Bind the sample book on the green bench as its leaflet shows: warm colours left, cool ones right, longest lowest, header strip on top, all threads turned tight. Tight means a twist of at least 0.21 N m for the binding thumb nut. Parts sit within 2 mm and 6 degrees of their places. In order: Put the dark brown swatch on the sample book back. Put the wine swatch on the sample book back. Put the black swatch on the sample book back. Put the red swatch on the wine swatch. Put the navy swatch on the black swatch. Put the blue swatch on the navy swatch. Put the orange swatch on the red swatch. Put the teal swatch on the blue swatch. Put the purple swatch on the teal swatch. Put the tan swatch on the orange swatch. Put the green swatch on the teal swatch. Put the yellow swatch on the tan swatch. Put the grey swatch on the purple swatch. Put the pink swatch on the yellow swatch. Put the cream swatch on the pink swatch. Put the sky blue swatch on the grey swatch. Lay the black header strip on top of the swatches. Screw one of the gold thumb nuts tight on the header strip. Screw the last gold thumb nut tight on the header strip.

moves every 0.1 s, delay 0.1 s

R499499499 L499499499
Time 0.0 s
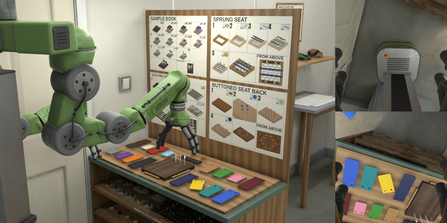C514 R508626601500600500409500542126t518426647i518574647m482574647r482426647e453591554 L406649648500600500591500458126t518574647i518426647m482426647r482574647e355602592

B502500499
B508500495
L499500500 B517501489
B525501483
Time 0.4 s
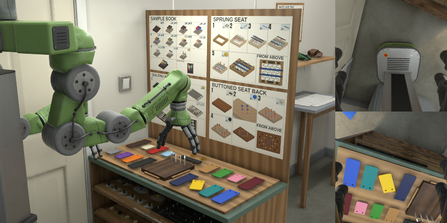C514 R510625601500600500410500544126t518426647i518574647m482574647r482426647e455591556 L409649650500600500590500456126t518574647i518426647m482426647r482574647e358602596

B533501479
B540501475
L501501502 B546501471
B550500467
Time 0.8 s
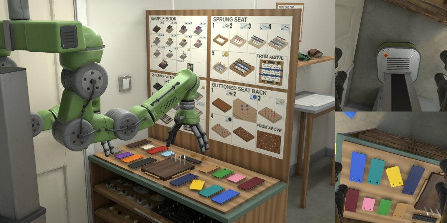C514 R521626607500600500413500550126t518426647i518574647m482574647r482426647e463591565 L423649663500600500587500450126t518574647i518426647m482426647r482574647e368602611

B554500464
B557501463
B558501463
B558500463
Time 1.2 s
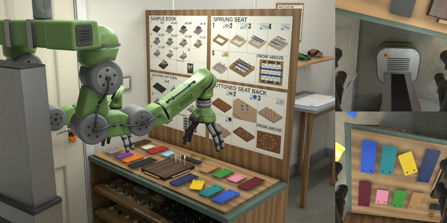C514 R537626612500600500419500559126t518426647i518574647m482574647r482426647e475591577 L447649678500600500581500441126t518574647i518426647m482426647r482574647e386602633

B556500463
B554501465
B549501468
B544501472
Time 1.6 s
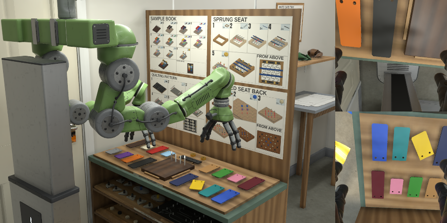C514 R554626616500600500425500567126t518426647i518574647m482574647r482426647e488591587 L471649691500600500575500433126t518574647i518426647m482426647r482574647e405602651

B537501476
B531501480
B523500485
B514500490
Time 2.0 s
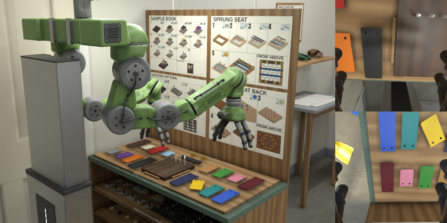C514 R564626618500600500430500571126t518426647i518574647m482574647r482426647e496591592 L485649697500600500570500429126t518574647i518426647m482426647r482574647e418602662

B506500496
hold
hold
hold
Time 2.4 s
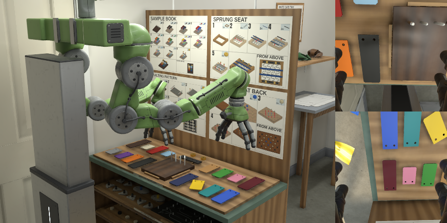C514 R565625617500600500430500572126t518426647i518574647m482574647r482426647e497591592 L487649697500600500570500428126t518574647i518426647m482426647r482574647e419602663

hold
hold
hold
hold
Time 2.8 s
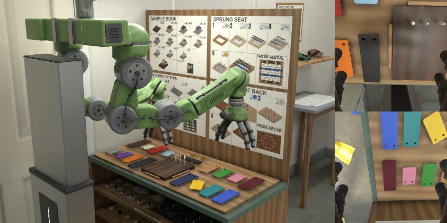C514 R565626618500600500430500572126t518426647i518574647m482574647r482426647e498591593 L487649698500600500570500429126t518574647i518426647m482426647r482574647e420602663

hold
hold
R491507503500495500500t500505500i500495500m500495500r500505500 L496501507500484500500t500494500i500506500m500506500r500494500
R483517508500490500500t500511500i500489500m500489500r500511500 L495503516500468500500t500489500i500511500m500511500r500489500
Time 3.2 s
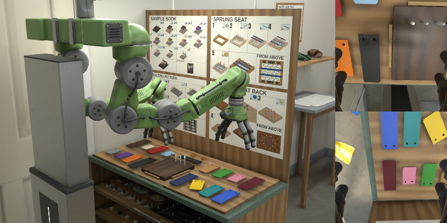C514 R564626618500600500428500570126t518427647i518573647m482573647r482427647e497591593 L486649698500600500575500434126t518573647i518427647m482427647r482573647e420603663

R475527513500488500500t500512500i500489500m500489500r500511500 L493505527500461500500t500488500i500512500m500512500r500488500
R470531515500488500500t500510499i500489499m500489499r500511499 L490506534500461500500t500491500i500511500m500511500r500489500
R466535516500488500500t500507500i500489500m500489500r500511500 L488506537500461500500t500493500i500511500m500511500r500489500
R466536516500488500500t500505500i500489500m500489500r500511500e474523494 L488506538501461500500t500495500i500511500m500511500r500489500e503503509
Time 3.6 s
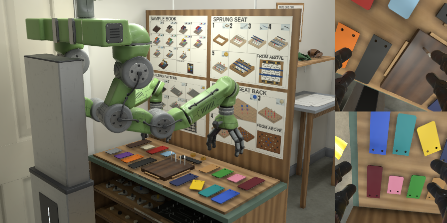C514 R553639624500600500417500556101t518441646i518558647m482558647r482442647e487602591 L483652711500600499599500485101t518559647i518442647m482442647r482558647e422605668

R466536516500488500500t500505500i500488500m500488500r500512500 L489506538501461500500t500495500i500511500m500511500r500489500
R467535515500488500500t500506500i500489500m500489500r500511500 L489506538501461500500t500494500i500511500m500511500r500489500
R467535515501488500500t500507500i500489500m500489500r500511500 L489507538501461500500t500493500i500511500m500511500r500489500
R469534515501488501500t500508500i500489500m500489500r500511500 L489507538501461500500t500492500i500510500m500510500r500490500
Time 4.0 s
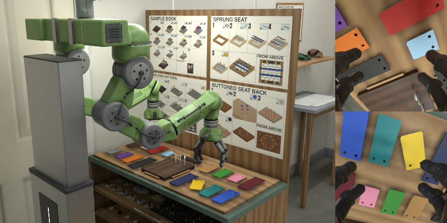C514 R539654630500600500409500541080t518448647i518545647m482545647r482455647e478611588 L479655728500600500591500541081t518552647i518455647m482455647r482545647e424607676

R474528513501488500500t500509500i500495500m500495500r500505500 L489507538501461500500t500491500i500505500m500505500r500495500
R480521509500488500500t500509500i500495500m500495500r500505500e493506496 L489506538501461500500t500491500i500503500m500503500r500497500e507506523
R488511504t500509500 L489506538501461500500t500501500
R496503501501497500500t500499500i500495500m500495500r500505500 L489506537501461500500t500498500i500509499m500509499r500491499
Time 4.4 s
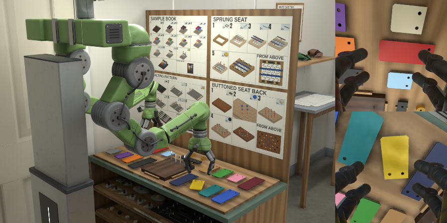C514 R531664635500600499404500527063t518459647i518538647m482538647r482462647e473614586 L475658744500600499555501583066t518543647i518461647m482461647r482539647e427609685

Rt500505499i500487498m500487498r500513498 L490505537501461500500t500498500i500501500m500501500r500499500
Rt500501500i500499500m500499500r500501500 L490506537501461500500
Rt500509499i500493499m500493499r500507499 L490506538501461500500t500499500i500497500m500497500r500503500
Rt500502501i500507501m500506501r500493501 L489506538501461500500t500497500i500498500m500498500r500502500
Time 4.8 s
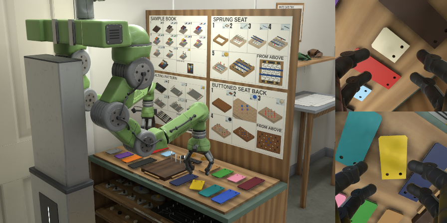C514 R531664635500600500403500526053t518463646i518531646m482531646r482469646e473615585 L471661760499600499502501600063t518541647i518463647m482463647r482537647e429607696

R499499499t500501500i500505500m500505500r500495500 L489506537501461500500
L490506534501461500500
Rm500503500 L492504527501461500500
Ri500501500r500499500 L494502519502463500500
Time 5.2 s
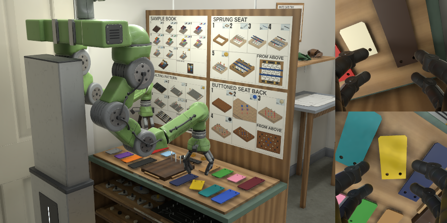C514 R531664635500600500403500526056t518464646i518536646m482536646r482464646e473615585 L467664775499600499447501585061t518539647i518462647m482462647r482538647e430602707

L497500508502477500500
L499499501501491500500
hold
hold
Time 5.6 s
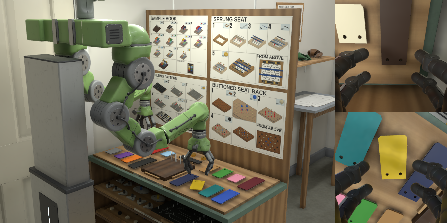C514 R531664635500600500403500526057t518464646i518536646m482536647r482464646e473614585 L466664777499600500431500572061t518539647i518462647m482462647r482538647e430602709

hold
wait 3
L499498498
hold
hold
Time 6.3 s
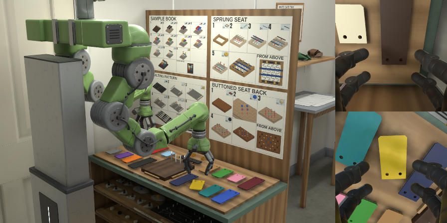C514 R531664635500600500403500526057t518464646i518536646m482536647r482464646e473614585 L466664777499600500431500572061t518539647i518462647m482462647r482538647e430602709

hold
R498511498 L496510498
R496522497 L492521496500500499500
R496527497 L490526495500499499500
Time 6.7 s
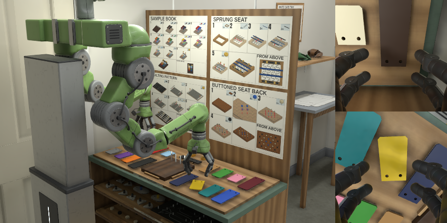C514 R530668635500600500403500526057t518464646i518536646m482536647r482464646e472616585 L465668776500600499431500572061t518539647i518462647m482462647r482538647e429604708

R497525498500499500500 L491522496501499499500
R498520498 L494518497
R499514498500500500500 L498514498
R500510499 L500511498
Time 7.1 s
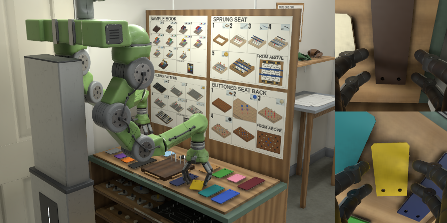C514 R530677634500600500403500525057t518464646i518536646m482536647r482464646e471619584 L462677775500600500430500572061t518539647i518462647m482462647r482538647e427607707

R500508499 L500509499
L500506499
R499501499
hold
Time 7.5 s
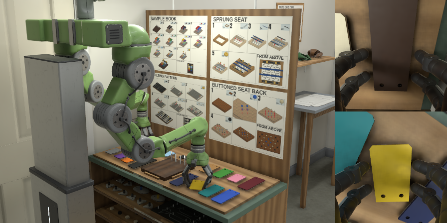C514 R530679634500600500403500526057t518464646i518536646m482536647r482464646e471620584 L462679776500600500430500572061t518539647i518462647m482462647r482538647e427607707

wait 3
Li500499500
R499499498
hold
Lr500501500
hold
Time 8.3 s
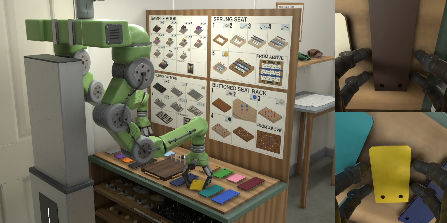C514 R530679634500600500403500526057t518464646i518536646m482536647r482464646e471620584 L462679776501600500430500572061t518539647i518462647m482462647r482538647e427607707

hold
R500500500500507500500 Lt500494500i500505500m500505500r500494500
R500500499500514500500 Lt500490500r500490500
R500499499500518500500 Lt500495500m500505500r500494500
R500499499500519500500 Lt500494500i500505500m500505500r500495500
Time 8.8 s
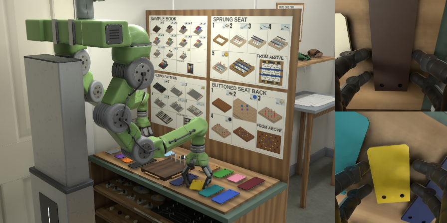C514 R530679634500600500407500538057t518464646i518536646m482536647r482464646e471620584 L462679775501600500430500572051t518532647i518465647m482465647r482533647e427607707

R500500499500519500500 Lt500499499i500501500m500505500r500496500
R499500499500519500500 L499498499t500495499i500505499m500505499r500495499
R500499500500520500500 L499488497t500489497i500514497m500514497r500485497
R500499500500520500500 L501476494t500482495i500524493m500524493r500476493
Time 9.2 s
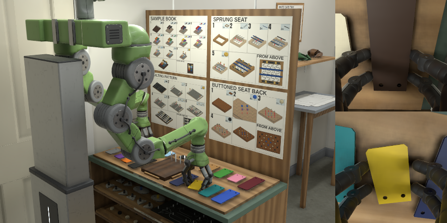C514 R530679634500600500421500562057t518464646i518536646m482536647r482464646e471621584 L462679775500600500430500572049t518531647i518466646m482467647r482531646e427607706

R499500499500518500500 L507472480t500481494i500526493m500526492r500475492
R499500498500514500500 L512476463
R500499498500509500500 L516483451m500525493
L518488448
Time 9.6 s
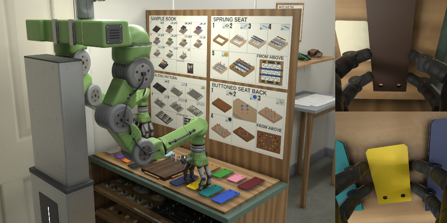C514 R530679634499600500438500579057t518464646i518536646m482536647r482464646e471622584 L466669765501600501430500572046t518529646i518467646m482468646r482530646e426612696

R500499499501496500500 L518492447
R500497500501490500500 L518493447
R499491500500490500500 L518493448
R501485499500494500500 L517493448
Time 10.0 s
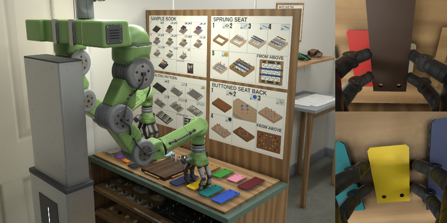C514 R530678634499600500433499574057t518464646i518536646m482536647r482464646e471621584 L473666744501600501430500572046t518529646i518467646m482468646r482530646e425618682

R510478500 L517492447
R522476502500499500500 L518492447
R538483504 L518492447
R550494505 L518493448
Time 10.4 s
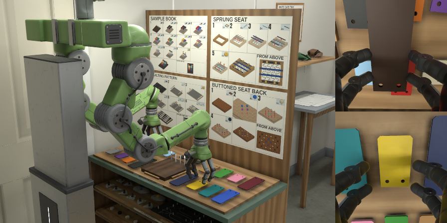C514 R536670634499600500430499572057t518464646i518536646m482536647r482464646e478619589 L480662723501600501430500572046t518529646i518467646m482468646r482530646e423620672

R557499506 L518495448
R558499506500500499500 L519497448
R558498506 L518500447
R558498505 L516502448
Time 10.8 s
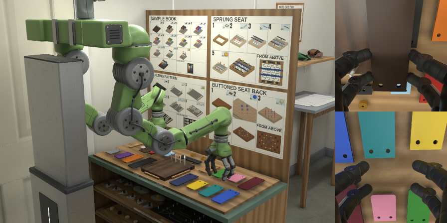C514 R560669637499600500430499572057t518464646i518536646m482536647r482464646e497615599 L488661701500600501430500572046t518529646i518467646m482468646r482530646e423621664

R557498505 L512503457
R556498506 L509503468499500500500
R550498506 L505501482
R541498505e537474512
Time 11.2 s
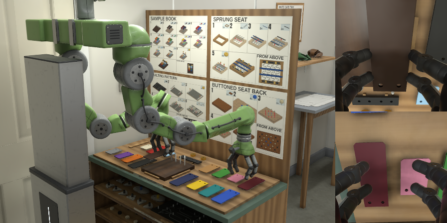C514 R584669639498600500430499572057t518464646i518536646m482536647r482464646e517606606 L493662685500600501430499572046t518529646i518467646m482468646r482530646e423622661

R523499503 L499499500
R508498501
hold
hold
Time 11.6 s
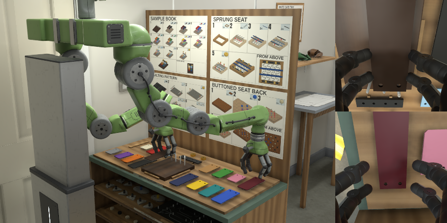C514 R593669640499600500430499572057t518464646i518536646m482536647r482464646e523601607 L493662685500600500430500572046t518529646i518467646m482468646r482530646e423622661

hold
hold
R499500502
L499500501
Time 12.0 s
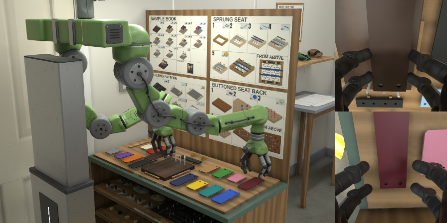C514 R593669640500600500430500572057t518464646i518536646m482536647r482464646e523601607 L493662685500600500430500572046t518529646i518467646m482468646r482530646e423622661

hold
hold
hold
R498511500t500498500i500502500m500502500r500498500 L506500509
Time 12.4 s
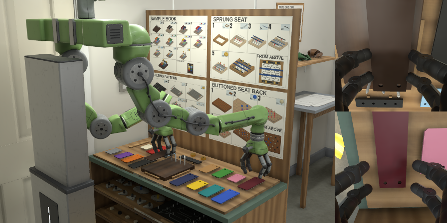C514 R593669640500600500430500572057t518464646i518536646m482536647r482464646e523601607 L493662685500600500430500572046t518529646i518467646m482468646r482530646e423622661

R498523501 L513501516
R498527501 L514501518500501499500
R499521501 L511502513
R498511500 L505502508
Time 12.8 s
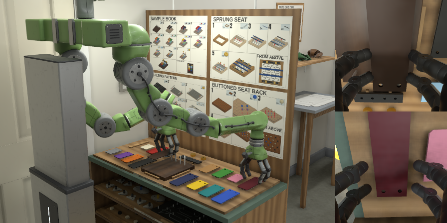C514 R593678641499600500430500572060t518462646i518538646m482538647r482462646e523603608 L498663691501600500431500572046t518529646i518467646m482468646r482530646e429621664

L500501503
R497501499 L498500500
Rm500501500 L499501500
L500503500
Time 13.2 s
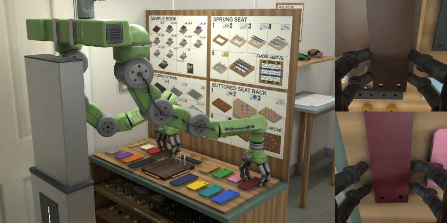C514 R592679641500600500430500572060t518462646i518538646m482538646r482462646e523603608 L499664692501600500431501572046t518529646i518467646m482468646r482530646e429621664

L500505500
Ri500501500 L499508500
Rm500501501r500499501 L498510500
Ri500501501 L499515500
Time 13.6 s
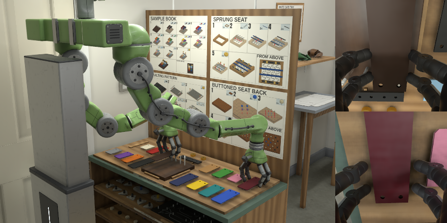C514 R592679641500600500430500572060t518462646i518538646m482538646r482462646e523604608 L499667692501600500431500572046t518529646i518467646m482468646r482530646e429622664

Rm500502501 L499518500
L499516500
L499511500
Rm500502500 L499506500
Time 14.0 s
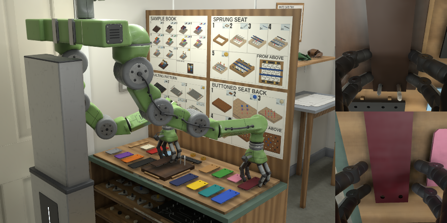C514 R592679641500600500430500572061t518462646i518539647m482538647r482462647e523603608 L499673692501600500431500572046t518529646i518467646m482468646r482530646e428624664

Rr500498500
hold
Ri500500499
Rt500503500i500497500m500498500r500502500 Lt500487497i500519496m500520495r500482495
Rt500508500i500492500m500492500r500506500 Lt500496499i500507499m500507499r500494499
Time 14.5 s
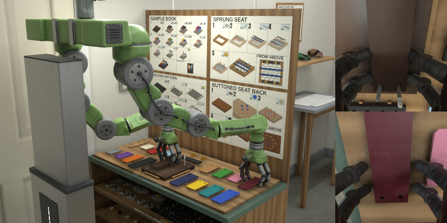C514 R592679641500600500430500572060t518462646i518538646m482539647r482462646e523603608 L499674692501600500431501572046t518529646i518467646m482467646r482530646e428624664

Rt500505500i500495500m500489500r500510500 Lt500501500i500499500m500499500r500501500
R499501499t500505500i500495500m500490500r500505500 Lt500501500i500499500m500499500r500501500
Rt500501500i500495500m500495500r500505500 Lt500501500i500498500m500498500r500501500
Rt500500501i500499500m500500499r500501500 Lt500502500i500498500m500498500r500502500
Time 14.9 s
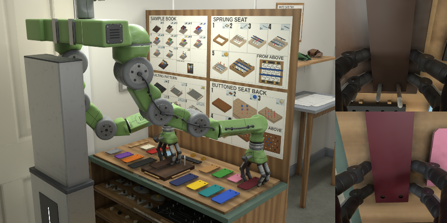C514 R592679641500600501430499572050t518467647i518533647m482533647r482467647e524603608 L499674692501600500431501572051t518531646i518465646m482465646r482532646e428624664

R498499499t500506499i500491498m500490498r500510498 Lt500507500i500495500m500495500r500506500
R497489499t500514496i500481495m500480495r500519495 Li500495500m500495500r500506500
R494478499t500519494i500474492m500473492r500527492 L499497499i500497500m500497500
R480472500 L495487499i500500501m500499500
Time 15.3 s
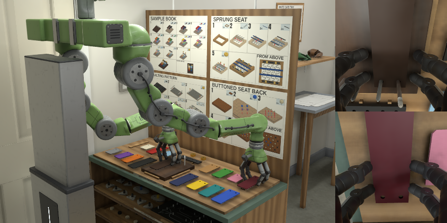C514 R592675641500600500430500572047t518469646i518532646m482532646r482469646e522604607 L500674692501600500431500572061t518538646i518460646m482461646r482537646e428624664

R462475501r500525493 L488479500i500501500m500501500
R450482502 L472482507
R446488503 L458492515
R445492503 L451499521500499501500
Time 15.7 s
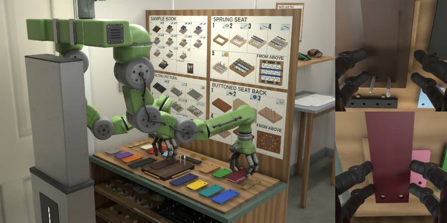C514 R574667642501600501430500572046t518470646i518532646m482532646r482470646e506610603 L490668695502600500431501572061t518538646i518462646m482461646r482538646e421624663

R446493503 L452502522
R447493503 L460503519
R447493503 L470503514
R447494502 L484501507
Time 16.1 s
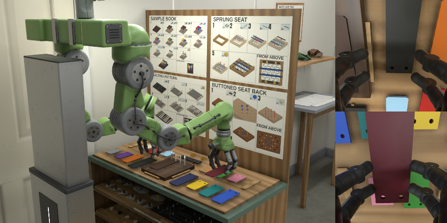C514 R552664643501600500430500572046t518470646i518532646m482532646r482470646e490614598 L473669703501600500430501572061t518538646i518462646m482461646r482538646e411626660

R449494501 L494501502
R457494501 L498500500500500501500
R468495501 L499500500
R482498501
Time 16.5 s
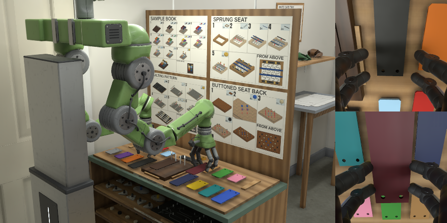C514 R535662644501600500430500572046t518470646i518532646m482532646r482470646e479616592 L472669703500600500430500572061t518538646i518462646m482461646r482538646e411626660

hold
hold
hold
hold
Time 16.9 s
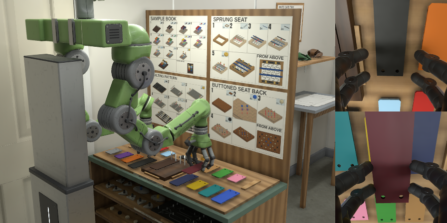C514 R534662644500600500430500572046t518470646i518532646m482532646r482470646e479616592 L472669703500600500430500572061t518538646i518462646m482461646r482538646e411626660

hold
R498499499
R498499498 L499499499
hold
L499500499
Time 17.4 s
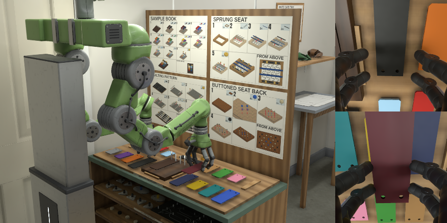C514 R533662644500600500430500572046t518470646i518532646m482532646r482470646e479616591 L472669703500600500430500572061t518538646i518462646m482461646r482538646e411626660

L499500499
R499499500
L499506499
L500517499
L500524499
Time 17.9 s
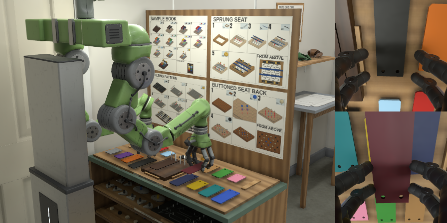C514 R533662644500600500430500572046t518470646i518532646m482532646r482470646e479616591 L472671703500600500430500572061t518538646i518462646m482461646r482538646e410627660

L500523499
L499517499
hold
L499501500
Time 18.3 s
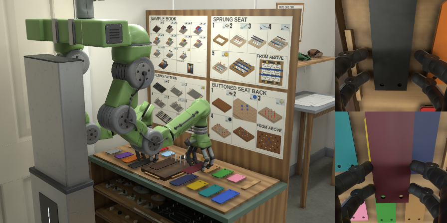C514 R533662644500600500430500572046t518470646i518532646m482532646r482470646e479616591 L472679703500600500430500572061t518538646i518462646m482462646r482538646e409628659

hold
Lr500501501
Lt500494500i500506500m500506500r500495500
Lt500490500i500510500m500510500
Lt500495500i500505500m500505500r500495500
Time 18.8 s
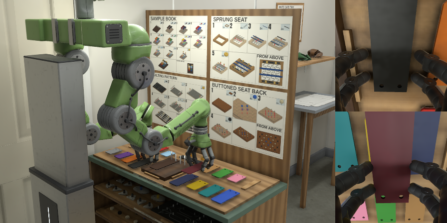C514 R533662644500600500430500572046t518470646i518532646m482532646r482470646e479616591 L472679703500600500430500572056t518536647i518464646m482464646r482537646e409628659

Lt500495500i500505500m500505500r500495500
Lt500501500i500499500m500499500r500495500
Lt500499500i500501500m500501500r500500501
L500493499t500493498i500510498m500510498r500491498
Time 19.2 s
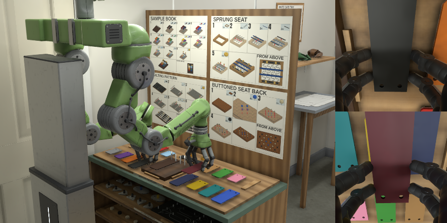C514 R533662644500600500430500572046t518470646i518532646m482532646r482470646e479616591 L472679703500600500430500572050t518533647i518466646m482467646r482533646e409628659

L501479497t500485496i500520495m500520495r500482496
L510470490t500481494i500527492m500527492r500474492
L524472477t500482495
L535478467m500525493r500476493
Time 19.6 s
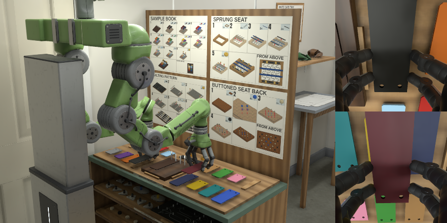C514 R533662644500600500430500572046t518470646i518532646m482532646r482470646e479616591 L477670699501600500430500572046t518531646i518469646m482469646r482531646e412626660

L541484462
L543488460
L543490460
L538491464
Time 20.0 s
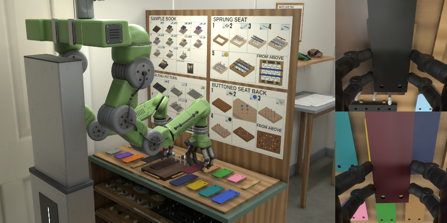C514 R533662644500600500430500572046t518470646i518532646m482532646r482470646e479616591 L494664683500600501430499572046t518531646i518469646m482469646r482531646e424623660

L531492471
L520494481
L508497491
hold
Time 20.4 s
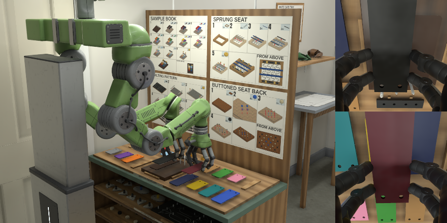C514 R533662643500600500430500572046t518470646i518532646m482532646r482470646e479616591 L504662674500600500430499572046t518531646i518469646m482469646r482531646e431621659

hold
hold
L499499500
L501499501
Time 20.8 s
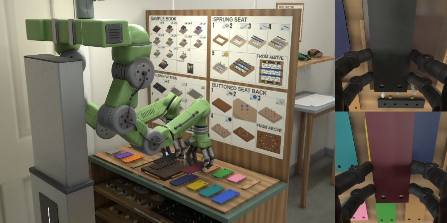C514 R533662644500600500430500572046t518470646i518532646m482532646r482470646e479616591 L503662674500600500430500572046t518531646i518469646m482469646r482531646e431622659

L507499507
L512500514
L513501515
L511502512500501500500
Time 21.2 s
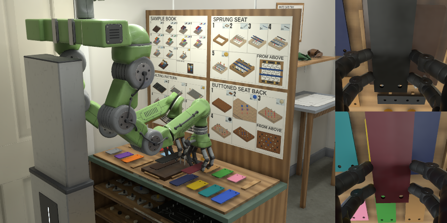C514 R533662644500600500430500572046t518470646i518532646m482532646r482470646e479616591 L508663679500600500430500572046t518531646i518469646m482469646r482531646e435620661

L506502507
L502501503500500500500
L499501500
L499501500
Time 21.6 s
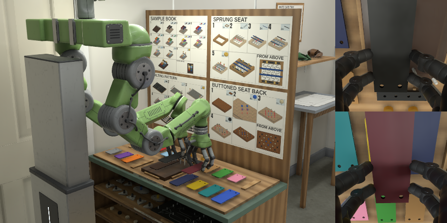C514 R533662644500600500430500572046t518470646i518532646m482532646r482470646e479616591 L510664681499600500431500572046t518531646i518469646m482469646r482531646e437620662

L499503500
L499504500
L499507500
L499510500
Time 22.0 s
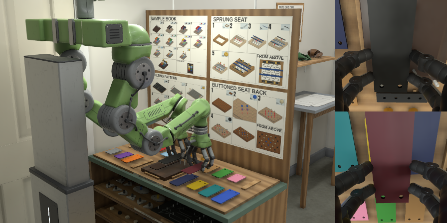C514 R533662644500600500430500572046t518470646i518532646m482532646r482470646e479616591 L510666681500600500431500572046t518531646i518469646m482469646r482531646e437620662

L499515499
L498517499
L498514499
L499508500
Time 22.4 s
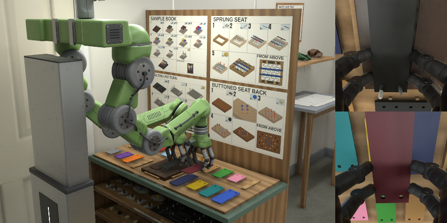C514 R533662644500600500430500572046t518470646i518532646m482532646r482470646e479616591 L510672680499600500431500572046t518531646i518469646m482469646r482531646e436622662

L499503500
L499501500
hold
hold
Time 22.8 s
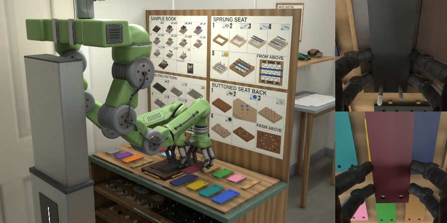C514 R533662644500600500430500572046t518470646i518532646m482532646r482470646e479616591 L510673681500600500431500572048t518532646i518468646m482469646r482532646e436622662

Lt500487497i500519495m500519495r500481495
Lt500496499i500507499m500507499r500494499
Lt500501500i500499500m500499500r500501500
Lt500501500i500499500m500499500r500501500
Lt500501500i500498500m500498500r500501500
Lt500502500i500498500m500498500r500502500
Lt500505500i500495500m500495500r500505500
L499496500t500505500
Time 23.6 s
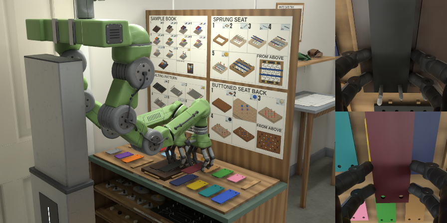C514 R533662644500600500430500572046t518470646i518532646m482532646r482470646e479616591 L510673681500600500431500572054t518535646i518465646m482465646r482535646e436622662

L498486499
L497475501
Re501501501 L494470512e502488505
R498499501 L489472525
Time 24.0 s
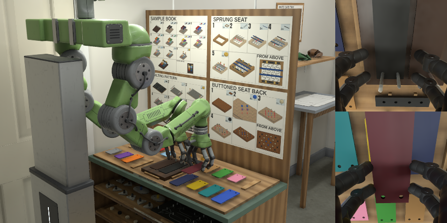C514 R533662643500600500430500572046t518470646i518532646m482532646r482470646e479616591 L509665682500600500431500572060t518538646i518462646m482462646r482538646e436620663

R491499509 L485482539
R481500518 L482495548
R471499528 L481500553
R464499535 L481501553
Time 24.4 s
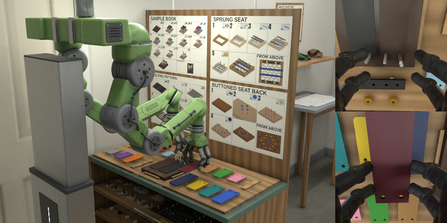C514 R527662650500600500430500572046t518470646i518532646m482532646r482470646e478616593 L503661701500600499431500572061t518538646i518462646m482462646r482538646e435617669

R461499538 L481503552
R461499538 L481505551
R461500538 L481508551501499500500
R461499538501500500500 L482510551
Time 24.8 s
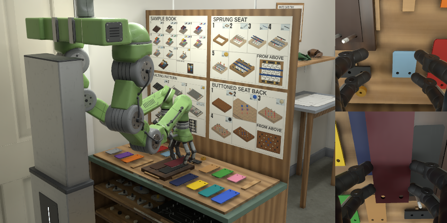C514 R511662667500600499430501572046t518470646i518532646m482532646r482470646e477617599 L495663723500600499430500572061t518538646i518462646m482462646r482538646e434616678

R461499538 L482512550
R463499536 L483511548
R469499530 L485509540
R476499522 L489506529
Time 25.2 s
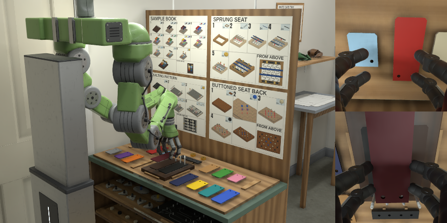C514 R496662682501600499430501572046t518470646i518532646m482532646r482470646e476617609 L488668743500600499430501571061t518538646i518462646m482462646r482538646e435613688

R486499511501499500500 L494503515
hold
hold
R501499498
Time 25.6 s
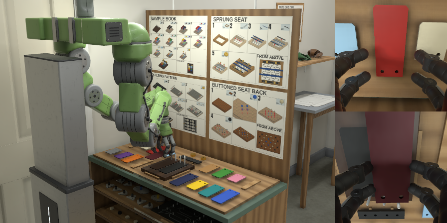C514 R493662685501600500430501571046t518470646i518532646m482532646r482470646e475616611 L487669747500600499430500571061t518538646i518462646m482462646r482538646e435612690

hold
hold
R501500500
L501499499
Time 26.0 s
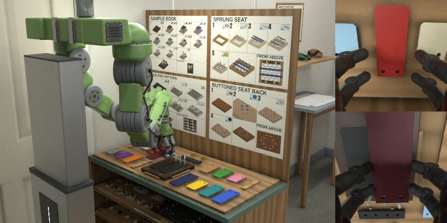C514 R493662685501600500430500571046t518470646i518532646m482532646r482470646e476617611 L487669747500600500430500571061t518538646i518462646m482462646r482538646e435612690

R501499499
hold
hold
hold
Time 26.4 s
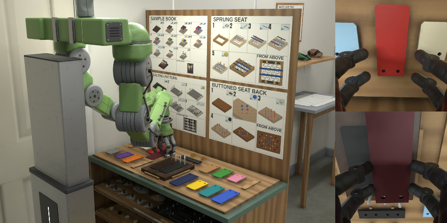C514 R493662685501600500430500571046t518470646i518532646m482532646r482470646e476616611 L487669747500600500430500571061t518538646i518462646m482462646r482538646e435612690

R507500506 L499510499t500498500i500503500m500503500r500497500
R514501513 L500521499t500492499i500511499m500511499r500489499
R515501515500501501500 L500522499500500499500t500497500i500504500m500504500r500496500
R512501512 L500516499t500491499i500512498m500512498r500488498
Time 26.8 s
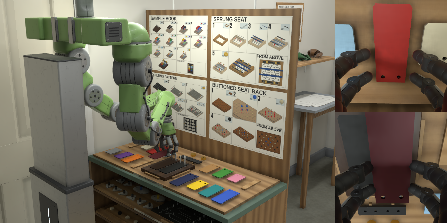C514 R498663689500600500430500571046t518470646i518532646m482532646r482470646e478615616 L488676747500600500430500572049t518533646i518468646m482469646r482532646e435613690

R507501506 L499511499t500503501i500496501m500495501r500504501
R502501501 L499507498r500505501
R500502498 L499506497t500506501i500493501m500492501r500507501
R500502499 Lt500502500i500495500r500505500
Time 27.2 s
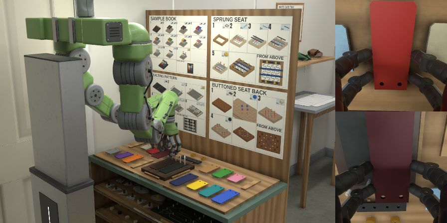C514 R500664691500600500430500572046t518470646i518532646m482532646r482470646e479615618 L488679747501600500430500572054t518536647i518465647m482465647r482535646e435614690

R500503499 Li500498500m500499500r500503500
R500504500 Lr500502501
R500507499
R500510499 L499500499
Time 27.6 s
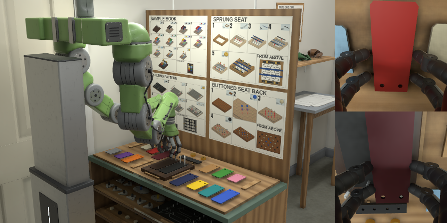C514 R500666691500600500430500572046t518470646i518532646m482532646r482470646e479616618 L488679747501600500430500572057t518536647i518463646m482463647r482536646e435614690

R500515499501500500500
R500517499 Li500501500
R499514499
R499508499
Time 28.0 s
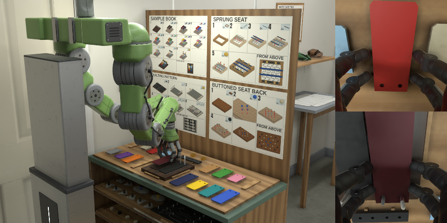C514 R500672691500600500430500572046t518470646i518532646m482532646r482470646e479618617 L488679747501600500430500572057t518536647i518464647m482464647r482536647e435614690

R500504499
hold
Lr500502501
hold
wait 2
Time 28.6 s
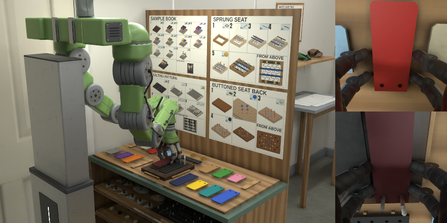C514 R500673691500600501430499572046t518470646i518532646m482532646r482470646e479618617 L488679747501600500430500572056t518536647i518464647m482464647r482536647e435614690

R499499499
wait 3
Rt500509498i500487497m500486497r500513497 Lt500495500i500505500m500505500r500495500
Rt500499500i500499500m500499500r500501500
Ri500501500m500501500r500499500 Lt500495500i500505500m500505500r500495500
Rt500499500i500502500m500502500r500499500 Lt499500500i500501500m500505500r500495500
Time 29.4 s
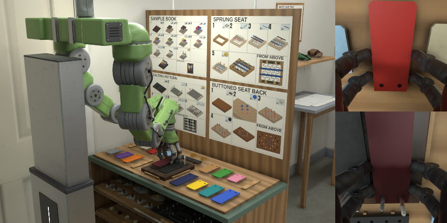C514 R500673691500600501430499572050t518468646i518533646m482534646r482468646e479618617 L488679747500600500430500571050t518533647i518467647m482467647r482534647e435614690

Rt500499500i500502500m500502500r500499500 Lt500501500m500500499r500495500
Rt500498500i500502500m500502500r500498500 L499498498m500499500r500495500
Rt500494500i500505500m500505500r500494500 L499488497t500492498i500509498m500509498r500491498
R499497498t500495500i500504500m500504500 L496476494t500486496i500519495m500520495r500482495
R499487493 L487471482t500481495i500527492m500528492r500474492
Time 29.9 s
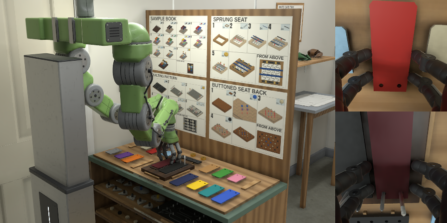C514 R500673691500600501430499572057t518464646i518537646m482537646r482464646e479618616 L487676747501600500430500572048t518532646i518468646m482468646r482532647e434614689

R501479486m500501500 L476474468
R510482471 L469480458500500501500
R521493457 L467485455
R527500450499500500500 L467489454
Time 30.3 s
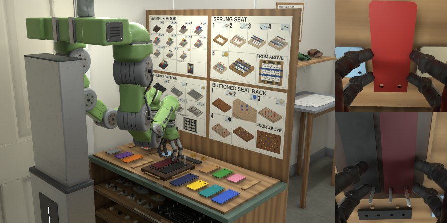C514 R502667683500600501430499572061t518462646i518538646m482538646r482462646e478619608 L477667734501600501430500571046t518531646i518469646m482469646r482531646e423621676

R529503449 L469490456
R529504450 L474492464
R528504452 L480494473
R523504459 L488497485
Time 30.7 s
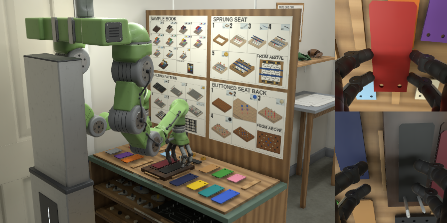C514 R514668662500600501430499572061t518462646i518538646m482538646r482462646e476621595 L465662718501600501430500571046t518531646i518469646m482469646r482531646e412623664

R517503469
R510502483
hold
R500500499
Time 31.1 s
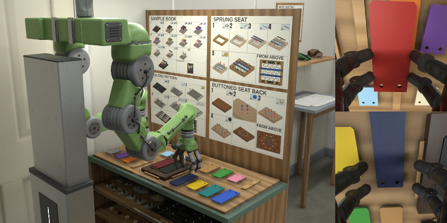C514 R520669652500600501430499572061t518462646i518538646m482538646r482462646e475621591 L464662715500600500430500572046t518531646i518469646m482469646r482531646e411623664

R499499499499500500500
hold
Re499494499
hold
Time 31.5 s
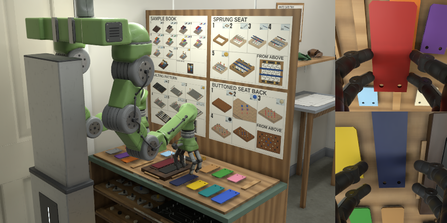C514 R520669652500600500430500572061t518462646i518538646m482538646r482462646e475620591 L464662715500600500430500572046t518531646i518469646m482469646r482531646e411623664

hold
R499512499i500499500m500499500r500501500
R499524499t500504500i500494500m500494500r500506500
R499526499t500501500i500499500m500499500r500501500
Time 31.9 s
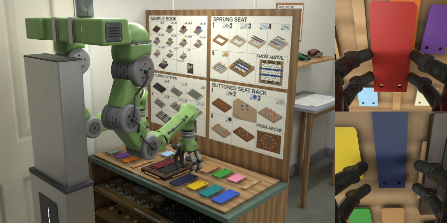C514 R520672652500600500430500572060t518462646i518538646m482538646r482462646e475622590 L464662715500600500430500572046t518531646i518469646m482469646r482531646e411623664

R500520500t500504500i500495500m500495500r500505500
R499512499t500499500i500502500m500502500r500498500
R499504499
Ri500502500
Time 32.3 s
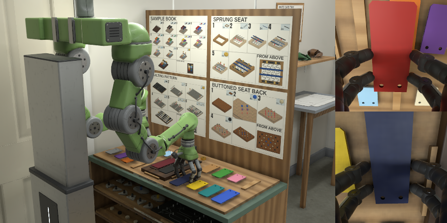C514 R520679652500600500430500572055t518464646i518535646m482535646r482465646e475623590 L464662715500600500430500572046t518531646i518469646m482469646r482531646e411623664

hold
Rt500503500i500498500m500498500r500502500
Rt500505500i500495500m500496500r500505500
hold
Rt500505500m500495500
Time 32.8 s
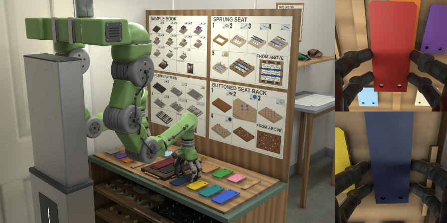C514 R520679652500600500430500572052t518467646i518534646m482534646r482465646e475623590 L463662715500600500430500572046t518531646i518469646m482469646r482531646e411623664

Rt500499500i500495500m500495500r500505500
Rt500499500i500500501m500500501
R500499499t500506499i500491499m500492499r500508499
R499488499t500514497i500482496m500482496r500518496
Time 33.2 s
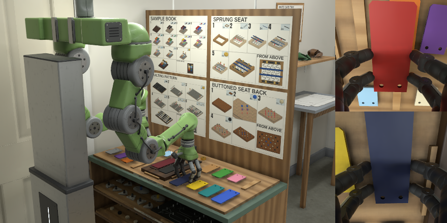C514 R520679652500600500430500572051t518466646i518533647m482533647r482468647e475623590 L463662715500600500430500572046t518531646i518469646m482469646r482531646e411623664

R497475503t500519495i500473492m500473492r500526492
R488468515
R477471528i500475492
R470476538
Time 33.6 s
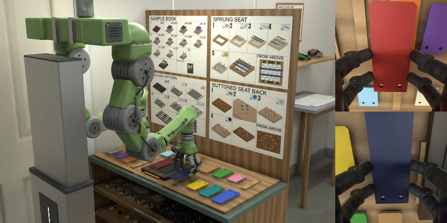C514 R517670656500600500430500572046t518469646i518531646m482531646r482469646e476620593 L464662715500600500430500572046t518531646i518469646m482469646r482531646e411623664

R469482541
R473488536
R479492527
R488495514
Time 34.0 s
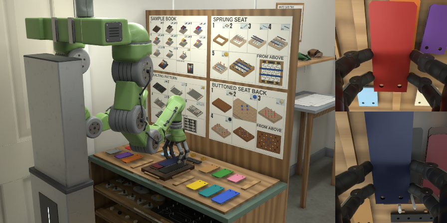C514 R505663672500600499430501572046t518469646i518531646m482531646r482469646e477618603 L464662715500600500430500572046t518531646i518469646m482469646r482531646e411623664

hold
hold
hold
hold
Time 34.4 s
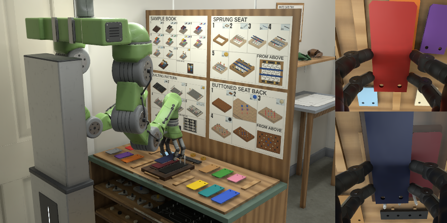C514 R503662674500600500430500572046t518469646i518531646m482531646r482469646e477618604 L463662715500600500430500572046t518531646i518469646m482469646r482531646e411623664

hold
R507500507e504494507 Le501501501
R513500513
R514501514
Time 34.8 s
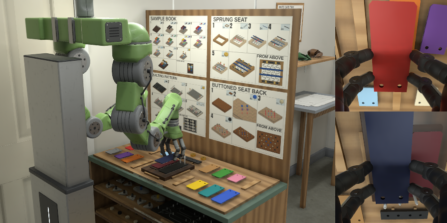C514 R505662676500600500430500572046t518469646i518531646m482531646r482469646e479616607 L463662715500600500430500571046t518531646i518469646m482469646r482531646e411623664

R512502511
R507501506501500500500
R503500502
R500501499
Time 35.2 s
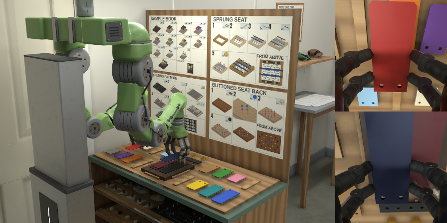C514 R510663680499600500430500572046t518469646i518531646m482531646r482469646e481615610 L464662715500600500430500572046t518531646i518469646m482469646r482531646e411623664

R499502499
R499503499
R500504500
R500507500
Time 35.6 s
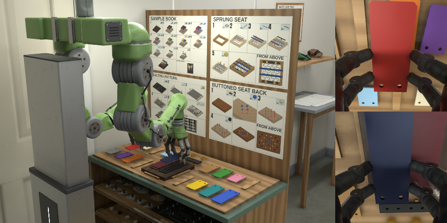C514 R510665680500600500430500572046t518469646i518531646m482531646r482469646e481616610 L463662715500600500430500572046t518531646i518469646m482469646r482531646e411623664

R500510499
R499513498
R499514498
R500512499
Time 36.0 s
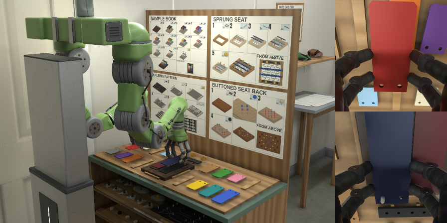C514 R510669680500600500430500572046t518469646i518531646m482531646r482469646e480618609 L464662715500600500430500572046t518531646i518469646m482469646r482531646e411623664

R499508499
hold
hold
R500500499
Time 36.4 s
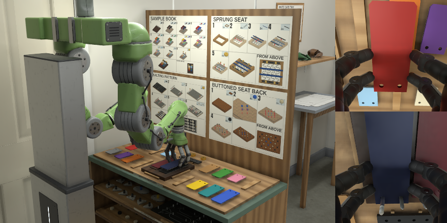C514 R510672680500600500430500572046t518469646i518531646m482531646r482469646e480619609 L464662715500600500430500572046t518531646i518469646m482469646r482531646e411623664

hold
Rt500513497i500481495m500481495r500519495
Rt500504499i500494499m500493499r500507499
Rt500499500i500501500m500501500r500499500
Rt500499500i500501500m500501500r500499500
Rt500498500i500501500m500502500r500498500
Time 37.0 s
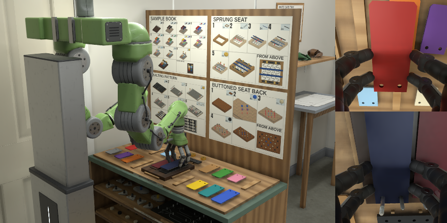C514 R510673680500600500430500572050t518467646i518533646m482533647r482467646e480619609 L463662715500600500430500572046t518531646i518469646m482469646r482531646e411623664

Rt500498500i500502500m500502500r500498500
Rt500495500i500505500m500505500r500495500 L501499498
R499498499i500505500r500495500 L507499491
R499497498 L515499482
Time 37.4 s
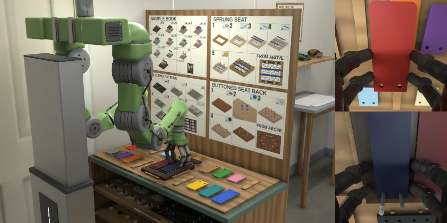C514 R510672680500600500430500572058t518463646i518537646m482537647r482463646e480619609 L465662714500600500430500572046t518531646i518469646m482469646r482531646e411623663

R500488495 L525499473
R502480489 L532499467
R512483476 L535500463
R523492463 L535499463499499500500
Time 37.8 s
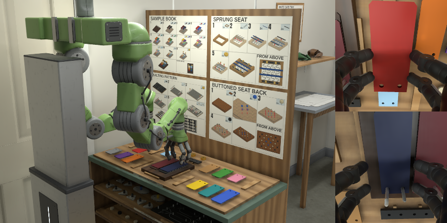C514 R512666676500600501430499572060t518462646i518538646m482538646r482462646e480618606 L477662702500600501430499571046t518531646i518469646m482469646r482531646e415623662

R530498457 L534499463
R532501455 L534499465
R532502456 L528500470
R531503456 L519499479
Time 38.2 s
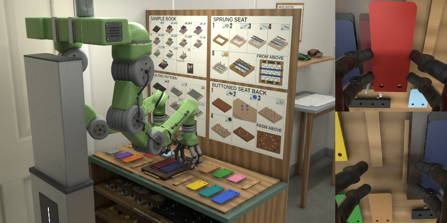C514 R524666658499600501430499572060t518462646i518538646m482538646r482462646e479619596 L491662688499600500429499571046t518531646i518469646m482469646r482531646e422623661

R531502456 L509499489
R531502456 L502499496
R531502456
R531502456 L499499500
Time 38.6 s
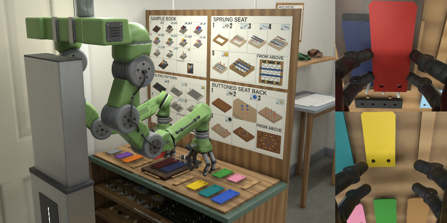C514 R537667640499600501430499572060t518462646i518538646m482538646r482462646e479619591 L493662685499600500429500571046t518531646i518469646m482469646r482531646e424623661

R532502456
R532502456
R532502456
R530502457
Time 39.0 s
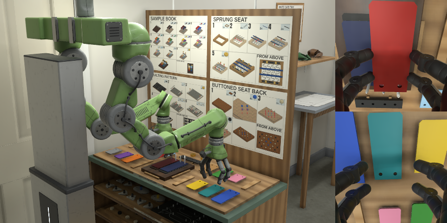C514 R551668621499600501430499572060t518462646i518538646m482538646r482462646e482618588 L493662685500600499429500571046t518531646i518469646m482469646r482531646e424623661

R525502464
R518501473
R509500485
hold
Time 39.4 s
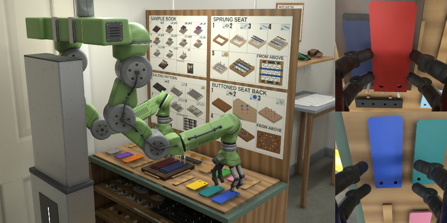C514 R559669610499600501430499572060t518462646i518538646m482538646r482462646e486618587 L493662685500600499429500571046t518531646i518469646m482469646r482531646e424623661

hold
R499499501
hold
hold
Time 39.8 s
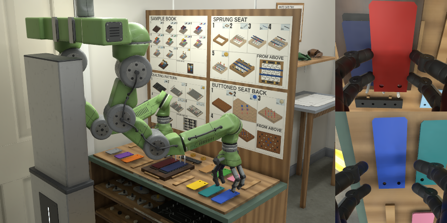C514 R559669610500600500430500572060t518462646i518538646m482538646r482462646e486618587 L493662685500600499429500571046t518531646i518469646m482469646r482531646e424623661

L498499500
R499499501 L498499501
hold
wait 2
R499510499t500502500i500497500m500497500r500503500e499500500 L506500507
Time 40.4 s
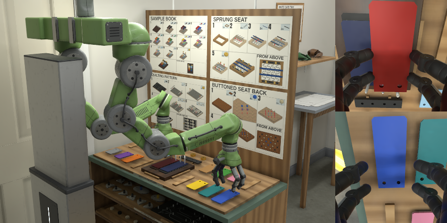C514 R559669610500600500430500572060t518462646i518538646m482538646r482462646e486618588 L493662685500600499429500571046t518531646i518469646m482469646r482531646e424623661

R499520499t500508499i500489499m500489499r500511499 L513501514
R499521499t500503500i500496500m500496500r500504500 L514501516
R500515500t500500501i500501500m500501500r500499500 L511501513501501500500
R499512500t500497501 L506502507
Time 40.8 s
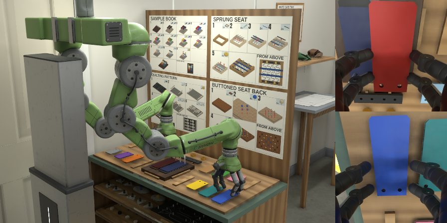C514 R559676610499600500430499572049t518467646i518532646m482532646r482468646e486619587 L498663690499600499430500571046t518531646i518469646m482469646r482531646e430622664

R498508500 L502502503
R498503500i500501500m500501500r500499500
L498501500
L498503500
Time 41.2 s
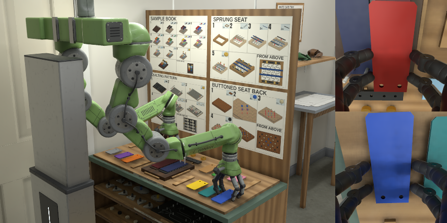C514 R559679610500600500430500572056t518464647i518536646m482536646r482464646e485620587 L499664691499600500430499571046t518531646i518469646m482469646r482531646e430622665

R499500500 L499505500
L500507500
L499510500
Rr500500501 L499512500
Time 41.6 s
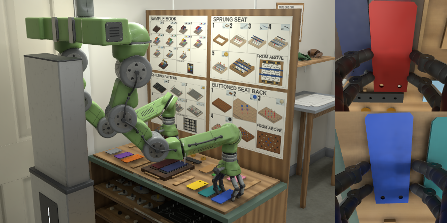C514 R559679610500600500430500572056t518464647i518536646m482536646r482464646e485620587 L500667691499600500430499572046t518531646i518469646m482469646r482531646e430623664

L498513499
L498511499
L499508500
L500504500
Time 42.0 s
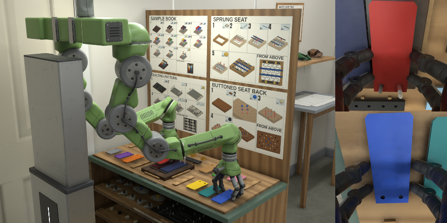C514 R559679610500600500430500572056t518464647i518536646m482536646r482464647e485620587 L499672691499600500430499571046t518531646i518469646m482469646r482531646e429624664

L499501500
hold
Rr500499500
Rt500503500i500497500m500497500r500503500 Lt500487497i500519495m500520494r500481495
Rt500505500i500495500m500495500r500505500 Lt500496499i500507499m500507499r500493499
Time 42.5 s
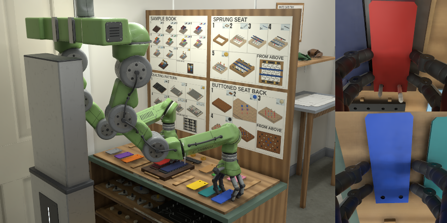C514 R559679610500600500430500572055t518465647i518536646m482536646r482464647e485620587 L499672691499600500430499572046t518531646i518469646m482469646r482531646e429624664

Rt500505500 Lt500501500i500499500m500499500r500501500
Rt500505500i500495500m500495500r500505500 Lt500501500i500499500m500499500r500501500
Rt500500499i500501500m500501500r500505500 Lt500501500i500498500m500498500r500501500
Rt500502499i500499500m500499500r500501500 Lt500502500i500498500m500498500r500502500
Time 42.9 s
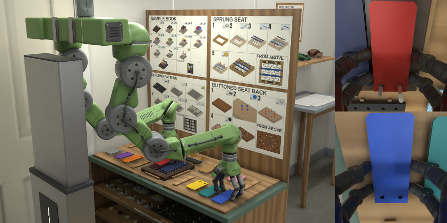C514 R559679610500600500430500572049t518468647i518533647m482533647r482467647e485620587 L499672691499600500430499572051t518533646i518467646m482467646r482533647e429624664

R498498500t500509498i500489498m500489498r500511498 Lt500505500i500495500m500495500r500505500
R497488501t500516497i500479495m500479495r500520495 Lr500505500
R495476504t500519495i500472492m500473492r500526492 L498497500
R485474516 L495488499
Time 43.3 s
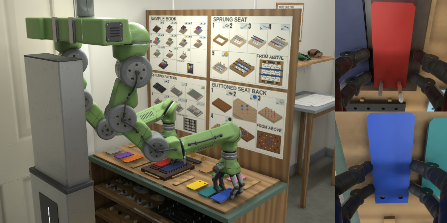C514 R559675611500600500430500572046t518470647i518532646m482531646r482469646e485619587 L499672691499600500430499572059t518538646i518462646m482462646r482538647e429624664

R473479529 L489481500
R466487538i500474492r500524493 L475484509
R463492540 L462492519
R462496541 L454499524
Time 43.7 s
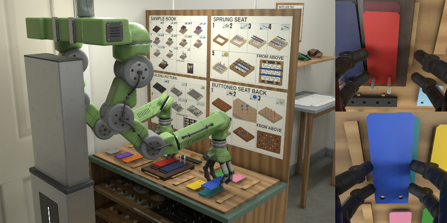C514 R546669625500600500430500572046t518470647i518532646m482531646r482469646e479618588 L490666695500600500430500572060t518538646i518462646m482462646r482538647e423624664

R463496541 L453502525
R463497541 L453504525500500500500
R464496541 L454504525
R464496541 L454504525
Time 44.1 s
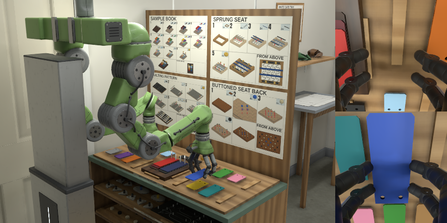C514 R531667642500600500430501572046t518470647i518532646m482531646r482469646e477619590 L471667705501600500430501571060t518538646i518462646m482462646r482538647e411626661

R464496541 L456504524
R464496541 L463503520
R464495541 L472503515
R464493540 L485501508
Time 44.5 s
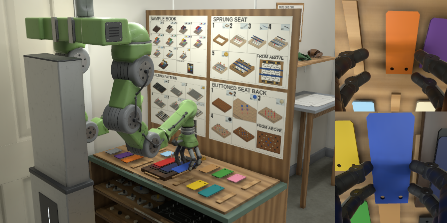C514 R517665659500600500430501572046t518470647i518532646m482531646r482469646e477619595 L456669714501600500430501572060t518538646i518462646m482462646r482538647e406626659

R465491539 L494500502
R471492533
R478493524 L500500499
R488496512
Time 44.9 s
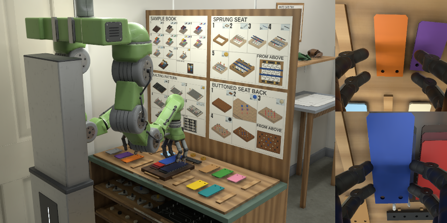C514 R504663673500600499430500572046t518470647i518532646m482531646r482469646e477618603 L455669715500600500430500572060t518538646i518462646m482462646r482538647e405626659

hold
hold
R500499499
hold
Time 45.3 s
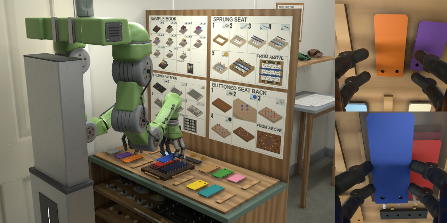C514 R503662674500600500430500572046t518470647i518532646m482531646r482469646e477618604 L455669715500600500430500572060t518538646i518462646m482462646r482538647e405626659

hold
hold
L500499499
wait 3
R507500506500499500500 L493501505501500501500
R514501513 L484504511502500502500
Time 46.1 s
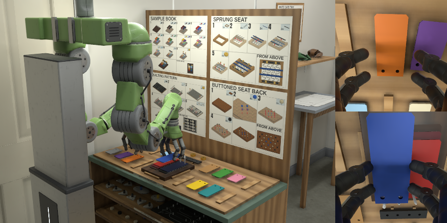C514 R504662674500600500430500572046t518470647i518532646m482531646r482469646e478617605 L455669715500600500430500572060t518538646i518462646m482462646r482538647e405626659

R515501515500499500500 L475506518502500502500
R512502511501499500500 L470508523503500502500
R507501506501499500500 L466508526503500503500
R502501502 L467507524503500503500
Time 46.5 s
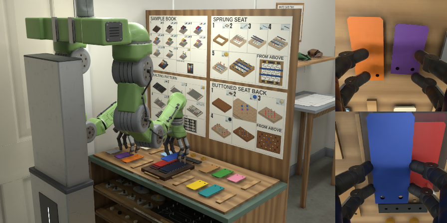C514 R510663680499600500429499570046t518470647i518532646m482531646r482469646e481616610 L444672724497600503430496571060t518538646i518462646m482462646r482538647e404627659

R500501499 L474508518503500503500
R500502499 L483509511503500503500
R500503499 L492507505
R500504499
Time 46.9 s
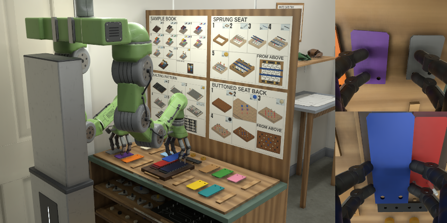C514 R510664681499600500429499570046t518470647i518532646m482531646r482469646e481617610 L435676731494600506430491571060t518538646i518462646m482462646r482538647e404628660

R500507499 L497502502
R500510499 L494502505
R500511499 L491501507i500500501m500500501
R499510500 L491501507
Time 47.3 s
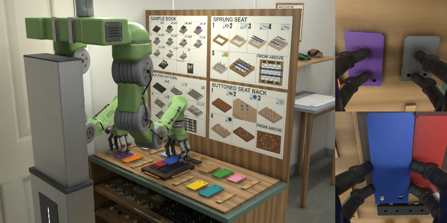C514 R510668680499600500429499570046t518470647i518532646m482531646r482469646e481618610 L434676732494600506431491571061t518538646i518461646m482461646r482538647e404628661

R499509500 L494498505m500501501
R499507499 L499495499
L513493488500500499500
L528494476498500498500
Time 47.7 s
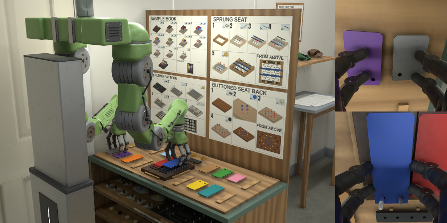C514 R510671681499600500429499570046t518470647i518532646m482531646r482469646e480619610 L432675734494600507430491571061t518538646i518461647m482461647r482538647e404627661

L538495468497500497500
R500500499 L541496465497500497500
L540496466496500496500
L534497470496500496500
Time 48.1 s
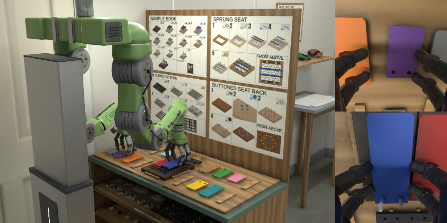C514 R510671680499600501429499570046t518470647i518532646m482531646r482469646e480619610 L448673721497600503430496572061t518538646i518461647m482462647r482538647e405627659

L520498482
hold
L501499499
hold
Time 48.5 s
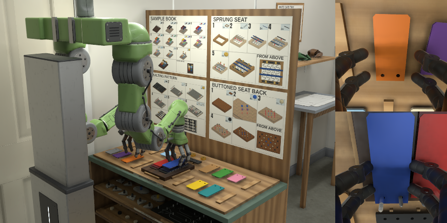C514 R510671681499600501429499570046t518470647i518532646m482531646r482469646e480619610 L455672715500600500430500572061t518538646i518461647m482462647r482538647e405627659

hold
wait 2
R500499498
hold
hold
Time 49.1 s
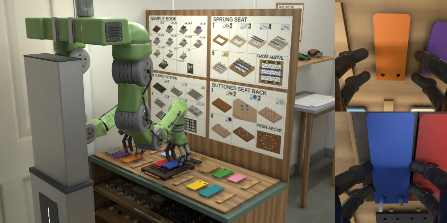C514 R510671680499600501429499570046t518470647i518532646m482531646r482469646e480619609 L455672715500600500430500572061t518538646i518461647m482462647r482538647e405627659

hold
L500507499
L500515499
L500517498
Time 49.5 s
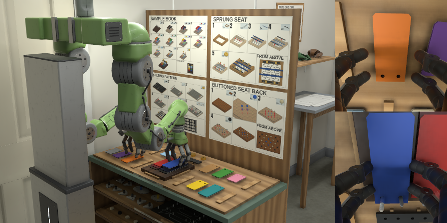C514 R510671680499600501429499570046t518470647i518532646m482531646r482469646e480619609 L455675715500600500430500572061t518538646i518461647m482462647r482538647e405628658

L499514499
L499508499
hold
hold
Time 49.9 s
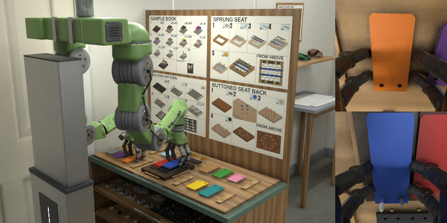C514 R510671680499600501429499570046t518470647i518532646m482531646r482469646e480619609 L455679715500600500430500572061t518538646i518461647m482462647r482538647e404629658

hold
Rt500509498i500486497m500486497r500512498 Lt500495501i500506500m500505500r500495500
Rt500501500i500499500m500499500r500501500 Lt500490501i500510500
Rt500499500i500501500m500501500r500499500 Lt500495500i500506500r500495500
Rt500499500i500502500m500502500r500499500 Lt500495500i500505500m500505500r500495500
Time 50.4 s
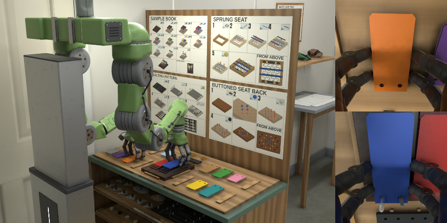C514 R510671680499600501429499570049t518468647i518533647m482533647r482467647e480619609 L455679715500600500430500572050t518532647i518466647m482465647r482534647e404629658

Rt500498500i500502500m500502500r500498500 Lt500499500i500501500m500505500r500495500
Rt500498500i500502500m500502500r500498500 L499499499t500499500m500506500r500495500
Rt500494500i500505500m500505500r500495500 L500489499t500496499i500506499m500506499r500495499
R500497498i500504500 L503478496t500489497i500517496m500515496r500486497
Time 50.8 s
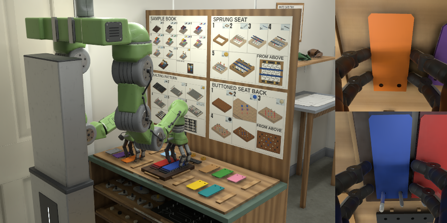C514 R510671680499600501429499570055t518465647i518536647m482535646r482465647e480619609 L455678715500600500430500572050t518532647i518466647m482467647r482532647e405629658

R500487494 L515473487t500482495i500526493m500524493r500477493
R502479487t500499500 L528476477t500481494i500527492m500526492r500474492
R512484472 L537482470
R523494458 L540488467
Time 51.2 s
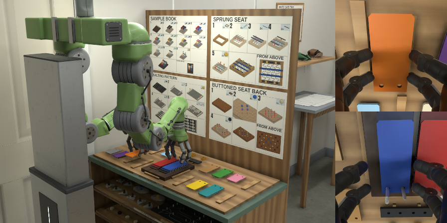C514 R512665675500600501429499570061t518461647i518538647m482538646r482462647e480618606 L465668707500600501430500572046t518530646i518468646m482468646r482531646e408627659

R529501451 L541491466
R531503450499501500500 L542491467
R531504451 L541491468
R530505451 L539491469
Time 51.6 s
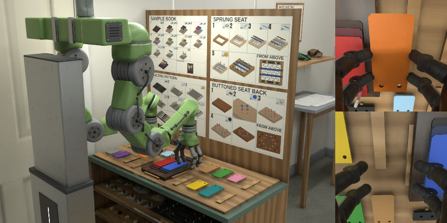C514 R524666655499600501429498571061t518461647i518538647m482538646r482462647e479620594 L483665693499600501430499572046t518530646i518468646m482468646r482531646e417625661

R530504451 L532492474
R530504450 L523493480
R530504450499501499500 L511496490
R529504452 L503498497
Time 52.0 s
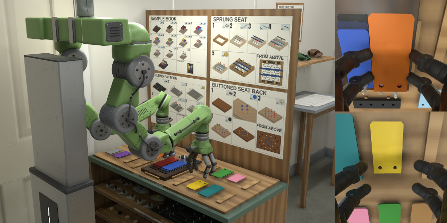C514 R537668635499600501430498571061t518461647i518538647m482538646r482462647e477620588 L493662685500600501430499572046t518530646i518468646m482468646r482531646e424624661

R525503460
R519502470 L499499500
R510501483
hold
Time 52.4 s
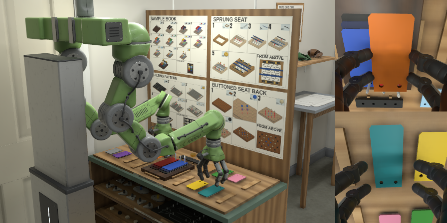C514 R545669622499600501430499571061t518461647i518538647m482538646r482462647e478620587 L493662685500600500430500572046t518530646i518468646m482468646r482531646e424624661

hold
hold
hold
hold
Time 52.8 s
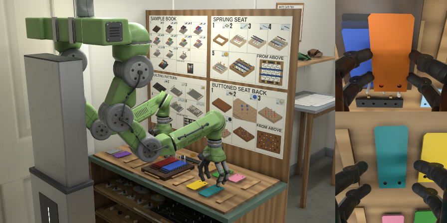C514 R545669622500600500430500571061t518461647i518538647m482538646r482462647e478620587 L493662685500600500430500572046t518530646i518468646m482468646r482531646e424624661

L498499501
hold
hold
R498499500
hold
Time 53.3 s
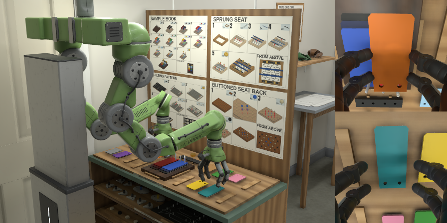C514 R545669622500600500430500571061t518461647i518538647m482538646r482462647e478620587 L493662685500600500430500572046t518530646i518468646m482468646r482531646e424624661

R499501500i500499500m500499500r500501500 L500500501
R499512500t500504499i500494499m500494499r500506499 L506500507
R499522501t500502500i500499500m500499500r500501500 L512500514
R499525501t500504500i500495500m500495500r500505500 L514501515500501499500
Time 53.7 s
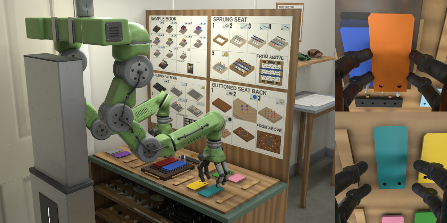C514 R545672622499600500430500571057t518463646i518536646m482536646r482464646e477621587 L495662687500600500430500572046t518530646i518468646m482468646r482531646e427623663

R499521501t500499500i500502500m500502500r500498500 L511502512
R499511500500500499500t500499500m500501500 L506502507
R498503499 L501501503
L499501500
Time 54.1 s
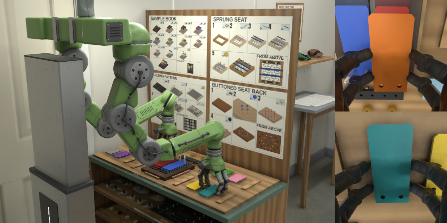C514 R546679622500600500430500571056t518464646i518536646m482536646r482464646e477623586 L499663691500600500431500572046t518530646i518468646m482468646r482531646e430622664

Ri500502501m500502501 L499501500
Rr500499501 L499503500
L499505500
Ri500502501m500503501 L499507500
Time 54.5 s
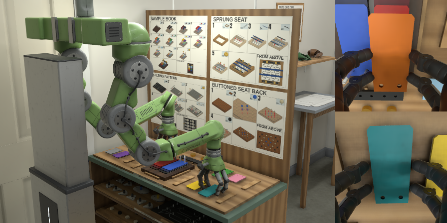C514 R545679622500600500430500571057t518463647i518536646m482536646r482463646e477623586 L499665692501600500431500572046t518530646i518468646m482468646r482531646e429623664

L499509500
L499511499
L499510499
L499509500
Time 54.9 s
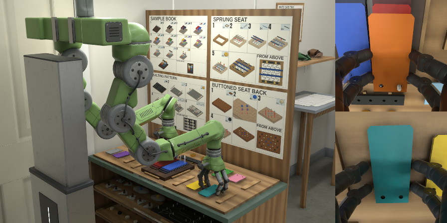C514 R545679622500600500430500571057t518463647i518536647m482536647r482463647e477623586 L499669691501600500431500572046t518530646i518468646m482468646r482531646e429624664

Rr500499500 L499507500
Ri500503500m500503500 L499504500
hold
hold
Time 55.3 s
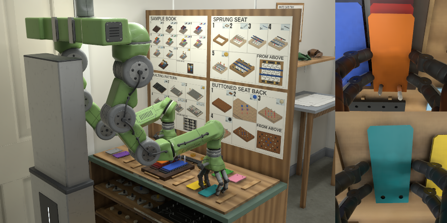C514 R545679622500600500430500571058t518463647i518537647m482537647r482463647e477623586 L499671692501600500431500572046t518530646i518468646m482468646r482531646e428624664

hold
Rt500505500i500496500m500496500r500505500 Lt500491498i500513497m500513497r500487497
Ri500495500m500495500 Lt500501500i500501500m500501500r500499500
Rt500505500 Li500499500m500499500r500501500
Rt500505500i500495500m500495500r500505500 Lt500501500i500499500m500499500r500501500
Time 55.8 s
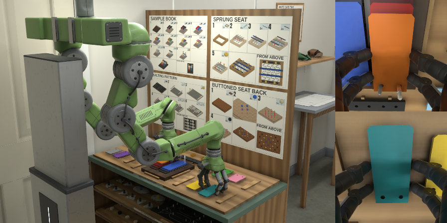C514 R545679622500600500430500571051t518468647i518535647m482535647r482466647e477623586 L499671692501600500431500572049t518532646i518467647m482467647r482532646e428624664

Ri500495500m500495500r500505500 Lt500501500i500498500m500498500r500502500
R499499499t500499500i500499500m500495500r500505500 Lt500502500i500498500m500498500r500502500
R498488501t500504499i500494499m500494499r500505499 Lt500507500i500494500m500494500r500506500
R494475505t500511497i500484496m500485496r500514496 L498497499t500506500i500496500m500496500r500505500
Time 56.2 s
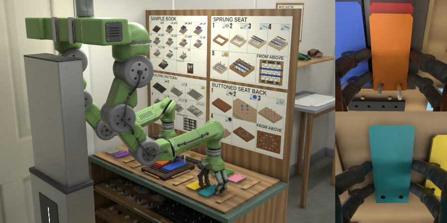C514 R545678622500600500430500571050t518468647i518534647m482533647r482468647e477623586 L499671692501600500431500572055t518535647i518464647m482464647r482535646e428624664

R484472518t500519495i500475493m500476493r500524493 L493487500t500504500
R472478532t500519495i500474493m500475493r500525492 L486478502
R465485542 L470483512
R463490545m500475493 L457494523500501500500
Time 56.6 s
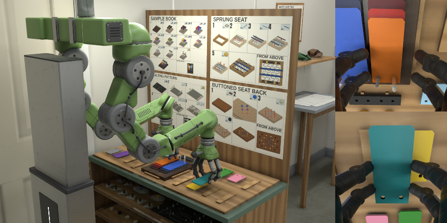C514 R536668634501600500430501571046t518470646i518533646m482532646r482470646e475621587 L494665693501600500431501572061t518538646i518461647m482462647r482538646e425624664

R463493545 L449502529499502501500
R463494545 L448504531
R463494545 L449504531500501501500
R463493545 L449504530501501501500
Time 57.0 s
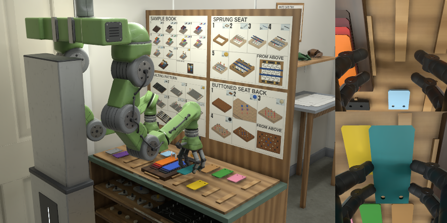C514 R521666653501600499430501571046t518470646i518533646m482532646r482470646e476621592 L473666706501600499432501574061t518538646i518461647m482462647r482538646e413626662

R463492545 L449505530501502501500
R464492543 L449504530
R469493536 L449504530500501501500
R477494527 L450504529500501501500
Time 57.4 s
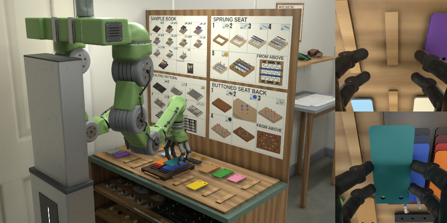C514 R506663670501600499430501571046t518470646i518533646m482532646r482470646e477619602 L452668719501600499434501575061t518538646i518461647m482462647r482538646e406626660

R488497515 L458504524501502501500
L468503517
L482501509
L493500502
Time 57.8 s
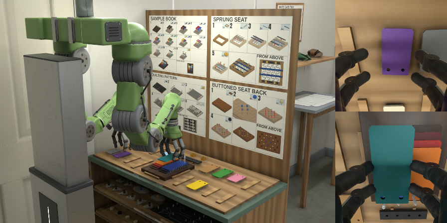C514 R503662674500600500430500571046t518470646i518533646m482532646r482470646e477619604 L439669727501600500435501576061t518538646i518461647m482462647r482538646e404626660

hold
hold
hold
hold
L500499499
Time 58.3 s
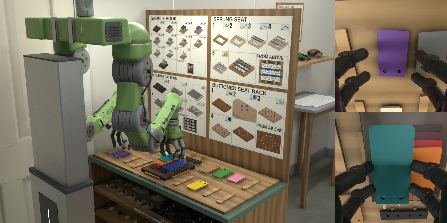C514 R503662674500600500430500571046t518470646i518533646m482532646r482470646e477619604 L439669727500600500435500576061t518538646i518461647m482462647r482538646e404626660

hold
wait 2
R507500506500499500500 L493505506502498502500
R514501512 L486511514504496504500
R516501514500499500500 L484515516505495505500
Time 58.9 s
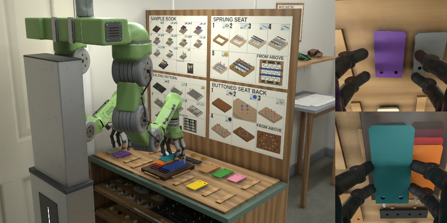C514 R506663677500600500429500571046t518470646i518533646m482532646r482470646e479618607 L436671729498600503433496574061t518538646i518461647m482462647r482538646e404627661

R513501511500499500500 L487516513505495505500
R507501506 L492511507
R503501502 L497504501
R500501499 L501502496
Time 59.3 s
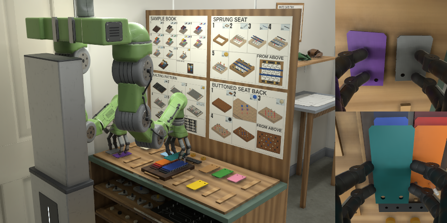C514 R510664680500600499429500570046t518470646i518533646m482532646r482470646e481618611 L432676734493600506430491571062t518538646i518461646m482461646r482538646e404628661

R499501499 L503502494i500501500
R499503499 L505502493
R500505500 L505501493
R501507500 L504497494i500498501m500497501
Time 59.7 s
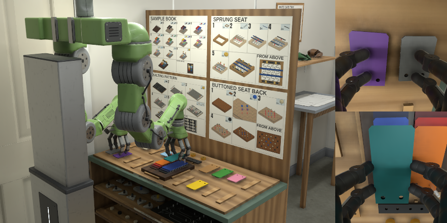C514 R510665680500600499429500570046t518471646i518533646m482532646r482470646e481618611 L434676732493600507430490571059t518538646i518463646m482464646r482538646e404628660

R500510499 L503494495i500497501
R500512498 L506492492498502498500
R499511498 L509493488496504496500i500499500
R499507498 L511494486495505495500i500500499
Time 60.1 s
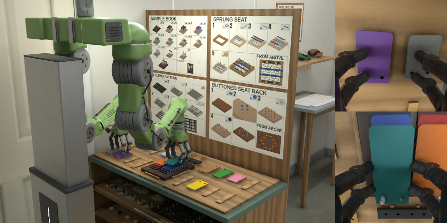C514 R510670680500600499429500570046t518471646i518533646m482532646r482470646e481620610 L437673729496600504432494573062t518538646i518461647m482461647r482538646e404627660

L511495487496505496500m500500499
L507497491497503497500i500501500
hold
hold
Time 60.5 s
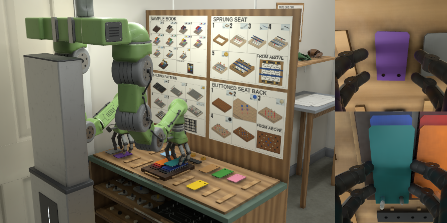C514 R510670680500600500429500570046t518471646i518533646m482532646r482470646e481620610 L440672725500600500435500576061t518538646i518461647m482461646r482538646e404627659

hold
L499507500
L499514500
L499517499
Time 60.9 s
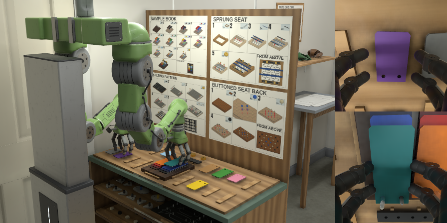C514 R510670680500600500429500570046t518471646i518533646m482532646r482470646e481620610 L440675726500600500435500576061t518538646i518462647m482461646r482538646e403628659

L499514499
L500508499
hold
hold
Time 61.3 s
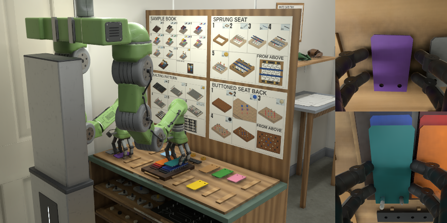C514 R510670680500600500429500570046t518471646i518533646m482532646r482470646e481620610 L440679726500600500435500576060t518538646i518462647m482461646r482538646e403628659

Li500499500
Rt500514496i500481495m500481495r500518495 Lt500497500i500503500m500503500r500497500
Rt500505499i500493499m500493499r500506499 Lt500492500i500505500m500508500r500492500
Rt500499500i500501500m500501500r500499500 Lt500495500m500510500r500490500
Rt500499500i500501500m500501500r500499500 Lt500495500i500505500m500505500r500495500
Rt500498500i500502500m500502500r500499500 Lt500495500i500505500m500500501r500499500
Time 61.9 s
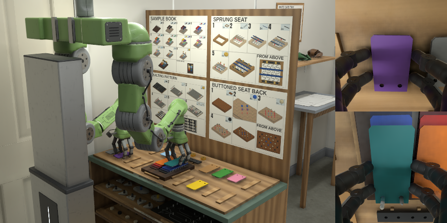C514 R510670680500600500429500570049t518469647i518534646m482534646r482468646e481620610 L440679726500600500435500576051t518533647i518465647m482467646r482533646e403628659

Rt500498500i500502500m500502500r500498500 Li500505500m500499500r500501500
Rt500493500i500505500m500505500r500494500 L499499499t500497499i500506499m500507499r500493499
Ri500505500m500505500r500494500 L500488499t500491497i500516496m500518496r500483496
R500497499i500503500m500503500 L504476497t500484495i500526492m500527492r500475493
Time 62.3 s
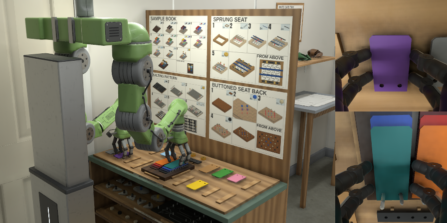C514 R510670680500600500429500570057t518464647i518537646m482537646r482465646e481620610 L439679725500600500435500576049t518531647i518467647m482468646r482532646e403628659

R500486499i500500501 L518470492500499500500t500482495i500526493m500527492r500475493
R503476498i500499500 L532471486500498501500i500525493m500526492r500475493
R519475498 L542476481500497500500m500525492
R538483498 L544482480500497500500
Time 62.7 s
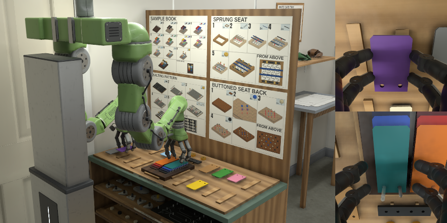C514 R511664680500600500429500570061t518461647i518539647m482539646r482462646e482617611 L449667722500600500434499575046t518531646i518469646m482469646r482532646e406626661

R551493499 L538487482499497500500
R554502499500501500500 L530490487499497500500
R554510498 L516495493
R550515498 L505497497500499499500
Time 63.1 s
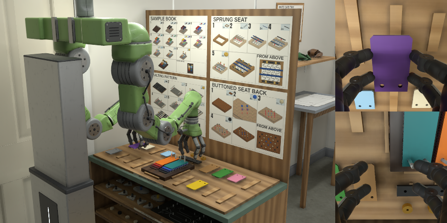C514 R532662680499600500429500571061t518461647i518538646m482539646r482462646e492614617 L463663715499600500430499572046t518531646i518469646m482469646r482532646e411624664

R540516498
R529514499501501499500
R515508499
R505502499
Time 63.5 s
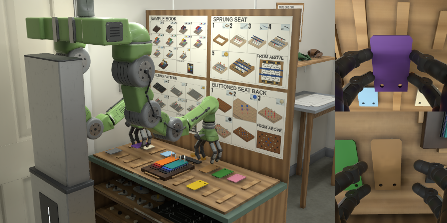C514 R548669679499600500430500571061t518461647i518538646m482539646r482462646e500612620 L464662715500600500430500571046t518531646i518469646m482469646r482532646e411624664

hold
hold
R499511500
R499523499
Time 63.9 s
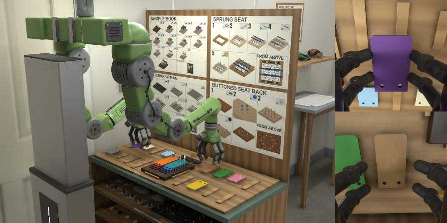C514 R548669679500600500430500571061t518461647i518538646m482539646r482462646e499612619 L463662715500600500430500571046t518531646i518469646m482469646r482532646e411624664

R499526499
R500520499
R499511499
R499503499
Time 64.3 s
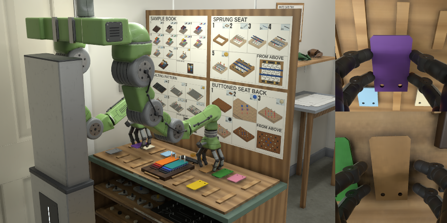C514 R548679679499600500430500571061t518461647i518538646m482539646r482462646e499614619 L464662715500600500430500571046t518531646i518469646m482469646r482532646e411624664

hold
hold
Rt500503500i500497500m500497500r500503500
Rt500508500i500492500m500492500r500508500
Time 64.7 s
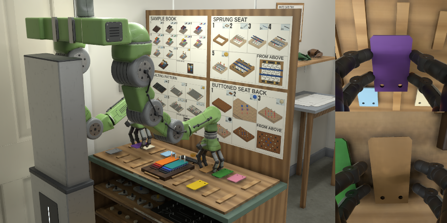C514 R548679679500600500430500571060t518462647i518538646m482539646r482462646e499614619 L463662715500600500430500571046t518531646i518469646m482469646r482532646e411624664

Rt500507500i500495500m500490500r500510500
Rt500505500i500495500m500495500r500505500
Rt500501500i500500501m500499500r500500501
R499498499t500507499i500490499m500491499r500509499
R499488499t500513497i500481496m500481496r500518496
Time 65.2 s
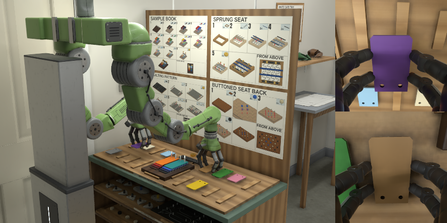C514 R548679679500600500430500571050t518468647i518534647m482533646r482467647e499614619 L463662715500600500430500571046t518531646i518469646m482469646r482532646e411624664

R496476500t500519495i500473492m500474492r500526492
R487465501
R475462501
R463467503m500476493
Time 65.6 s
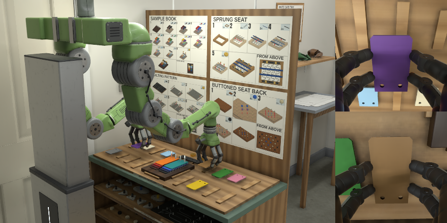C514 R545669680500600501430500571046t518469647i518531646m482531646r482469646e496613618 L464662715500600500430500571046t518531646i518469646m482469646r482532646e411624664

R454477504499500500500
R449488504
R448497504
R447502505
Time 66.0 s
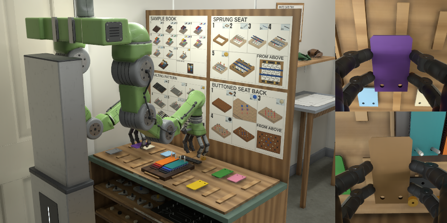C514 R526661681501600500430500571046t518469647i518531646m482531646r482469646e487615615 L463662715500600500430500571046t518531646i518469646m482469646r482532646e411624664

R447502505
R446502504e481503493
R449502503e483502494
R458502503e487502496
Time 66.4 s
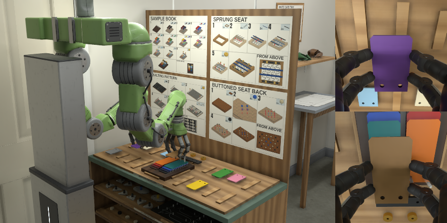C514 R504662684501600500430501571046t518469647i518531646m482531646r482469646e478617612 L464662715500600500430500571046t518531646i518469646m482469646r482532646e411624664

R469501502
R483500501
hold
hold
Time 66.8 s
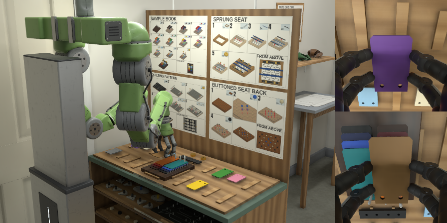C514 R493662685501600500430501571046t518469647i518531646m482531646r482469646e476618612 L463662715500600500430500571046t518531646i518469646m482469646r482532646e411624664

hold
R507500506
R513500513
R515501515
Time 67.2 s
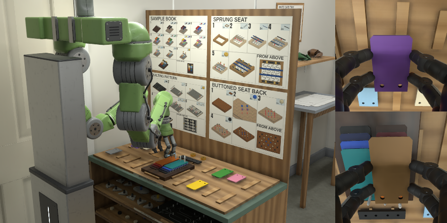C514 R495662687500600500430500571046t518469647i518531646m482531646r482469646e477617615 L463662715500600500430500571046t518531646i518469646m482469646r482532646e411624664

R511502511
R507502506
R503501502501499500500
R500501499
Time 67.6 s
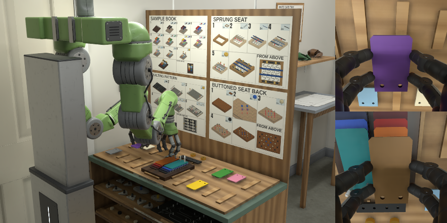C514 R499664691500600499430500571046t518469647i518531646m482531646r482469646e479616618 L464662715500600500430500571046t518531646i518469646m482469646r482532646e411624664

R499501498
R499503499
R500504499
R500507499
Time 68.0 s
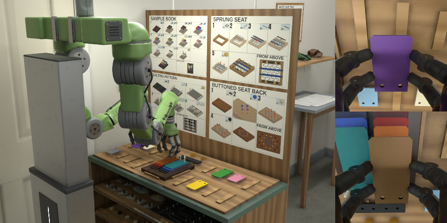C514 R499665691500600500429500571046t518469647i518531646m482531646r482469646e479616618 L463662715500600500430500571046t518531646i518469646m482469646r482532646e411624664

R500510499
R500512499
R500511499
R499507498
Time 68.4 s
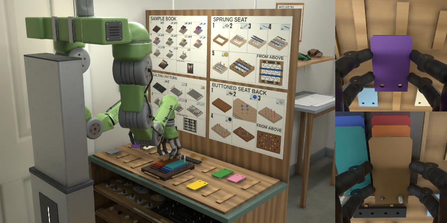C514 R499669691500600500429500571046t518469647i518531646m482531646r482469646e479618618 L463662715500600500430500571046t518531646i518469646m482469646r482532646e411624664

hold
hold
hold
Rt500509498i500487497m500488497r500513497
Rt500499500i500499500m500499500r500501500
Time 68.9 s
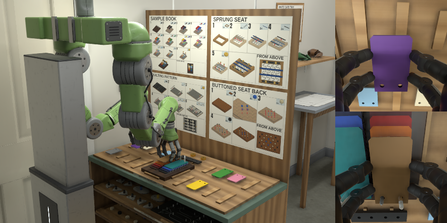C514 R499670691500600500429500571049t518468647i518532647m482532646r482468647e479618617 L463662715500600500430500571046t518531646i518469646m482469646r482532646e411624664

Ri500501500m500501500r500499500
Rt500498500i500501500m500501500r500498500 Li500524494
R500499499t500499500i500502500m500502500r500498500
Rt500498500i500502500m500502500r500498500
Rt500495500i500505500m500505500r500495500
R500497499r500496500
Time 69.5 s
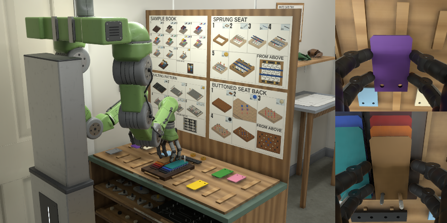C514 R499670691500600500429500571054t518465647i518535647m482535646r482465647e479618617 L463662715500600500430500571046t518531646i518469646m482469646r482532646e411624664

R499488499
R502478497
R515475492
R529480486
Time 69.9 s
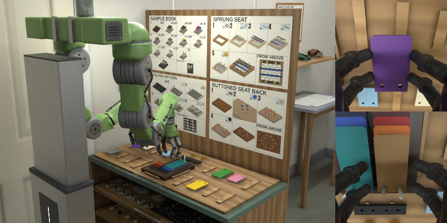C514 R501663690500600500429500571061t518462647i518538647m482538646r482462646e480616617 L463662715500600500430500571046t518531646i518469646m482469646r482532646e411624664

R541489482
R546497480
R549500480
R548502480
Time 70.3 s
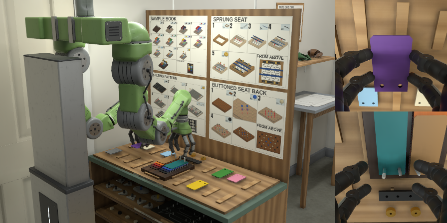C514 R520661682499600500429499571061t518462647i518538647m482538646r482462646e486615615 L464662715500600500430500571046t518531646i518469646m482469646r482532646e411624664

R547503480
R547506480500501499500
R547508480
R546510480
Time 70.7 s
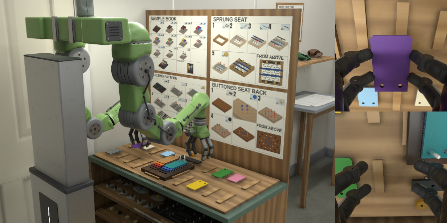C514 R540663674499600500430499571061t518462647i518538647m482538646r482462646e494614614 L463662715500600500430500571046t518531646i518469646m482469646r482532646e411624664

R546511481
R544511481
R537509484
R527506488
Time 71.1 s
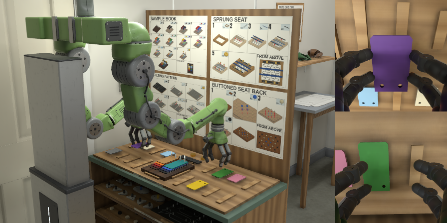C514 R558668667499600500430499571061t518462647i518538647m482538646r482462646e502613614 L464662715500600500430500571046t518531646i518469646m482469646r482532646e411624664

R514503493
hold
hold
hold
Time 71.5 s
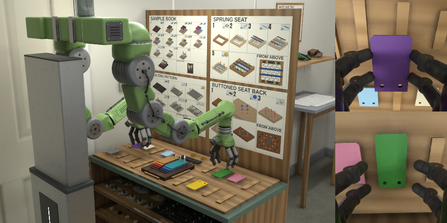C514 R562669665500600500430500571061t518462647i518538647m482538646r482462646e504612614 L464662715500600500430500571046t518531646i518469646m482469646r482532646e411624664

hold
hold
R499511500
R499523500
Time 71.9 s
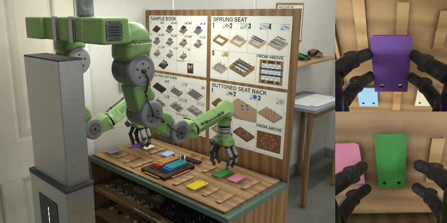C514 R562671665500600500430500571061t518462647i518538647m482538646r482462646e504612614 L464662715500600500430500571046t518531646i518469646m482469646r482532646e411624664

R499526499
R500520499
R500511499
hold
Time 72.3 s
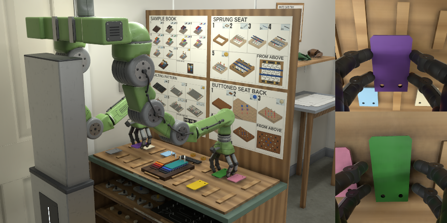C514 R562679665500600500430500571061t518462647i518538646m482538646r482462646e504614614 L464662715500600500430500571046t518531646i518469646m482469646r482532646e411624664

hold
hold
Rt500503500i500497500m500497500r500503500
Rt500505500i500495500m500495500r500505500
Rt500505500
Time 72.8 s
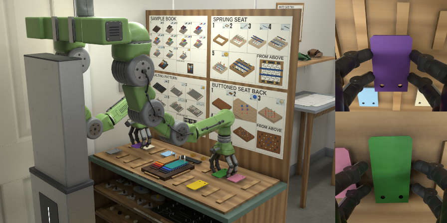C514 R562679666500600500430500571058t518464647i518538646m482536646r482463646e504614614 L464662715500600500430500571046t518531646i518469646m482469646r482532646e411624664

Rt500505500i500495500m500495500r500505500
Rt500505500i500495500m500495500r500505500
R499499499t500505500r500505500
R498489499t500500499i500495500m500501500r500505500
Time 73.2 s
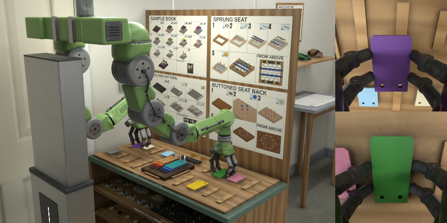C514 R562679666500600500430500571050t518469647i518534646m482533647r482467647e504614614 L463662715500600500430500571046t518531646i518469646m482469646r482532646e411624664

R494477500t500504499m500495499
R481470502t500511497i500486497m500484496r500514497
R465471504t500518496i500477494m500474493r500523494
R453476506t500519494i500474492m500473492r500525492
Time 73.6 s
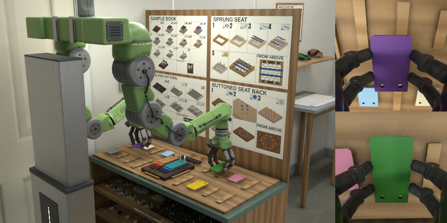C514 R555669666501600501430500571047t518470646i518533646m482531646r482469647e499615612 L464662715500600500430500571046t518531646i518469646m482469646r482532646e411624664

R449481507t500518495i500475493
R448485507499500501500
R448487507
R448490508
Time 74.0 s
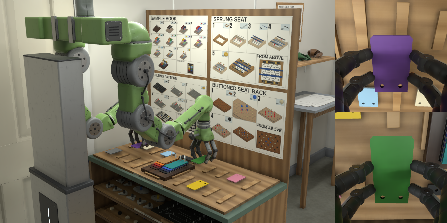C514 R534662669501600500430500571046t519470646i518532646m482531646r482469646e489617609 L463662715500600500430500571046t518531646i518469646m482469646r482532646e411624664

R447494508
R446499507
R448502506
R456503505
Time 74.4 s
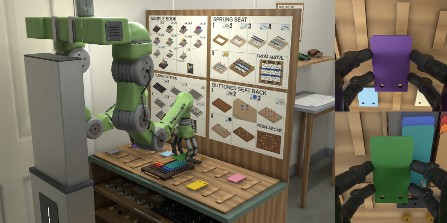C514 R512661673501600500430501571046t519470646i518532646m482531646r482469646e480619605 L463662715500600500430500571046t518531646i518469646m482469646r482532646e411624664

R468503504
R483502502
R494500500
hold
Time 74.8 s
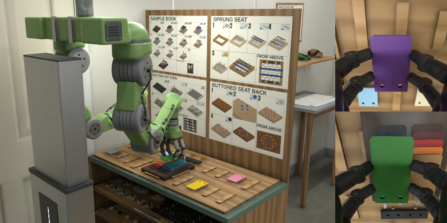C514 R504662674500600500430500571046t519470646i518532646m482531646r482469646e477620605 L463662715500600500430500571046t518531646i518469646m482469646r482532646e411624664

hold
R507500506500499500500
R514501513500498500500
R515501515501498500500
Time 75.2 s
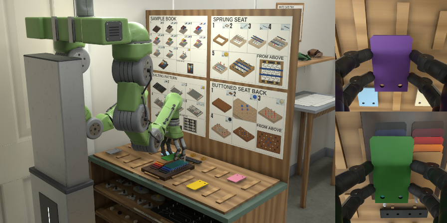C514 R506663677500600499429500570046t519470646i518532646m482531646r482469646e479619608 L463662715500600500430500571046t518531646i518469646m482469646r482532646e411624664

R512501512501498500500
R507501506
R503501502
R500502499
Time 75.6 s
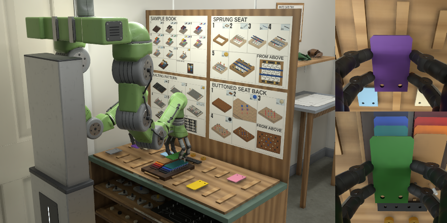C514 R510664681500600500428500569046t519470646i518532646m482531646r482469646e481618611 L464662715500600500430500571046t518531646i518469646m482469646r482532646e411624664

hold
R499502499
R500504499
R500508499
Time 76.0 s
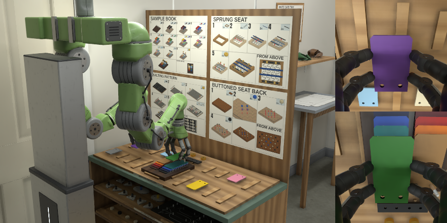C514 R510665680500600500428500569046t519470646i518532646m482531646r482469646e481619611 L463662715500600500430500571046t518531646i518469646m482469646r482532646e411624664

R500510499
R499510499
R499507499
R499504499
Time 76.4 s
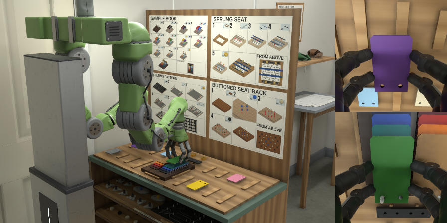C514 R510669680500600500428500569046t519470646i518532646m482531646r482469646e481620610 L464662715500600500430500571046t518531646i518469646m482469646r482532646e411624664

hold
R500500499
hold
Rt500513496i500481495m500480495r500518495
Rt500505499i500493499m500493499r500506499
Rt500499500i500501500m500501500r500499500
Rt500499500r500499500
Rt500498500i500502500m500502500r500499500
Rt500498500i500502500m500502500r500498500
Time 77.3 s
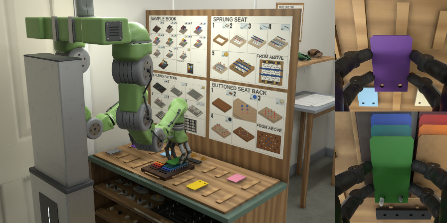C514 R510669681500600500428500569050t519468646i518534646m482533646r482467646e481620610 L463662715500600500430500571046t518531646i518469646m482469646r482532646e411624664

Rt500494500i500505500m500505500r500495500
Ri500505500m500505500r500495500
R499497498i500502500m500503500 L501500498
R499488495 L508500490
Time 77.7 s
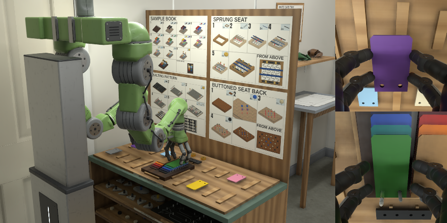C514 R510669681500600500428500569060t519463646i518539646m482538646r482463646e481620610 L464662715500600500430500571046t518531646i518469646m482469646r482532646e411624664

R500481489 L517499481
R507485474500501500500e500498496 L527498471e506497496
R515495460e500503490 L534499464e510496496
R520503452500502500500 L538499460500501499500
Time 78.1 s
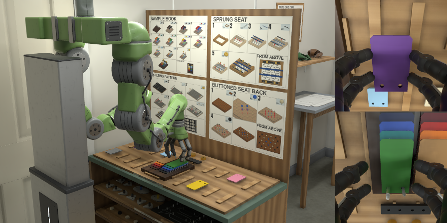C514 R512664674500600500428500570060t519462646i518538646m482538646r482462646e480621604 L472662707500600500430500571046t518531646i518469646m482469646r482532646e414623662

R521506449 L538499460
R522507450 L538499460
R522507451499501500500 L538499461
R521507452499502500500 L538499461
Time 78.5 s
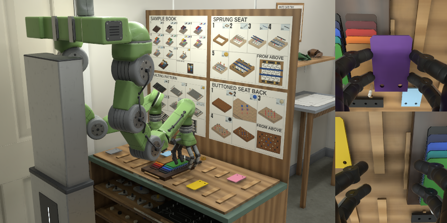C514 R521666653500600501429499571060t519462646i518538646m482538646r482462646e476624591 L488662690500600501431499572046t518531646i518469646m482469646r482532646e421623661

R520507454 L536499463500501499500
R517506461499502499500 L529499469
R512504470 L522499476
R506502484 L512499487
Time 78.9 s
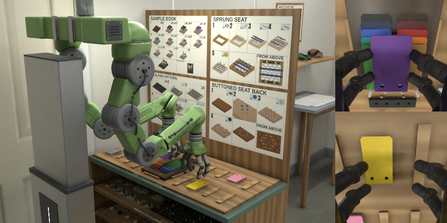C514 R529669636500600501431499573060t519462646i518538646m482538646r482462646e472624585 L502662676500600501431499573046t518531646i518469646m482469646r482532646e430622659

hold
hold
hold
R499499500
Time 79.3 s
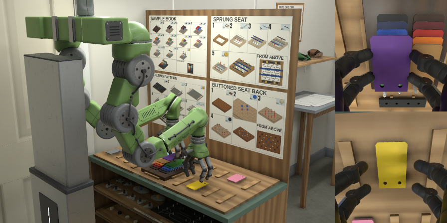C514 R530669633500600500431500573060t519462646i518538646m482538646r482462646e472624585 L504662674500600501431500573046t518531646i518469646m482469646r482532646e431622659

R499499499
L498499500
hold
hold
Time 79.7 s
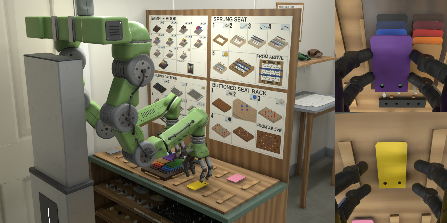C514 R530669633500600500431500573060t519462646i518538646m482538646r482462646e472624585 L504662674501600501431500573046t518531646i518469646m482469646r482532646e431622659

hold
R499511500 L506500508
R499523500 L513501515
R499526500 L515501516
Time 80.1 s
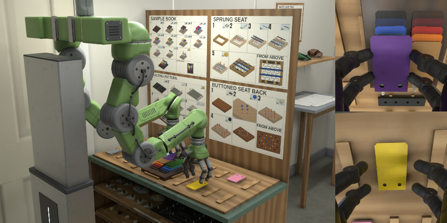C514 R530674633500600500431500573060t519462646i518538646m482538646r482462646e472625585 L506663677500600500431500573046t518531646i518469646m482469646r482532646e434621661

R499520500 L512501512
R499511500 L506501507
L502501503
L499502500
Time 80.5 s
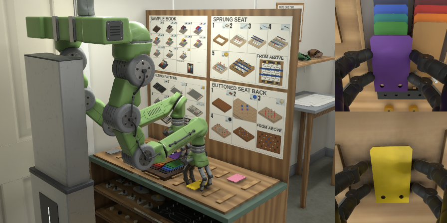C514 R530679634500600500431500573060t519462646i518538646m482538646r482462646e471627584 L510663681500600500431500573046t518531646i518469646m482469646r482532646e437619662

L499502500
L499502500
L499504500
Ri500501500 L499507499
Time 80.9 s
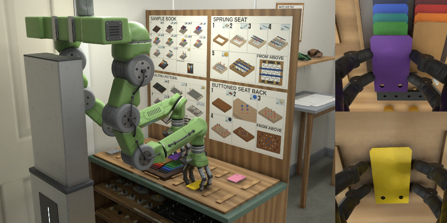C514 R530679633500600500431500573060t519462646i518538646m482538646r482462646e471627584 L510665681501600501431500573046t518531646i518469646m482469646r482532646e437620662

Ri500501501 L499510499499500500500
Rm500501501 L499510500
Rr500499501 L499508500
hold
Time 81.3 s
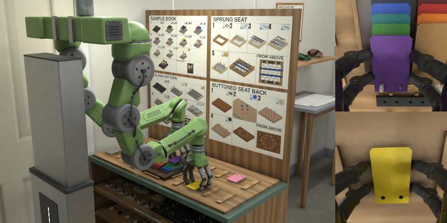C514 R530679633500600500431500573060t519462646i518538647m482538647r482461647e471627584 L510669681500600500431500573046t518531646i518469646m482469646r482532646e436621662

hold
Rr500501500
L499500500
Rt500503500i500498500m500497500r500503500 Lt500487497i500518496m500520495r500481495
Rt500505500i500495500m500492500r500508500 Lt500496499i500506499m500507499r500493499
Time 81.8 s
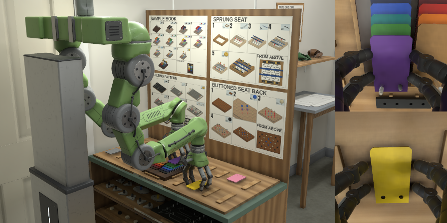C514 R530679633500600500431500573060t519462646i518538647m482538647r482462647e471627584 L510669681500600500431501573046t518531646i518468646m482469646r482532646e436621662

Rm500495500r500505500 Lt500501500i500499500m500499500r500501500
Rt500505500i500495500m500495500r500505500 Lt500501500i500499500m500499500r500501500
Rt500505500i500495500m500494500r500506500 Lt500502500i500498500m500498500r500502500
Rt500505500i500495500 Lt500502500i500498500m500498500r500502500
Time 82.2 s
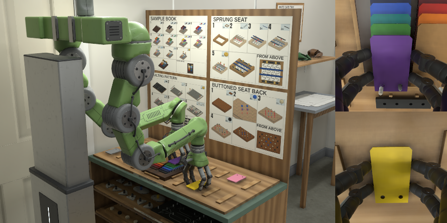C514 R530679634500600500431500573050t519468647i518534647m482533647r482467647e471627584 L510669681500600500431501573051t518533646i518466647m482467646r482534646e436621662

Rt500501500i500498500m500498500r500502500 L499499500t500505500i500495500m500495500r500505500
Rt500507498i500489497m500489497r500510497 Lt500505500m500495500
R499499499t500513496i500479494m500479494r500520494 L498497500i500497500r500503500
R498488501t500518495i500473492m500473492r500526492 L494487500
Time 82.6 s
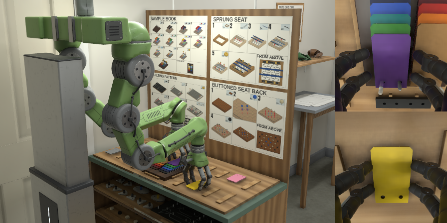C514 R530679633500600500431500573047t519469646i518532646m482532647r482469646e471627584 L510669681500600500431501573060t518538646i518462647m482463646r482538646e436621662

R496475505m500474492 L488479502
R486470517 L473483513
R477472530i500475493 L459493524
R470478540 L452500531
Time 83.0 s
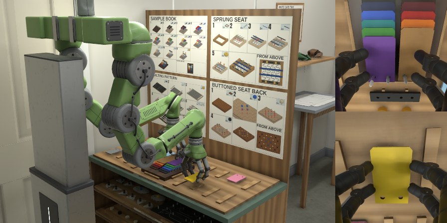C514 R525669640500600500431500573046t519470646i518532646m482531646r482469646e472625586 L500663686501600500431501573060t518538646i518462647m482462646r482538646e429622663

R468483544 L451503533
R467488545500499501500 L452505534
R468491545 L453505533
R468494545 L453504532
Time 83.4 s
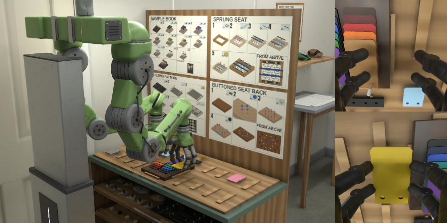C514 R512663659501600499431501572046t519470646i518532646m482531646r482469646e476623594 L481664700501600499431501573060t518538646i518462647m482462646r482538646e416624663

R467497544 L452504531
R467498544 L451504532501499501500
R468499543 L451504532
R473498537501499500500 L452503532
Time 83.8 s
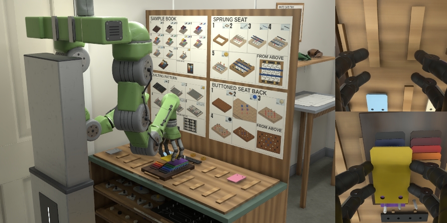C514 R498663677500600499431501572046t519470646i518532646m482531646r482469646e477621607 L461666713501600499431501572060t518538646i518462647m482462646r482538646e408625661

R480499528 L452504532
R489499514 L453504532
R496499504501500501500 L453504531
L453503531
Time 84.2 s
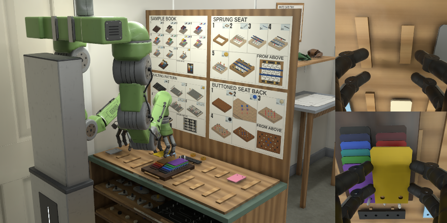C514 R493662685500600499430501571046t519470646i518532646m482531646r482469646e476620613 L442668727501600499431501572060t518538646i518462647m482462646r482538646e405625662

L453503530
L460503526
L470502520
L483500511501499501500
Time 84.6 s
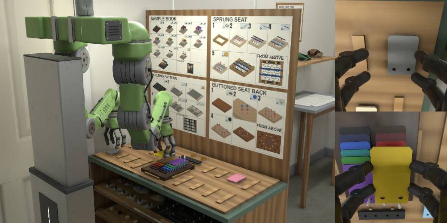C514 R493662685500600500430500571046t519470646i518532646m482531646r482469646e476620613 L426669738501600499431501572060t518538646i518462647m482462646r482538646e404624666

hold
hold
hold
hold
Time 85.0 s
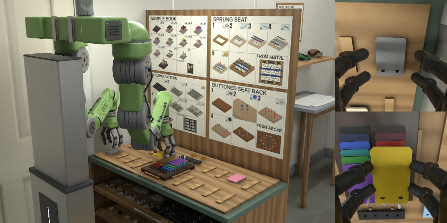C514 R493662685500600500430500571046t519470646i518532646m482531646r482469646e476620613 L424669739500600500430500571060t518538646i518462647m482462646r482538646e404624666

hold
L500500499
L501500498
L501499498
hold
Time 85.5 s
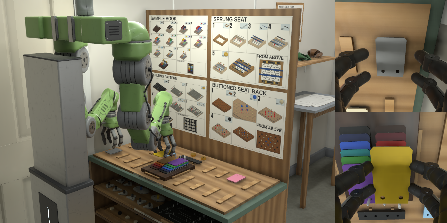C514 R493662685500600500430500571046t519470646i518532646m482531646r482469646e476620613 L425669739500600500430500571060t518538646i518462647m482462646r482538646e404624666

hold
hold
R507500506 L500511499
R514501513500499499500 L500522499
R515501515 L500526499
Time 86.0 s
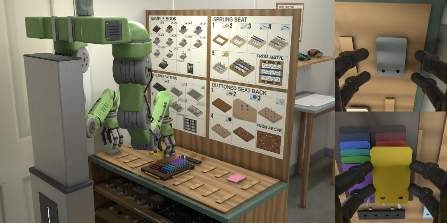C514 R495662687500600500430500571046t519470646i518532646m482531646r482469646e477620616 L425672738500600500430500572060t518538646i518462647m482462646r482538646e404625666

R512502511 L500520499
R507501505501499500500 L500511499
R503501501 L499503498
R501501499
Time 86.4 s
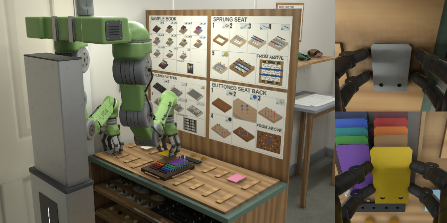C514 R499664691500600500429501570046t519470646i518532646m482531646r482469646e479619619 L425679739500600500430500572061t518538646i518462646m482462646r482538646e403627665

R500502499
R500503499
R500504499 Li500499500
R500508499
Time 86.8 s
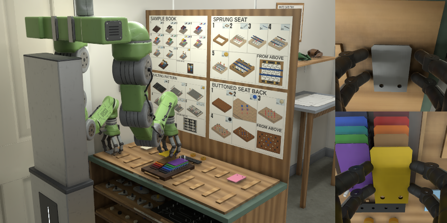C514 R499665691500600500429500570046t519470646i518532646m482531646r482469646e479619619 L425679738500600500430500571061t518538646i518462646m482462646r482538646e403627665

R500511499 Lr500501501
R499508499
R500503499
R500500499
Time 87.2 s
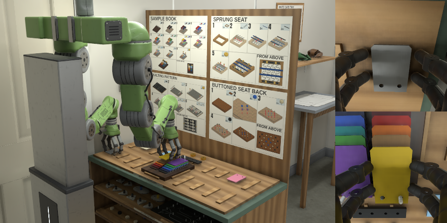C514 R499668691501600500429501570046t519470646i518532646m482531646r482469646e479620618 L425679738500600500430500571061t518538646i518461646m482462646r482538647e403627665

Lr500502500
Rt500514496i500481495m500481495r500519495 Lt500497500i500503500m500503500r500498500
Rt500505499i500493499m500493499r500507499 Lt500492500i500508500m500508500r500495500
Rt500499500i500501500m500501500r500499500 Lt500494500i500510500m500505500
Rt500499500i500501500m500501500r500499500 Lt500495500i500505500m500505500r500495500
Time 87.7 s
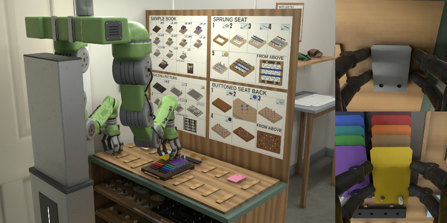C514 R499669691501600500429500570048t519469646i518533646m482532647r482468647e479620618 L425679739500600500430500571050t518533646i518466646m482467646r482536647e403627665

Rt500498500i500502500m500501500r500498500 Lt500500501i500500501m500505500r500495500
Rt500498500i500502500m500502500r500498500 Li500499500r500495500
Rt500494500i500505500m500505500r500495500 L500498498m500499500r500495500
Rm500505500r500495500 L502487497t500492498i500509498m500508498r500491498
R500497498i500503500 L506475494t500486496i500520495m500519495r500482495
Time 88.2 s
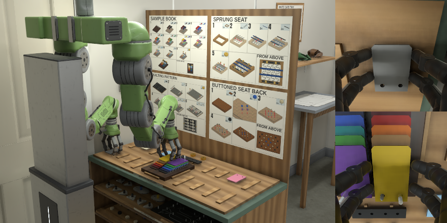C514 R499669691501600500429500570057t519464646i518537646m482536647r482464647e479620618 L424679738500600500430500571051t518533647i518466647m482467647r482533647e403626665

R500486497 L519472484t500481494i500528492m500528492r500474492
R504477494 L532478472
R520479486 L541485466i500526493
R536488478 L544490464m500526492
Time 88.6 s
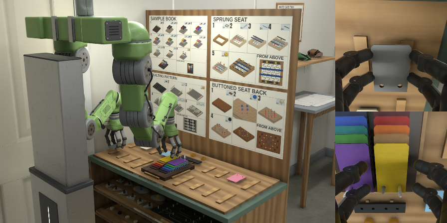C514 R501662690501600500429500570061t519462646i518538646m482538646r482462647e480619617 L434669731500600501430500571046t518531646i518469646m482469646r482531646e404625661

R545495474 L546493463
R547500473499501500500 L545494463499500500500
R547502473 L544494463
R547502473 L544494463
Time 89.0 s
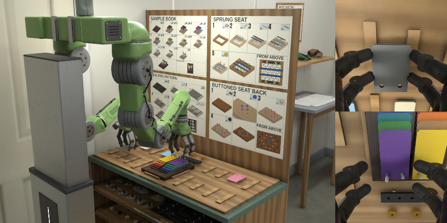C514 R519661680500600500429500571061t519462646i518538646m482538646r482462647e486618613 L452666716499600501430499571046t518531646i518469646m482469646r482531646e405625659

R547504473 L545494463
R547506473 L545494463
R547507473 L545494463
R547507473 L545495463
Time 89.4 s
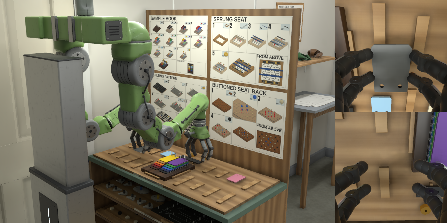C514 R539663669500600500429500571061t519462646i518538646m482538646r482462647e493618610 L471664701499600501430499571046t518531646i518469646m482469646r482531646e411625660

R546507474 L545496463
R546508474500501500500 L545497463
R546507474 L544498463
R544507474 L543498464
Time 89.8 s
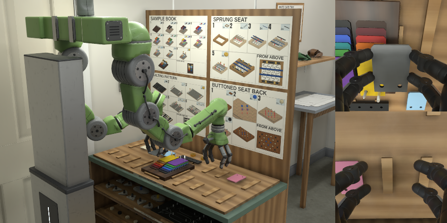C514 R559667658499600500430499571061t519462646i518538646m482538646r482462647e502616609 L489663686499600501430499571046t518531646i518469646m482469646r482531646e422624660

R536505478 L536498469
R527504484 L527498477
R514501492 L514498487
R503499497 L504499496
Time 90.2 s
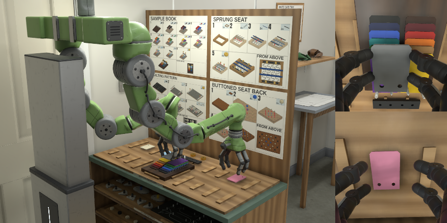C514 R573669649499600500430499571061t519462646i518538646m482538646r482462647e509614608 L504662674499600500430499571046t518531646i518469646m482469646r482531646e431622659

hold
hold
hold
hold
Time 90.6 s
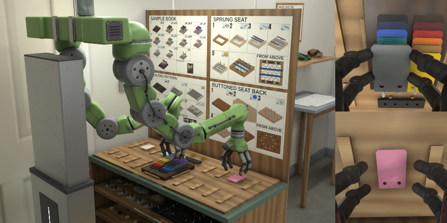C514 R573669649500600500430500571061t519462646i518538646m482538646r482462647e509614608 L504662674500600500430500571046t518531646i518469646m482469646r482531646e431622659

hold
R499499501 L499499501
hold
hold
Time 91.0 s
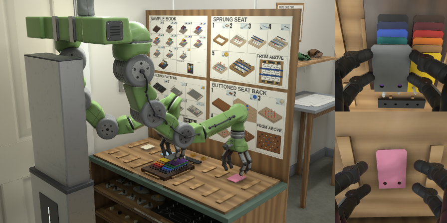C514 R573669649500600500430500571061t519462646i518538646m482538646r482462647e509614608 L504662674500600500430500571046t518531646i518469646m482469646r482531646e431622659

R498499500
hold
R498505500 L502500503
R499517499 L510500511500501500500
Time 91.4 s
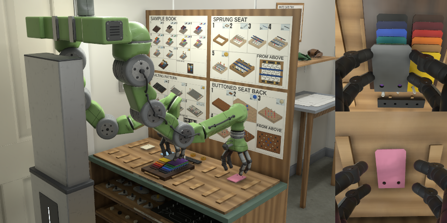C514 R573669650500600500430500571061t519462646i518538646m482538646r482462647e509614608 L504662674500600500430500571046t518531646i518469646m482469646r482531646e432622659

R499524499 L514500516
R499523500 L513501514
R498516500 L508502510
R498506500 L503501505
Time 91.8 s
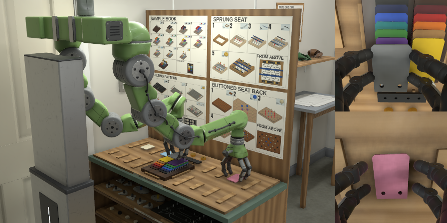C514 R573679649499600500430500571061t519462646i518538646m482538646r482462647e508615608 L510663680499600500431500572046t518531646i518469646m482469646r482531646e437620662

L500501501
hold
L499502500
L499504500
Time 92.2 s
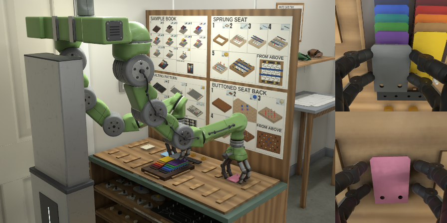C514 R573679649500600500430500571061t519462646i518538646m482538646r482461646e508616608 L510664681500600500431500572046t518531646i518469646m482469646r482531646e438620662

L498507500
L498511500
L499510500
L499506500
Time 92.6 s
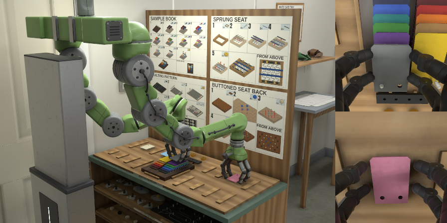C514 R573679649500600500430500571061t519462646i518538646m482538646r482461646e508616607 L510668681500600500431500572046t518531646i518469646m482469646r482531646e437621662

hold
L499499500
hold
hold
Rt500503500i500497500m500497500r500503500 Lt500487497i500520495m500520495r500481496
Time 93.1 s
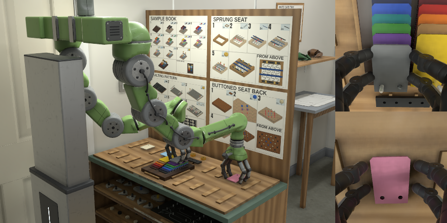C514 R573679649500600500430500571061t519462646i518538646m482538646r482461646e508616607 L510668681500600500431500572046t518531646i518469646m482469646r482531646e437621662

Rt500508500i500492500m500492500r500508500 Lt500496499i500507499m500507499r500494499
Rt500502500i500497500m500497500r500503500 Lt500501500i500499500m500499500r500501500
Rt500507499i500489498m500488498r500512498 Lt500501500r500501500
Rt500514497i500480495m500479495r500521495 Lt500501500i500498500m500498500r500501500
R499498500t500519496i500474493m500473493r500527493 Lt500502500i500498500m500498500r500502500
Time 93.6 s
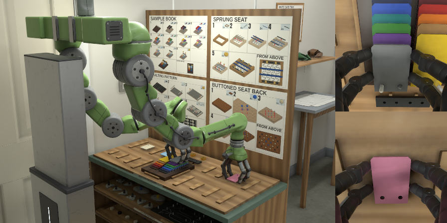C514 R573679649500600500430500571049t519467646i518532646m482532646r482467646e508616607 L510668681500600500431500572050t518533647i518467646m482467647r482533646e437621662

R497486500m500476493 Lt500506500i500495500m500495500r500505500
R493474502t500517495 L498496500i500495500m500495500r500505500
R478471509 L497486500i500497500
R462474516 L494478504t500501500
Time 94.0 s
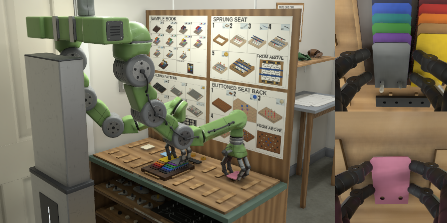C514 R572673650500600500430500571046t519469646i518531646m482531646r482469646e506616607 L510667681500600500431500572060t518538647i518462646m482463647r482538646e437621662

R452480520 L486480519
R448485522 L478487535
R447489523 L473495545
R448490524 L473499547
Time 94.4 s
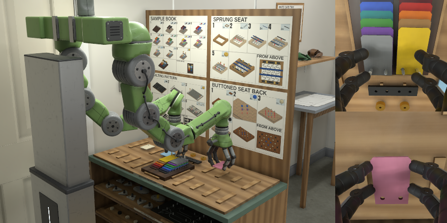C514 R552665658501600500430500571046t519469646i518531646m482531646r482469646e495619607 L504660690500600500431500572061t518539647i518462646m482462647r482539646e433620666

R448489523 L473502548
R447490523 L473503547
R447492522 L473504546
R447495522 L473505546
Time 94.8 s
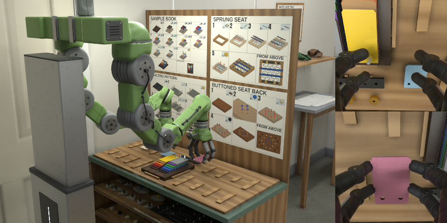C514 R531661668501600500430501571046t519469646i518531646m482531646r482469646e486620608 L493662710500600499431501572061t518539647i518462646m482462647r482539646e429620672

R447498522 L473507546
R447502522 L473508546
R447503522 L474507546
R449502522 L474508546
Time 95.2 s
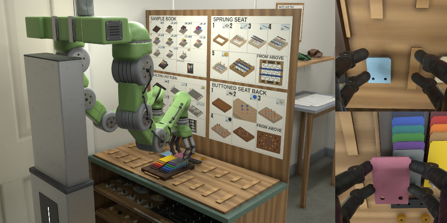C514 R510661678500600499430501571046t519469646i518531646m482531646r482469646e480621610 L482665730500600499431501572061t518539647i518462646m482462647r482539646e427619680

R457502518 L474507545501499500500
R468501513 L475507544
R483500506 L479505536
R494499501 L484503526
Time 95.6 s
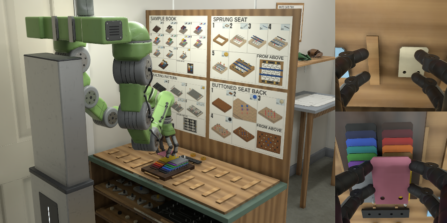C514 R493662685500600499430501571046t519469646i518531646m482531646r482469646e476621613 L472668749500600499430501572061t518539647i518462646m482462647r482539646e426617689

L491501513
hold
hold
hold
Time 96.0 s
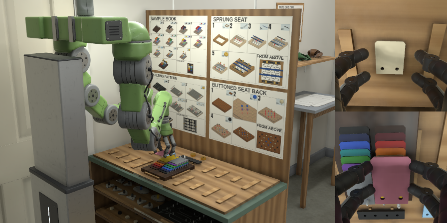C514 R493662685500600500430500571046t519469646i518531646m482531646r482469646e476621613 L469669754500600500430500572061t518539647i518462646m482462647r482539646e426616691

L500499499
hold
L501499499
R501500498
hold
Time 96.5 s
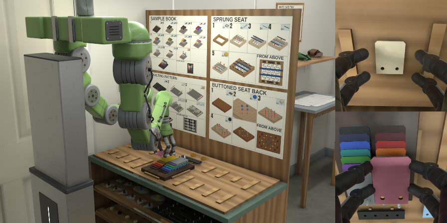C514 R493662685500600500430500571046t519469646i518531646m482531646r482469646e476621613 L469669755500600500430500572061t518539647i518462646m482462647r482539646e426616691

hold
hold
R507500506 L500510498
R513501513 L500522498
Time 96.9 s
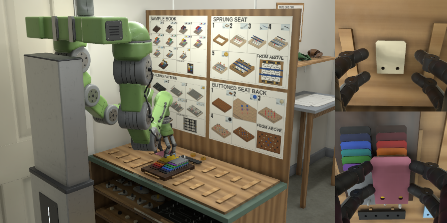C514 R493662685500600500430500571046t519469646i518531646m482531646r482469646e477621614 L469669754500600500430500572061t518539647i518462646m482462647r482539646e426616691

R515501514 L500525498
R512502511499500500500 L500520499
R507501506 L500511499
R502501501
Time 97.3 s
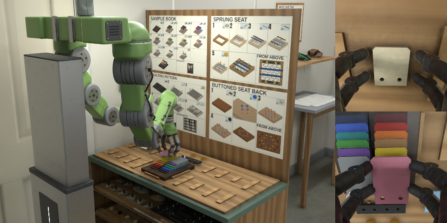C514 R499663691499600498430501571046t519469646i518531646m482531646r482469646e479619619 L469679754500600499430500572061t518539647i518462646m482462646r482539646e426617690

R500501499
R500502498
R500503499
R500504499
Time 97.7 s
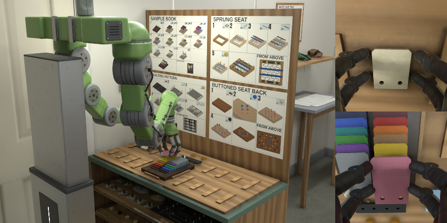C514 R499664691500600499430501571046t519469646i518531646m482531646r482469646e479619619 L469679754500600500430500572061t518539647i518462646m482462646r482539646e425618690

R500506499
R500508499
R499506498501500500500
hold
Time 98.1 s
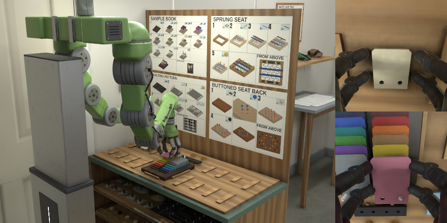C514 R499667691500600498430501571046t519469646i518531646m482531646r482469646e479620619 L469679754500600500430500572061t518539647i518462646m482462646r482539646e425618690

hold
R500499499
Rt500512497i500481496m500482496r500518496 Lt500497500i500503500m500503500r500497500
Rt500504499i500494499m500494499r500506499 Lt500492500i500505500m500508500r500492500
Rt500499500i500501500m500501500r500499500 Lt500495500m500510500r500490500
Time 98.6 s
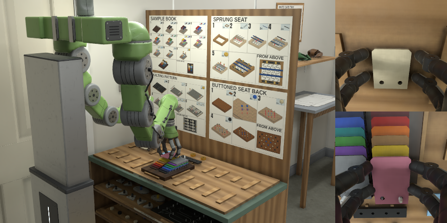C514 R499667691500600499430500571047t519469646i518531646m482531646r482469646e479620618 L469679754500600500430500572058t518537647i518463646m482462646r482538646e426618690

Rt500499500i500501500m500501500r500499500 Lt500495500i500505500m500505500r500495500
Rt500498500i500502500m500501500r500498500 Lt500495500i500505500m500501500r500499500
R500499499t500498500i500502500m500502500r500498500 Lt500499500i500501500m500501500r500499500
Rt500495500i500505500m500505500r500495500 L499498498t500493498i500510498m500511498r500489498
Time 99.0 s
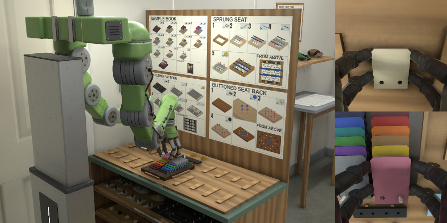C514 R499667691500600499430500571052t519466646i518534646m482534646r482466646e479620618 L469679754500600500430500572049t518532647i518467647m482467647r482533647e425618690

L500487497t500487496i500520495m500521495r500479495
R500497498 L502475494t500482495i500527492m500527492r500473492
R502487497 L508471480
R508478494500499500500 L513475463i500525493
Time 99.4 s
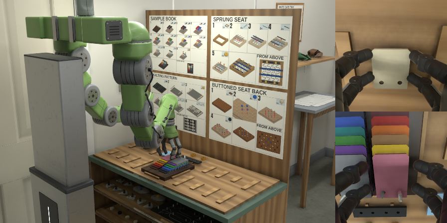C514 R499666691500600499430500571060t519462646i518538646m482538646r482462646e479619619 L470672751500600500430500571046t518531646i518468646m482469646r482531646e425618688

R525481489500493500500m500501501 L517481453
R542490485500487500500 L519486449
R552498483500484500500 L519489448
R554500483500484500500 L520490448
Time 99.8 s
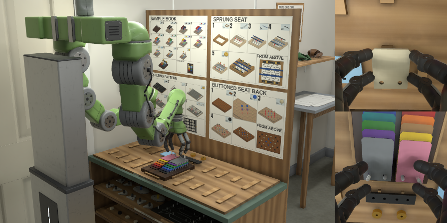C514 R514661686499600500420500560060t519462646i518538646m482539647r482462646e485617618 L477665731500600501430499571046t518531646i518468646m482469646r482531646e424621677

R553501483500483499500 L519490448
R552502482500483499500 L519490449
R552503482500484499500 L518491449
R552504483500484499500 L518494448
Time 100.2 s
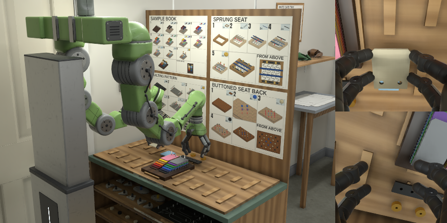C514 R537662679499600499408500539060t519462646i518538646m482539647r482462646e493615617 L485661710500600501430499571046t518531646i518468646m482469646r482531646e424622669

R552506483500483499500 L519498448
R550507484500483499500 L518503449
R541506486501484499500 L515504458
R531504490501485499500 L511503468
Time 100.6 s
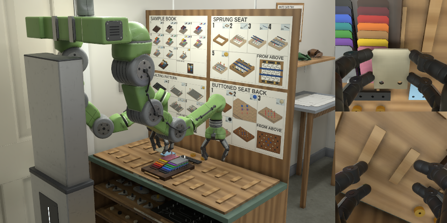C514 R557665672499600500401499516060t519462646i518538646m482539647r482462646e504611618 L493662690499600501430499571046t518531646i518468646m482469646r482531646e425623663

R516501494500490499500 L505500483
hold
R498499500 L498499500
hold
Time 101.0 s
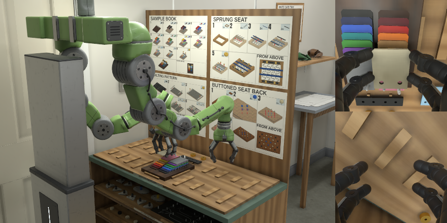C514 R562665671500600500400500507060t519462646i518538646m482539647r482462646e506610618 L494662686500600500430500572046t518531646i518468646m482469646r482531646e425623661

hold
hold
L500500499
R498499500
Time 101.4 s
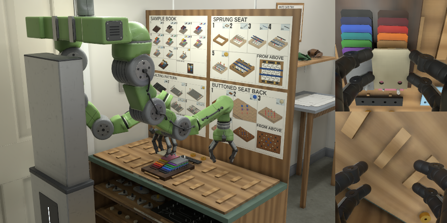C514 R562665671500600500400500507060t519462646i518538646m482539647r482462646e506610618 L494662686500600500430500571046t518531646i518468646m482469646r482531646e425623662

hold
hold
hold
L506500507
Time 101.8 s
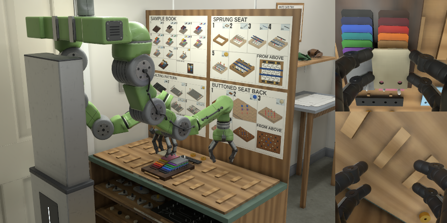C514 R561665671500600500400500507060t519462646i518538646m482539647r482462646e506610618 L494662686500600500430500572046t518531646i518468646m482469646r482531646e425623662

L513500514500501500500
L515501516
L511502513500501499500
L505502507
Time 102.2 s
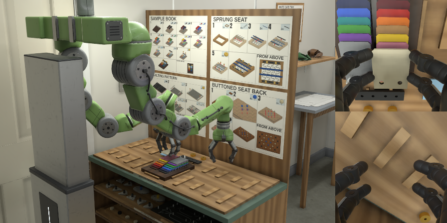C514 R561665671500600500400500507060t519462646i518538646m482539647r482462646e506610618 L500663692500600500431500572046t518531646i518468646m482469646r482531646e431622665

L501501503
L499501500
L499501499
L499502499
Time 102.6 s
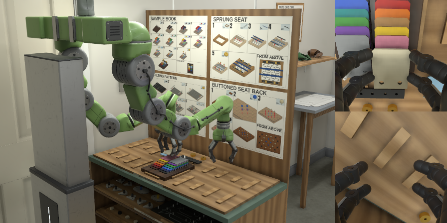C514 R561665671500600500400500507060t519462646i518538646m482539647r482462646e506610618 L501664692500600500431500572046t518531646i518468646m482469646r482531646e431622665

L499504500
L499507500
L499509500
hold
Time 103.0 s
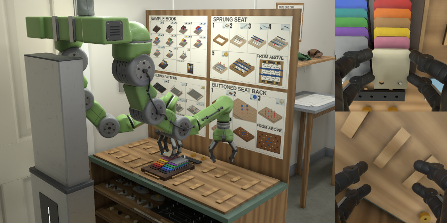C514 R561665671500600500400500507060t519462646i518538646m482539647r482462646e506610618 L501667692500600500431500572046t518531646i518468646m482469646r482531646e431623665

L499501499
hold
hold
hold
hold
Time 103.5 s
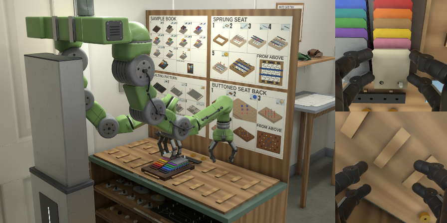C514 R561665671500600500400500507060t519462646i518538646m482539647r482462646e506610618 L501667692500600500431500572046t518531646i518468646m482469646r482531646e430623665

L499499500
L498499500
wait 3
Lt500492498i500513497m500513497r500487497
Lt500501500i500501500m500501500r500499500
Li500499500m500499500r500501500
Lt500501500i500498500m500498500r500501500
Lt500501500i500498500m500498500r500501500
Lt500502500i500498500m500498500r500502500
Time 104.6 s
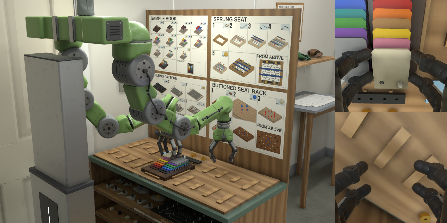C514 R561665671500600500400500507060t519462646i518538646m482539647r482462646e506610618 L500667692500600500431500572051t518533646i518466646m482466647r482533647e430623665

Lt500506500i500495500m500495500r500505500
L499497500t500505500i500496500
L498488501
L497480505
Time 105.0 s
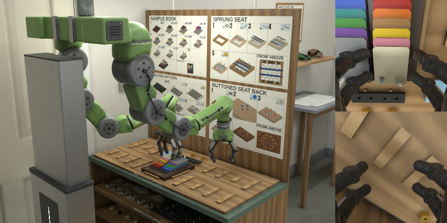C514 R561665671500600500400500507060t519462646i518538646m482539647r482462646e506610618 L500665693500600500431500572060t518538646i518462646m482462647r482538647e430622665

L496482521
L495490537
L494499547
L494505550
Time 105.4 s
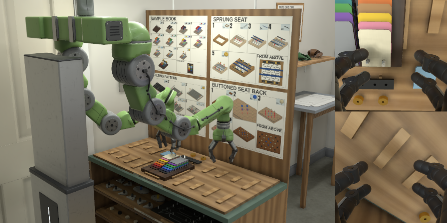C514 R561665671500600500400500507060t519462646i518538646m482539647r482462646e506610618 L499661706501600499431501572060t518538646i518462646m482462647r482538647e433620671

L494511548501499500500
L495515544501499500500
L495516535501499500500
L496512524
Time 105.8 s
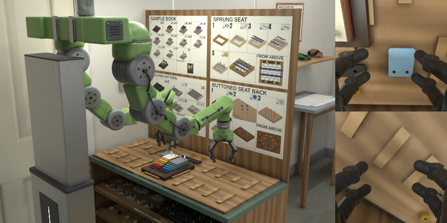C514 R561665671500600500400500507060t519462646i518538646m482539647r482462646e506610618 L497667724500600499430500572061t518538646i518462646m482462647r482538647e436617679

L497507512
hold
hold
hold
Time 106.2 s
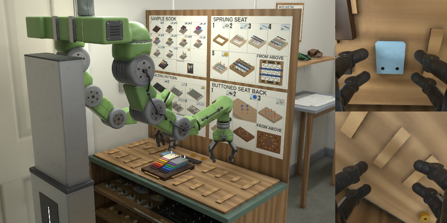C514 R561665671500600500400500507060t519462646i518538646m482539647r482462646e506610618 L497669728500600500430500572061t518538646i518462646m482462647r482538647e436617680

hold
L500511499
L500523499
L499526499
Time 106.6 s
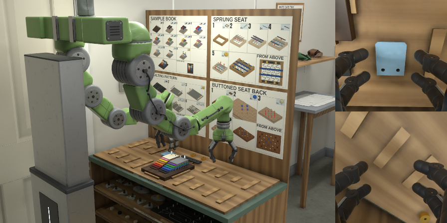C514 R561665671500600500400500507060t519462646i518538646m482539647r482462646e506610618 L497674727500600500430500572061t518538646i518462646m482462647r482538647e436618680

L499520499
L499511499
hold
hold
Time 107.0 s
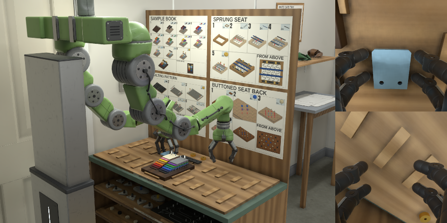C514 R561665671500600500400500507060t519462646i518538646m482539647r482462646e506610618 L497679727500600500430500572061t518538646i518462646m482462647r482538647e435618680

hold
Lt500495500i500506500m500506500r500494500
Li500510500m500510500r500490500
Lt500495500i500505500m500505500r500495500
Lt500495500i500505500m500505500r500495500
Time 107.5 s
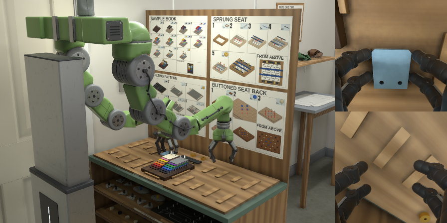C514 R561665671500600500400500507060t519462646i518538646m482539647r482462646e506610618 L497679727500600500430500572050t518534646i518468646m482467647r482533647e435618680

Lt500498499m500504499r500496499
L499498499t500491498i500514497m500515497r500485497
L499488499t500485496i500524493m500524493r500476493
L500476497t500483496i500527492m500527492r500473492
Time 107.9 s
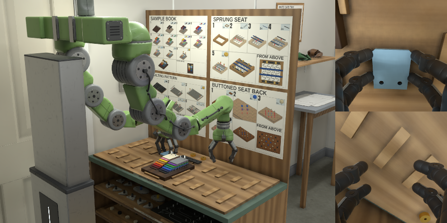C514 R561665671500600500400500507060t519462646i518538646m482539647r482462646e506610618 L497678727500600500430500572047t518532646i518469646m482469646r482532646e435618680

L501466488i500525492
L503462477m500525493
L504467466i500524493
L506476457
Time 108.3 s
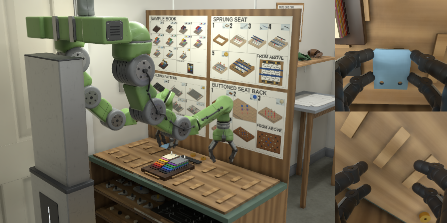C514 R561665671500600499400500507060t519462646i518538646m482539647r482462646e506610618 L498664719501600501430500572046t518532646i518470646m482469646r482532646e435618676

L507488451
L507496449
L507501449
L507502449
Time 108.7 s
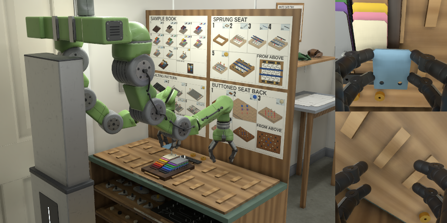C514 R561665671500600500400500507060t519462646i518538646m482539647r482462646e506610618 L501661699500600501430500572046t518532646i518470646m482469646r482532646e433620668

L507502450
L506502452
L505502460
L503501470
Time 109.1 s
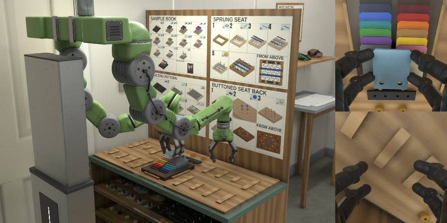C514 R561665671500600500400500507060t519462646i518538646m482539647r482462646e506610618 L504662679500600501430499572046t518532646i518470646m482469646r482532646e432622661

L501500484
L500500494
hold
hold
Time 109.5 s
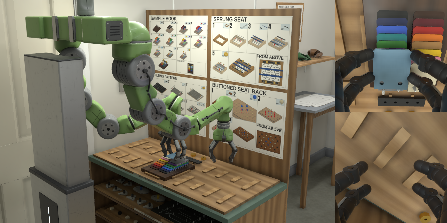C514 R561665671500600500400500507060t519462646i518538646m482539647r482462646e506610618 L505662675500600500430500572046t518532646i518470646m482469646r482532646e432622660

L506500507499499500500
L513500514
L515500516
L511502512
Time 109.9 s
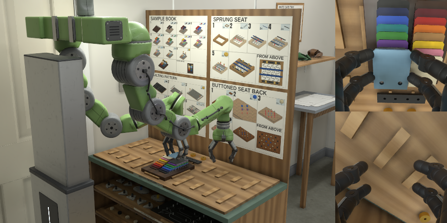C514 R561665671500600500400500507060t519462646i518538646m482539647r482462646e506610618 L509663679500600499430500571046t518532646i518470646m482469646r482532646e437620662

L506502507500499500500
L502501503
L499501500
L498502500
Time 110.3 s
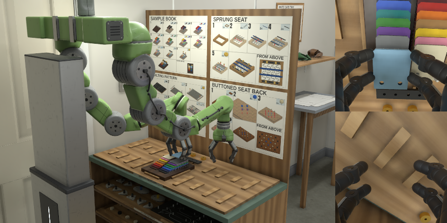C514 R561665671500600500400500507060t519462646i518538646m482539647r482462646e506610618 L511664681499600499429500570046t518532646i518470646m482469646r482532646e439619663

L498503500
L499504500
L499505500
L499505500
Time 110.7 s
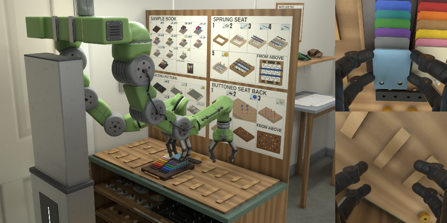C514 R561665671500600500400500507060t519462646i518538646m482539647r482462646e506610618 L511666681499600499429500570046t518532646i518470646m482469646r482532646e438620663

hold
hold
hold
Rt500505501i500495501m500494500r500505501 Lt500491498i500513497m500513497r500486497
Rt500510501i500490501m500489500r500510501 Lt500500501i500501500m500501500r500499500
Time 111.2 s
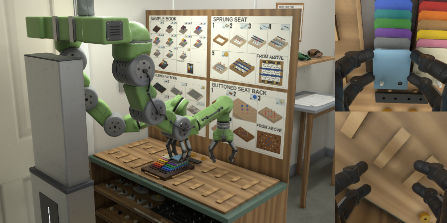C514 R561665671500600500400500507060t519462646i518538646m482539647r482462646e506610618 L511666681499600499429500570046t518532646i518470646m482469646r482532646e438620663

Rt500505500i500493500m500493499r500507500 Lt500501500i500499500m500499500r500501500
Ri500499500m500499500r500501500 Lt500502500i500499500m500499500r500501500
Rt500503500i500497500m500497500r500503500 Lt500502499i500498500m500498500r500502500
Rt500508498i500491498m500491498r500509498 Lt500502500i500498500m500498500r500502500
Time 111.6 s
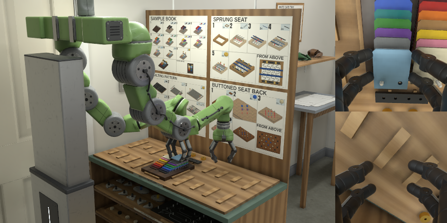C514 R561665671500600500400500507047t519468647i518532647m482532647r482469647e506610618 L511666682499600499429500570051t518535646i518468646m482467646r482534647e438620663

Rt500502500i500498500m500498500r500502500 L499499499t500504500i500494500m500494500r500505500
Rt500504499i500494499m500494499r500506499 L499497500t500503500m500495500r500504500
Rt500498501i500502501m500502501r500498501 L497488504t500502500
R498499501500499500500 L493479511
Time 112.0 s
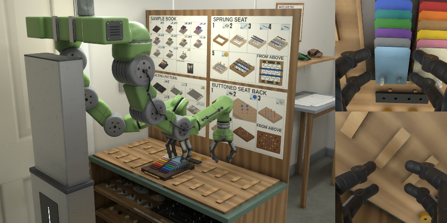C514 R561665671500600500400500507036t519474646i518526646m482526646r482474646e506610618 L511666682499600499429500570059t518538646i518463646m482463646r482538647e438620663

R491500507500492500500 L487483528501499499500
R483501515500485500500 L482493545503498498500
R474502524500481500500 L480499554503497498500
R469502531501480500500 L479501555503497498500
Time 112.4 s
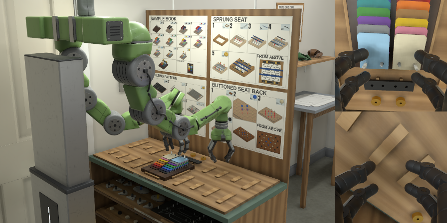C514 R557666675500600500400500493039t519472647i518527647m482527647r482473647e503610620 L506660695502600502428500569060t518538646i518462646m482462646r482538647e436620668

R466502533501481500500 L480502555504497498500
R465502533500481500500 L480503554504497498500
R465502534500481500500 L480504553504497498500
R465502534501480500500 L480505553504497498500
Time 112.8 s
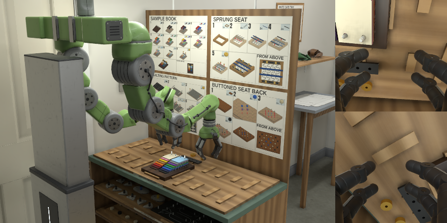C514 R543667690500600499406500465040t519472647i518528647m482528647r482472647e499609627 L498662718504600505425500566061t518538646i518462646m482462646r482538647e433620675

R466503533501480500500 L481505553504497497500
R467503531501481500500 L481506551504497497500
R473502525501481500500 L484505543504497497500
R480500518501482500500 L488504532504497498500
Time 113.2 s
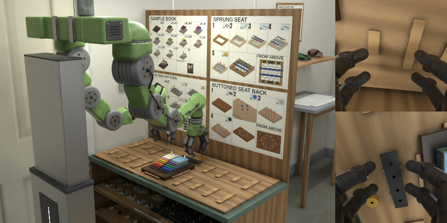C514 R530669703500600500420500441040t519472647i518528647m482528647r482472647e494605635 L491664741508599510422500563061t518538646i518462646m482462646r482538647e431619683

R489499509500488500500 L494501516
L498499504502499499500
hold
hold
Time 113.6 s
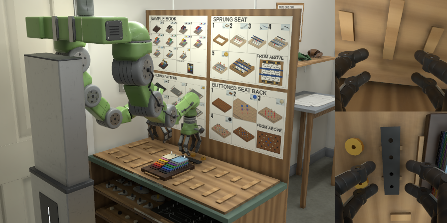C514 R526669707500600499429500430040t519472647i518528647m482528647r482472647e494604637 L488665747509599513421500561061t518538646i518462646m482462646r482538647e430619684

hold
hold
hold
R500499498 L500499499
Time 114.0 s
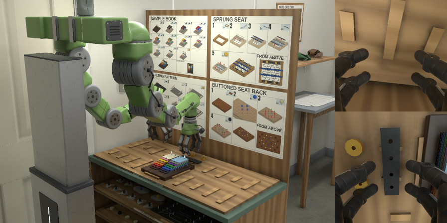C514 R526669707500600500429500430040t519472647i518528647m482528647r482472647e494604637 L488665747509599513421499561061t518538646i518462646m482462646r482538647e430619684

hold
hold
hold
R500509498
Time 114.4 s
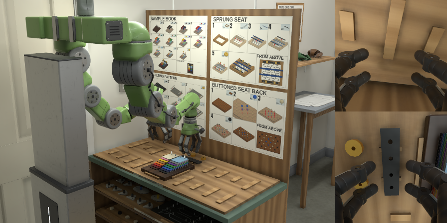C514 R526669707500600500429500430040t519472647i518528647m482528647r482472647e494604637 L489665747509599513421499561061t518538646i518462646m482462646r482538647e430619684

R501518498 L500499499
R500520498
R500515499
R500511499501500500500
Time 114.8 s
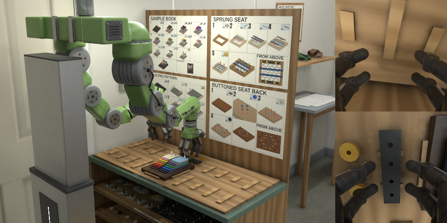C514 R526676707500600499429500430040t519472647i518528647m482528647r482472647e494605637 L489665747509599513421499561061t518538646i518462646m482462646r482538647e430619684

R499508498
R500504498
hold
hold
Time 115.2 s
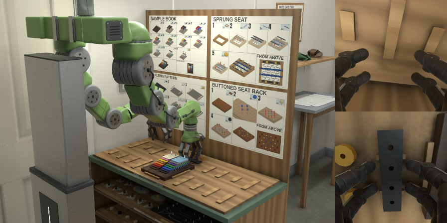C514 R526679707500600500429500430040t519472647i518528647m482528647r482472647e494605637 L489665747509599513421499561061t518538646i518462646m482462646r482538647e430619684

hold
Rt500506500i500494500m500494500r500506500
Rt500511500i500490500m500490500r500510500
Rt500505499i500493499m500493499r500507499
Rt500501500i500499500m500499500r500501500
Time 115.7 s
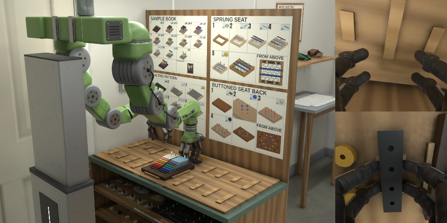C514 R526679707500600500429500430027t519479647i518522647m482522647r482478647e494605637 L489665747509599513421499561061t518538646i518462646m482462646r482538647e430619684

Rt500505498i500493498m500493498r500507498
R499497499t500513496i500484494m500484494r500516494
R499488499t500519493i500475490m500475490r500525490
R499478498i500475490m500475490r500525490
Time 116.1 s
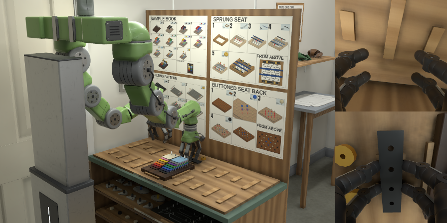C514 R526677707500600500429500430025t519480646i518521646m482520646r482480646e494605637 L489665747509599513421499561061t518538646i518462646m482462646r482538647e430619684

R498466496i500475490
R494460492
R485469482
R476483472
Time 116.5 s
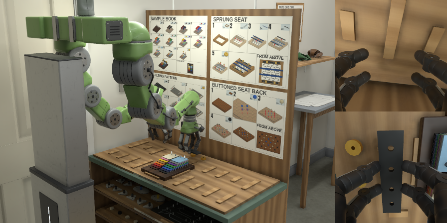C514 R524663704500600501429501430024t519480646i518521646m482520646r482480646e492607632 L489665747509599513421499561061t518538646i518462646m482462646r482538647e430619684

R476494472
R482498478
R490500488
hold
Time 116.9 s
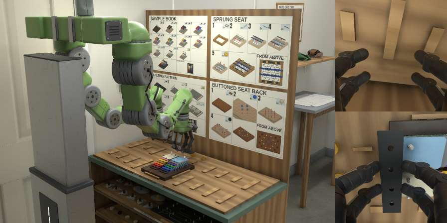C514 R516662695500600501429501430024t519480646i518521646m482520646r482480646e486612624 L489665747509599513421499561061t518538646i518462646m482462646r482538647e430619684

hold
hold
R494499494
R488499490
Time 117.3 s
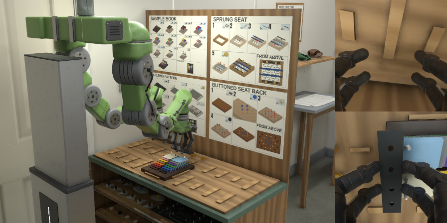C514 R515662695500600500429500430024t519480646i518521646m482520646r482480646e486612624 L489665747509599513421499561061t518538646i518462646m482462646r482538647e430619684

R487501490499499500500
R490501492
R494502495
R497503497500500500500
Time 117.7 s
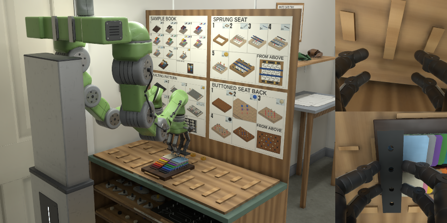C514 R511663692500600499429500429024t519480646i518521646m482520646r482480646e484614621 L489665747509599513421499561061t518538646i518462646m482462646r482538647e430619684

R499502499
R500502499
R500502499
R499504499
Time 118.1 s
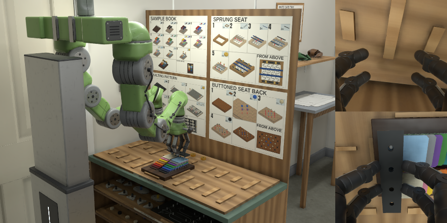C514 R511664692500600499429500429024t519480646i518521646m482520646r482480646e484614621 L489665747509599513421499561061t518538646i518462646m482462646r482538647e430619684

R499505499
R500506499
hold
hold
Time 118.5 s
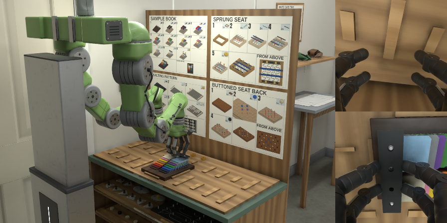C514 R511666692500600499429499429024t519480646i518521646m482520646r482480646e483615620 L489665747509599513421499561061t518538646i518462646m482462646r482538647e430619684

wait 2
Rt500509497i500487496m500488496r500512496 Lt500495500i500506500m500506500r500494500
Rt500499500i500499500m500499500r500501500 Lt500489500i500511500m500511500r500489500
Ri500501500m500501500r500499500 Lt500497500i500505500m500505500r500495500
Rt500499500i500501500m500501500r500499500 Lt500491499i500513498m500513498r500487498
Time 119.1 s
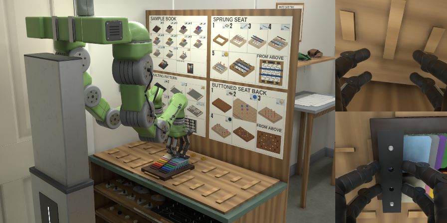C514 R511666692500600499429500429027t519479646i518522647m482521646r482479646e483615620 L489665747509599513421499561047t518532646i518468646m482468646r482532647e430619684

Rt500499500i500502500m500502500r500498500 Lt500497500i500503500m500503500r500497500
Rt500498500i500502500m500502500r500498500 Lt500496499i500506499m500506499r500494499
Rt500494500i500506500m500505500r500495500 Lt500490498i500514497m500514497r500486497
R500497498i500504500 L502499498t500499500i500502500m500502500r500498500
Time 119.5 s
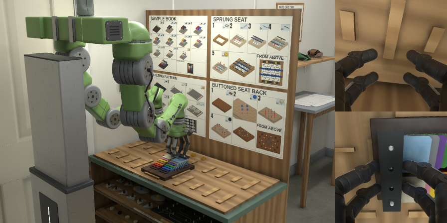C514 R511666692500600499429500429031t519477647i518524647m482524646r482477647e483615620 L489665747509599513421499561037t518527646i518475646m482475646r482526646e430619684

R502489497 L512500493502499499500t500501501i500496501m500496501r500504501
R507482494500501500500i500501500r500498500 L524501487503498498500
R522484489501507500500 L537502481503497498500
R537492483502513500500 L546503477503496498500i500498501
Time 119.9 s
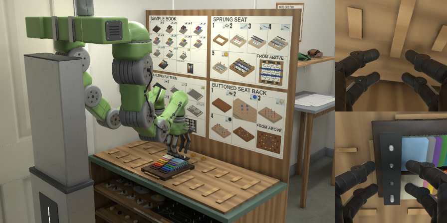C514 R513662690500600500428500430039t519472647i518528647m482528647r482473647e485614620 L495666744511598516419499559036t518526646i518474646m482474646r482526646e434618682

R546498479502516500500 L551504475503497498500
R547501478502516500500 L552504475503497497500
R547502479502516500500 L551503476503497497500
R546503480502516500500 L548503476503497497500
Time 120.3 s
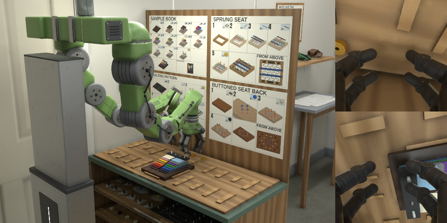C514 R532661682500600503415501448040t519472647i518528647m482528647r482472647e492614616 L517668735512597521416499555038t518526646i518473647m482473646r482527646e445613680

R546504480502516500500 L540502480503497497500
R545505480502516499500 L530501485503497497500
R545505480502517499500 L516500491502498497500
R543505481502517500500
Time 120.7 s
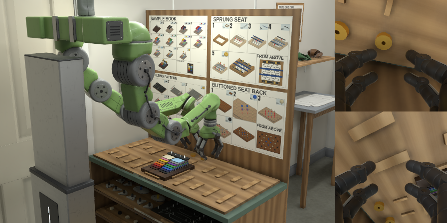C514 R551663674500600506405502469040t519472647i518528647m482528647r482472647e500614614 L532669727514596525414499551038t518526646i518473647m482473646r482527646e454608678

R536504484502517500500
R526503489502515499500
R513501494501509499500
hold
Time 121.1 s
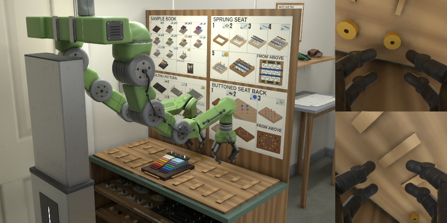C514 R566665668501600508400502492040t519472647i518528647m482528647r482472647e506612613 L533669727515596525414500551038t518526646i518473647m482473646r482527646e453608678

R499498499500501499500
hold
R498499500
hold
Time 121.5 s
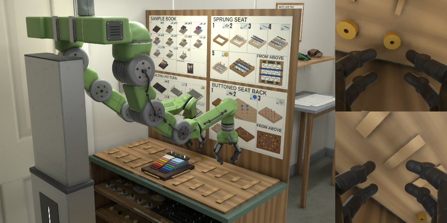C514 R566665668502600508400503494040t519472647i518528647m482528647r482472647e506613613 L533669727515596525414500551038t518526646i518473647m482473646r482527646e453608678

hold
R498499500
R498499501 L498499500
hold
R498499500
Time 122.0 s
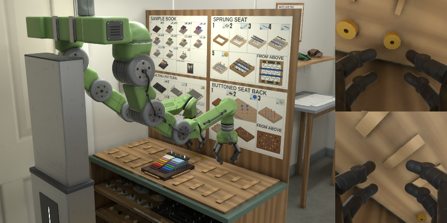C514 R566665669502600508400503493040t519472647i518528647m482528647r482472647e506613613 L533669727515596525414500551038t518526646i518473647m482473646r482527646e453608678

hold
hold
L499509500
L499518500
L498521500
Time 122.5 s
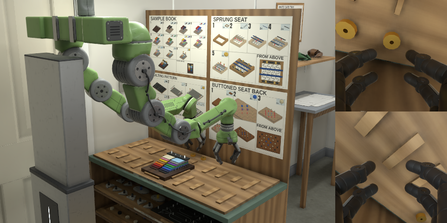C514 R565665668502600508400503493040t519472647i518528647m482528647r482472647e505613613 L533671727515596525414500551038t518526646i518473647m482473646r482527646e453608678

L498517500500501500500
L499509499
L498503499
hold
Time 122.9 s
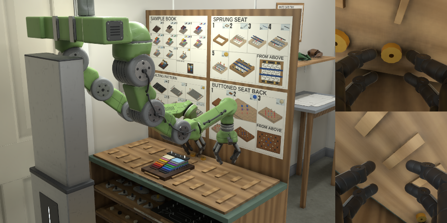C514 R566665669502600508400503493040t519472647i518528647m482528647r482472647e505613613 L533677727515596525414500552037t518526646i518473647m482473646r482527646e454608678

hold
hold
hold
Lt500495500i500506499m500505500r500495500
Lt500490500i500512499m500510500r500489500
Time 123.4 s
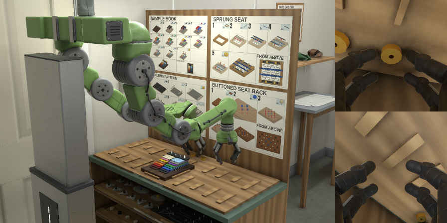C514 R566665668502600508400503493040t519472647i518528647m482528647r482472647e505613613 L533677727515596525414500552036t518526646i518474647m482474646r482526646e454608678

Lt500489500i500512500m500511500r500489500
Lt500499500i500502500m500502500r500498500
L499498500t500494497i500509497m500507497r500493497
L499497500t500488494i500518492m500514493r500485493
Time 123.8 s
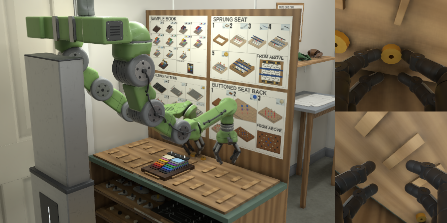C514 R565665668502600508400503493040t519472647i518528647m482528647r482472647e505613613 L533677727515596525414500552024t518520647i518480647m482482646r482518646e454608678

L499489500t500483493i500523490m500521491r500479491
L498479499t500487495i500519492m500512495r500488495
L493468495t500491497i500513495m500500501r500501501
L486463490500497500500t500492498i500512496m500498502r500502502
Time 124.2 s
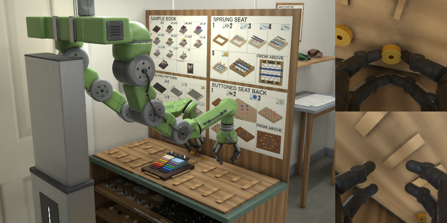C514 R566665669502600508400503493040t519472647i518528647m482528647r482472647e505613613 L532670727515596525414500552022t518519646i518481646m482494641r482506641e452609677

L474468483500483500500t500490497i500515495m500500501r500499500
L464477478500467500500t500488496i500517494m500504499r500496499
L459485474500458501500t500486495i500519493m500507497r500493497
L458489473500456501500t500484494i500522491m500508496r500492496
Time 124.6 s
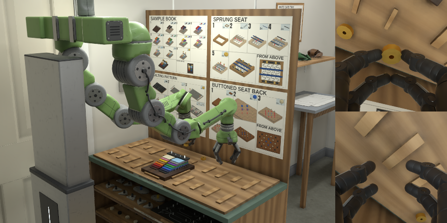C514 R565665668502600508400503493040t519472647i518528647m482528647r482472647e505613613 L519660719506595529401501516022t518519646i518481646m482493642r482506642e445615671

L458493472500455501500t500483493i500524490m500510495r500490495
L459497472499455501500
L465500476499456501500
L474501482499459501500
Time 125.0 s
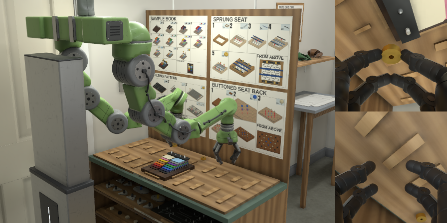C514 R565665668502600508400503493040t519472647i518528647m482528647r482472647e505613613 L502658708488596527411501455021t518518646i518481646m482494642r482506642e439619666

L485501490500473502500
hold
L498500499500497501500t500486494i500520492m500506497r500494497
Lt500491497i500513496m500499501r500501501
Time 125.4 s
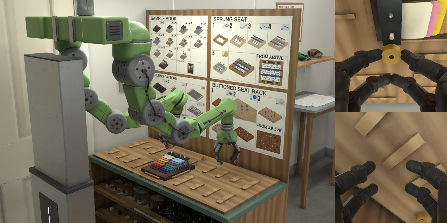C514 R566665669502600508400503493040t519472647i518528647m482528647r482472647e506613613 L499658705481595523424500435021t518518646i518481646m482494642r482506642e439618666

Lt500493498i500511497m500496502r500504502
Lm500497501r500503501
hold
L500500498t500492497
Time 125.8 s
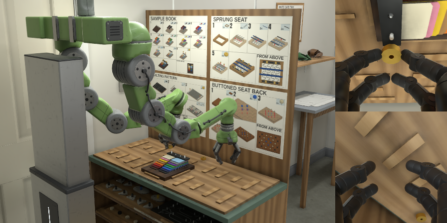C514 R565665668502600508400503493040t519472647i518528647m482528647r482472647e505613613 L498658705481595523424500435022t518519647i518481646m482491643r482509643e440618666

L503501495
L504502493
L503503494
L501503496
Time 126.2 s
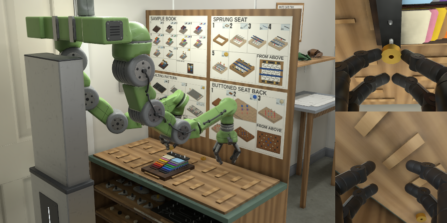C514 R566665669502600508400503493040t519472647i518528647m482528647r482472647e505613613 L500660703480595523424500435022t518519646i518481646m482491643r482509643e440618666

L500503498
L499502500
L498503500
L498504500
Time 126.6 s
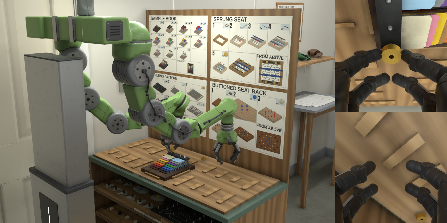C514 R566665668502600508400503493040t519472647i518528647m482528647r482472647e505613613 L500661703480595523424500435022t518519646i518481646m482491643r482509643e440618666

L499504500
L499503500
hold
hold
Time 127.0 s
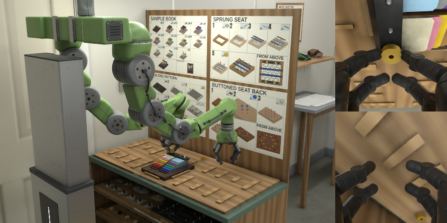C514 R566665668502600508400503493040t519472647i518528647m482528647r482472647e505613613 L500663703481595523424500435022t518519646i518481646m482491643r482509643e440619665

L500500502497523498500
L503500503493547497500
L504500503492558497500t500491497i500513495m500501499r500499499
L505500502492558498500t500489496i500515494m500504498r500496498
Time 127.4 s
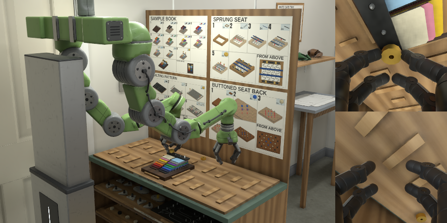C514 R565665669502600508400503493040t519472647i518528647m482528647r482472647e505613613 L502663704495598522402499482022t518519646i518481646m482491643r482509643e435622665

L506501501492557500500t500488495i500518493m500506497r500494497
L507501499492557502500t500486495i500520492m500507497r500493497
L506500497492558504500t500485494i500522491m500508497r500492497
L506500496493558505500t500483493i500524490m500510496r500490496
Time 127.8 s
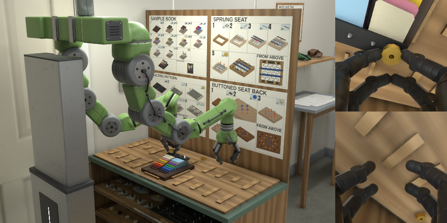C514 R565665669502600508400503493040t519472647i518528647m482528647r482472647e506613613 L506664703506599508420499561021t518519646i518481646m482494641r482506641e433621668

L505500494495558506500
L504500492497558506500
L501500491499557504500
L499499491499558502500
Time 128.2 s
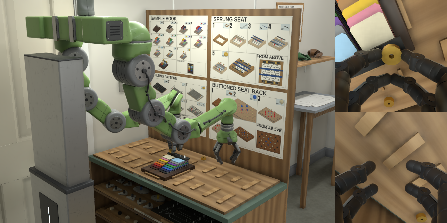C514 R566665669502600508400503493040t519472647i518528647m482528647r482472647e505613613 L507664700501600500491500600021t519519646i518481646m482494642r482506642e437618669

L498499491500558501500
L496499491500558500500
L494499492500558500500
L492499493500558500500
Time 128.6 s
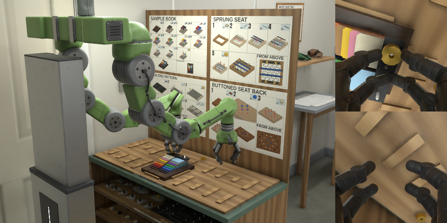C514 R565665669502600508400503493040t519472647i518528647m482528647r482472647e505613613 L506664697500600500568500574021t519519646i518481646m482494642r482506642e436617668

L491499495500558500500
L491499496500558500500
L490499498500558500500
L490499500500557500500
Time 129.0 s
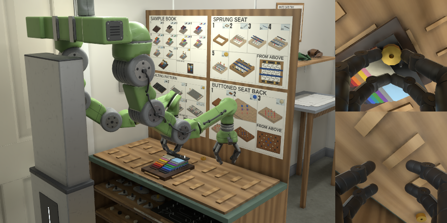C514 R566665669502600508400503493040t519472647i518528647m482528647r482472647e505613613 L503664695500600500600500499021t519519646i518481646m482494642r482506642e432616666

L491499502500558500500
L491499504500558500500
L492499505500558500500
L493499506500558500500
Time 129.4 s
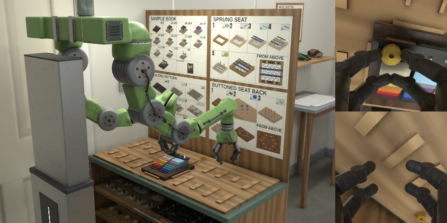C514 R565665668502600508400503493040t519472647i518528647m482528647r482472647e505613613 L500664697500600500567500426021t519519646i518481646m482494642r482506642e430614666

L495499507500558500500
L496499508500554500500
L498499505500535500500
hold
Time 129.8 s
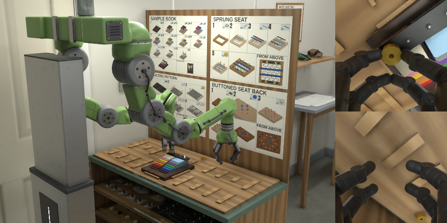C514 R566665669502600508400503493040t519472647i518528647m482528647r482472647e505613613 L499664700500600500503500400021t519519646i518481646m482494642r482506642e429611667

Lt500486494i501521491m500506497r500494497
Lt500491497i501513495m500499500r500501500
Lt500495498i500508497m500497501r500503501
Lt500498499i500503499m500499500r500501500
L498499500t500500499i500501500m500501500r500499500
Lt500501500i500499500m500501500r500499500
L498499500500499500500t500501500i500499500m500499500r500501500
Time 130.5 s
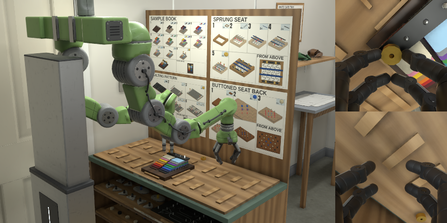C514 R565665669502600508400503493040t519472647i518528647m482528647r482472647e505613613 L498664700500600500501500400025t519521646i518480647m482492642r482507643e429611667

L499499499500497500500t500502500i500498500m500498500r500502500
L499498498500491500500t500505500i500495500m500492501r500508501
L500498495500471500500t500506500m500487503r500513503
L501499492500451500500t500503500m500487503r500513503
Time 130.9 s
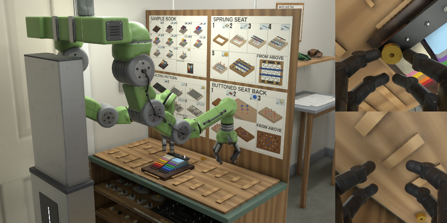C514 R565665669502600508400503493040t519472647i518528647m482528647r482472647e505613613 L498664699500600500520500402033t519525646i518476647m482486643r482514644e429612666

L503500492500441500500m500490503r500511503
L505500493501440500500t500499500m500494502
L506499494501439500500m500496501r500504501
L508499495500438500500
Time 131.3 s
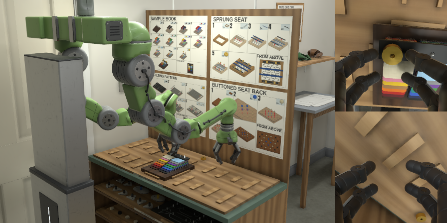C514 R565665669502600508400503493040t519472647i518528647m482528647r482472647e506613613 L501664696500600500587500451035t519526646i518474647m482476647r482524646e431614666

L508499497500438499500
L508499499500439500500
L507499502500439500500
L507499504500439500500
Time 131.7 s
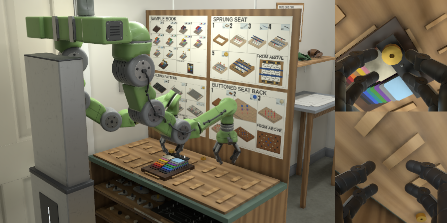C514 R565665669502600508400503493040t519472647i518528647m482528647r482472647e505613613 L504664696500600500593500536035t519526646i518474647m482475647r482525646e434616667

L506500505500438500500
L505499507500439500500
L503499508501439500500
L501499509501439500500
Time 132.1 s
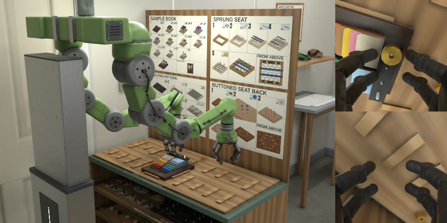C514 R566665669502600508400503493040t519472647i518528647m482528647r482472647e505613613 L507664698500600500531500595035t519526646i518474647m482475647r482525646e437617669

L499499509500439500500
L497499509500439500500
L496499508500438500500
L494499507500439500500
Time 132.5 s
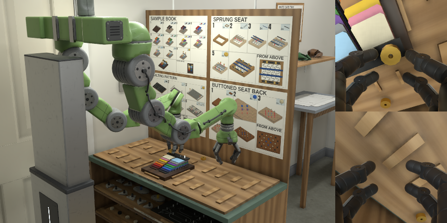C514 R565665669502600508400503493040t519472647i518528647m482528647r482472647e505613613 L507664702500600500446500584035t519526646i518474647m482475647r482525646e438618670

L492499506500439500500
L490500504500439500500
L490500502501439500500
L490499500501439500500
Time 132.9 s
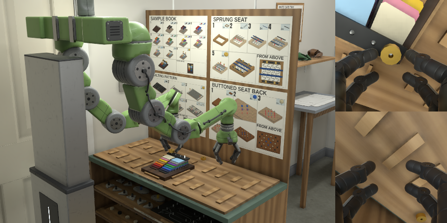C514 R565665669502600508400503493040t519472647i518528647m482528647r482472647e505613613 L503664704500600500401500512035t519526646i518474647m482475647r482525646e436620671

L490499498500438500500
L490499496500438500500
L491500494500439500500
L493500493500443500500
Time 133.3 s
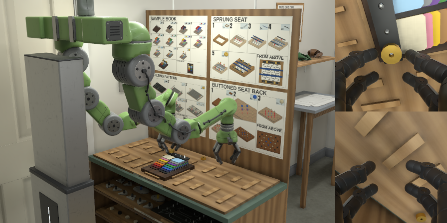C514 R565665669502600508400503493040t519472647i518528647m482528647r482472647e505613613 L500664703500600500427500431035t519526646i518474647m482475647r482525646e433622669

L495500496500463500500
hold
hold
L499499499500500500500
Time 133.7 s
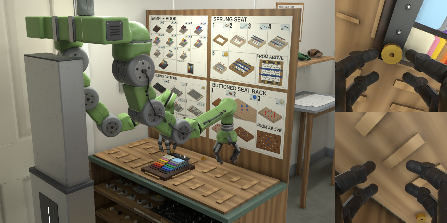C514 R565665669502600508400503493040t519472647i518528647m482528647r482472647e505613613 L499664702500600500454500411035t519526646i518474647m482475647r482525646e432623669

hold
Lt500498500i500503500m500503500r500498500
Lt500495500i500505500m500505500r500495500
Li500505500
L499500500500501500500t500495500i500505500m500505500r500495500
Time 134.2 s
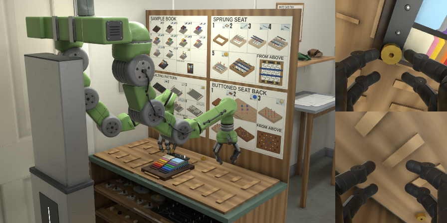C514 R565665669502600508400503493040t519472647i518528647m482528647r482472647e505613613 L499664702500600500454500411028t519522646i518478647m482478647r482521646e432623669

Lt500495500i500505500m500505500r500495500
L499499500500502500500t500498500i500501500
L500499500500504500500t500489496i500518494m500516494r500484494
L500500501500508500500t500477489i500533483m500530484r500470484
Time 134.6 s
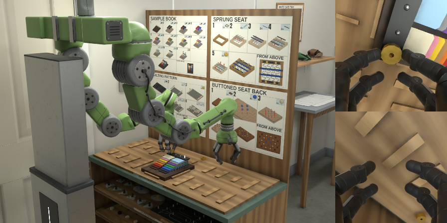C514 R565665668502600508400503493040t519472647i518528647m482528647r482472647e505613613 L499664702500600500451500413023t519520647i518480647m482485646r482515646e432623669

L500499502500515500500t500475487i500537479m500531481r500469481
L502499503500532500500t500478489i500531483m500517490r500483490
L505499505500550500500t500479491i500531486m500516493r500485493
L507499504500559500500t500480492i500529487m500514494r500486494
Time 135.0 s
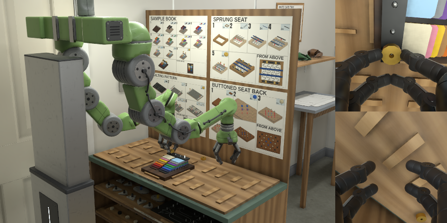C514 R566665669502600508400503493040t519472647i518528647m482528647r482472647e505613613 L500664703499600500419500442021t519518646i518482646m482495641r482505641e434622670

L508498503500560499500
L508499500499560499500t500481493i500527488m500512494r500487494
L508499499500561500500t500483493i500525489m500510495r500489495
L507499496500561500500t499485494i500523491m500508496r500492496
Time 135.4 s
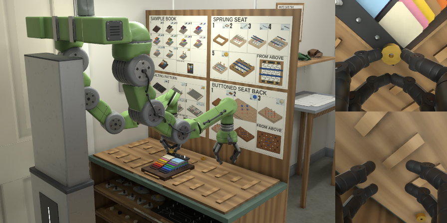C514 R565665669502600508400503493040t519472647i518528647m482528647r482472647e505613613 L504664704500600500403500525021t519518646i518481646m482495642r482506642e437619671

L507499495500560500500t499486495i500521492m500506497r500494497
L505499493500560500500t500487496i500519493m500505498r500495498
L504499492500560499500t500488496i500518494m500504499r500496499
L502499491500560499500t500488496i500517494m500503499r500497499
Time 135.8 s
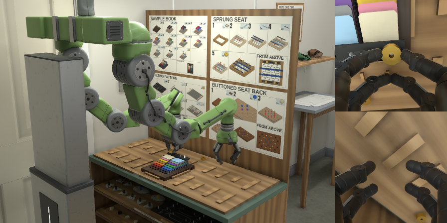C514 R566665668502600508400503493040t519472647i518528647m482528647r482472647e505613613 L507664702500600500456500590022t518519647i518481647m482494643r482506643e438617670

L500499491500561500500t500490496i500515494m500502499r500498499
L498499491500561500500t500491497i500514496m500501500r500499500
L496499491500560500500t500492497i500513496m500499500r500501500
L494499492500560500500i500512496
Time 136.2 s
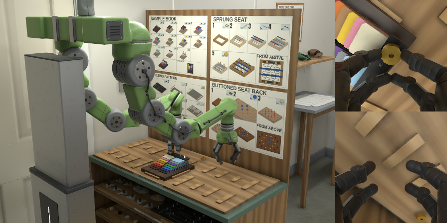C514 R566665668502600508400503493040t519472647i518528647m482528647r482472647e505613613 L507664698500600500541500591022t518519647i518481647m482493643r482507643e437617668

L493499493500560500500m500499500r500501500
L491500495500561500500
L490500496500561500500i500513495m500501500r500499500
L489500498500561500500t500491497i500514495
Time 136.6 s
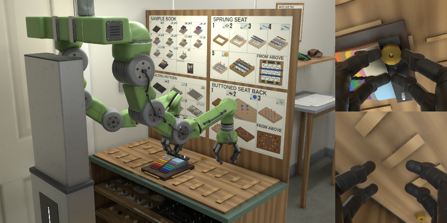C514 R566665668502600508400503493040t519472647i518528647m482528647r482472647e505613613 L504664695500600500596500528022t518519647i518481647m482492643r482508643e434616666

L489499500500560500500t500490497m500502499r500498499
L490499502499560500500
L491500504499560500500
L492500506500561500500
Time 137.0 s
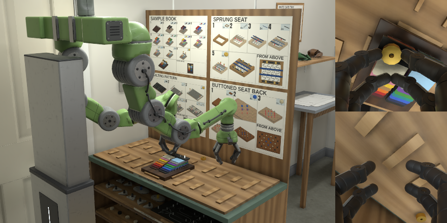C514 R565665668502600508400503493040t519472647i518528647m482528647r482472647e506613613 L500664696500600500583500445022t518519647i518481647m482493643r482507643e430614666

L493499507500561500500t500491497i500512496m500500501r500500501e497497502
L495499508500561500500
L496500508500557500500
L498500505500536500500t500492497i500511496m500500499r500501499
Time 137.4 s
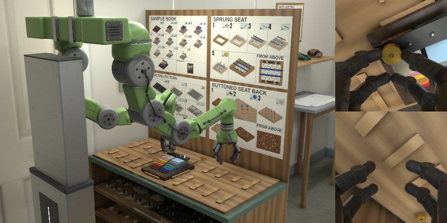C514 R565665669502600508400503493040t519472647i518528647m482528647r482472647e506613614 L498664699500600500513500401022t518519647i518481647m482492644r482508644e429612667

L499499502500514500500t500493498i500510497m500499500r500502500
Li500509497m500497500
Lt500492497i500510496m500499500r500501500
Lt500493498i500509498m500501500r500499500
Lt500498499i500503499m500501500r500499500
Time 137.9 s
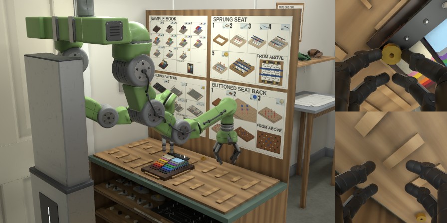C514 R565665669502600508400503493040t519472647i518528647m482528647r482472647e506613613 L498664700500600500501500400025t519521647i518480647m482492644r482509644e429612667

Lt500501500i500499500r500501500
Lt500502500i500499500m500499500
L499500500500499499500t500502500i500498500m500498500r500503500
L499499499500496499500t500502500i500498500m500496500r500503500
L498498498500491500500t500505500i500495500m500491501r500509501
L499498495500472500500m500487502r500512502
L501499492500452500500t500502499m500488502r500511502
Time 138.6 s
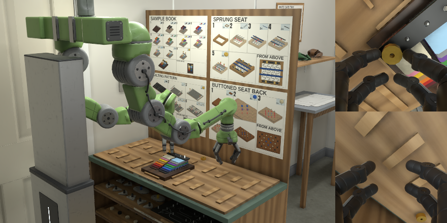C514 R565665669502600508400503493040t519472647i518528647m482528647r482472647e506613613 L498664699500600500511500401032t519525647i518477647m482486644r482515644e429612666

L504500491500441500500m500491502r500508502
L505500492500439500500
L506500494500438500500r500503501
L507499496500438500500
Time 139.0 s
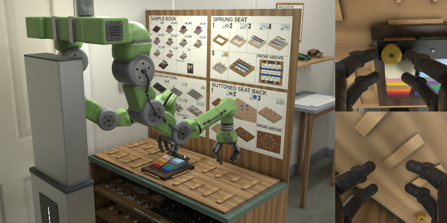C514 R565665668502600508400503493040t519472647i518528647m482528647r482472647e506613613 L500664696500600500581500442035t519525646i518474647m482476646r482524646e430615666

L508499498500439500500
L508499499500439500500m500499500
L508499501500439500500
L507499503500439500500
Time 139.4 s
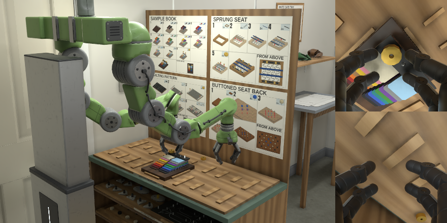C514 R565665669502600508400503493040t519472647i518528647m482528647r482472647e506613613 L504664696500600500597500526035t519525646i518474647m482475646r482525647e434616667

L506499506500439500500
L504499507500439500500
L503499508500438500500
L501500508500438500500
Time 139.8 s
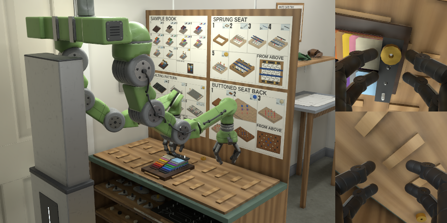C514 R566665669502600508400503493040t519472647i518528647m482528647r482472647e505613613 L507664698500600500542500591035t519525646i518474647m482474646r482525647e437617669

L499499509500438500500
L497499509500439500500
L495499508500439500500
L494499507501439500500
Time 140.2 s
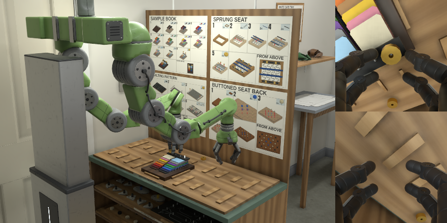C514 R566665669502600508400503493040t519472647i518528647m482528647r482472647e505613613 L507664702500600500456500590035t519525646i518474647m482474646r482525647e438618670

L492500505500439500500
L491499504500439500500
L490499503500439500500
L489499501500439500500
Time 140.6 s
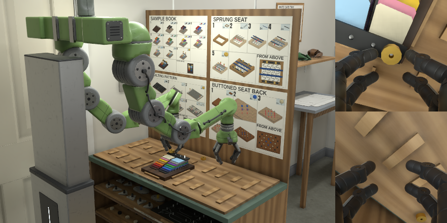C514 R565665669502600508400503493040t519472647i518528647m482528647r482472647e505613613 L504664704500600500403500523035t519525646i518474647m482474646r482525647e436620671

L490500498500439500500
L490500496500439500500
L491500494500439500500
L493500493500443500500
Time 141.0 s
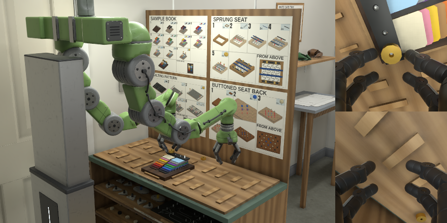C514 R565665669502600508400503493040t519472647i518528647m482528647r482472647e505613613 L500664703500600500420500440035t519525646i518474647m482474646r482525647e433622669

L496501495500463501500
L498500498
L499500500500498500500
L499499500
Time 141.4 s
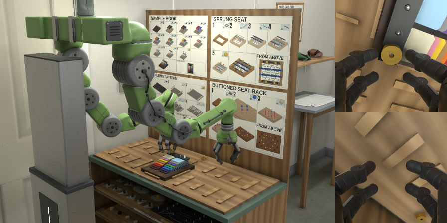C514 R565665669502600508400503493040t519472647i518528647m482528647r482472647e506613613 L499664702500600500454500411035t519525646i518474647m482474646r482525647e432623669

hold
Lt500498500i500504499m500502500r500497500
Lt500493500i500506499m500505500r500495500
Lt500496500
Lt500496500i500505500m500505500r500495500
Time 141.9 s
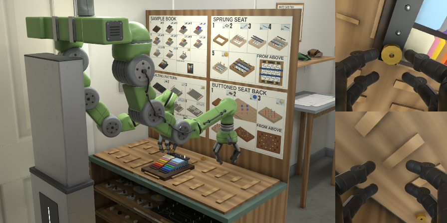C514 R565665669502600508400503493040t519472647i518528647m482528647r482472647e505613613 L499664702500600500453500412027t519521646i518478646m482477646r482522647e432623669

L499500500500501500500t500501500i500504500m500505500r500495500
L499500500500502500500i500499500
L499499500500504500500t500488496i500517494m500516494r500484494
L499499500500508500500t500476489i500533483m500531483r500469483
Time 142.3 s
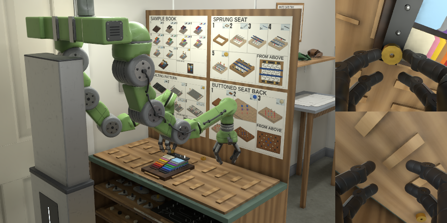C514 R565665669502600508400503493040t519472647i518528647m482528647r482472647e505613613 L499664702500600500452500412026t519522646i518480647m482482646r482517646e432623669

L500499501500515500500t500469484i500542474m500538475r500462475
L502499503500532500500t500473486i500539477m500524485r500476484
L505499505500549500500t500474488i500537480m500522488r500478487
L507499504500559500500t500476489i500536481m500520489r500480489
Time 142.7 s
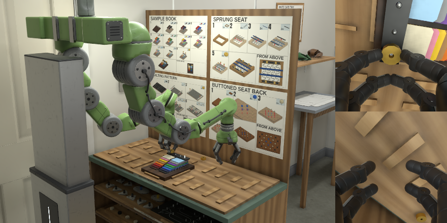C514 R565665669502600508400503493040t519472647i518528647m482528647r482472647e505613613 L500664703500600500425500434020t519518645i518482646m482495640r482505641e434622670

L508498503500561499500t500477490i500534483m500519490r500481490
L508499501499561499500i500533483m500518490r500482490
L508499499500560500500t500478491i500532485m500516492r500483491
L507499496500561500500t500480492i500531486r500484492
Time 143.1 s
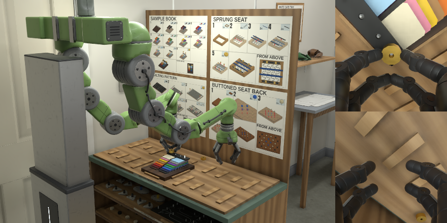C514 R566665669502600508400503493040t519472647i518528647m482528647r482472647e505613613 L504664704500600500401500514021t519518645i518482646m482495641r482505641e437620671

L506499495500560500500i500529487m500514493r500485493
L505499493500560500500t499482492i500528487m500513493r500487493
L504499492500561499500t499484494i500526489m500511495r500489495
L502499491500561499500t500485494i500524490m500509496r500490495
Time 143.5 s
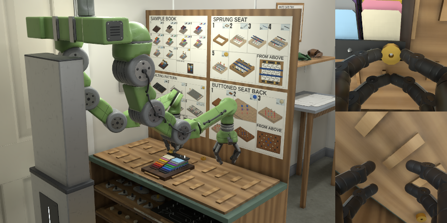C514 R566665669502600508400503493040t519472647i518528647m482528647r482472647e505613613 L507664702500600500447500585021t518518646i518481646m482494642r482505642e438618670

L500499490500561500500t500486495i500523491m500508497r500491496
L498499491500560500500i500522491m500507497r500492496
L496500491500560500500t500487495i500521492r500493497
L494499492500560500500i500520492m500506497r500494497
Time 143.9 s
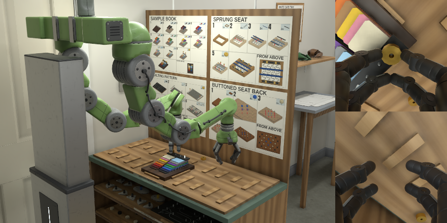C514 R566665668502600508400503493040t519472647i518528647m482528647r482472647e505613613 L507664698500600500531500595021t518519646i518481646m482494642r482505642e437617668

L492499493500560500500t500488496i500519493m500505498r500495498
L491500495500561500500
L490500496500561500500i500518493m500504498r500496498
L490499498500561500500t500489496
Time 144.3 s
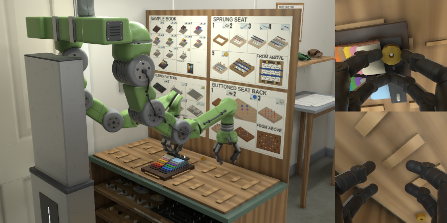C514 R566665668502600508400503493040t519472647i518528647m482528647r482472647e506613613 L505664696500600500592500538022t518519646i518481646m482494643r482506643e434616666

L490499500500560500500i500517494m500503498r500497498
L490500502500560500500i500516494
L490500504500561500500m500503499
L491499506500561500500i500517494
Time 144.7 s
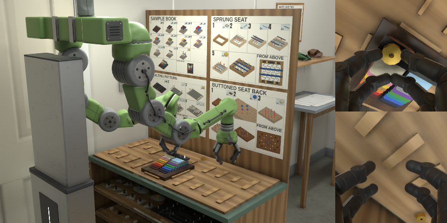C514 R565665668502600508400503493040t519472647i518528647m482528647r482472647e506613614 L501664696500600500589500454022t518519646i518481646m482493642r482506642e430615666

L493499507500561500500i500518493m500504498r500495498
L495500508500560500500
L496500508500557500500
L498499505500537500500
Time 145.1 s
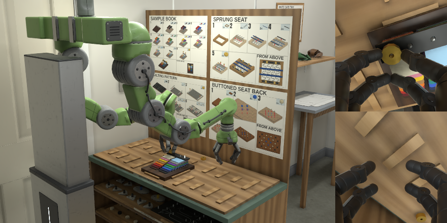C514 R565665669502600508400503493040t519472647i518528647m482528647r482472647e506613614 L498664699500600500523500403022t518519646i518481646m482493642r482506642e429612666

hold
L499499500500502500500
Re501498501 Le502504501
hold
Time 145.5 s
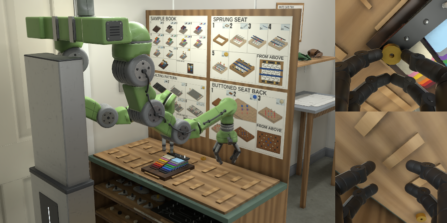C514 R565665669502600508400503493040t519472647i518528647m482528647r482472647e506612613 L498664700500600500501500400022t518519646i518481646m482493642r482506642e429612667

hold
Lt500491497i500514496m500504499r500497499
Lt500497499i500505499m500501500r500499500
Lt500501500i500499500m500499500r500501500
L499499499500499500500t500501500m500499500r500501500
L499499499500496500500t500502500i500498500m500498500r500502500
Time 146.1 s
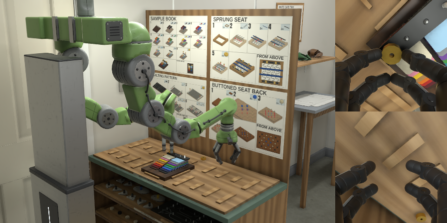C514 R565665669502600508400503493040t519472647i518528647m482528647r482472647e505612613 L498664700500600500501500400025t518521647i518480647m482492643r482507643e429613667

L499498498500490500500t500502500i500498500m500497500r500503500
L500498495500472500500t500506500i500495500m500491501r500508501
L501498493500452500500t500505500m500488503r500513503
L503499492500441500500t500502500m500488503r500513503
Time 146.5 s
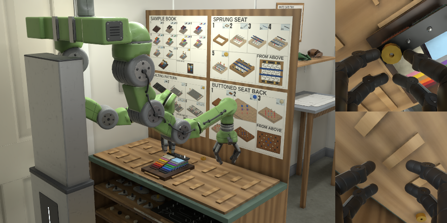C514 R565665669502600508400503493040t519472647i518528647m482528647r482472647e505612613 L499664698500600500539500408034t518526647i518476647m482485644r482514644e429614666

L505499492500439500500m500491503r500510503
L506499494500438500500m500494502r500506502
L507500495500439500500m500496501r500504501
L508500497500439500500
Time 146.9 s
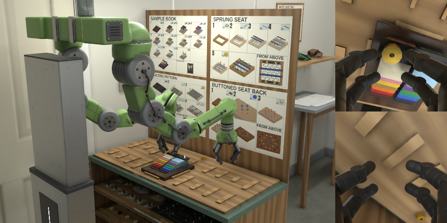C514 R565665669502600508400503493040t519472647i518528647m482528647r482472647e505612613 L502664696500600500596500472035t518526647i518474647m482476647r482524647e431616666

L508499500500439500500
L508499502500439500500
L507499504500439500500
L506499505500438500500
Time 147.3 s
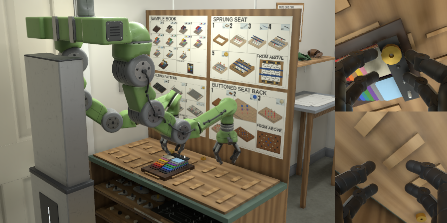C514 R565665669502600508400503493040t519472647i518528647m482528647r482472647e505612613 L505664696500600500583500556035t518526647i518474647m482475647r482525647e435617667

L505499507500438500500
L503500508500438500500
L501499509500439500500
L499499508500439500500
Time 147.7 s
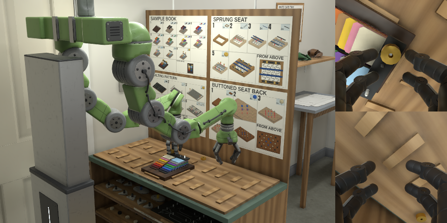C514 R566665669502600508400503493040t519472647i518528647m482528647r482472647e505612613 L507664700500600500509500600035t518525647i518474647m482475647r482525647e438618669

L497499508500439500500
L495499508500439500500
L493499508500439500500
L492499506500438500500
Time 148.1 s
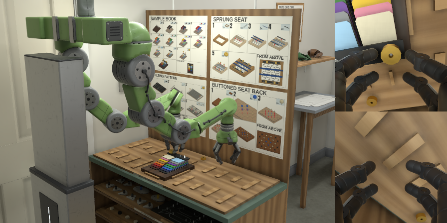C514 R565665669502600508400503493040t519472647i518528647m482528647r482472647e505612613 L506664703500600500429500571035t518525647i518474647m482475647r482525647e438619671

L491499504500439500500
L490500502500439500500
L490500500500439500500
L490500498500438501500
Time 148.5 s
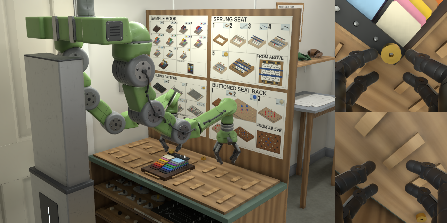C514 R565665669502600508400503493040t519472647i518528647m482528647r482472647e505612613 L502664704500600500400500490035t518525647i518474647m482475647r482525647e435621671

L490499496500439501500
L491500495500439500500
L493501494500443500500
L496501495500463500500
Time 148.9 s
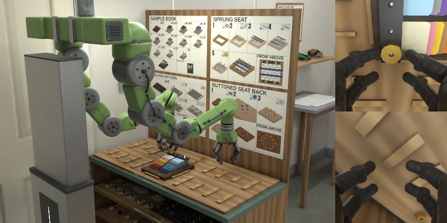C514 R565665669502600508400503493040t519472647i518528647m482528647r482472647e505612613 L499664703500600500443500418035t518525647i518474647m482475647r482525647e433623669

L498500497500485500500
hold
hold
L499499500500501500500t500497500i500503500m500503500r500497500
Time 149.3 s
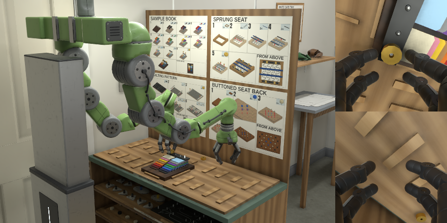C514 R565665669502600508400503493040t519472647i518528647m482528647r482472647e505612613 L499664702500600500454500411035t518525647i518474647m482475647r482525647e432623669

Lt500494500i500506500m500505500r500494500
L499499500500501500500m500505500
Lt500494500i500506500m500505500r500494500
L499499500500502500500t500499500i500505500m500505500r500495500
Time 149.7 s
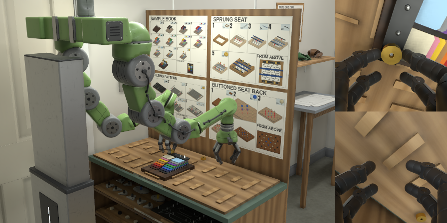C514 R565665669502600508400503493040t519472647i518528647m482528647r482472647e505612613 L499664702500600500453500412025t518520647i518479647m482480647r482520647e432623669

L499499500500504500500t500489496i500515495m500514495r500486495
L500499501500508500500t500480491i500528487m500526488r500474487
L500500502500515500500t500478490i500531484m500526486r500474486
L502499503500532499500t500481492i500526487m500513493r500487493
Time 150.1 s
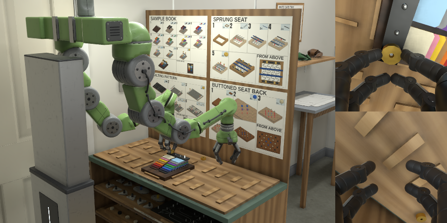C514 R565665669502600508400503493040t519472647i518528647m482528647r482472647e505612613 L499664702500600500443499418021t518519646i518482646m482494641r482505641e433623669

L505499505500550499500t500481493i500525489m500511496r500489496
L507499504500559500500t500483494i500523491m500509497r500491497
L508498503500560500500t500484494i500522491m500508497r500492497
L508499500500560500500t500485494i500520492m500506497r500494497
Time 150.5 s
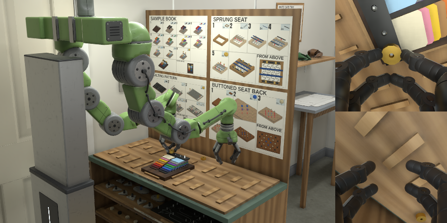C514 R565665669502600508400503493040t519472647i518528647m482528647r482472647e505612613 L502664704499600500402499481021t519519647i518481647m482494642r482505642e435621671

L508499499500561499500t500487496i500517494m500503499r500497499
L507499497500561499500t500489497i500515495m500501500r500499500
L506499495500560499500t500490497i500513496m500499500r500501500
L505499493500560500500t500492497i500512496m500498500r500502500
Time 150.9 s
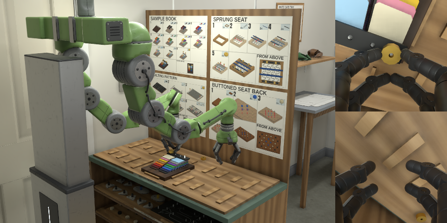C514 R566665669502600508400503493040t519472647i518528647m482528647r482472647e505612613 L506664703500600500422500563022t519518647i518480647m482493643r482506643e437619671

L504499492500561500500t500494498i500510497m500496501r500504501
L502500491500561500500t500495498i500508497m500495502r500505502
L500500490500561500500
L498499490500560500500t500494498i500509497m500499501r500501501
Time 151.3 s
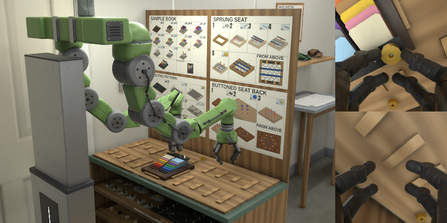C514 R566665668502600508400503493040t519472647i518528647m482528647r482472647e505612613 L507664700500600500499500600023t519519647i518480647m482488645r482511644e438618669

L496499491500560500500t500492497i500512496m500503499r500497499
L494499492499561499500t500490497i500514496m500505498r500495498
L492499493499561500500i500514495m500505498
L491499494500560500500m500503499
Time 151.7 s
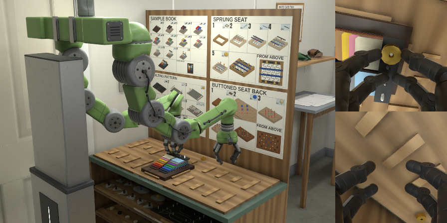C514 R566665668502600508400503493040t519472647i518528647m482528647r482472647e505612613 L506664696500600500576500565022t519519647i518481647m482492643r482507643e436617667

L490500496500560500500t499491497i501512496m500501500r500499500
L490500498500560500500t499492497i501511496m500498500r500501500
L489499500500561500500t500493498i501509497m500497501r500503501
L490499502500561500500i501508497m500496501
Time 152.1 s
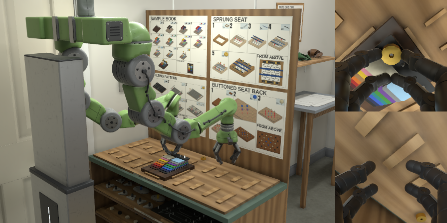C514 R565665668502600508400503493040t519472647i518528647m482528647r482472647e505612613 L502664695500600500599500485023t518519647i518481647m482491643r482508643e432616666

L490500504500560500500i501509497m500498501
L491500506500560500500t500492497i501510497m500501500r500500501
L493499507500560500500i501511497r500499500e498496502
L495499508500561500500i501511497e500497503
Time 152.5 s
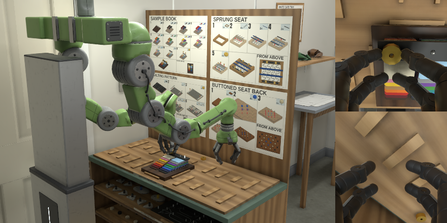C514 R565665668502600508400503493040t519472647i518528647m482528647r482472647e505612613 L499665697500600500552500415023t519519647i518481647m482490644r482509644e429614666

L496499509500557500500i501511496
L498499506500536500500
L499500502500514500500
hold
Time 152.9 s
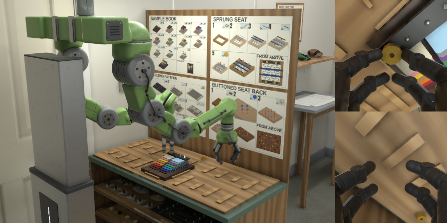C514 R565665669502600508400503493040t519472647i518528647m482528647r482472647e505612613 L498665700500600500501500400022t519520647i518481647m482491644r482509644e429613667

L499499500500500500500t500491497i501511496m500501499r500498499
Lt500490497i501511496
Li501512496
Lt500493498i501509497
Lt500498499i500503499r500501500
Lt500501500i500499500m500499500
Lt500501500i500499500m500498501r500502501
L499499499500499500500t500502500i500498500m500497501r500503501
L499498499500496500500t500502500i500497500m500496501r500504501
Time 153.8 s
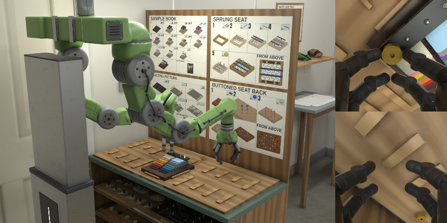C514 R565665669502600508400503493040t519472647i518528647m482528647r482472647e505612613 L498664700500600500501500400026t519522647i518479647m482490644r482509644e429613667

L499497498500490500500t500505500i500494500m500491501r500509501
L500497495500472500500i500495500m500489502r500512502
L501499492500453500500t500502499i500497500m500489502r500512502
L503499491500442500500m500492502
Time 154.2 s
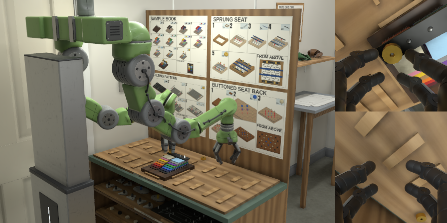C514 R565665669502600508400503493040t519472647i518528647m482528647r482472647e505612613 L499664698500600500539500408036t519526647i518474647m482480645r482520646e430614666

L504499493500439500500m500495501r500505501
L506499494500439500500
L507500495501439500500r500502500
L508500497501439500500
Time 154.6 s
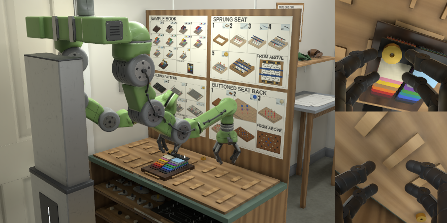C514 R565665669502600508400503493040t519472647i518528647m482528647r482472647e505612613 L502664696500600500595500470035t519526646i518474647m482475646r482525647e432616666

L508500499500439500500
L508499502500440500500
L507499503500440500500
L506499505500439500500
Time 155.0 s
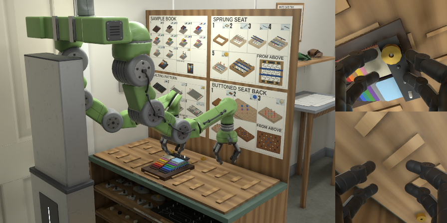C514 R566665669502600508400503493040t519472647i518528647m482528647r482472647e505612613 L505664696500600500584500554035t519526646i518474647m482475646r482525646e435617667

L505499507500439500500
L503499508501439500500
L501499508501440500500
L499499509500439499500
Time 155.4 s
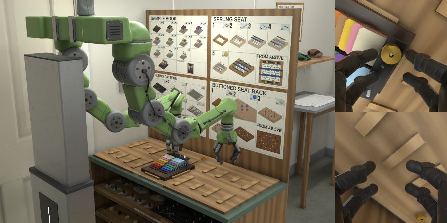C514 R566665669502600508400503493040t519472647i518528647m482528647r482472647e505612613 L507664699499600500513500599035t519526646i518474647m482475646r482525646e438618669

L498499509500439499500
L496499508500440500500
L494499507500440500500
L492499506500439500500
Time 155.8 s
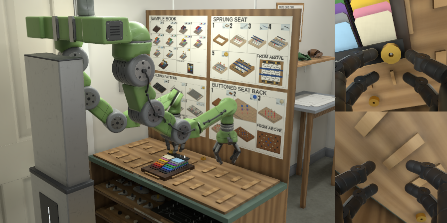C514 R565665669502600508400503493040t519472647i518528647m482528647r482472647e505612613 L506664703500600500432500574035t519526646i518474647m482475646r482525646e438619671

L491500504500439500500
L490499503500439500500
L489500501500439500500
L489501499500439500500
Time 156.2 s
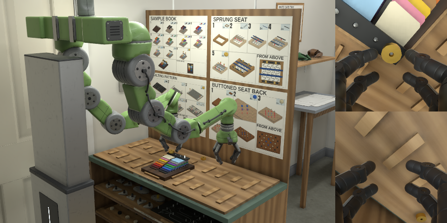C514 R565665669502600508400503493040t519472647i518528647m482528647r482472647e505612613 L503664704500600500400500495035t519526646i518474647m482475646r482525646e435621671

L491502497500444500500
L494501497500464501500
L497500498500486500500
hold
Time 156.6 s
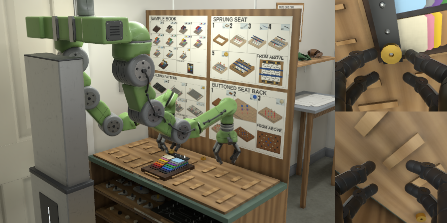C514 R565665669502600508400503493040t519472647i518528647m482528647r482472647e505612613 L500664704500600500417500444035t519526646i518474647m482475646r482525646e434622670

hold
Lt500498500i500504499m500502500r500498500
Lt500492500i500509499m500508500r500492500
Lt500489500i500513500m500511500r500489500
L499500500500501500500t500489500i500512500m500511500r500489500
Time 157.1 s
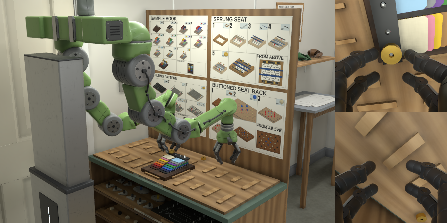C514 R565665669502600508400503493040t519472647i518528647m482528647r482472647e505612613 L500665704500600500417500444026t519521646i518479646m482479646r482522646e433622670

L499500500500502500500t500495498i500508497m500507497r500493497
L499500500500504500500t500482492i500526487m500521489r500478489
L500500500500508500500t500471483i500541473m500534477r500466477
L501500500500515500500t500468481i500545469m500533476r500467476
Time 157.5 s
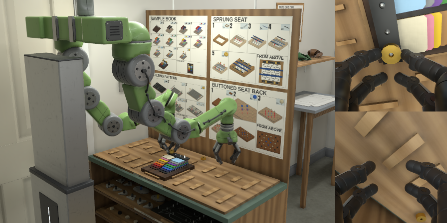C514 R565665668502600508400503493040t519472647i518528647m482528647r482472647e505612613 L500665704500600500415500448021t519518647i518481647m482494641r482506641e434622670

L504499501500531500500t499466480i500547469m500531479r500469479
L506499501500547500500r500470480
L508499500500555500500t499467481
L508499499500557500500t500467481
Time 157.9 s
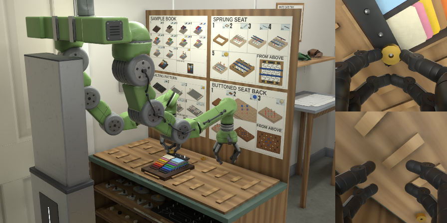C514 R565665669502600508400503493040t519472647i518528647m482528647r482472647e505612613 L503665704500600500400500496020t518517646i518481646m482496641r482505641e436620671

L507499497500557500500
L506499495500558499500
L505499493500557499500
L504499492500557500500
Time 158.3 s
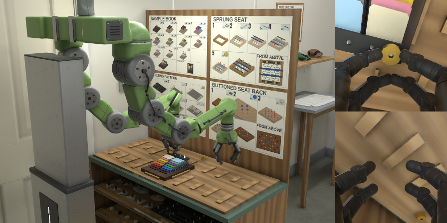C514 R566665669502600508400503493040t519472647i518528647m482528647r482472647e505612613 L506665703500600500429500571020t518517646i518481646m482496641r482505641e438619670

L502499491500557500500
L501499491500557500500
L499499491500557500500
L497499491500557500500
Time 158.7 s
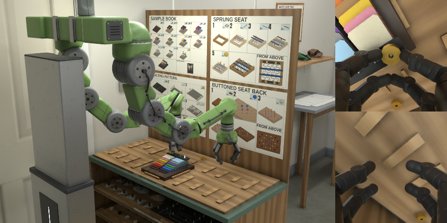C514 R566665669502600508400503493040t519472647i518528647m482528647r482472647e505612613 L507665700500600500503500600020t518517646i518481646m482496641r482505641e438618669

L495499491500557500500
L493499492500557500500
L492499494499557500500
L491499495499557500500
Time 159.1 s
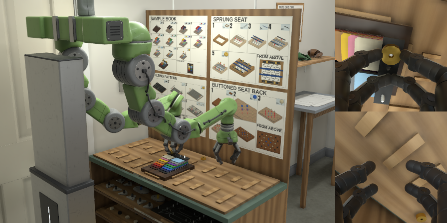C514 R566665669502600508400503493040t519472647i518528647m482528647r482472647e505612613 L506665696500600500575500566020t518517646i518482646m482496641r482505641e435617667

L490499497500557500500
L490499498500557499500
L490499500500555500500
L490499502500554500500
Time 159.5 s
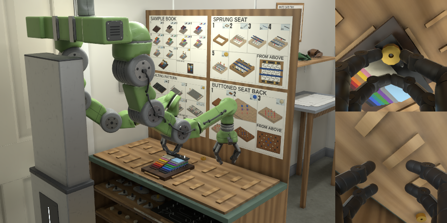C514 R566665668502600508400503493040t519472647i518528647m482528647r482472647e505612613 L503665695500600500600500490020t519517646i518481646m482496641r482505641e432616666

L492499503500549500500
L493499504500544500500e496499501
L494499504500537500500e498500501
L495499504500531500500
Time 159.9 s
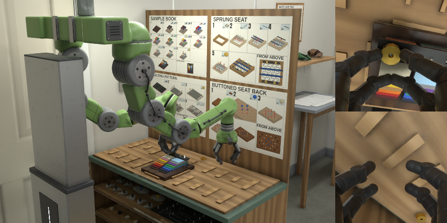C514 R565665668502600508400503493040t519472647i518528647m482528647r482472647e505612613 L500665696500600500572500430020t519517646i518482646m482496641r482505641e430616666

L497499503500524500500
L497499503500519500500
L498499502500513499500
L498499501500508499500
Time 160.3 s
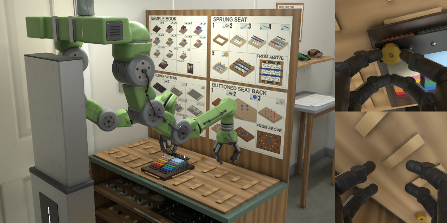C514 R566665669502600508400503493040t519472647i518528647m482528647r482472647e505612613 L499665698500600500546500411020t519517646i518482646m482496641r482505641e429615666

L499498501500504500500
L499499500
hold
hold
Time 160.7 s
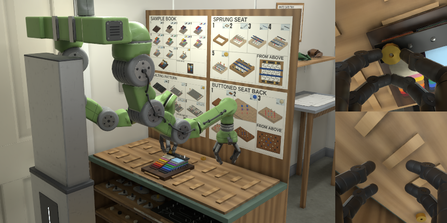C514 R565665669502600508400503493040t519472647i518528647m482528647r482472647e505612613 L499665698500600500542500409020t520518646i518481646m482496641r482505641e429615666

Rt500501500i500499500m500499500r500501500 Lt499482492i500527488m500517491r500483491
Lt500499500i500501500m500501500r500499500
Lt500501500i500499500m500499500r500501500
L499499500t500501500i500499500r500501500
L499499500500501500500t500501499i500499499m500499499r500501499
Lt500502500i500498500m500498500r500502500
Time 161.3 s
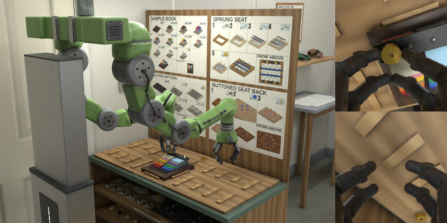C514 R565665669502600508400503493038t519473647i518527647m482527646r482473647e505612613 L499665698500600500541500409026t520521646i518479647m482493642r482508642e429615666

Lt499508500i500493500m500486503r500513503
Lt499508500i500493500m500484504r500515504
Lt499505500i500496500m500485503r500515503
Lt499500500m500490502r500509502
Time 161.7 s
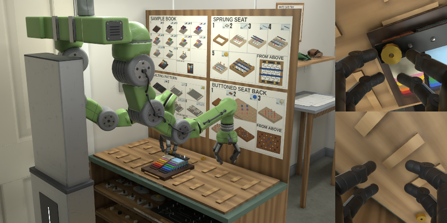C514 R565665669502600508400503493038t519473647i518527647m482527646r482473647e505612613 L499665698500600500541500409040t519528646i518473647m482479645r482521645e429615666

L499498500t500499500r500506501
R498500502500501500500
R493500512503506500500
R487501525505512499500 L498497499
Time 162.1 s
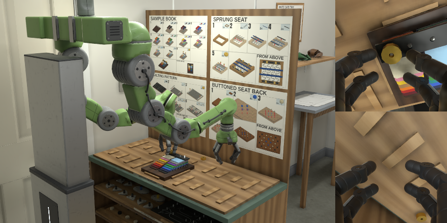C514 R565666671502600509400503497038t519473647i518527647m482527646r482473647e505612614 L499664698500600500541500409038t519527646i518473647m482474646r482526646e429615666

R481502539506516499500 L495490500
R476503548507517499500 L491484504
R474503552507517499500 L479486514m500499500
R474503552507516499500 L467492523
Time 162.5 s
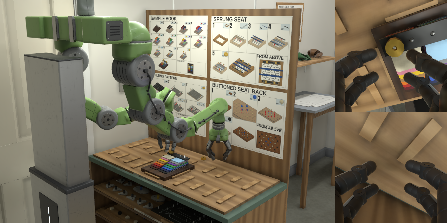C514 R556667689507598517402503521038t519473647i518527647m482527646r482473647e502612620 L495660700500600500541500409038t519527646i518473647m482474646r482527646e427613666

R474503553507516499500 L460495528500500500500
R474503551507517499500e495494514 L459495529e479492501
R478502543507517499500e492493520 L459494529e481486501
R484501532507515499500e493495515 L459492529e483483501
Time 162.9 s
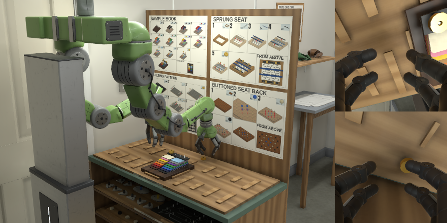C514 R547669710513597523410501543038t519473647i518527647m482527646r482473647e498610630 L478657713501600500541499409038t519527646i518473647m482473646r482527646e418611667

R491500517505509499500e496497508 L460492528e486483501
R497500505e498500502 L462492527e488486502
R500499500501501500500e500500501 L469493522e492488502
Re500498500 L477495516e496490503
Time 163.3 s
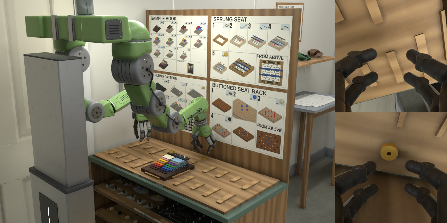C514 R544669715515596525414500551038t519473647i518527647m482527646r482473647e497609632 L463654724501600499541499409038t519527646i518473647m482473646r482527646e412605667

L487497508e498494502
Le500498501
hold
hold
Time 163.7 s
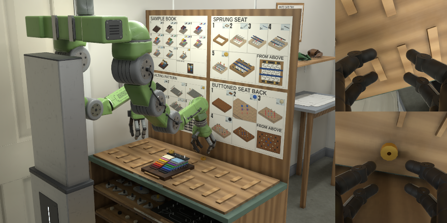C514 R545669715515596525414500551038t519473647i518527647m482527646r482473647e497609632 L460654726500600500541500409038t519527646i518473647m482473646r482527646e412603667

hold
hold
R500498497 L501500498
R501498497
hold
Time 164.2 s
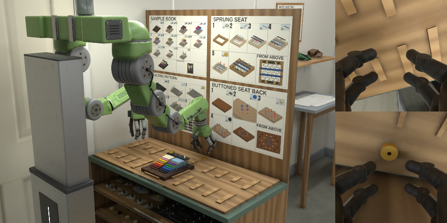C514 R545669715515596525414500551038t519473647i518527647m482527646r482473647e497609631 L460654726500600500541500409038t519527646i518473647m482473646r482527646e412603667

R500499499
hold
R499501499
R499509499
R499517498
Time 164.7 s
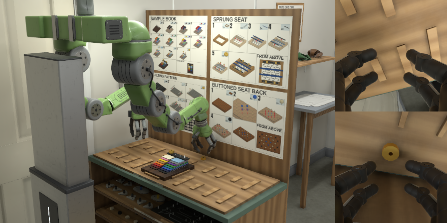C514 R545670715515596525414500551038t519473647i518527647m482527646r482473647e497609631 L460654726500600500541500409038t519527646i518473647m482473646r482527646e412603667

R500520498
R500517498
R500509499
R500502499
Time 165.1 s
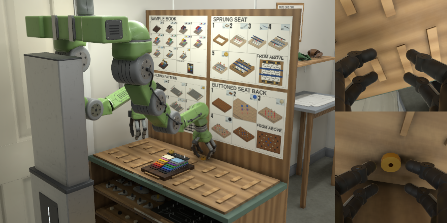C514 R545677714515596525414500551038t519473647i518527647m482527646r482473647e497609632 L460654726500600500541500409038t519527646i518473647m482473646r482527646e412603667

hold
hold
Rt500503500i500497500m500497500r500503500
Rt500508500i500491500m500492500r500508500
Rt500512500i500488500m500488500r500512500
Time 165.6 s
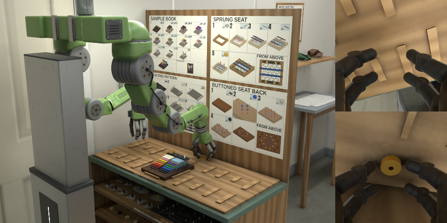C514 R545677714515596525414500551035t519475647i518526647m482526646r482474647e497609632 L460654726500600500541500409038t519527646i518473647m482473646r482527646e412603667

Rt500502499i500496499m500497499r500504499
Rt500507497i500489496m500489496r500511496
R499498499t500513494i500480491m500483492r500517492
R499493499t500517494i500476490m500479491r500521491
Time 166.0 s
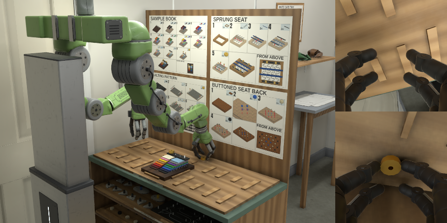C514 R545678714515596525414500551023t519480646i518519646m482515644r482485645e497609632 L460654726500600500541500409038t519527646i518473647m482473646r482527646e412603667

R499487498t500516494r500515494
R499480498t500517493i500476490m500490496r500510496
R497475497500497500500
R492472493500481500500
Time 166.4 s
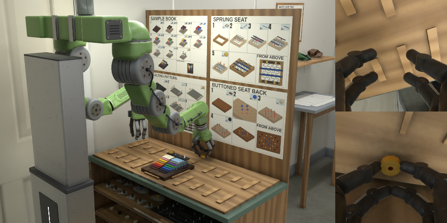C514 R545672714515595526414500551021t519481646i518518646m482506641r482494641e497610630 L460654726500600500541500409038t519527646i518473647m482473646r482527646e412603667

R485474488500464500500
R479480483500455500500
R475486479499453500500
R473491476499453501500
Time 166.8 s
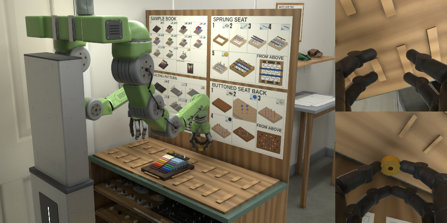C514 R538662709502595530400501503021t519481646i518518646m482506641r482494641e496613624 L460654726500600500541500409038t519527646i518473647m482473646r482527646e412603667

R473492475500453501500
R473493474500452501500
R473493473499452501500
R473495472499452501500
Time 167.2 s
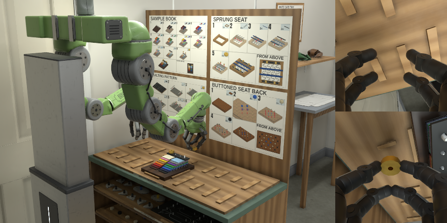C514 R526659699483595525420501440021t519481646i518518646m482506641r482494641e494614620 L460654726500600500541500409038t519527646i518473647m482473646r482527646e412603667

R474497472499452501500
R476499473499453500500
R478501475499453500500
R483502479499452501500
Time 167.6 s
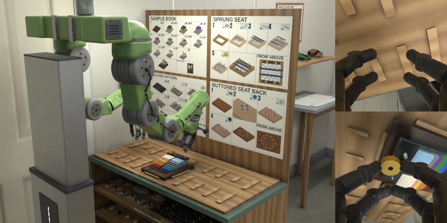C514 R516658688472596508474501403021t519481646i518518646m482506641r482494641e492612618 L460654726500600500541500409038t519527646i518473647m482473646r482527646e412603667

R488501483499455501500
R494500490499471501500
Re499488502
R500500498500498500500
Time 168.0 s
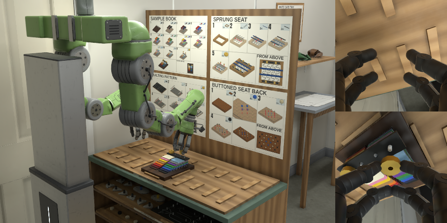C514 R512658682471595493524500403021t519481646i518518646m482506641r482494641e491607620 L460654726500600500541500409038t519527646i518473647m482473646r482527646e412603667

hold
hold
R503500500
R507501502
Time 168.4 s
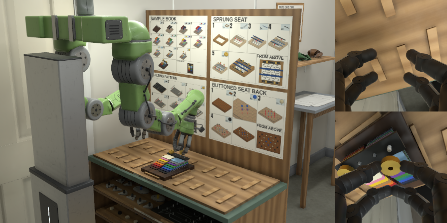C514 R512659682471595493525500403021t519481646i518518646m482506641r482494641e491607620 L460654726500600500541500409038t519527646i518473647m482473646r482527646e412603667

R507503502
R505505501
R502504499
R500502499
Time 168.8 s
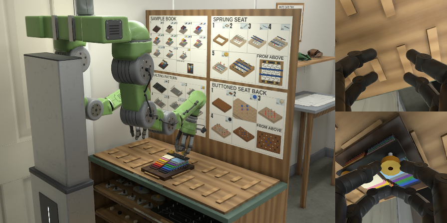C514 R514660683471595493525500403021t519481646i518518646m482506641r482494641e493607621 L460654726500600500541500409038t519527646i518473647m482473646r482527646e412603667

R499502498 L499499498
R499504499
R500504499
R500504499
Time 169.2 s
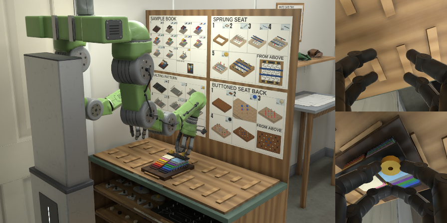C514 R514662683471595493525500403021t519481646i518518646m482506641r482494641e493608621 L460654726500600500541500409038t519527646i518473647m482473646r482527646e412603667

hold
hold
hold
R499500501500523496500
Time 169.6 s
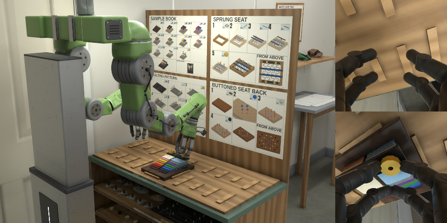C514 R514663683471595493525500403021t519481646i518518646m482506641r482494641e492608621 L460654726500600500541500409038t519527646i518473647m482473646r482527646e412603667

R499500504500547493500
R499500505499558492500
R501501506498558492500
R502501506496558493500
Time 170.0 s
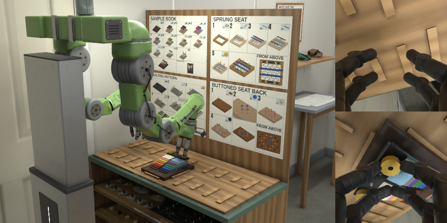C514 R514663685480598507463500407021t518481646i518518646m482506641r482494641e488616614 L460654726500600500541500409038t519527646i518473647m482473646r482527646e412603667

R504500505495558494500
R505501504493559495500
R507501504492559496500
R508501502492559498500
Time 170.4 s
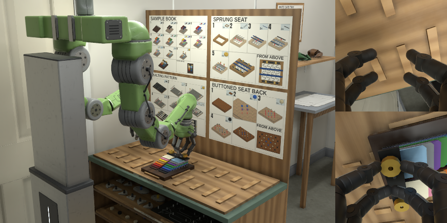C514 R517664688496600508406500465021t518481646i518518646m482506641r482494641e485618616 L460654726500600500541500409038t519527646i518473647m482473646r482527646e412603667

R508500500492558500500
R508500498495558501500
R508500495498558500500
R507499493500558500500
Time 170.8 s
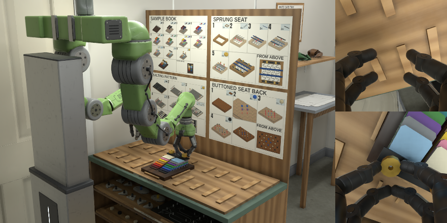C514 R520664688500600500411500546021t518481646i518519646m482506641r482494641e487617619 L460654726500600500541500409038t519527646i518473647m482473646r482527646e412603667

R506499492500558500500
R504499491500558500500
R503499490500559500500
R501499490500558500500
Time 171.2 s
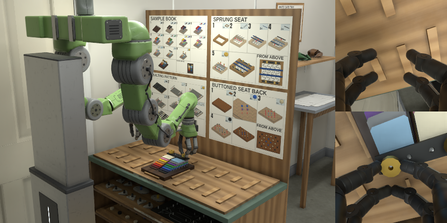C514 R522664685500600500475500597021t518481646i518519646m482506641r482494641e487619618 L460654726500600500541500409038t519527646i518473647m482473646r482527646e412603667

R499499490500558500500
R497499490500558500500
R495500491500558500500
R494500492500558500500
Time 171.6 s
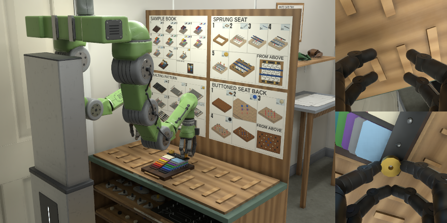C514 R522664681500600500555500583021t518481646i518519646m482506641r482494641e486621615 L460654726500600500541500409038t519527646i518473647m482473646r482527646e412603667

R493499494500554500500
R495499496500535500500
R498499498500514500500
hold
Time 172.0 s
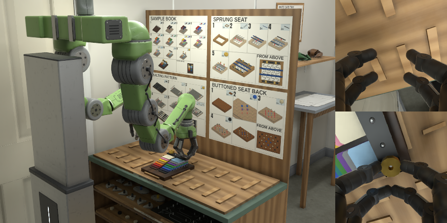C514 R520664680500600500593500536021t518481646i518519646m482506641r482494641e485622614 L460654726500600500541500409038t519527646i518473647m482473646r482527646e412603667

hold
Rt500513496i500482494m500493497r500507497
R499498499t500504499i500494498m500497499r500503499
Rt500499500i500501500m500501500r500499500
R500498499500499500500m500501500r500499500
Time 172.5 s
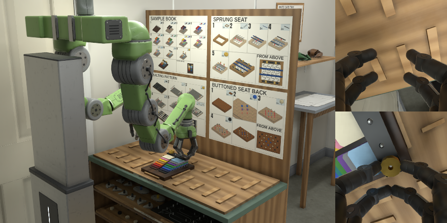C514 R520664680500600500594500535023t518481646i518520646m482506642r482494642e485622614 L460654726500600500541500409038t519527646i518473647m482473646r482527646e412603667

R500498499500496500500t500498500i500501500m500502500r500498500
R501499499500491500500t500498500i500502500m500502500r500498500
R503499501500471501500t500495500i500505500m500508501r500492501
R505499504500451501500i500505500m500513503r500487503
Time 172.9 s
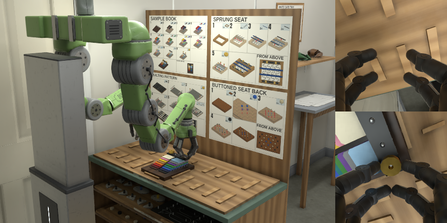C514 R520664680500600500589500545028t518478646i518522647m482509642r482491642e486622614 L460654726500600500541500409038t519527646i518473647m482473646r482527646e412603667

R506499506500441500500t500498500i500503500m500513504r500487504
R505500507500439500500m500510503r500490503
R502499508500438500500m500506502r500494502
R500499508501438500500m500504501r500496501
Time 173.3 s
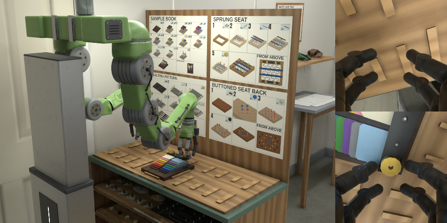C514 R523664683500600499526501597035t518475646i518526647m482522646r482478646e487619617 L460654726500600500541500409038t519527646i518473647m482473646r482527646e412603667

R498499508501438500500
R497500507500438500500t500499500
R494499507500438500500
R493499505500439500500
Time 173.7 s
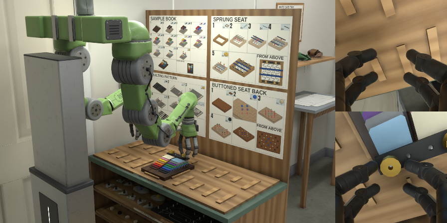C514 R522664686500600500441500581035t518475646i518526647m482525647r482475647e487617619 L460654726500600500541500409038t519527646i518473647m482473646r482527646e412603667

R491499503500438500500
R491499502500438500500
R491499500500438500500
R491499498500439500500
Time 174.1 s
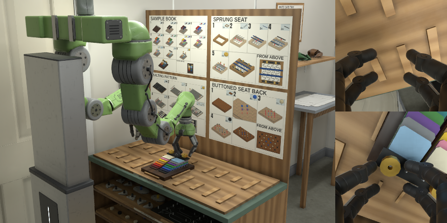C514 R518664688500600500400500505035t518474646i518526647m482525647r482475647e486616619 L460654726500600500541500409038t519527646i518473647m482473646r482527646e412603667

R491499496500438500500
R491500494500438500500
R493500492500438501500
R495499491500438501500
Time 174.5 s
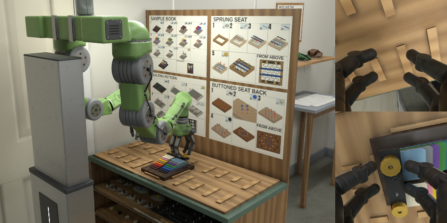C514 R515664687500600500433500426035t518474646i518526647m482525647r482475647e484615617 L460654726500600500541500409038t519527646i518473647m482473646r482527646e412603667

R497499490500438500500
R499499490500438500500
R501500490500439500500
R503499490500438500500
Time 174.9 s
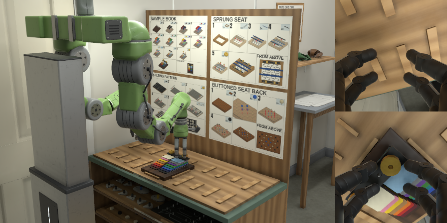C514 R514664683500600500516500401035t518474646i518526647m482525647r482475647e483614613 L460654726500600500541500409038t519527646i518473647m482473646r482527646e412603667

R504499491500438500500
R505499492500438500500
R507500494500438500500
R508500495500442500500
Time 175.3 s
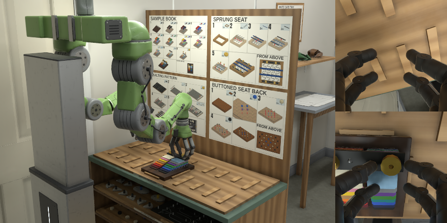C514 R516664680500600500587500450035t518474646i518526647m482525647r482475647e483611611 L460654726500600500541500409038t519527646i518473647m482473646r482527646e412603667

R506500498500463500500
hold
R500499499500498500500
hold
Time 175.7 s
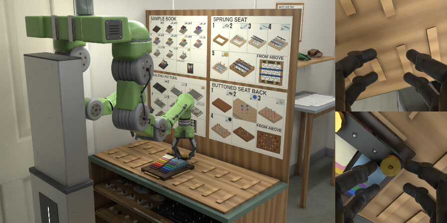C514 R518664679500600500600500492035t518474646i518526647m482525647r482475647e483610611 L460654726500600500541500409038t519527646i518473647m482473646r482527646e412603667

hold
Rt500502500i500497500m500497500r500503500
Rt500508500i500495500m500495500r500505500
R499500499500501500500t500509500
Rt500504500i500495500m500495500r500505500
R500499499500502500500t500499500i500495500m500495500r500505500
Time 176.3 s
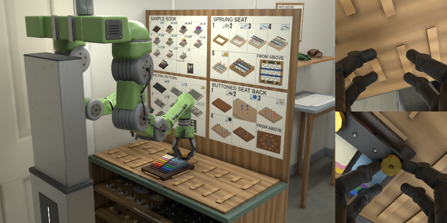C514 R518664679500600500600500491025t518481647i518521647m482520647r482480647e483610611 L460654726500600500541500409038t519527646i518473647m482473646r482527646e412603667

R500499499500504500500t500506498i500492497m500493497r500508497
R499500499500508500500t500518493i500477490m500478490r500522490
R497500500500515500500t500528487i500466482m500468482r500532482
R495499501500532500500i500466482
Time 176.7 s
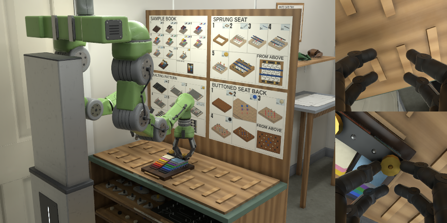C514 R517664679500600499598500479021t518482646i518519646m482506641r482495641e483610611 L460654726500600500541500409038t519527646i518473647m482473646r482527646e412603667

R493499503500550500500t500525489i500467484m500482491r500518491
R493499505500559499500t500522490i500470486m500485493r500515493
R494499506500561499500t500521491i500472488m500487494r500513494
R496499507501561500500t500519492i500474489m500489495r500511495
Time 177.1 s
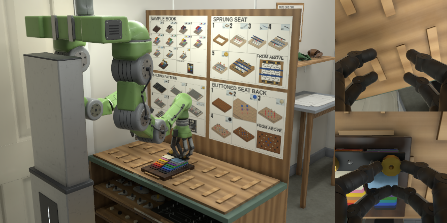C514 R514664681500600499555500417021t518482646i518519646m482505642r482495642e483613612 L460654726500600500541500409038t519527646i518473647m482473646r482527646e412603667

R497499507501562500500t500517493i500477490m500491495r500509495
R499499508500561500500t501516494i500478491m500492496r500508496
R501499508500561500500t501515494i500480492m500493497r500507497
R503499507500561500500t501515495m500494498r500506498
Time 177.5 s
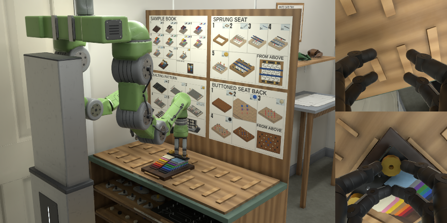C514 R514664685500600500471500404021t518482646i518519646m482506642r482494642e484615615 L460654726500600500541500409038t519527646i518473647m482473646r482527646e412603667

R505499506500561499500t500514495i500481493m500495498r500505498
R506499505500562499500t500514495i500482493m500495498r500505498
R507499503500561500500t500513495i500483494m500496498r500504498
R508499501501561500500t500512496i500485495m500498499r500502499
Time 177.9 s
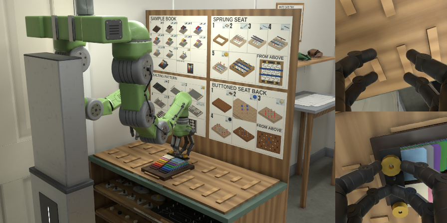C514 R517664688500600500408500461022t518482647i518519646m482506642r482494642e485616619 L460654726500600500541500409038t519527646i518473647m482473646r482527646e412603667

R508499499500561500500t500511496i500486495m500499499r500501499
R508499497500561500500i500487496m500499500r500501500
R508500496500561500500t500510496m500499500r500501500
R507499494500561500500
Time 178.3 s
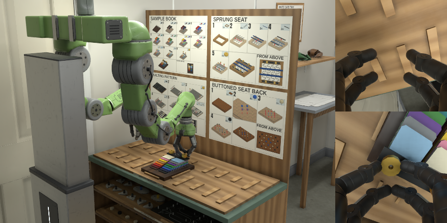C514 R520664688500600500411500546022t518481647i518519646m482507643r482493643e487617619 L460654726500600500541500409038t519527646i518473647m482473646r482527646e412603667

R506499492500561500500
R504500491500561500500m500499500r500501500
R502500491500561500500i500487496
R500499490500561500500i499488496
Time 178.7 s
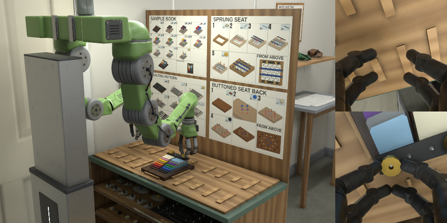C514 R523664685500600500479500598022t518481647i518519647m482507643r482493643e488619618 L460654726500600500541500409038t519527646i518473647m482473646r482527646e412603667

R499499490500561500500i499488496m500500499r500500499
R497499491500561500500
R495499492500561500500
R493499493500561500500t501511496i499487495m500498499r500502499
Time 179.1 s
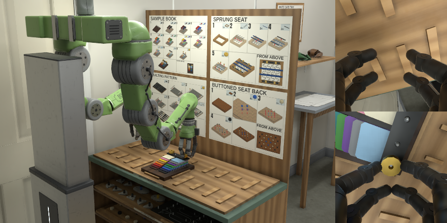C514 R522664681500600500561500579022t518481647i518519647m482508642r482493643e486621615 L460654726500600500541500409038t519527646i518473647m482473646r482527646e412603667

R492499494500558500500t501513495i499484494m500496498r500504498
R495500497500537500500t501514495i499483493m500495498r500505498
R498499499500515500500i499483493
Ri499483494
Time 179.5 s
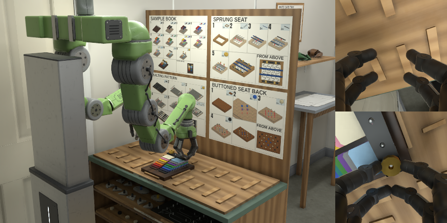C514 R520664679500600500594500535022t519482647i518519646m482506642r482494642e485622613 L460654726500600500541500409038t519527646i518473647m482473646r482527646e412603667

hold
Rt500510497i499487496m500497499r500503499
Rt500503499i500496499m500499500r500501500
R500499499500499500500t500499500i500501500m500501500r500499500
Ri500501500m500501500r500499500
R500500499500498500500t500499500i500502500m500502500r500498500
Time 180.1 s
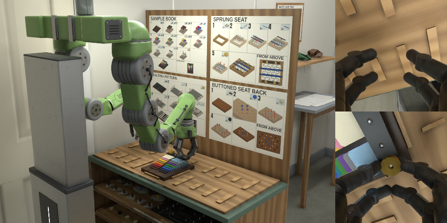C514 R520664679500600500594500535025t519480647i518521647m482507642r482493642e485622614 L460654726500600500541500409038t519527646i518473647m482473646r482527646e412603667

R500499499500496500500t500498500i500502500m500503500r500497500
R501498500500491500500t500494499i500506499m500509501r500491501
R503498502500472500500i500505500m500512503r500487503
R505499504500451500500t500497500i500502500m500512503r500487503
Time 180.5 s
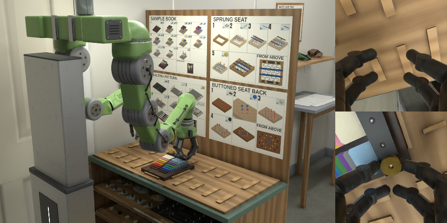C514 R520664680500600500589501545032t519476647i518524646m482513643r482488643e486622614 L460654726500600500541500409038t519527646i518473647m482473646r482527646e412603667

R506499505500440500500m500509503r500490503
R504500507500439500500m500506501
R502499508501438500500m500504501r500497501
R500499508501438500500
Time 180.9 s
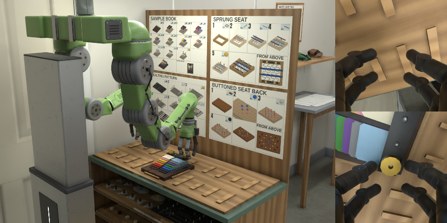C514 R522664683500600499526501597035t519474647i518525647m482523646r482476646e487619617 L460654726500600500541500409038t519527646i518473647m482473646r482527646e412603667

R498499507500438500500r500499500
R497499508500438500500
R494499507500439500500
R493499505501439500500
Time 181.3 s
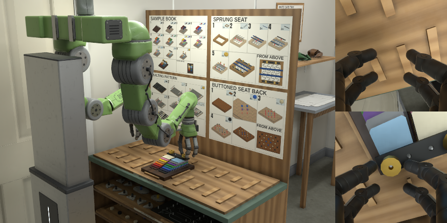C514 R522664686500600500441500581035t519474647i518525647m482525646r482475646e488617619 L460654726500600500541500409038t519527646i518473647m482473646r482527646e412603667

R492499503501438500500
R491499502500438500500
R490500500500438500500
R490500498500439500500
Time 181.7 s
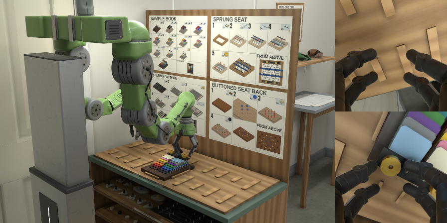C514 R518664688500600500400500505035t519474647i518525647m482525646r482475646e486616619 L460654726500600500541500409038t519527646i518473647m482473646r482527646e412603667

R491500495500439500500
R492499494500438500500
R493499492500437500500
R495499491500438500500
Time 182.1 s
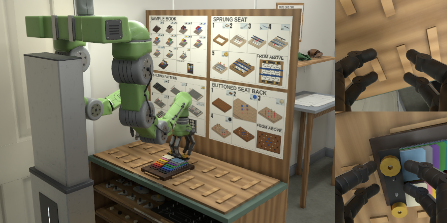C514 R515664687500600500433500425035t519474647i518525647m482525646r482475646e484615616 L460654726500600500541500409038t519527646i518473647m482473646r482527646e412603667

R497500490500439500500
R499500490500439500500
R501500490500438500500
R503499490500438500500
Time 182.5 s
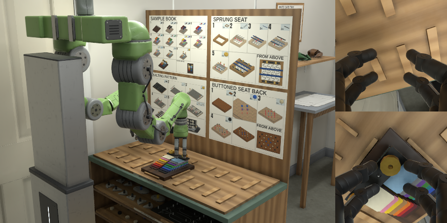C514 R514664683500600500516500401035t519474647i518525647m482525646r482475646e483614613 L460654726500600500541500409038t519527646i518473647m482473646r482527646e412603667

R504499491500438501500
R506499492500438500500
R508500494500438500500
R507501495500442500500
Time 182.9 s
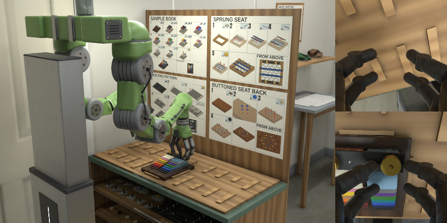C514 R516664680500600500587500450035t519474647i518525647m482525646r482475646e483611611 L460654726500600500541500409038t519527646i518473647m482473646r482527646e412603667

R505500498500463500500
hold
R500499499500498500500
hold
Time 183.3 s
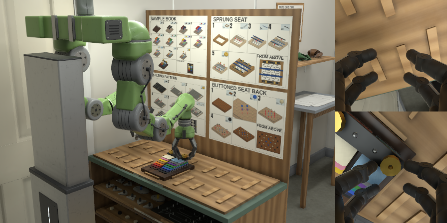C514 R518664679500600500600500492035t519474647i518525647m482525646r482475646e483610611 L460654726500600500541500409038t519527646i518473647m482473646r482527646e412603667

hold
Rt500503500i500497500m500498500r500502500
R499500499t500506500i500495500m500496500r500504500
R499500499500501500500m500496500r500504500
Rt500506500i500495500m500496500r500504500
R499499499500502500500t500505500i500495500m500496500r500504500
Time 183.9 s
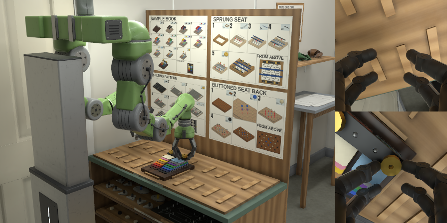C514 R518664679500600500600500491025t519480647i518521647m482521646r482479646e483610611 L460654726500600500541500409038t519527646i518473647m482473646r482527646e412603667

R499499499500504500500t500501500i500500499m500496500r500504500
R499500499500508500500t500507497i500491497m500493498r500507498
R498500500500515500500t500518492i500475489m500479491r500522491
R495499501500532500500t500527487i500464482m500468483r500532483
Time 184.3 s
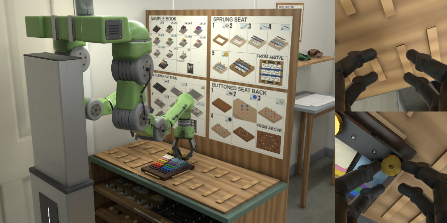C514 R517664679499600500598500479022t518482647i518520646m482512644r482488644e483610611 L460654726500600500541500409038t519527646i518473647m482473646r482527646e412603667

R493499502500550499500t500524489i500467484m500476487r500524487
R493499504500559499500t500522490i500470486m500486493r500514493
R494499506500561500500t500520492i500474489m500490496r500510496
R495499507501562500500t500518493i500477491m500492497r500508497
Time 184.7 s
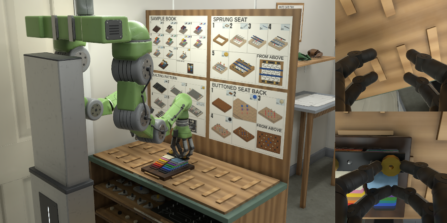C514 R514664681500600499555500417021t518482646i518519646m482506641r482495642e483613612 L460654726500600500541500409038t519527646i518473647m482473646r482527646e412603667

R497499507500561499500t500516494i500478492m500494498r500506498
R499499508500561500500t500515495i500480493m500496498r500504498
R501499508500561500500t500514495i500483494m500498499r500502499
R503499507500562500500t500512496i500484495m500499500r500501500
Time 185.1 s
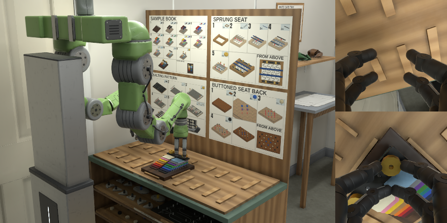C514 R514664685500600500471500404022t518482647i518519647m482506642r482494642e484614615 L460654726500600500541500409038t519527646i518473647m482473646r482527646e412603667

R505499506500561499500t501510496i500486495m500501500r500499500
R506500504500561499500t501509497i500488496m500503501r500497501
R507499503501561500500t501508497i500489496m500504501r500496501
R508499501501561500500i500490497
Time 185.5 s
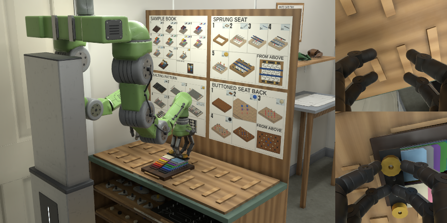C514 R516664688500600500408500461022t519481647i518519647m482509643r482491643e485616618 L460654726500600500541500409038t519527646i518473647m482473646r482527646e412603667

R509499499500562500500t500509497i500489497m500501501r500499501
R509500497500561500500t500511496i500487495m500498499r500502499
R508500496500561500500t500512496i500485495m500496499r500504499
R507499494500561500500
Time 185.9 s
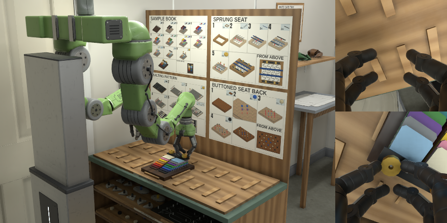C514 R520664688500600500411500546022t518481647i518519647m482509643r482491643e487617619 L460654726500600500541500409038t519527646i518473647m482473646r482527646e412603667

R506499492500561500500i500486495r500502499
R504499491500561500500t500511496i500487495m500501500r500499500
R502499490500562500500t500510497i499488496
R500500490500561500500t500509497i499489496m500503501r500497501
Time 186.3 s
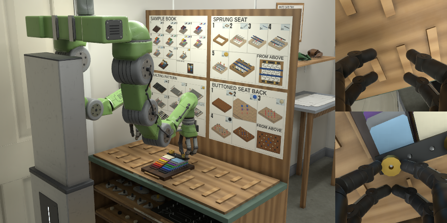C514 R523664684500600500479500598022t518482647i518520647m482508643r482492643e487619617 L460654726500600500541500409038t519527646i518473647m482473646r482527646e412603667

R499499490500561500500
R497499490500561500500
R495500491500561500500i499488496
R493499493500561500500
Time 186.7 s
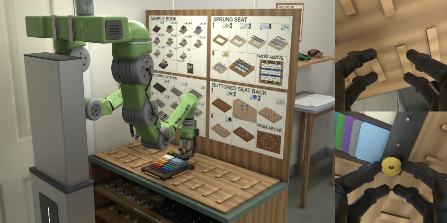C514 R522664681500600500562500579022t518482647i518520647m482510644r482490644e486621615 L460654726500600500541500409038t519527646i518473647m482473646r482527646e412603667

R493499494500557500500i499487496m500499500r500501500
R495499496500537500500
R498499498500515500500
hold
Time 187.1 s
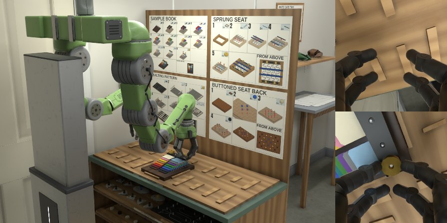C514 R520664679500600500594500535022t518482647i518520647m482509644r482491644e485622613 L460654726500600500541500409038t519527646i518473647m482473646r482527646e412603667

Ri499488496
Rt500507498i499491498
Rt500502499i500497499
Rt500499500i500501500m500501500r500499500
R500499500500499500500t500499500i500501500m500502500r500498500
Rt500499500i500502500m500503500r500497500
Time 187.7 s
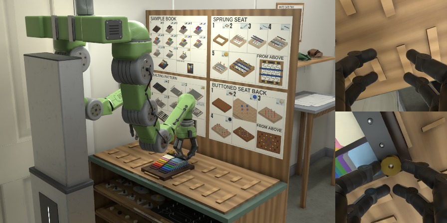C514 R520664679500600500594500535026t518480647i518521647m482510644r482490644e485622613 L460654726500600500541500409038t519527646i518473647m482473646r482527646e412603667

R500498499500497500500t500498499i500503499m500503500r500497500
R501498499500491500500t500495499i500506500m500508501r500492501
R503498501500471500500t500494499i500505500m500511502r500489502
R505499504500451500500t500496500i500502500m500511502r500489502
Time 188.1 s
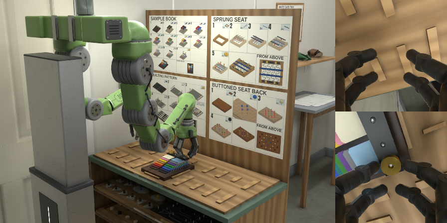C514 R520664680500600500585500552035t518475647i518526647m482517644r482483644e486622614 L460654726500600500541500409038t519527646i518473647m482473646r482527646e412603667

R506499506500440500500t500499500m500508502r500492502
R505499507500438500500
R503499508500438500500
R500499508500438500500m500501500
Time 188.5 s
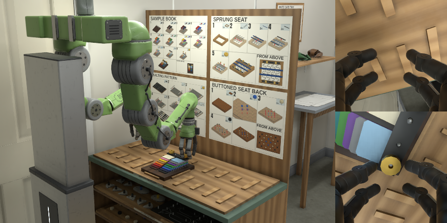C514 R523664683500600499515501599036t518474647i518526647m482524646r482476646e487619617 L460654726500600500541500409038t519527646i518473647m482473646r482527646e412603667

R498499508500438500500m500501500r500499500
R496500507500438500500
R494499507501438500500
R493499506501438500500
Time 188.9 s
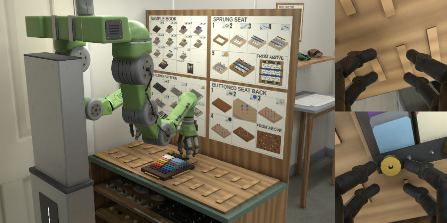C514 R521664687500600500432500574036t518474647i518526647m482525646r482475646e487617619 L460654726500600500541500409038t519527646i518473647m482473646r482527646e412603667

R491499504500438500500
R491500501500438500500
R491500499500439500500
R491499498500438500500
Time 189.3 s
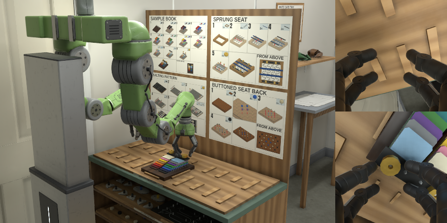C514 R518664688500600500400500494036t518474647i518526647m482525646r482475646e486616619 L460654726500600500541500409038t519527646i518473647m482473646r482527646e412603667

R490499496500438500500
R491499494500438500500
R493499492500438500500
R495500491500438500500
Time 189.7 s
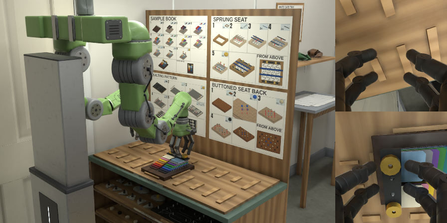C514 R515664686500600500442500418036t518474647i518526647m482525646r482475646e484615616 L460654726500600500541500409038t519527646i518473647m482473646r482527646e412603667

R497500490500439500500
R499499490500438500500
R501499490500438500500
R503500490500438500500
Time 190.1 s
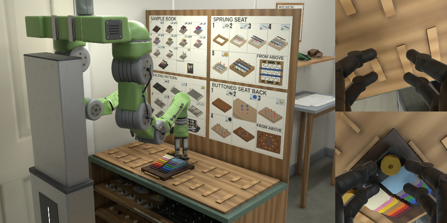C514 R514664683500600500527500404036t518474647i518526647m482525646r482475646e483613613 L460654726500600500541500409038t519527646i518473647m482473646r482527646e412603667

R504500491499438500500
R506499492499439500500
R507500494500438500500
R508502495500442501500
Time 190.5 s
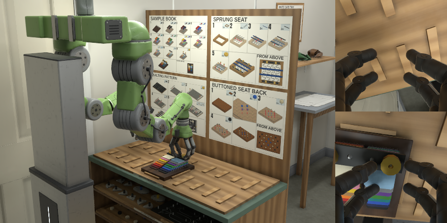C514 R516664680500600500592500460036t518474647i518526647m482525646r482475646e483611611 L460654726500600500541500409038t519527646i518473647m482473646r482527646e412603667

R505501497500463500500
R502499499500485500500
hold
hold
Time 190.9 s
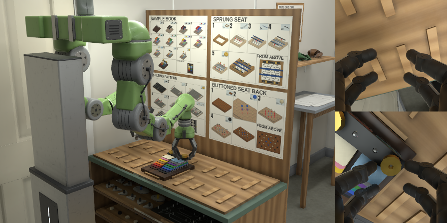C514 R518664679500600499600500493036t518474647i518526647m482525646r482475646e483609611 L460654726500600500541500409038t519527646i518473647m482473646r482527646e412603667

Rt500503500i500497500m500498500r500502500
Rt500505500i500495500m500496500r500504500
R500499499500501500500i500495500
R500499499500502500500t500505500i500495500m500496500r500504500
R499500499500502500500t500505500i500495500m500496500r500504500
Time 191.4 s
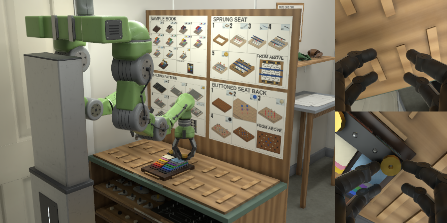C514 R518664679500600499600500491026t518479647i518521647m482521646r482478646e483609611 L460654726500600500541500409038t519527646i518473647m482473646r482527646e412603667

R499500499500503500500t501500500i500495500m500496500r500504500
R498500499500508500500i500499500m500496501r500504501
R497500500500515500500t500513495i500482493m500485494r500515494
R495500501500533500500t500525489i500468483m500471485r500529485
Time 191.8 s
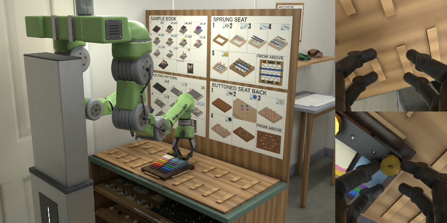C514 R517664679500600499598500479023t519480646i518519647m482515646r482485646e483610611 L460654726500600500541500409038t519527646i518473647m482473646r482527646e412603667

R493499502500550499500t500528486i500462478m500468480r500532480
R492499504500559499500t500524489i500467483m500482490r500518490
R493499506501561500500t500522490i500470485m500486493r500514493
R495499507501561500500t500520492i500472487m500488495r500512495
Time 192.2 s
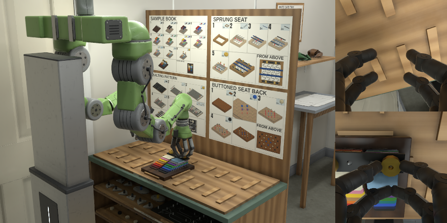C514 R515664681500600500555500416021t518482646i518518646m482505641r482495641e483613612 L460654726500600500541500409038t519527646i518473647m482473646r482527646e412603667

R497499508500561500500t500519492i500473488m500489495r500511495
R499499508500561500500t500518493i500474489m500490495r500510495
R501499508500561499500t500517493i500475489m500491495r500509495
R503499508500562499500i500476490m500491496r500509496
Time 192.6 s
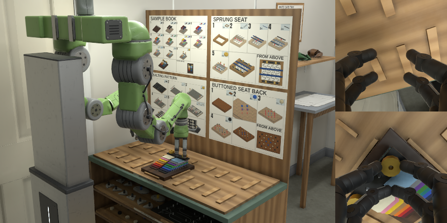C514 R514664685500600500471500404021t518482646i518519646m482505641r482494641e483614615 L460654726500600500541500409038t519527646i518473647m482473646r482527646e412603667

R504499507500561500500t500516493m500492496r500508496
R506499505501561500500t500516494i500477491r500507497
R507499504501561500500t500515494m500493497
R508499502500561500500
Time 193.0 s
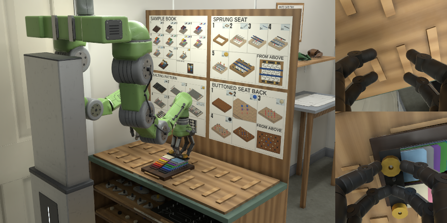C514 R517664688500600500408500461021t518482646i518519646m482506642r482494642e485616618 L460654726500600500541500409038t519527646i518473647m482473646r482527646e412603667

R509499500500562500500
R509499498500561500500i499478491m500494497r500506497
R508499496500561500500i499479491
R507499495500561499500i499479491
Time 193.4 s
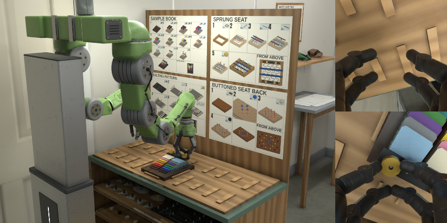C514 R520664688500600500411500546021t518482646i518519646m482506642r482494642e487617619 L460654726500600500541500409038t519527646i518473647m482473646r482527646e412603667

R506499493500561499500i499479491
R505499492500561500500
R503499491500561500500
R501499490500561500500
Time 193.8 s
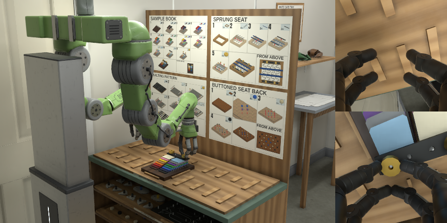C514 R522664685500600500479500598021t518481646i518519646m482506642r482494642e487618618 L460654726500600500541500409038t519527646i518473647m482473646r482527646e412603667

R499499490500561500500
R497499490500561500500
R496499491500561500500
R494499492500561500500
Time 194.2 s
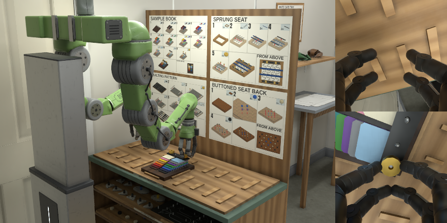C514 R522664681500600500562500579021t518481646i518519646m482506642r482494642e486621615 L460654726500600500541500409038t519527646i518473647m482473646r482527646e412603667

R493499494500557500500i499479491
R495499496500537500500i499479491
Ri499479491
Ri499479491
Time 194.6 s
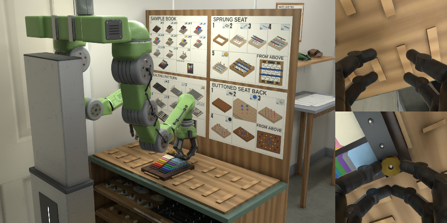C514 R520664680500600500594500535021t518481646i518519646m482506642r482494642e485622613 L460654726500600500541500409038t519527646i518473647m482473646r482527646e412603667

R500499499500500500500i498479491
Ri498479491
Ri498479491
Rt500511496i499484494m500496498r500504498
Rt500504499i500494498m500498499r500502499
Rt500499500i500501500m500501500r500499500
R500499498500499500500t500499500i500501500m500501500r500499500
Rt500499500i500502500m500502500r500498500
R500498499500497500500t500498500i500502500m500502500r500498500
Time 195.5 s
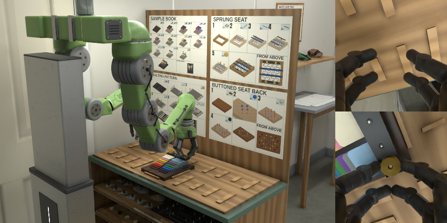C514 R520664679500600500593500536026t518479647i518521647m482507642r482492642e485622614 L460654726500600500541500409038t519527646i518473647m482473646r482527646e412603667

R501497500500491500500t500494499i500505499m500508501r500492501
R503498502500471500500t500494500i500505500m500513503r500487503
R505499503500451500500t500497500i500503500m500513503r500487503
R505499505500441500500m500510503r500490503
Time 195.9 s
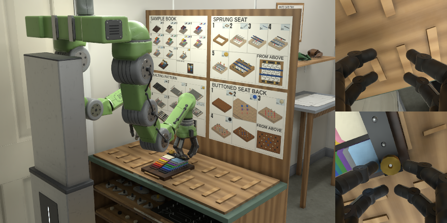C514 R521664680500600499580500560035t518474646i518525646m482516644r482484644e486621615 L460654726500600500541500409038t519527646i518473647m482473646r482527646e412603667

R504499507500439500500t500501500m500506502r500494502
R503499508500438500500m500504501
R501499508500438500500r500498501
R498499508500439501500
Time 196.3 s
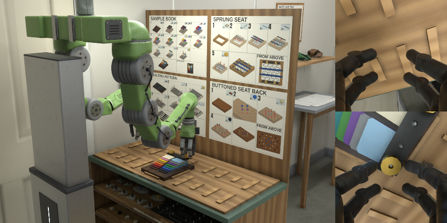C514 R523664683500600499504501600035t518474646i518525646m482524646r482476646e487618617 L460654726500600500541500409038t519527646i518473647m482473646r482527646e412603667

R496499508500439501500
R494499507501438500500
R493499505501438500500
R492500503500439500500
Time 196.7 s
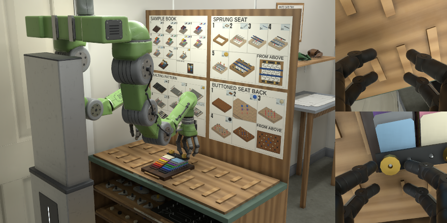C514 R521664687500600500425500566035t518474646i518525646m482525646r482475647e487616619 L460654726500600500541500409038t519527646i518473647m482473646r482527646e412603667

R491500502500439500500
R490499500500438500500
R491499498500439500500
R491500496500439500500
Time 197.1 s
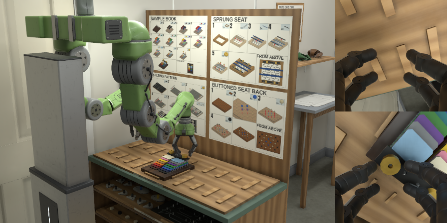C514 R517664688500600500401500484035t518474646i518525646m482525646r482475647e485615619 L460654726500600500541500409038t519527646i518473647m482473646r482527646e412603667

R491499494500439500500
R493499492500438500500
R495499491500438500500
R497499490500438501500
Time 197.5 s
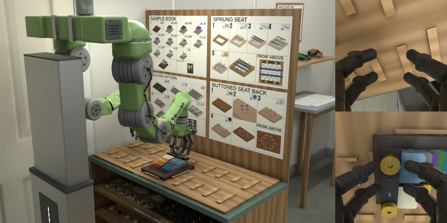C514 R514664686500600500450500414035t518474646i518525646m482525646r482475647e483614615 L460654726500600500541500409038t519527646i518473647m482473646r482527646e412603667

R498500490500439501500
R501500490500439500500
R502500490500439500500
R504499491500439500500
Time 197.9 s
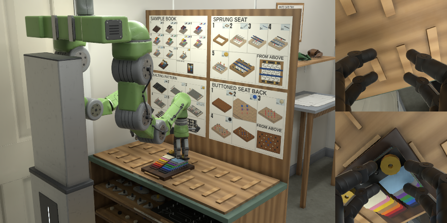C514 R514664682500600500535500406035t518474646i518525646m482525646r482475647e483613612 L460654726500600500541500409038t519527646i518473647m482473646r482527646e412603667

R506499492500438500500
R508501494500438500500
R508502495500443500500
R505502497500464500500
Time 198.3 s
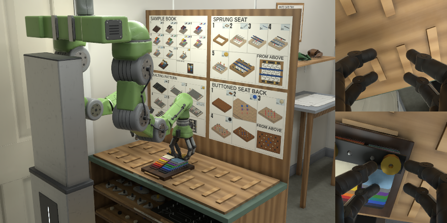C514 R517664679500600500595500467035t518474646i518525646m482525646r482475647e483610611 L460654726500600500541500409038t519527646i518473647m482473646r482527646e412603667

R501500499500485500500
hold
hold
Rt500502500i500498500m500498500r500503500
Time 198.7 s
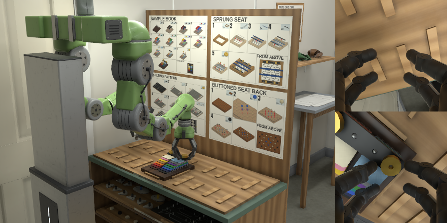C514 R518664679500600500599500490035t518474646i518525646m482525646r482475647e483609611 L460654726500600500541500409038t519527646i518473647m482473646r482527646e412603667

R500499499500501500500t500508500i500492500m500492500r500509500
Rt500512500i500489500m500489500r500512500
R499500499500501500500t500512500i500489500m500489500r500512500
R499500499500502500500t500499500i500501500m500496500r500506500
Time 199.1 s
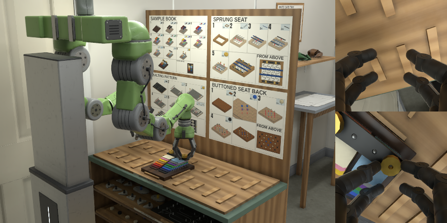C514 R518664679500600500599500489023t518481648i518520647m482516646r482485647e483609611 L460654726500600500541500409038t519527646i518473647m482473646r482527646e412603667

R499500499500504500500m500495500r500504500
R499500499500508500500t500510496i500487495m500492497r500509496
R498500499500515500500t500524490i500469487m500475487r500526486
R495499501500531500500t500535483i500455474m500463475r500538473
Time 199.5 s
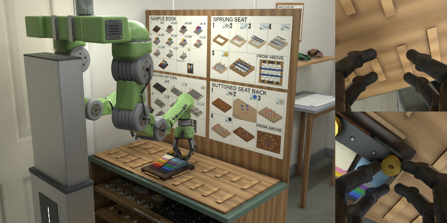C514 R517664679500600500597500477022t518481647i518519646m482507644r482495644e483610611 L460654726500600500541500409038t519527646i518473647m482473646r482527646e412603667

R493499502500547500500t500537479i500453469m500464473r500536472
R493499504500555499500i500453469m500465474
R494499505500557499500
R496499506501557500500r500534474
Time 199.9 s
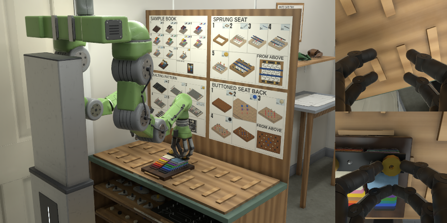C514 R514664681500600499557499418020t518483647i518519646m482506643r482497643e483612612 L460654726500600500541500409038t519527646i518473647m482473646r482527646e412603667

R497499506501557500500
R498499507500557500500
R500499507500557500500
R502499507500557500500
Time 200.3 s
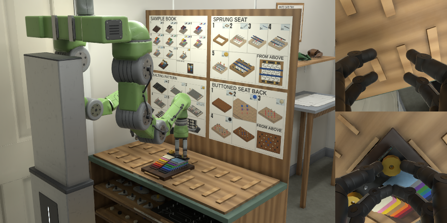C514 R514664685500600500479500402020t518483647i518519646m482506643r482497643e483614615 L460654726500600500541500409038t519527646i518473647m482473646r482527646e412603667

R503499506500557500500
R504499505500557500500
R506499504500557499500
R507499502500557499500
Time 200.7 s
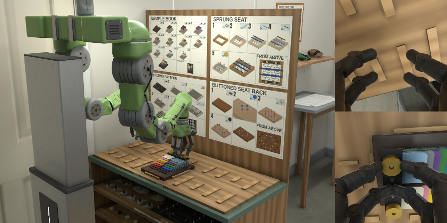C514 R516665688500600500414500448020t518483647i518519646m482506643r482497643e485615618 L460654726500600500541500409038t519527646i518473647m482473646r482527646e412603667

R507499501500557500500
R507499499500557500500
R507499498500557500500
R507499496500557500500
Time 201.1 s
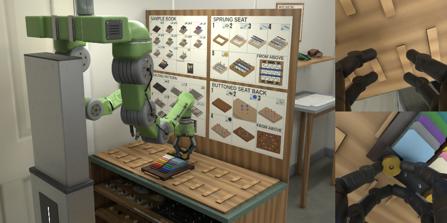C514 R520665688500600500404500527020t518483647i518519646m482506643r482497643e487616619 L460654726500600500541500409038t519527646i518473647m482473646r482527646e412603667

R506499495500557500500
R505499494500557499500
R504499493500557499500
R503499492501557500500
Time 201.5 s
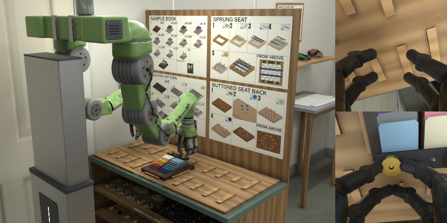C514 R522665686500600500454501589020t517483647i518519646m482506643r482497643e487618618 L460654726500600500541500409038t519527646i518473647m482473646r482527646e412603667

R501499491501557500500
R499499491500556500500
R498499492500554500500
R497499493500549500500
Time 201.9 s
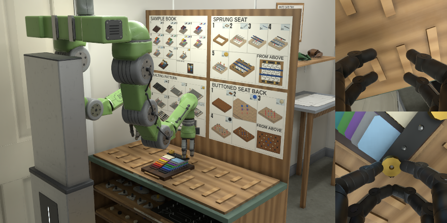C514 R522665682500600500531500595020t517483647i518519646m482506643r482497643e487620616 L460654726500600500541500409038t519527646i518473647m482473646r482527646e412603667

R497499493500544500500
R497499495500537500500
R497499496500532500500
R497499497500525500500t502535479i499453469
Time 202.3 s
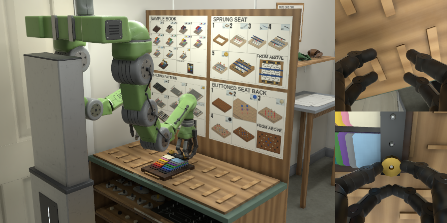C514 R521665680500600500576500565020t517483647i518519646m482506643r482497643e486621614 L460654726500600500541500409038t519527646i518473647m482473646r482527646e412603667

R498499497500519500500i499453469
R499499498500513500500i498453469
R499499498500509500500i498453469
Ri498453469
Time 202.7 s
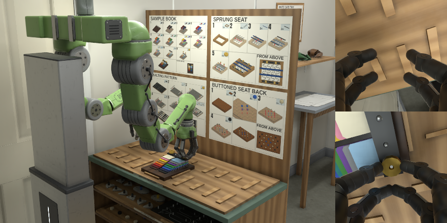C514 R520665680500600500587500549020t517483647i518519646m482506643r482497643e486622614 L460654726500600500541500409038t519527646i518473647m482473646r482527646e412603667

Ri498453469
Ri498452469
Ri498452469
Rt502528486i498462479m500473482r500527481
Rt501510496i499485495m500490495r500510495
Rt500499500i500500501m500500501r500500501
Rt500499500i500501500m500501500r500499500
Rt500499500i500501500m500501500r500499500
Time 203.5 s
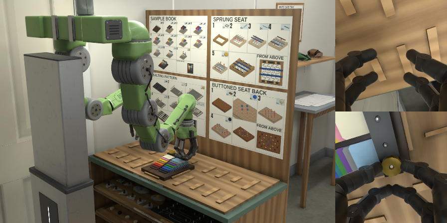C514 R520665680500600500588500548024t517481647i518521647m482508644r482495644e486622614 L460654726500600500541500409038t519527646i518473647m482473646r482527646e412603667

Rt500499499i500501499m500501499r500498499
Rt500495499i500505499m500507500r500493500
Rt501490499i500510499m500515502r500483502
R499498499t501492500i500508499m500515502r500482502
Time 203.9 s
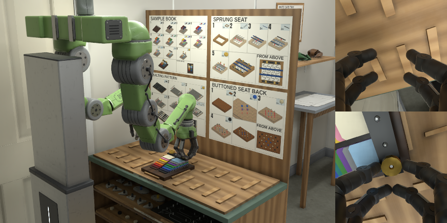C514 R520665680500600500588500548030t517478646i518524647m482511644r482491644e486622614 L460654726500600500541500409038t519527646i518473647m482473646r482527646e412603667

Rt501497500i500503500m500512502r500486502
Ri500498500r500492501
R500499499m500504501
hold
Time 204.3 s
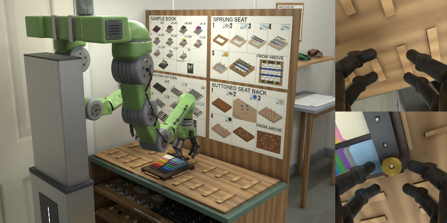C514 R520664680500600500588500548040t518472646i518529646m482525646r482475646e486622614 L460654726500600500541500409038t519527646i518473647m482473646r482527646e412603667

hold
R500497498
R502489494
R506482486
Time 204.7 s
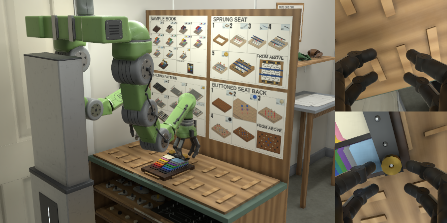C514 R521662679500600500588500547039t518472646i518527646m482527646r482474646e486622613 L460654726500600500541500409038t519527646i518473647m482473646r482527646e412603667

R515485471
R525492457
R530494450
R531493449
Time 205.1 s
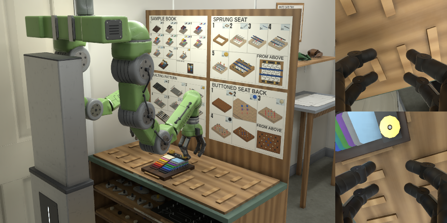C514 R530658664500600500588500548039t518472646i518527646m482527646r482474646e486622605 L460654726500600500541500409038t519527646i518473647m482473646r482527646e412603667

R531492450
R530492452
R525493459
R519494468
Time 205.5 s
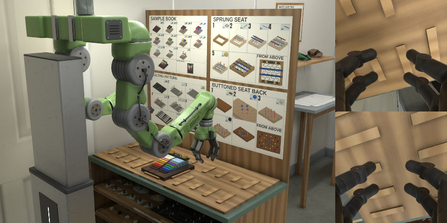C514 R541655645500600501588500547039t518472646i518527646m482527646r482474646e487620598 L460654726500600500541500409038t519527646i518473647m482473646r482527646e412603667

R510496482
hold
hold
hold
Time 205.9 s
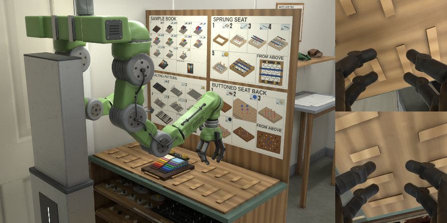C514 R544654640500600500588500548039t518472646i518527646m482527646r482474646e487619596 L460654726500600500541500409038t519527646i518473647m482473646r482527646e412603667

hold
hold
hold
hold
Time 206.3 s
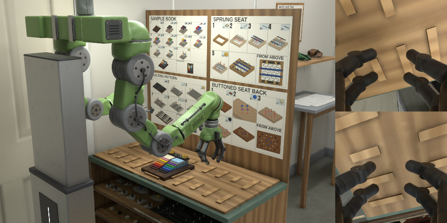C514 R544654640500600500588500547039t518472646i518527646m482527646r482474646e487619596 L460654726500600500541500409038t519527646i518473647m482473646r482527646e412603667

hold
hold
hold
hold
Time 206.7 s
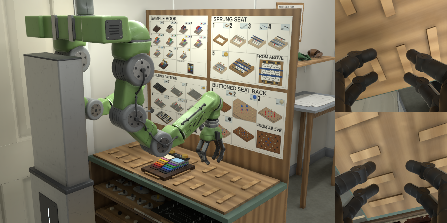C514 R544654640500600500588500547039t518472646i518527646m482527646r482474646e487619596 L460654726500600500541500409038t519527646i518473647m482473646r482527646e412603667

done
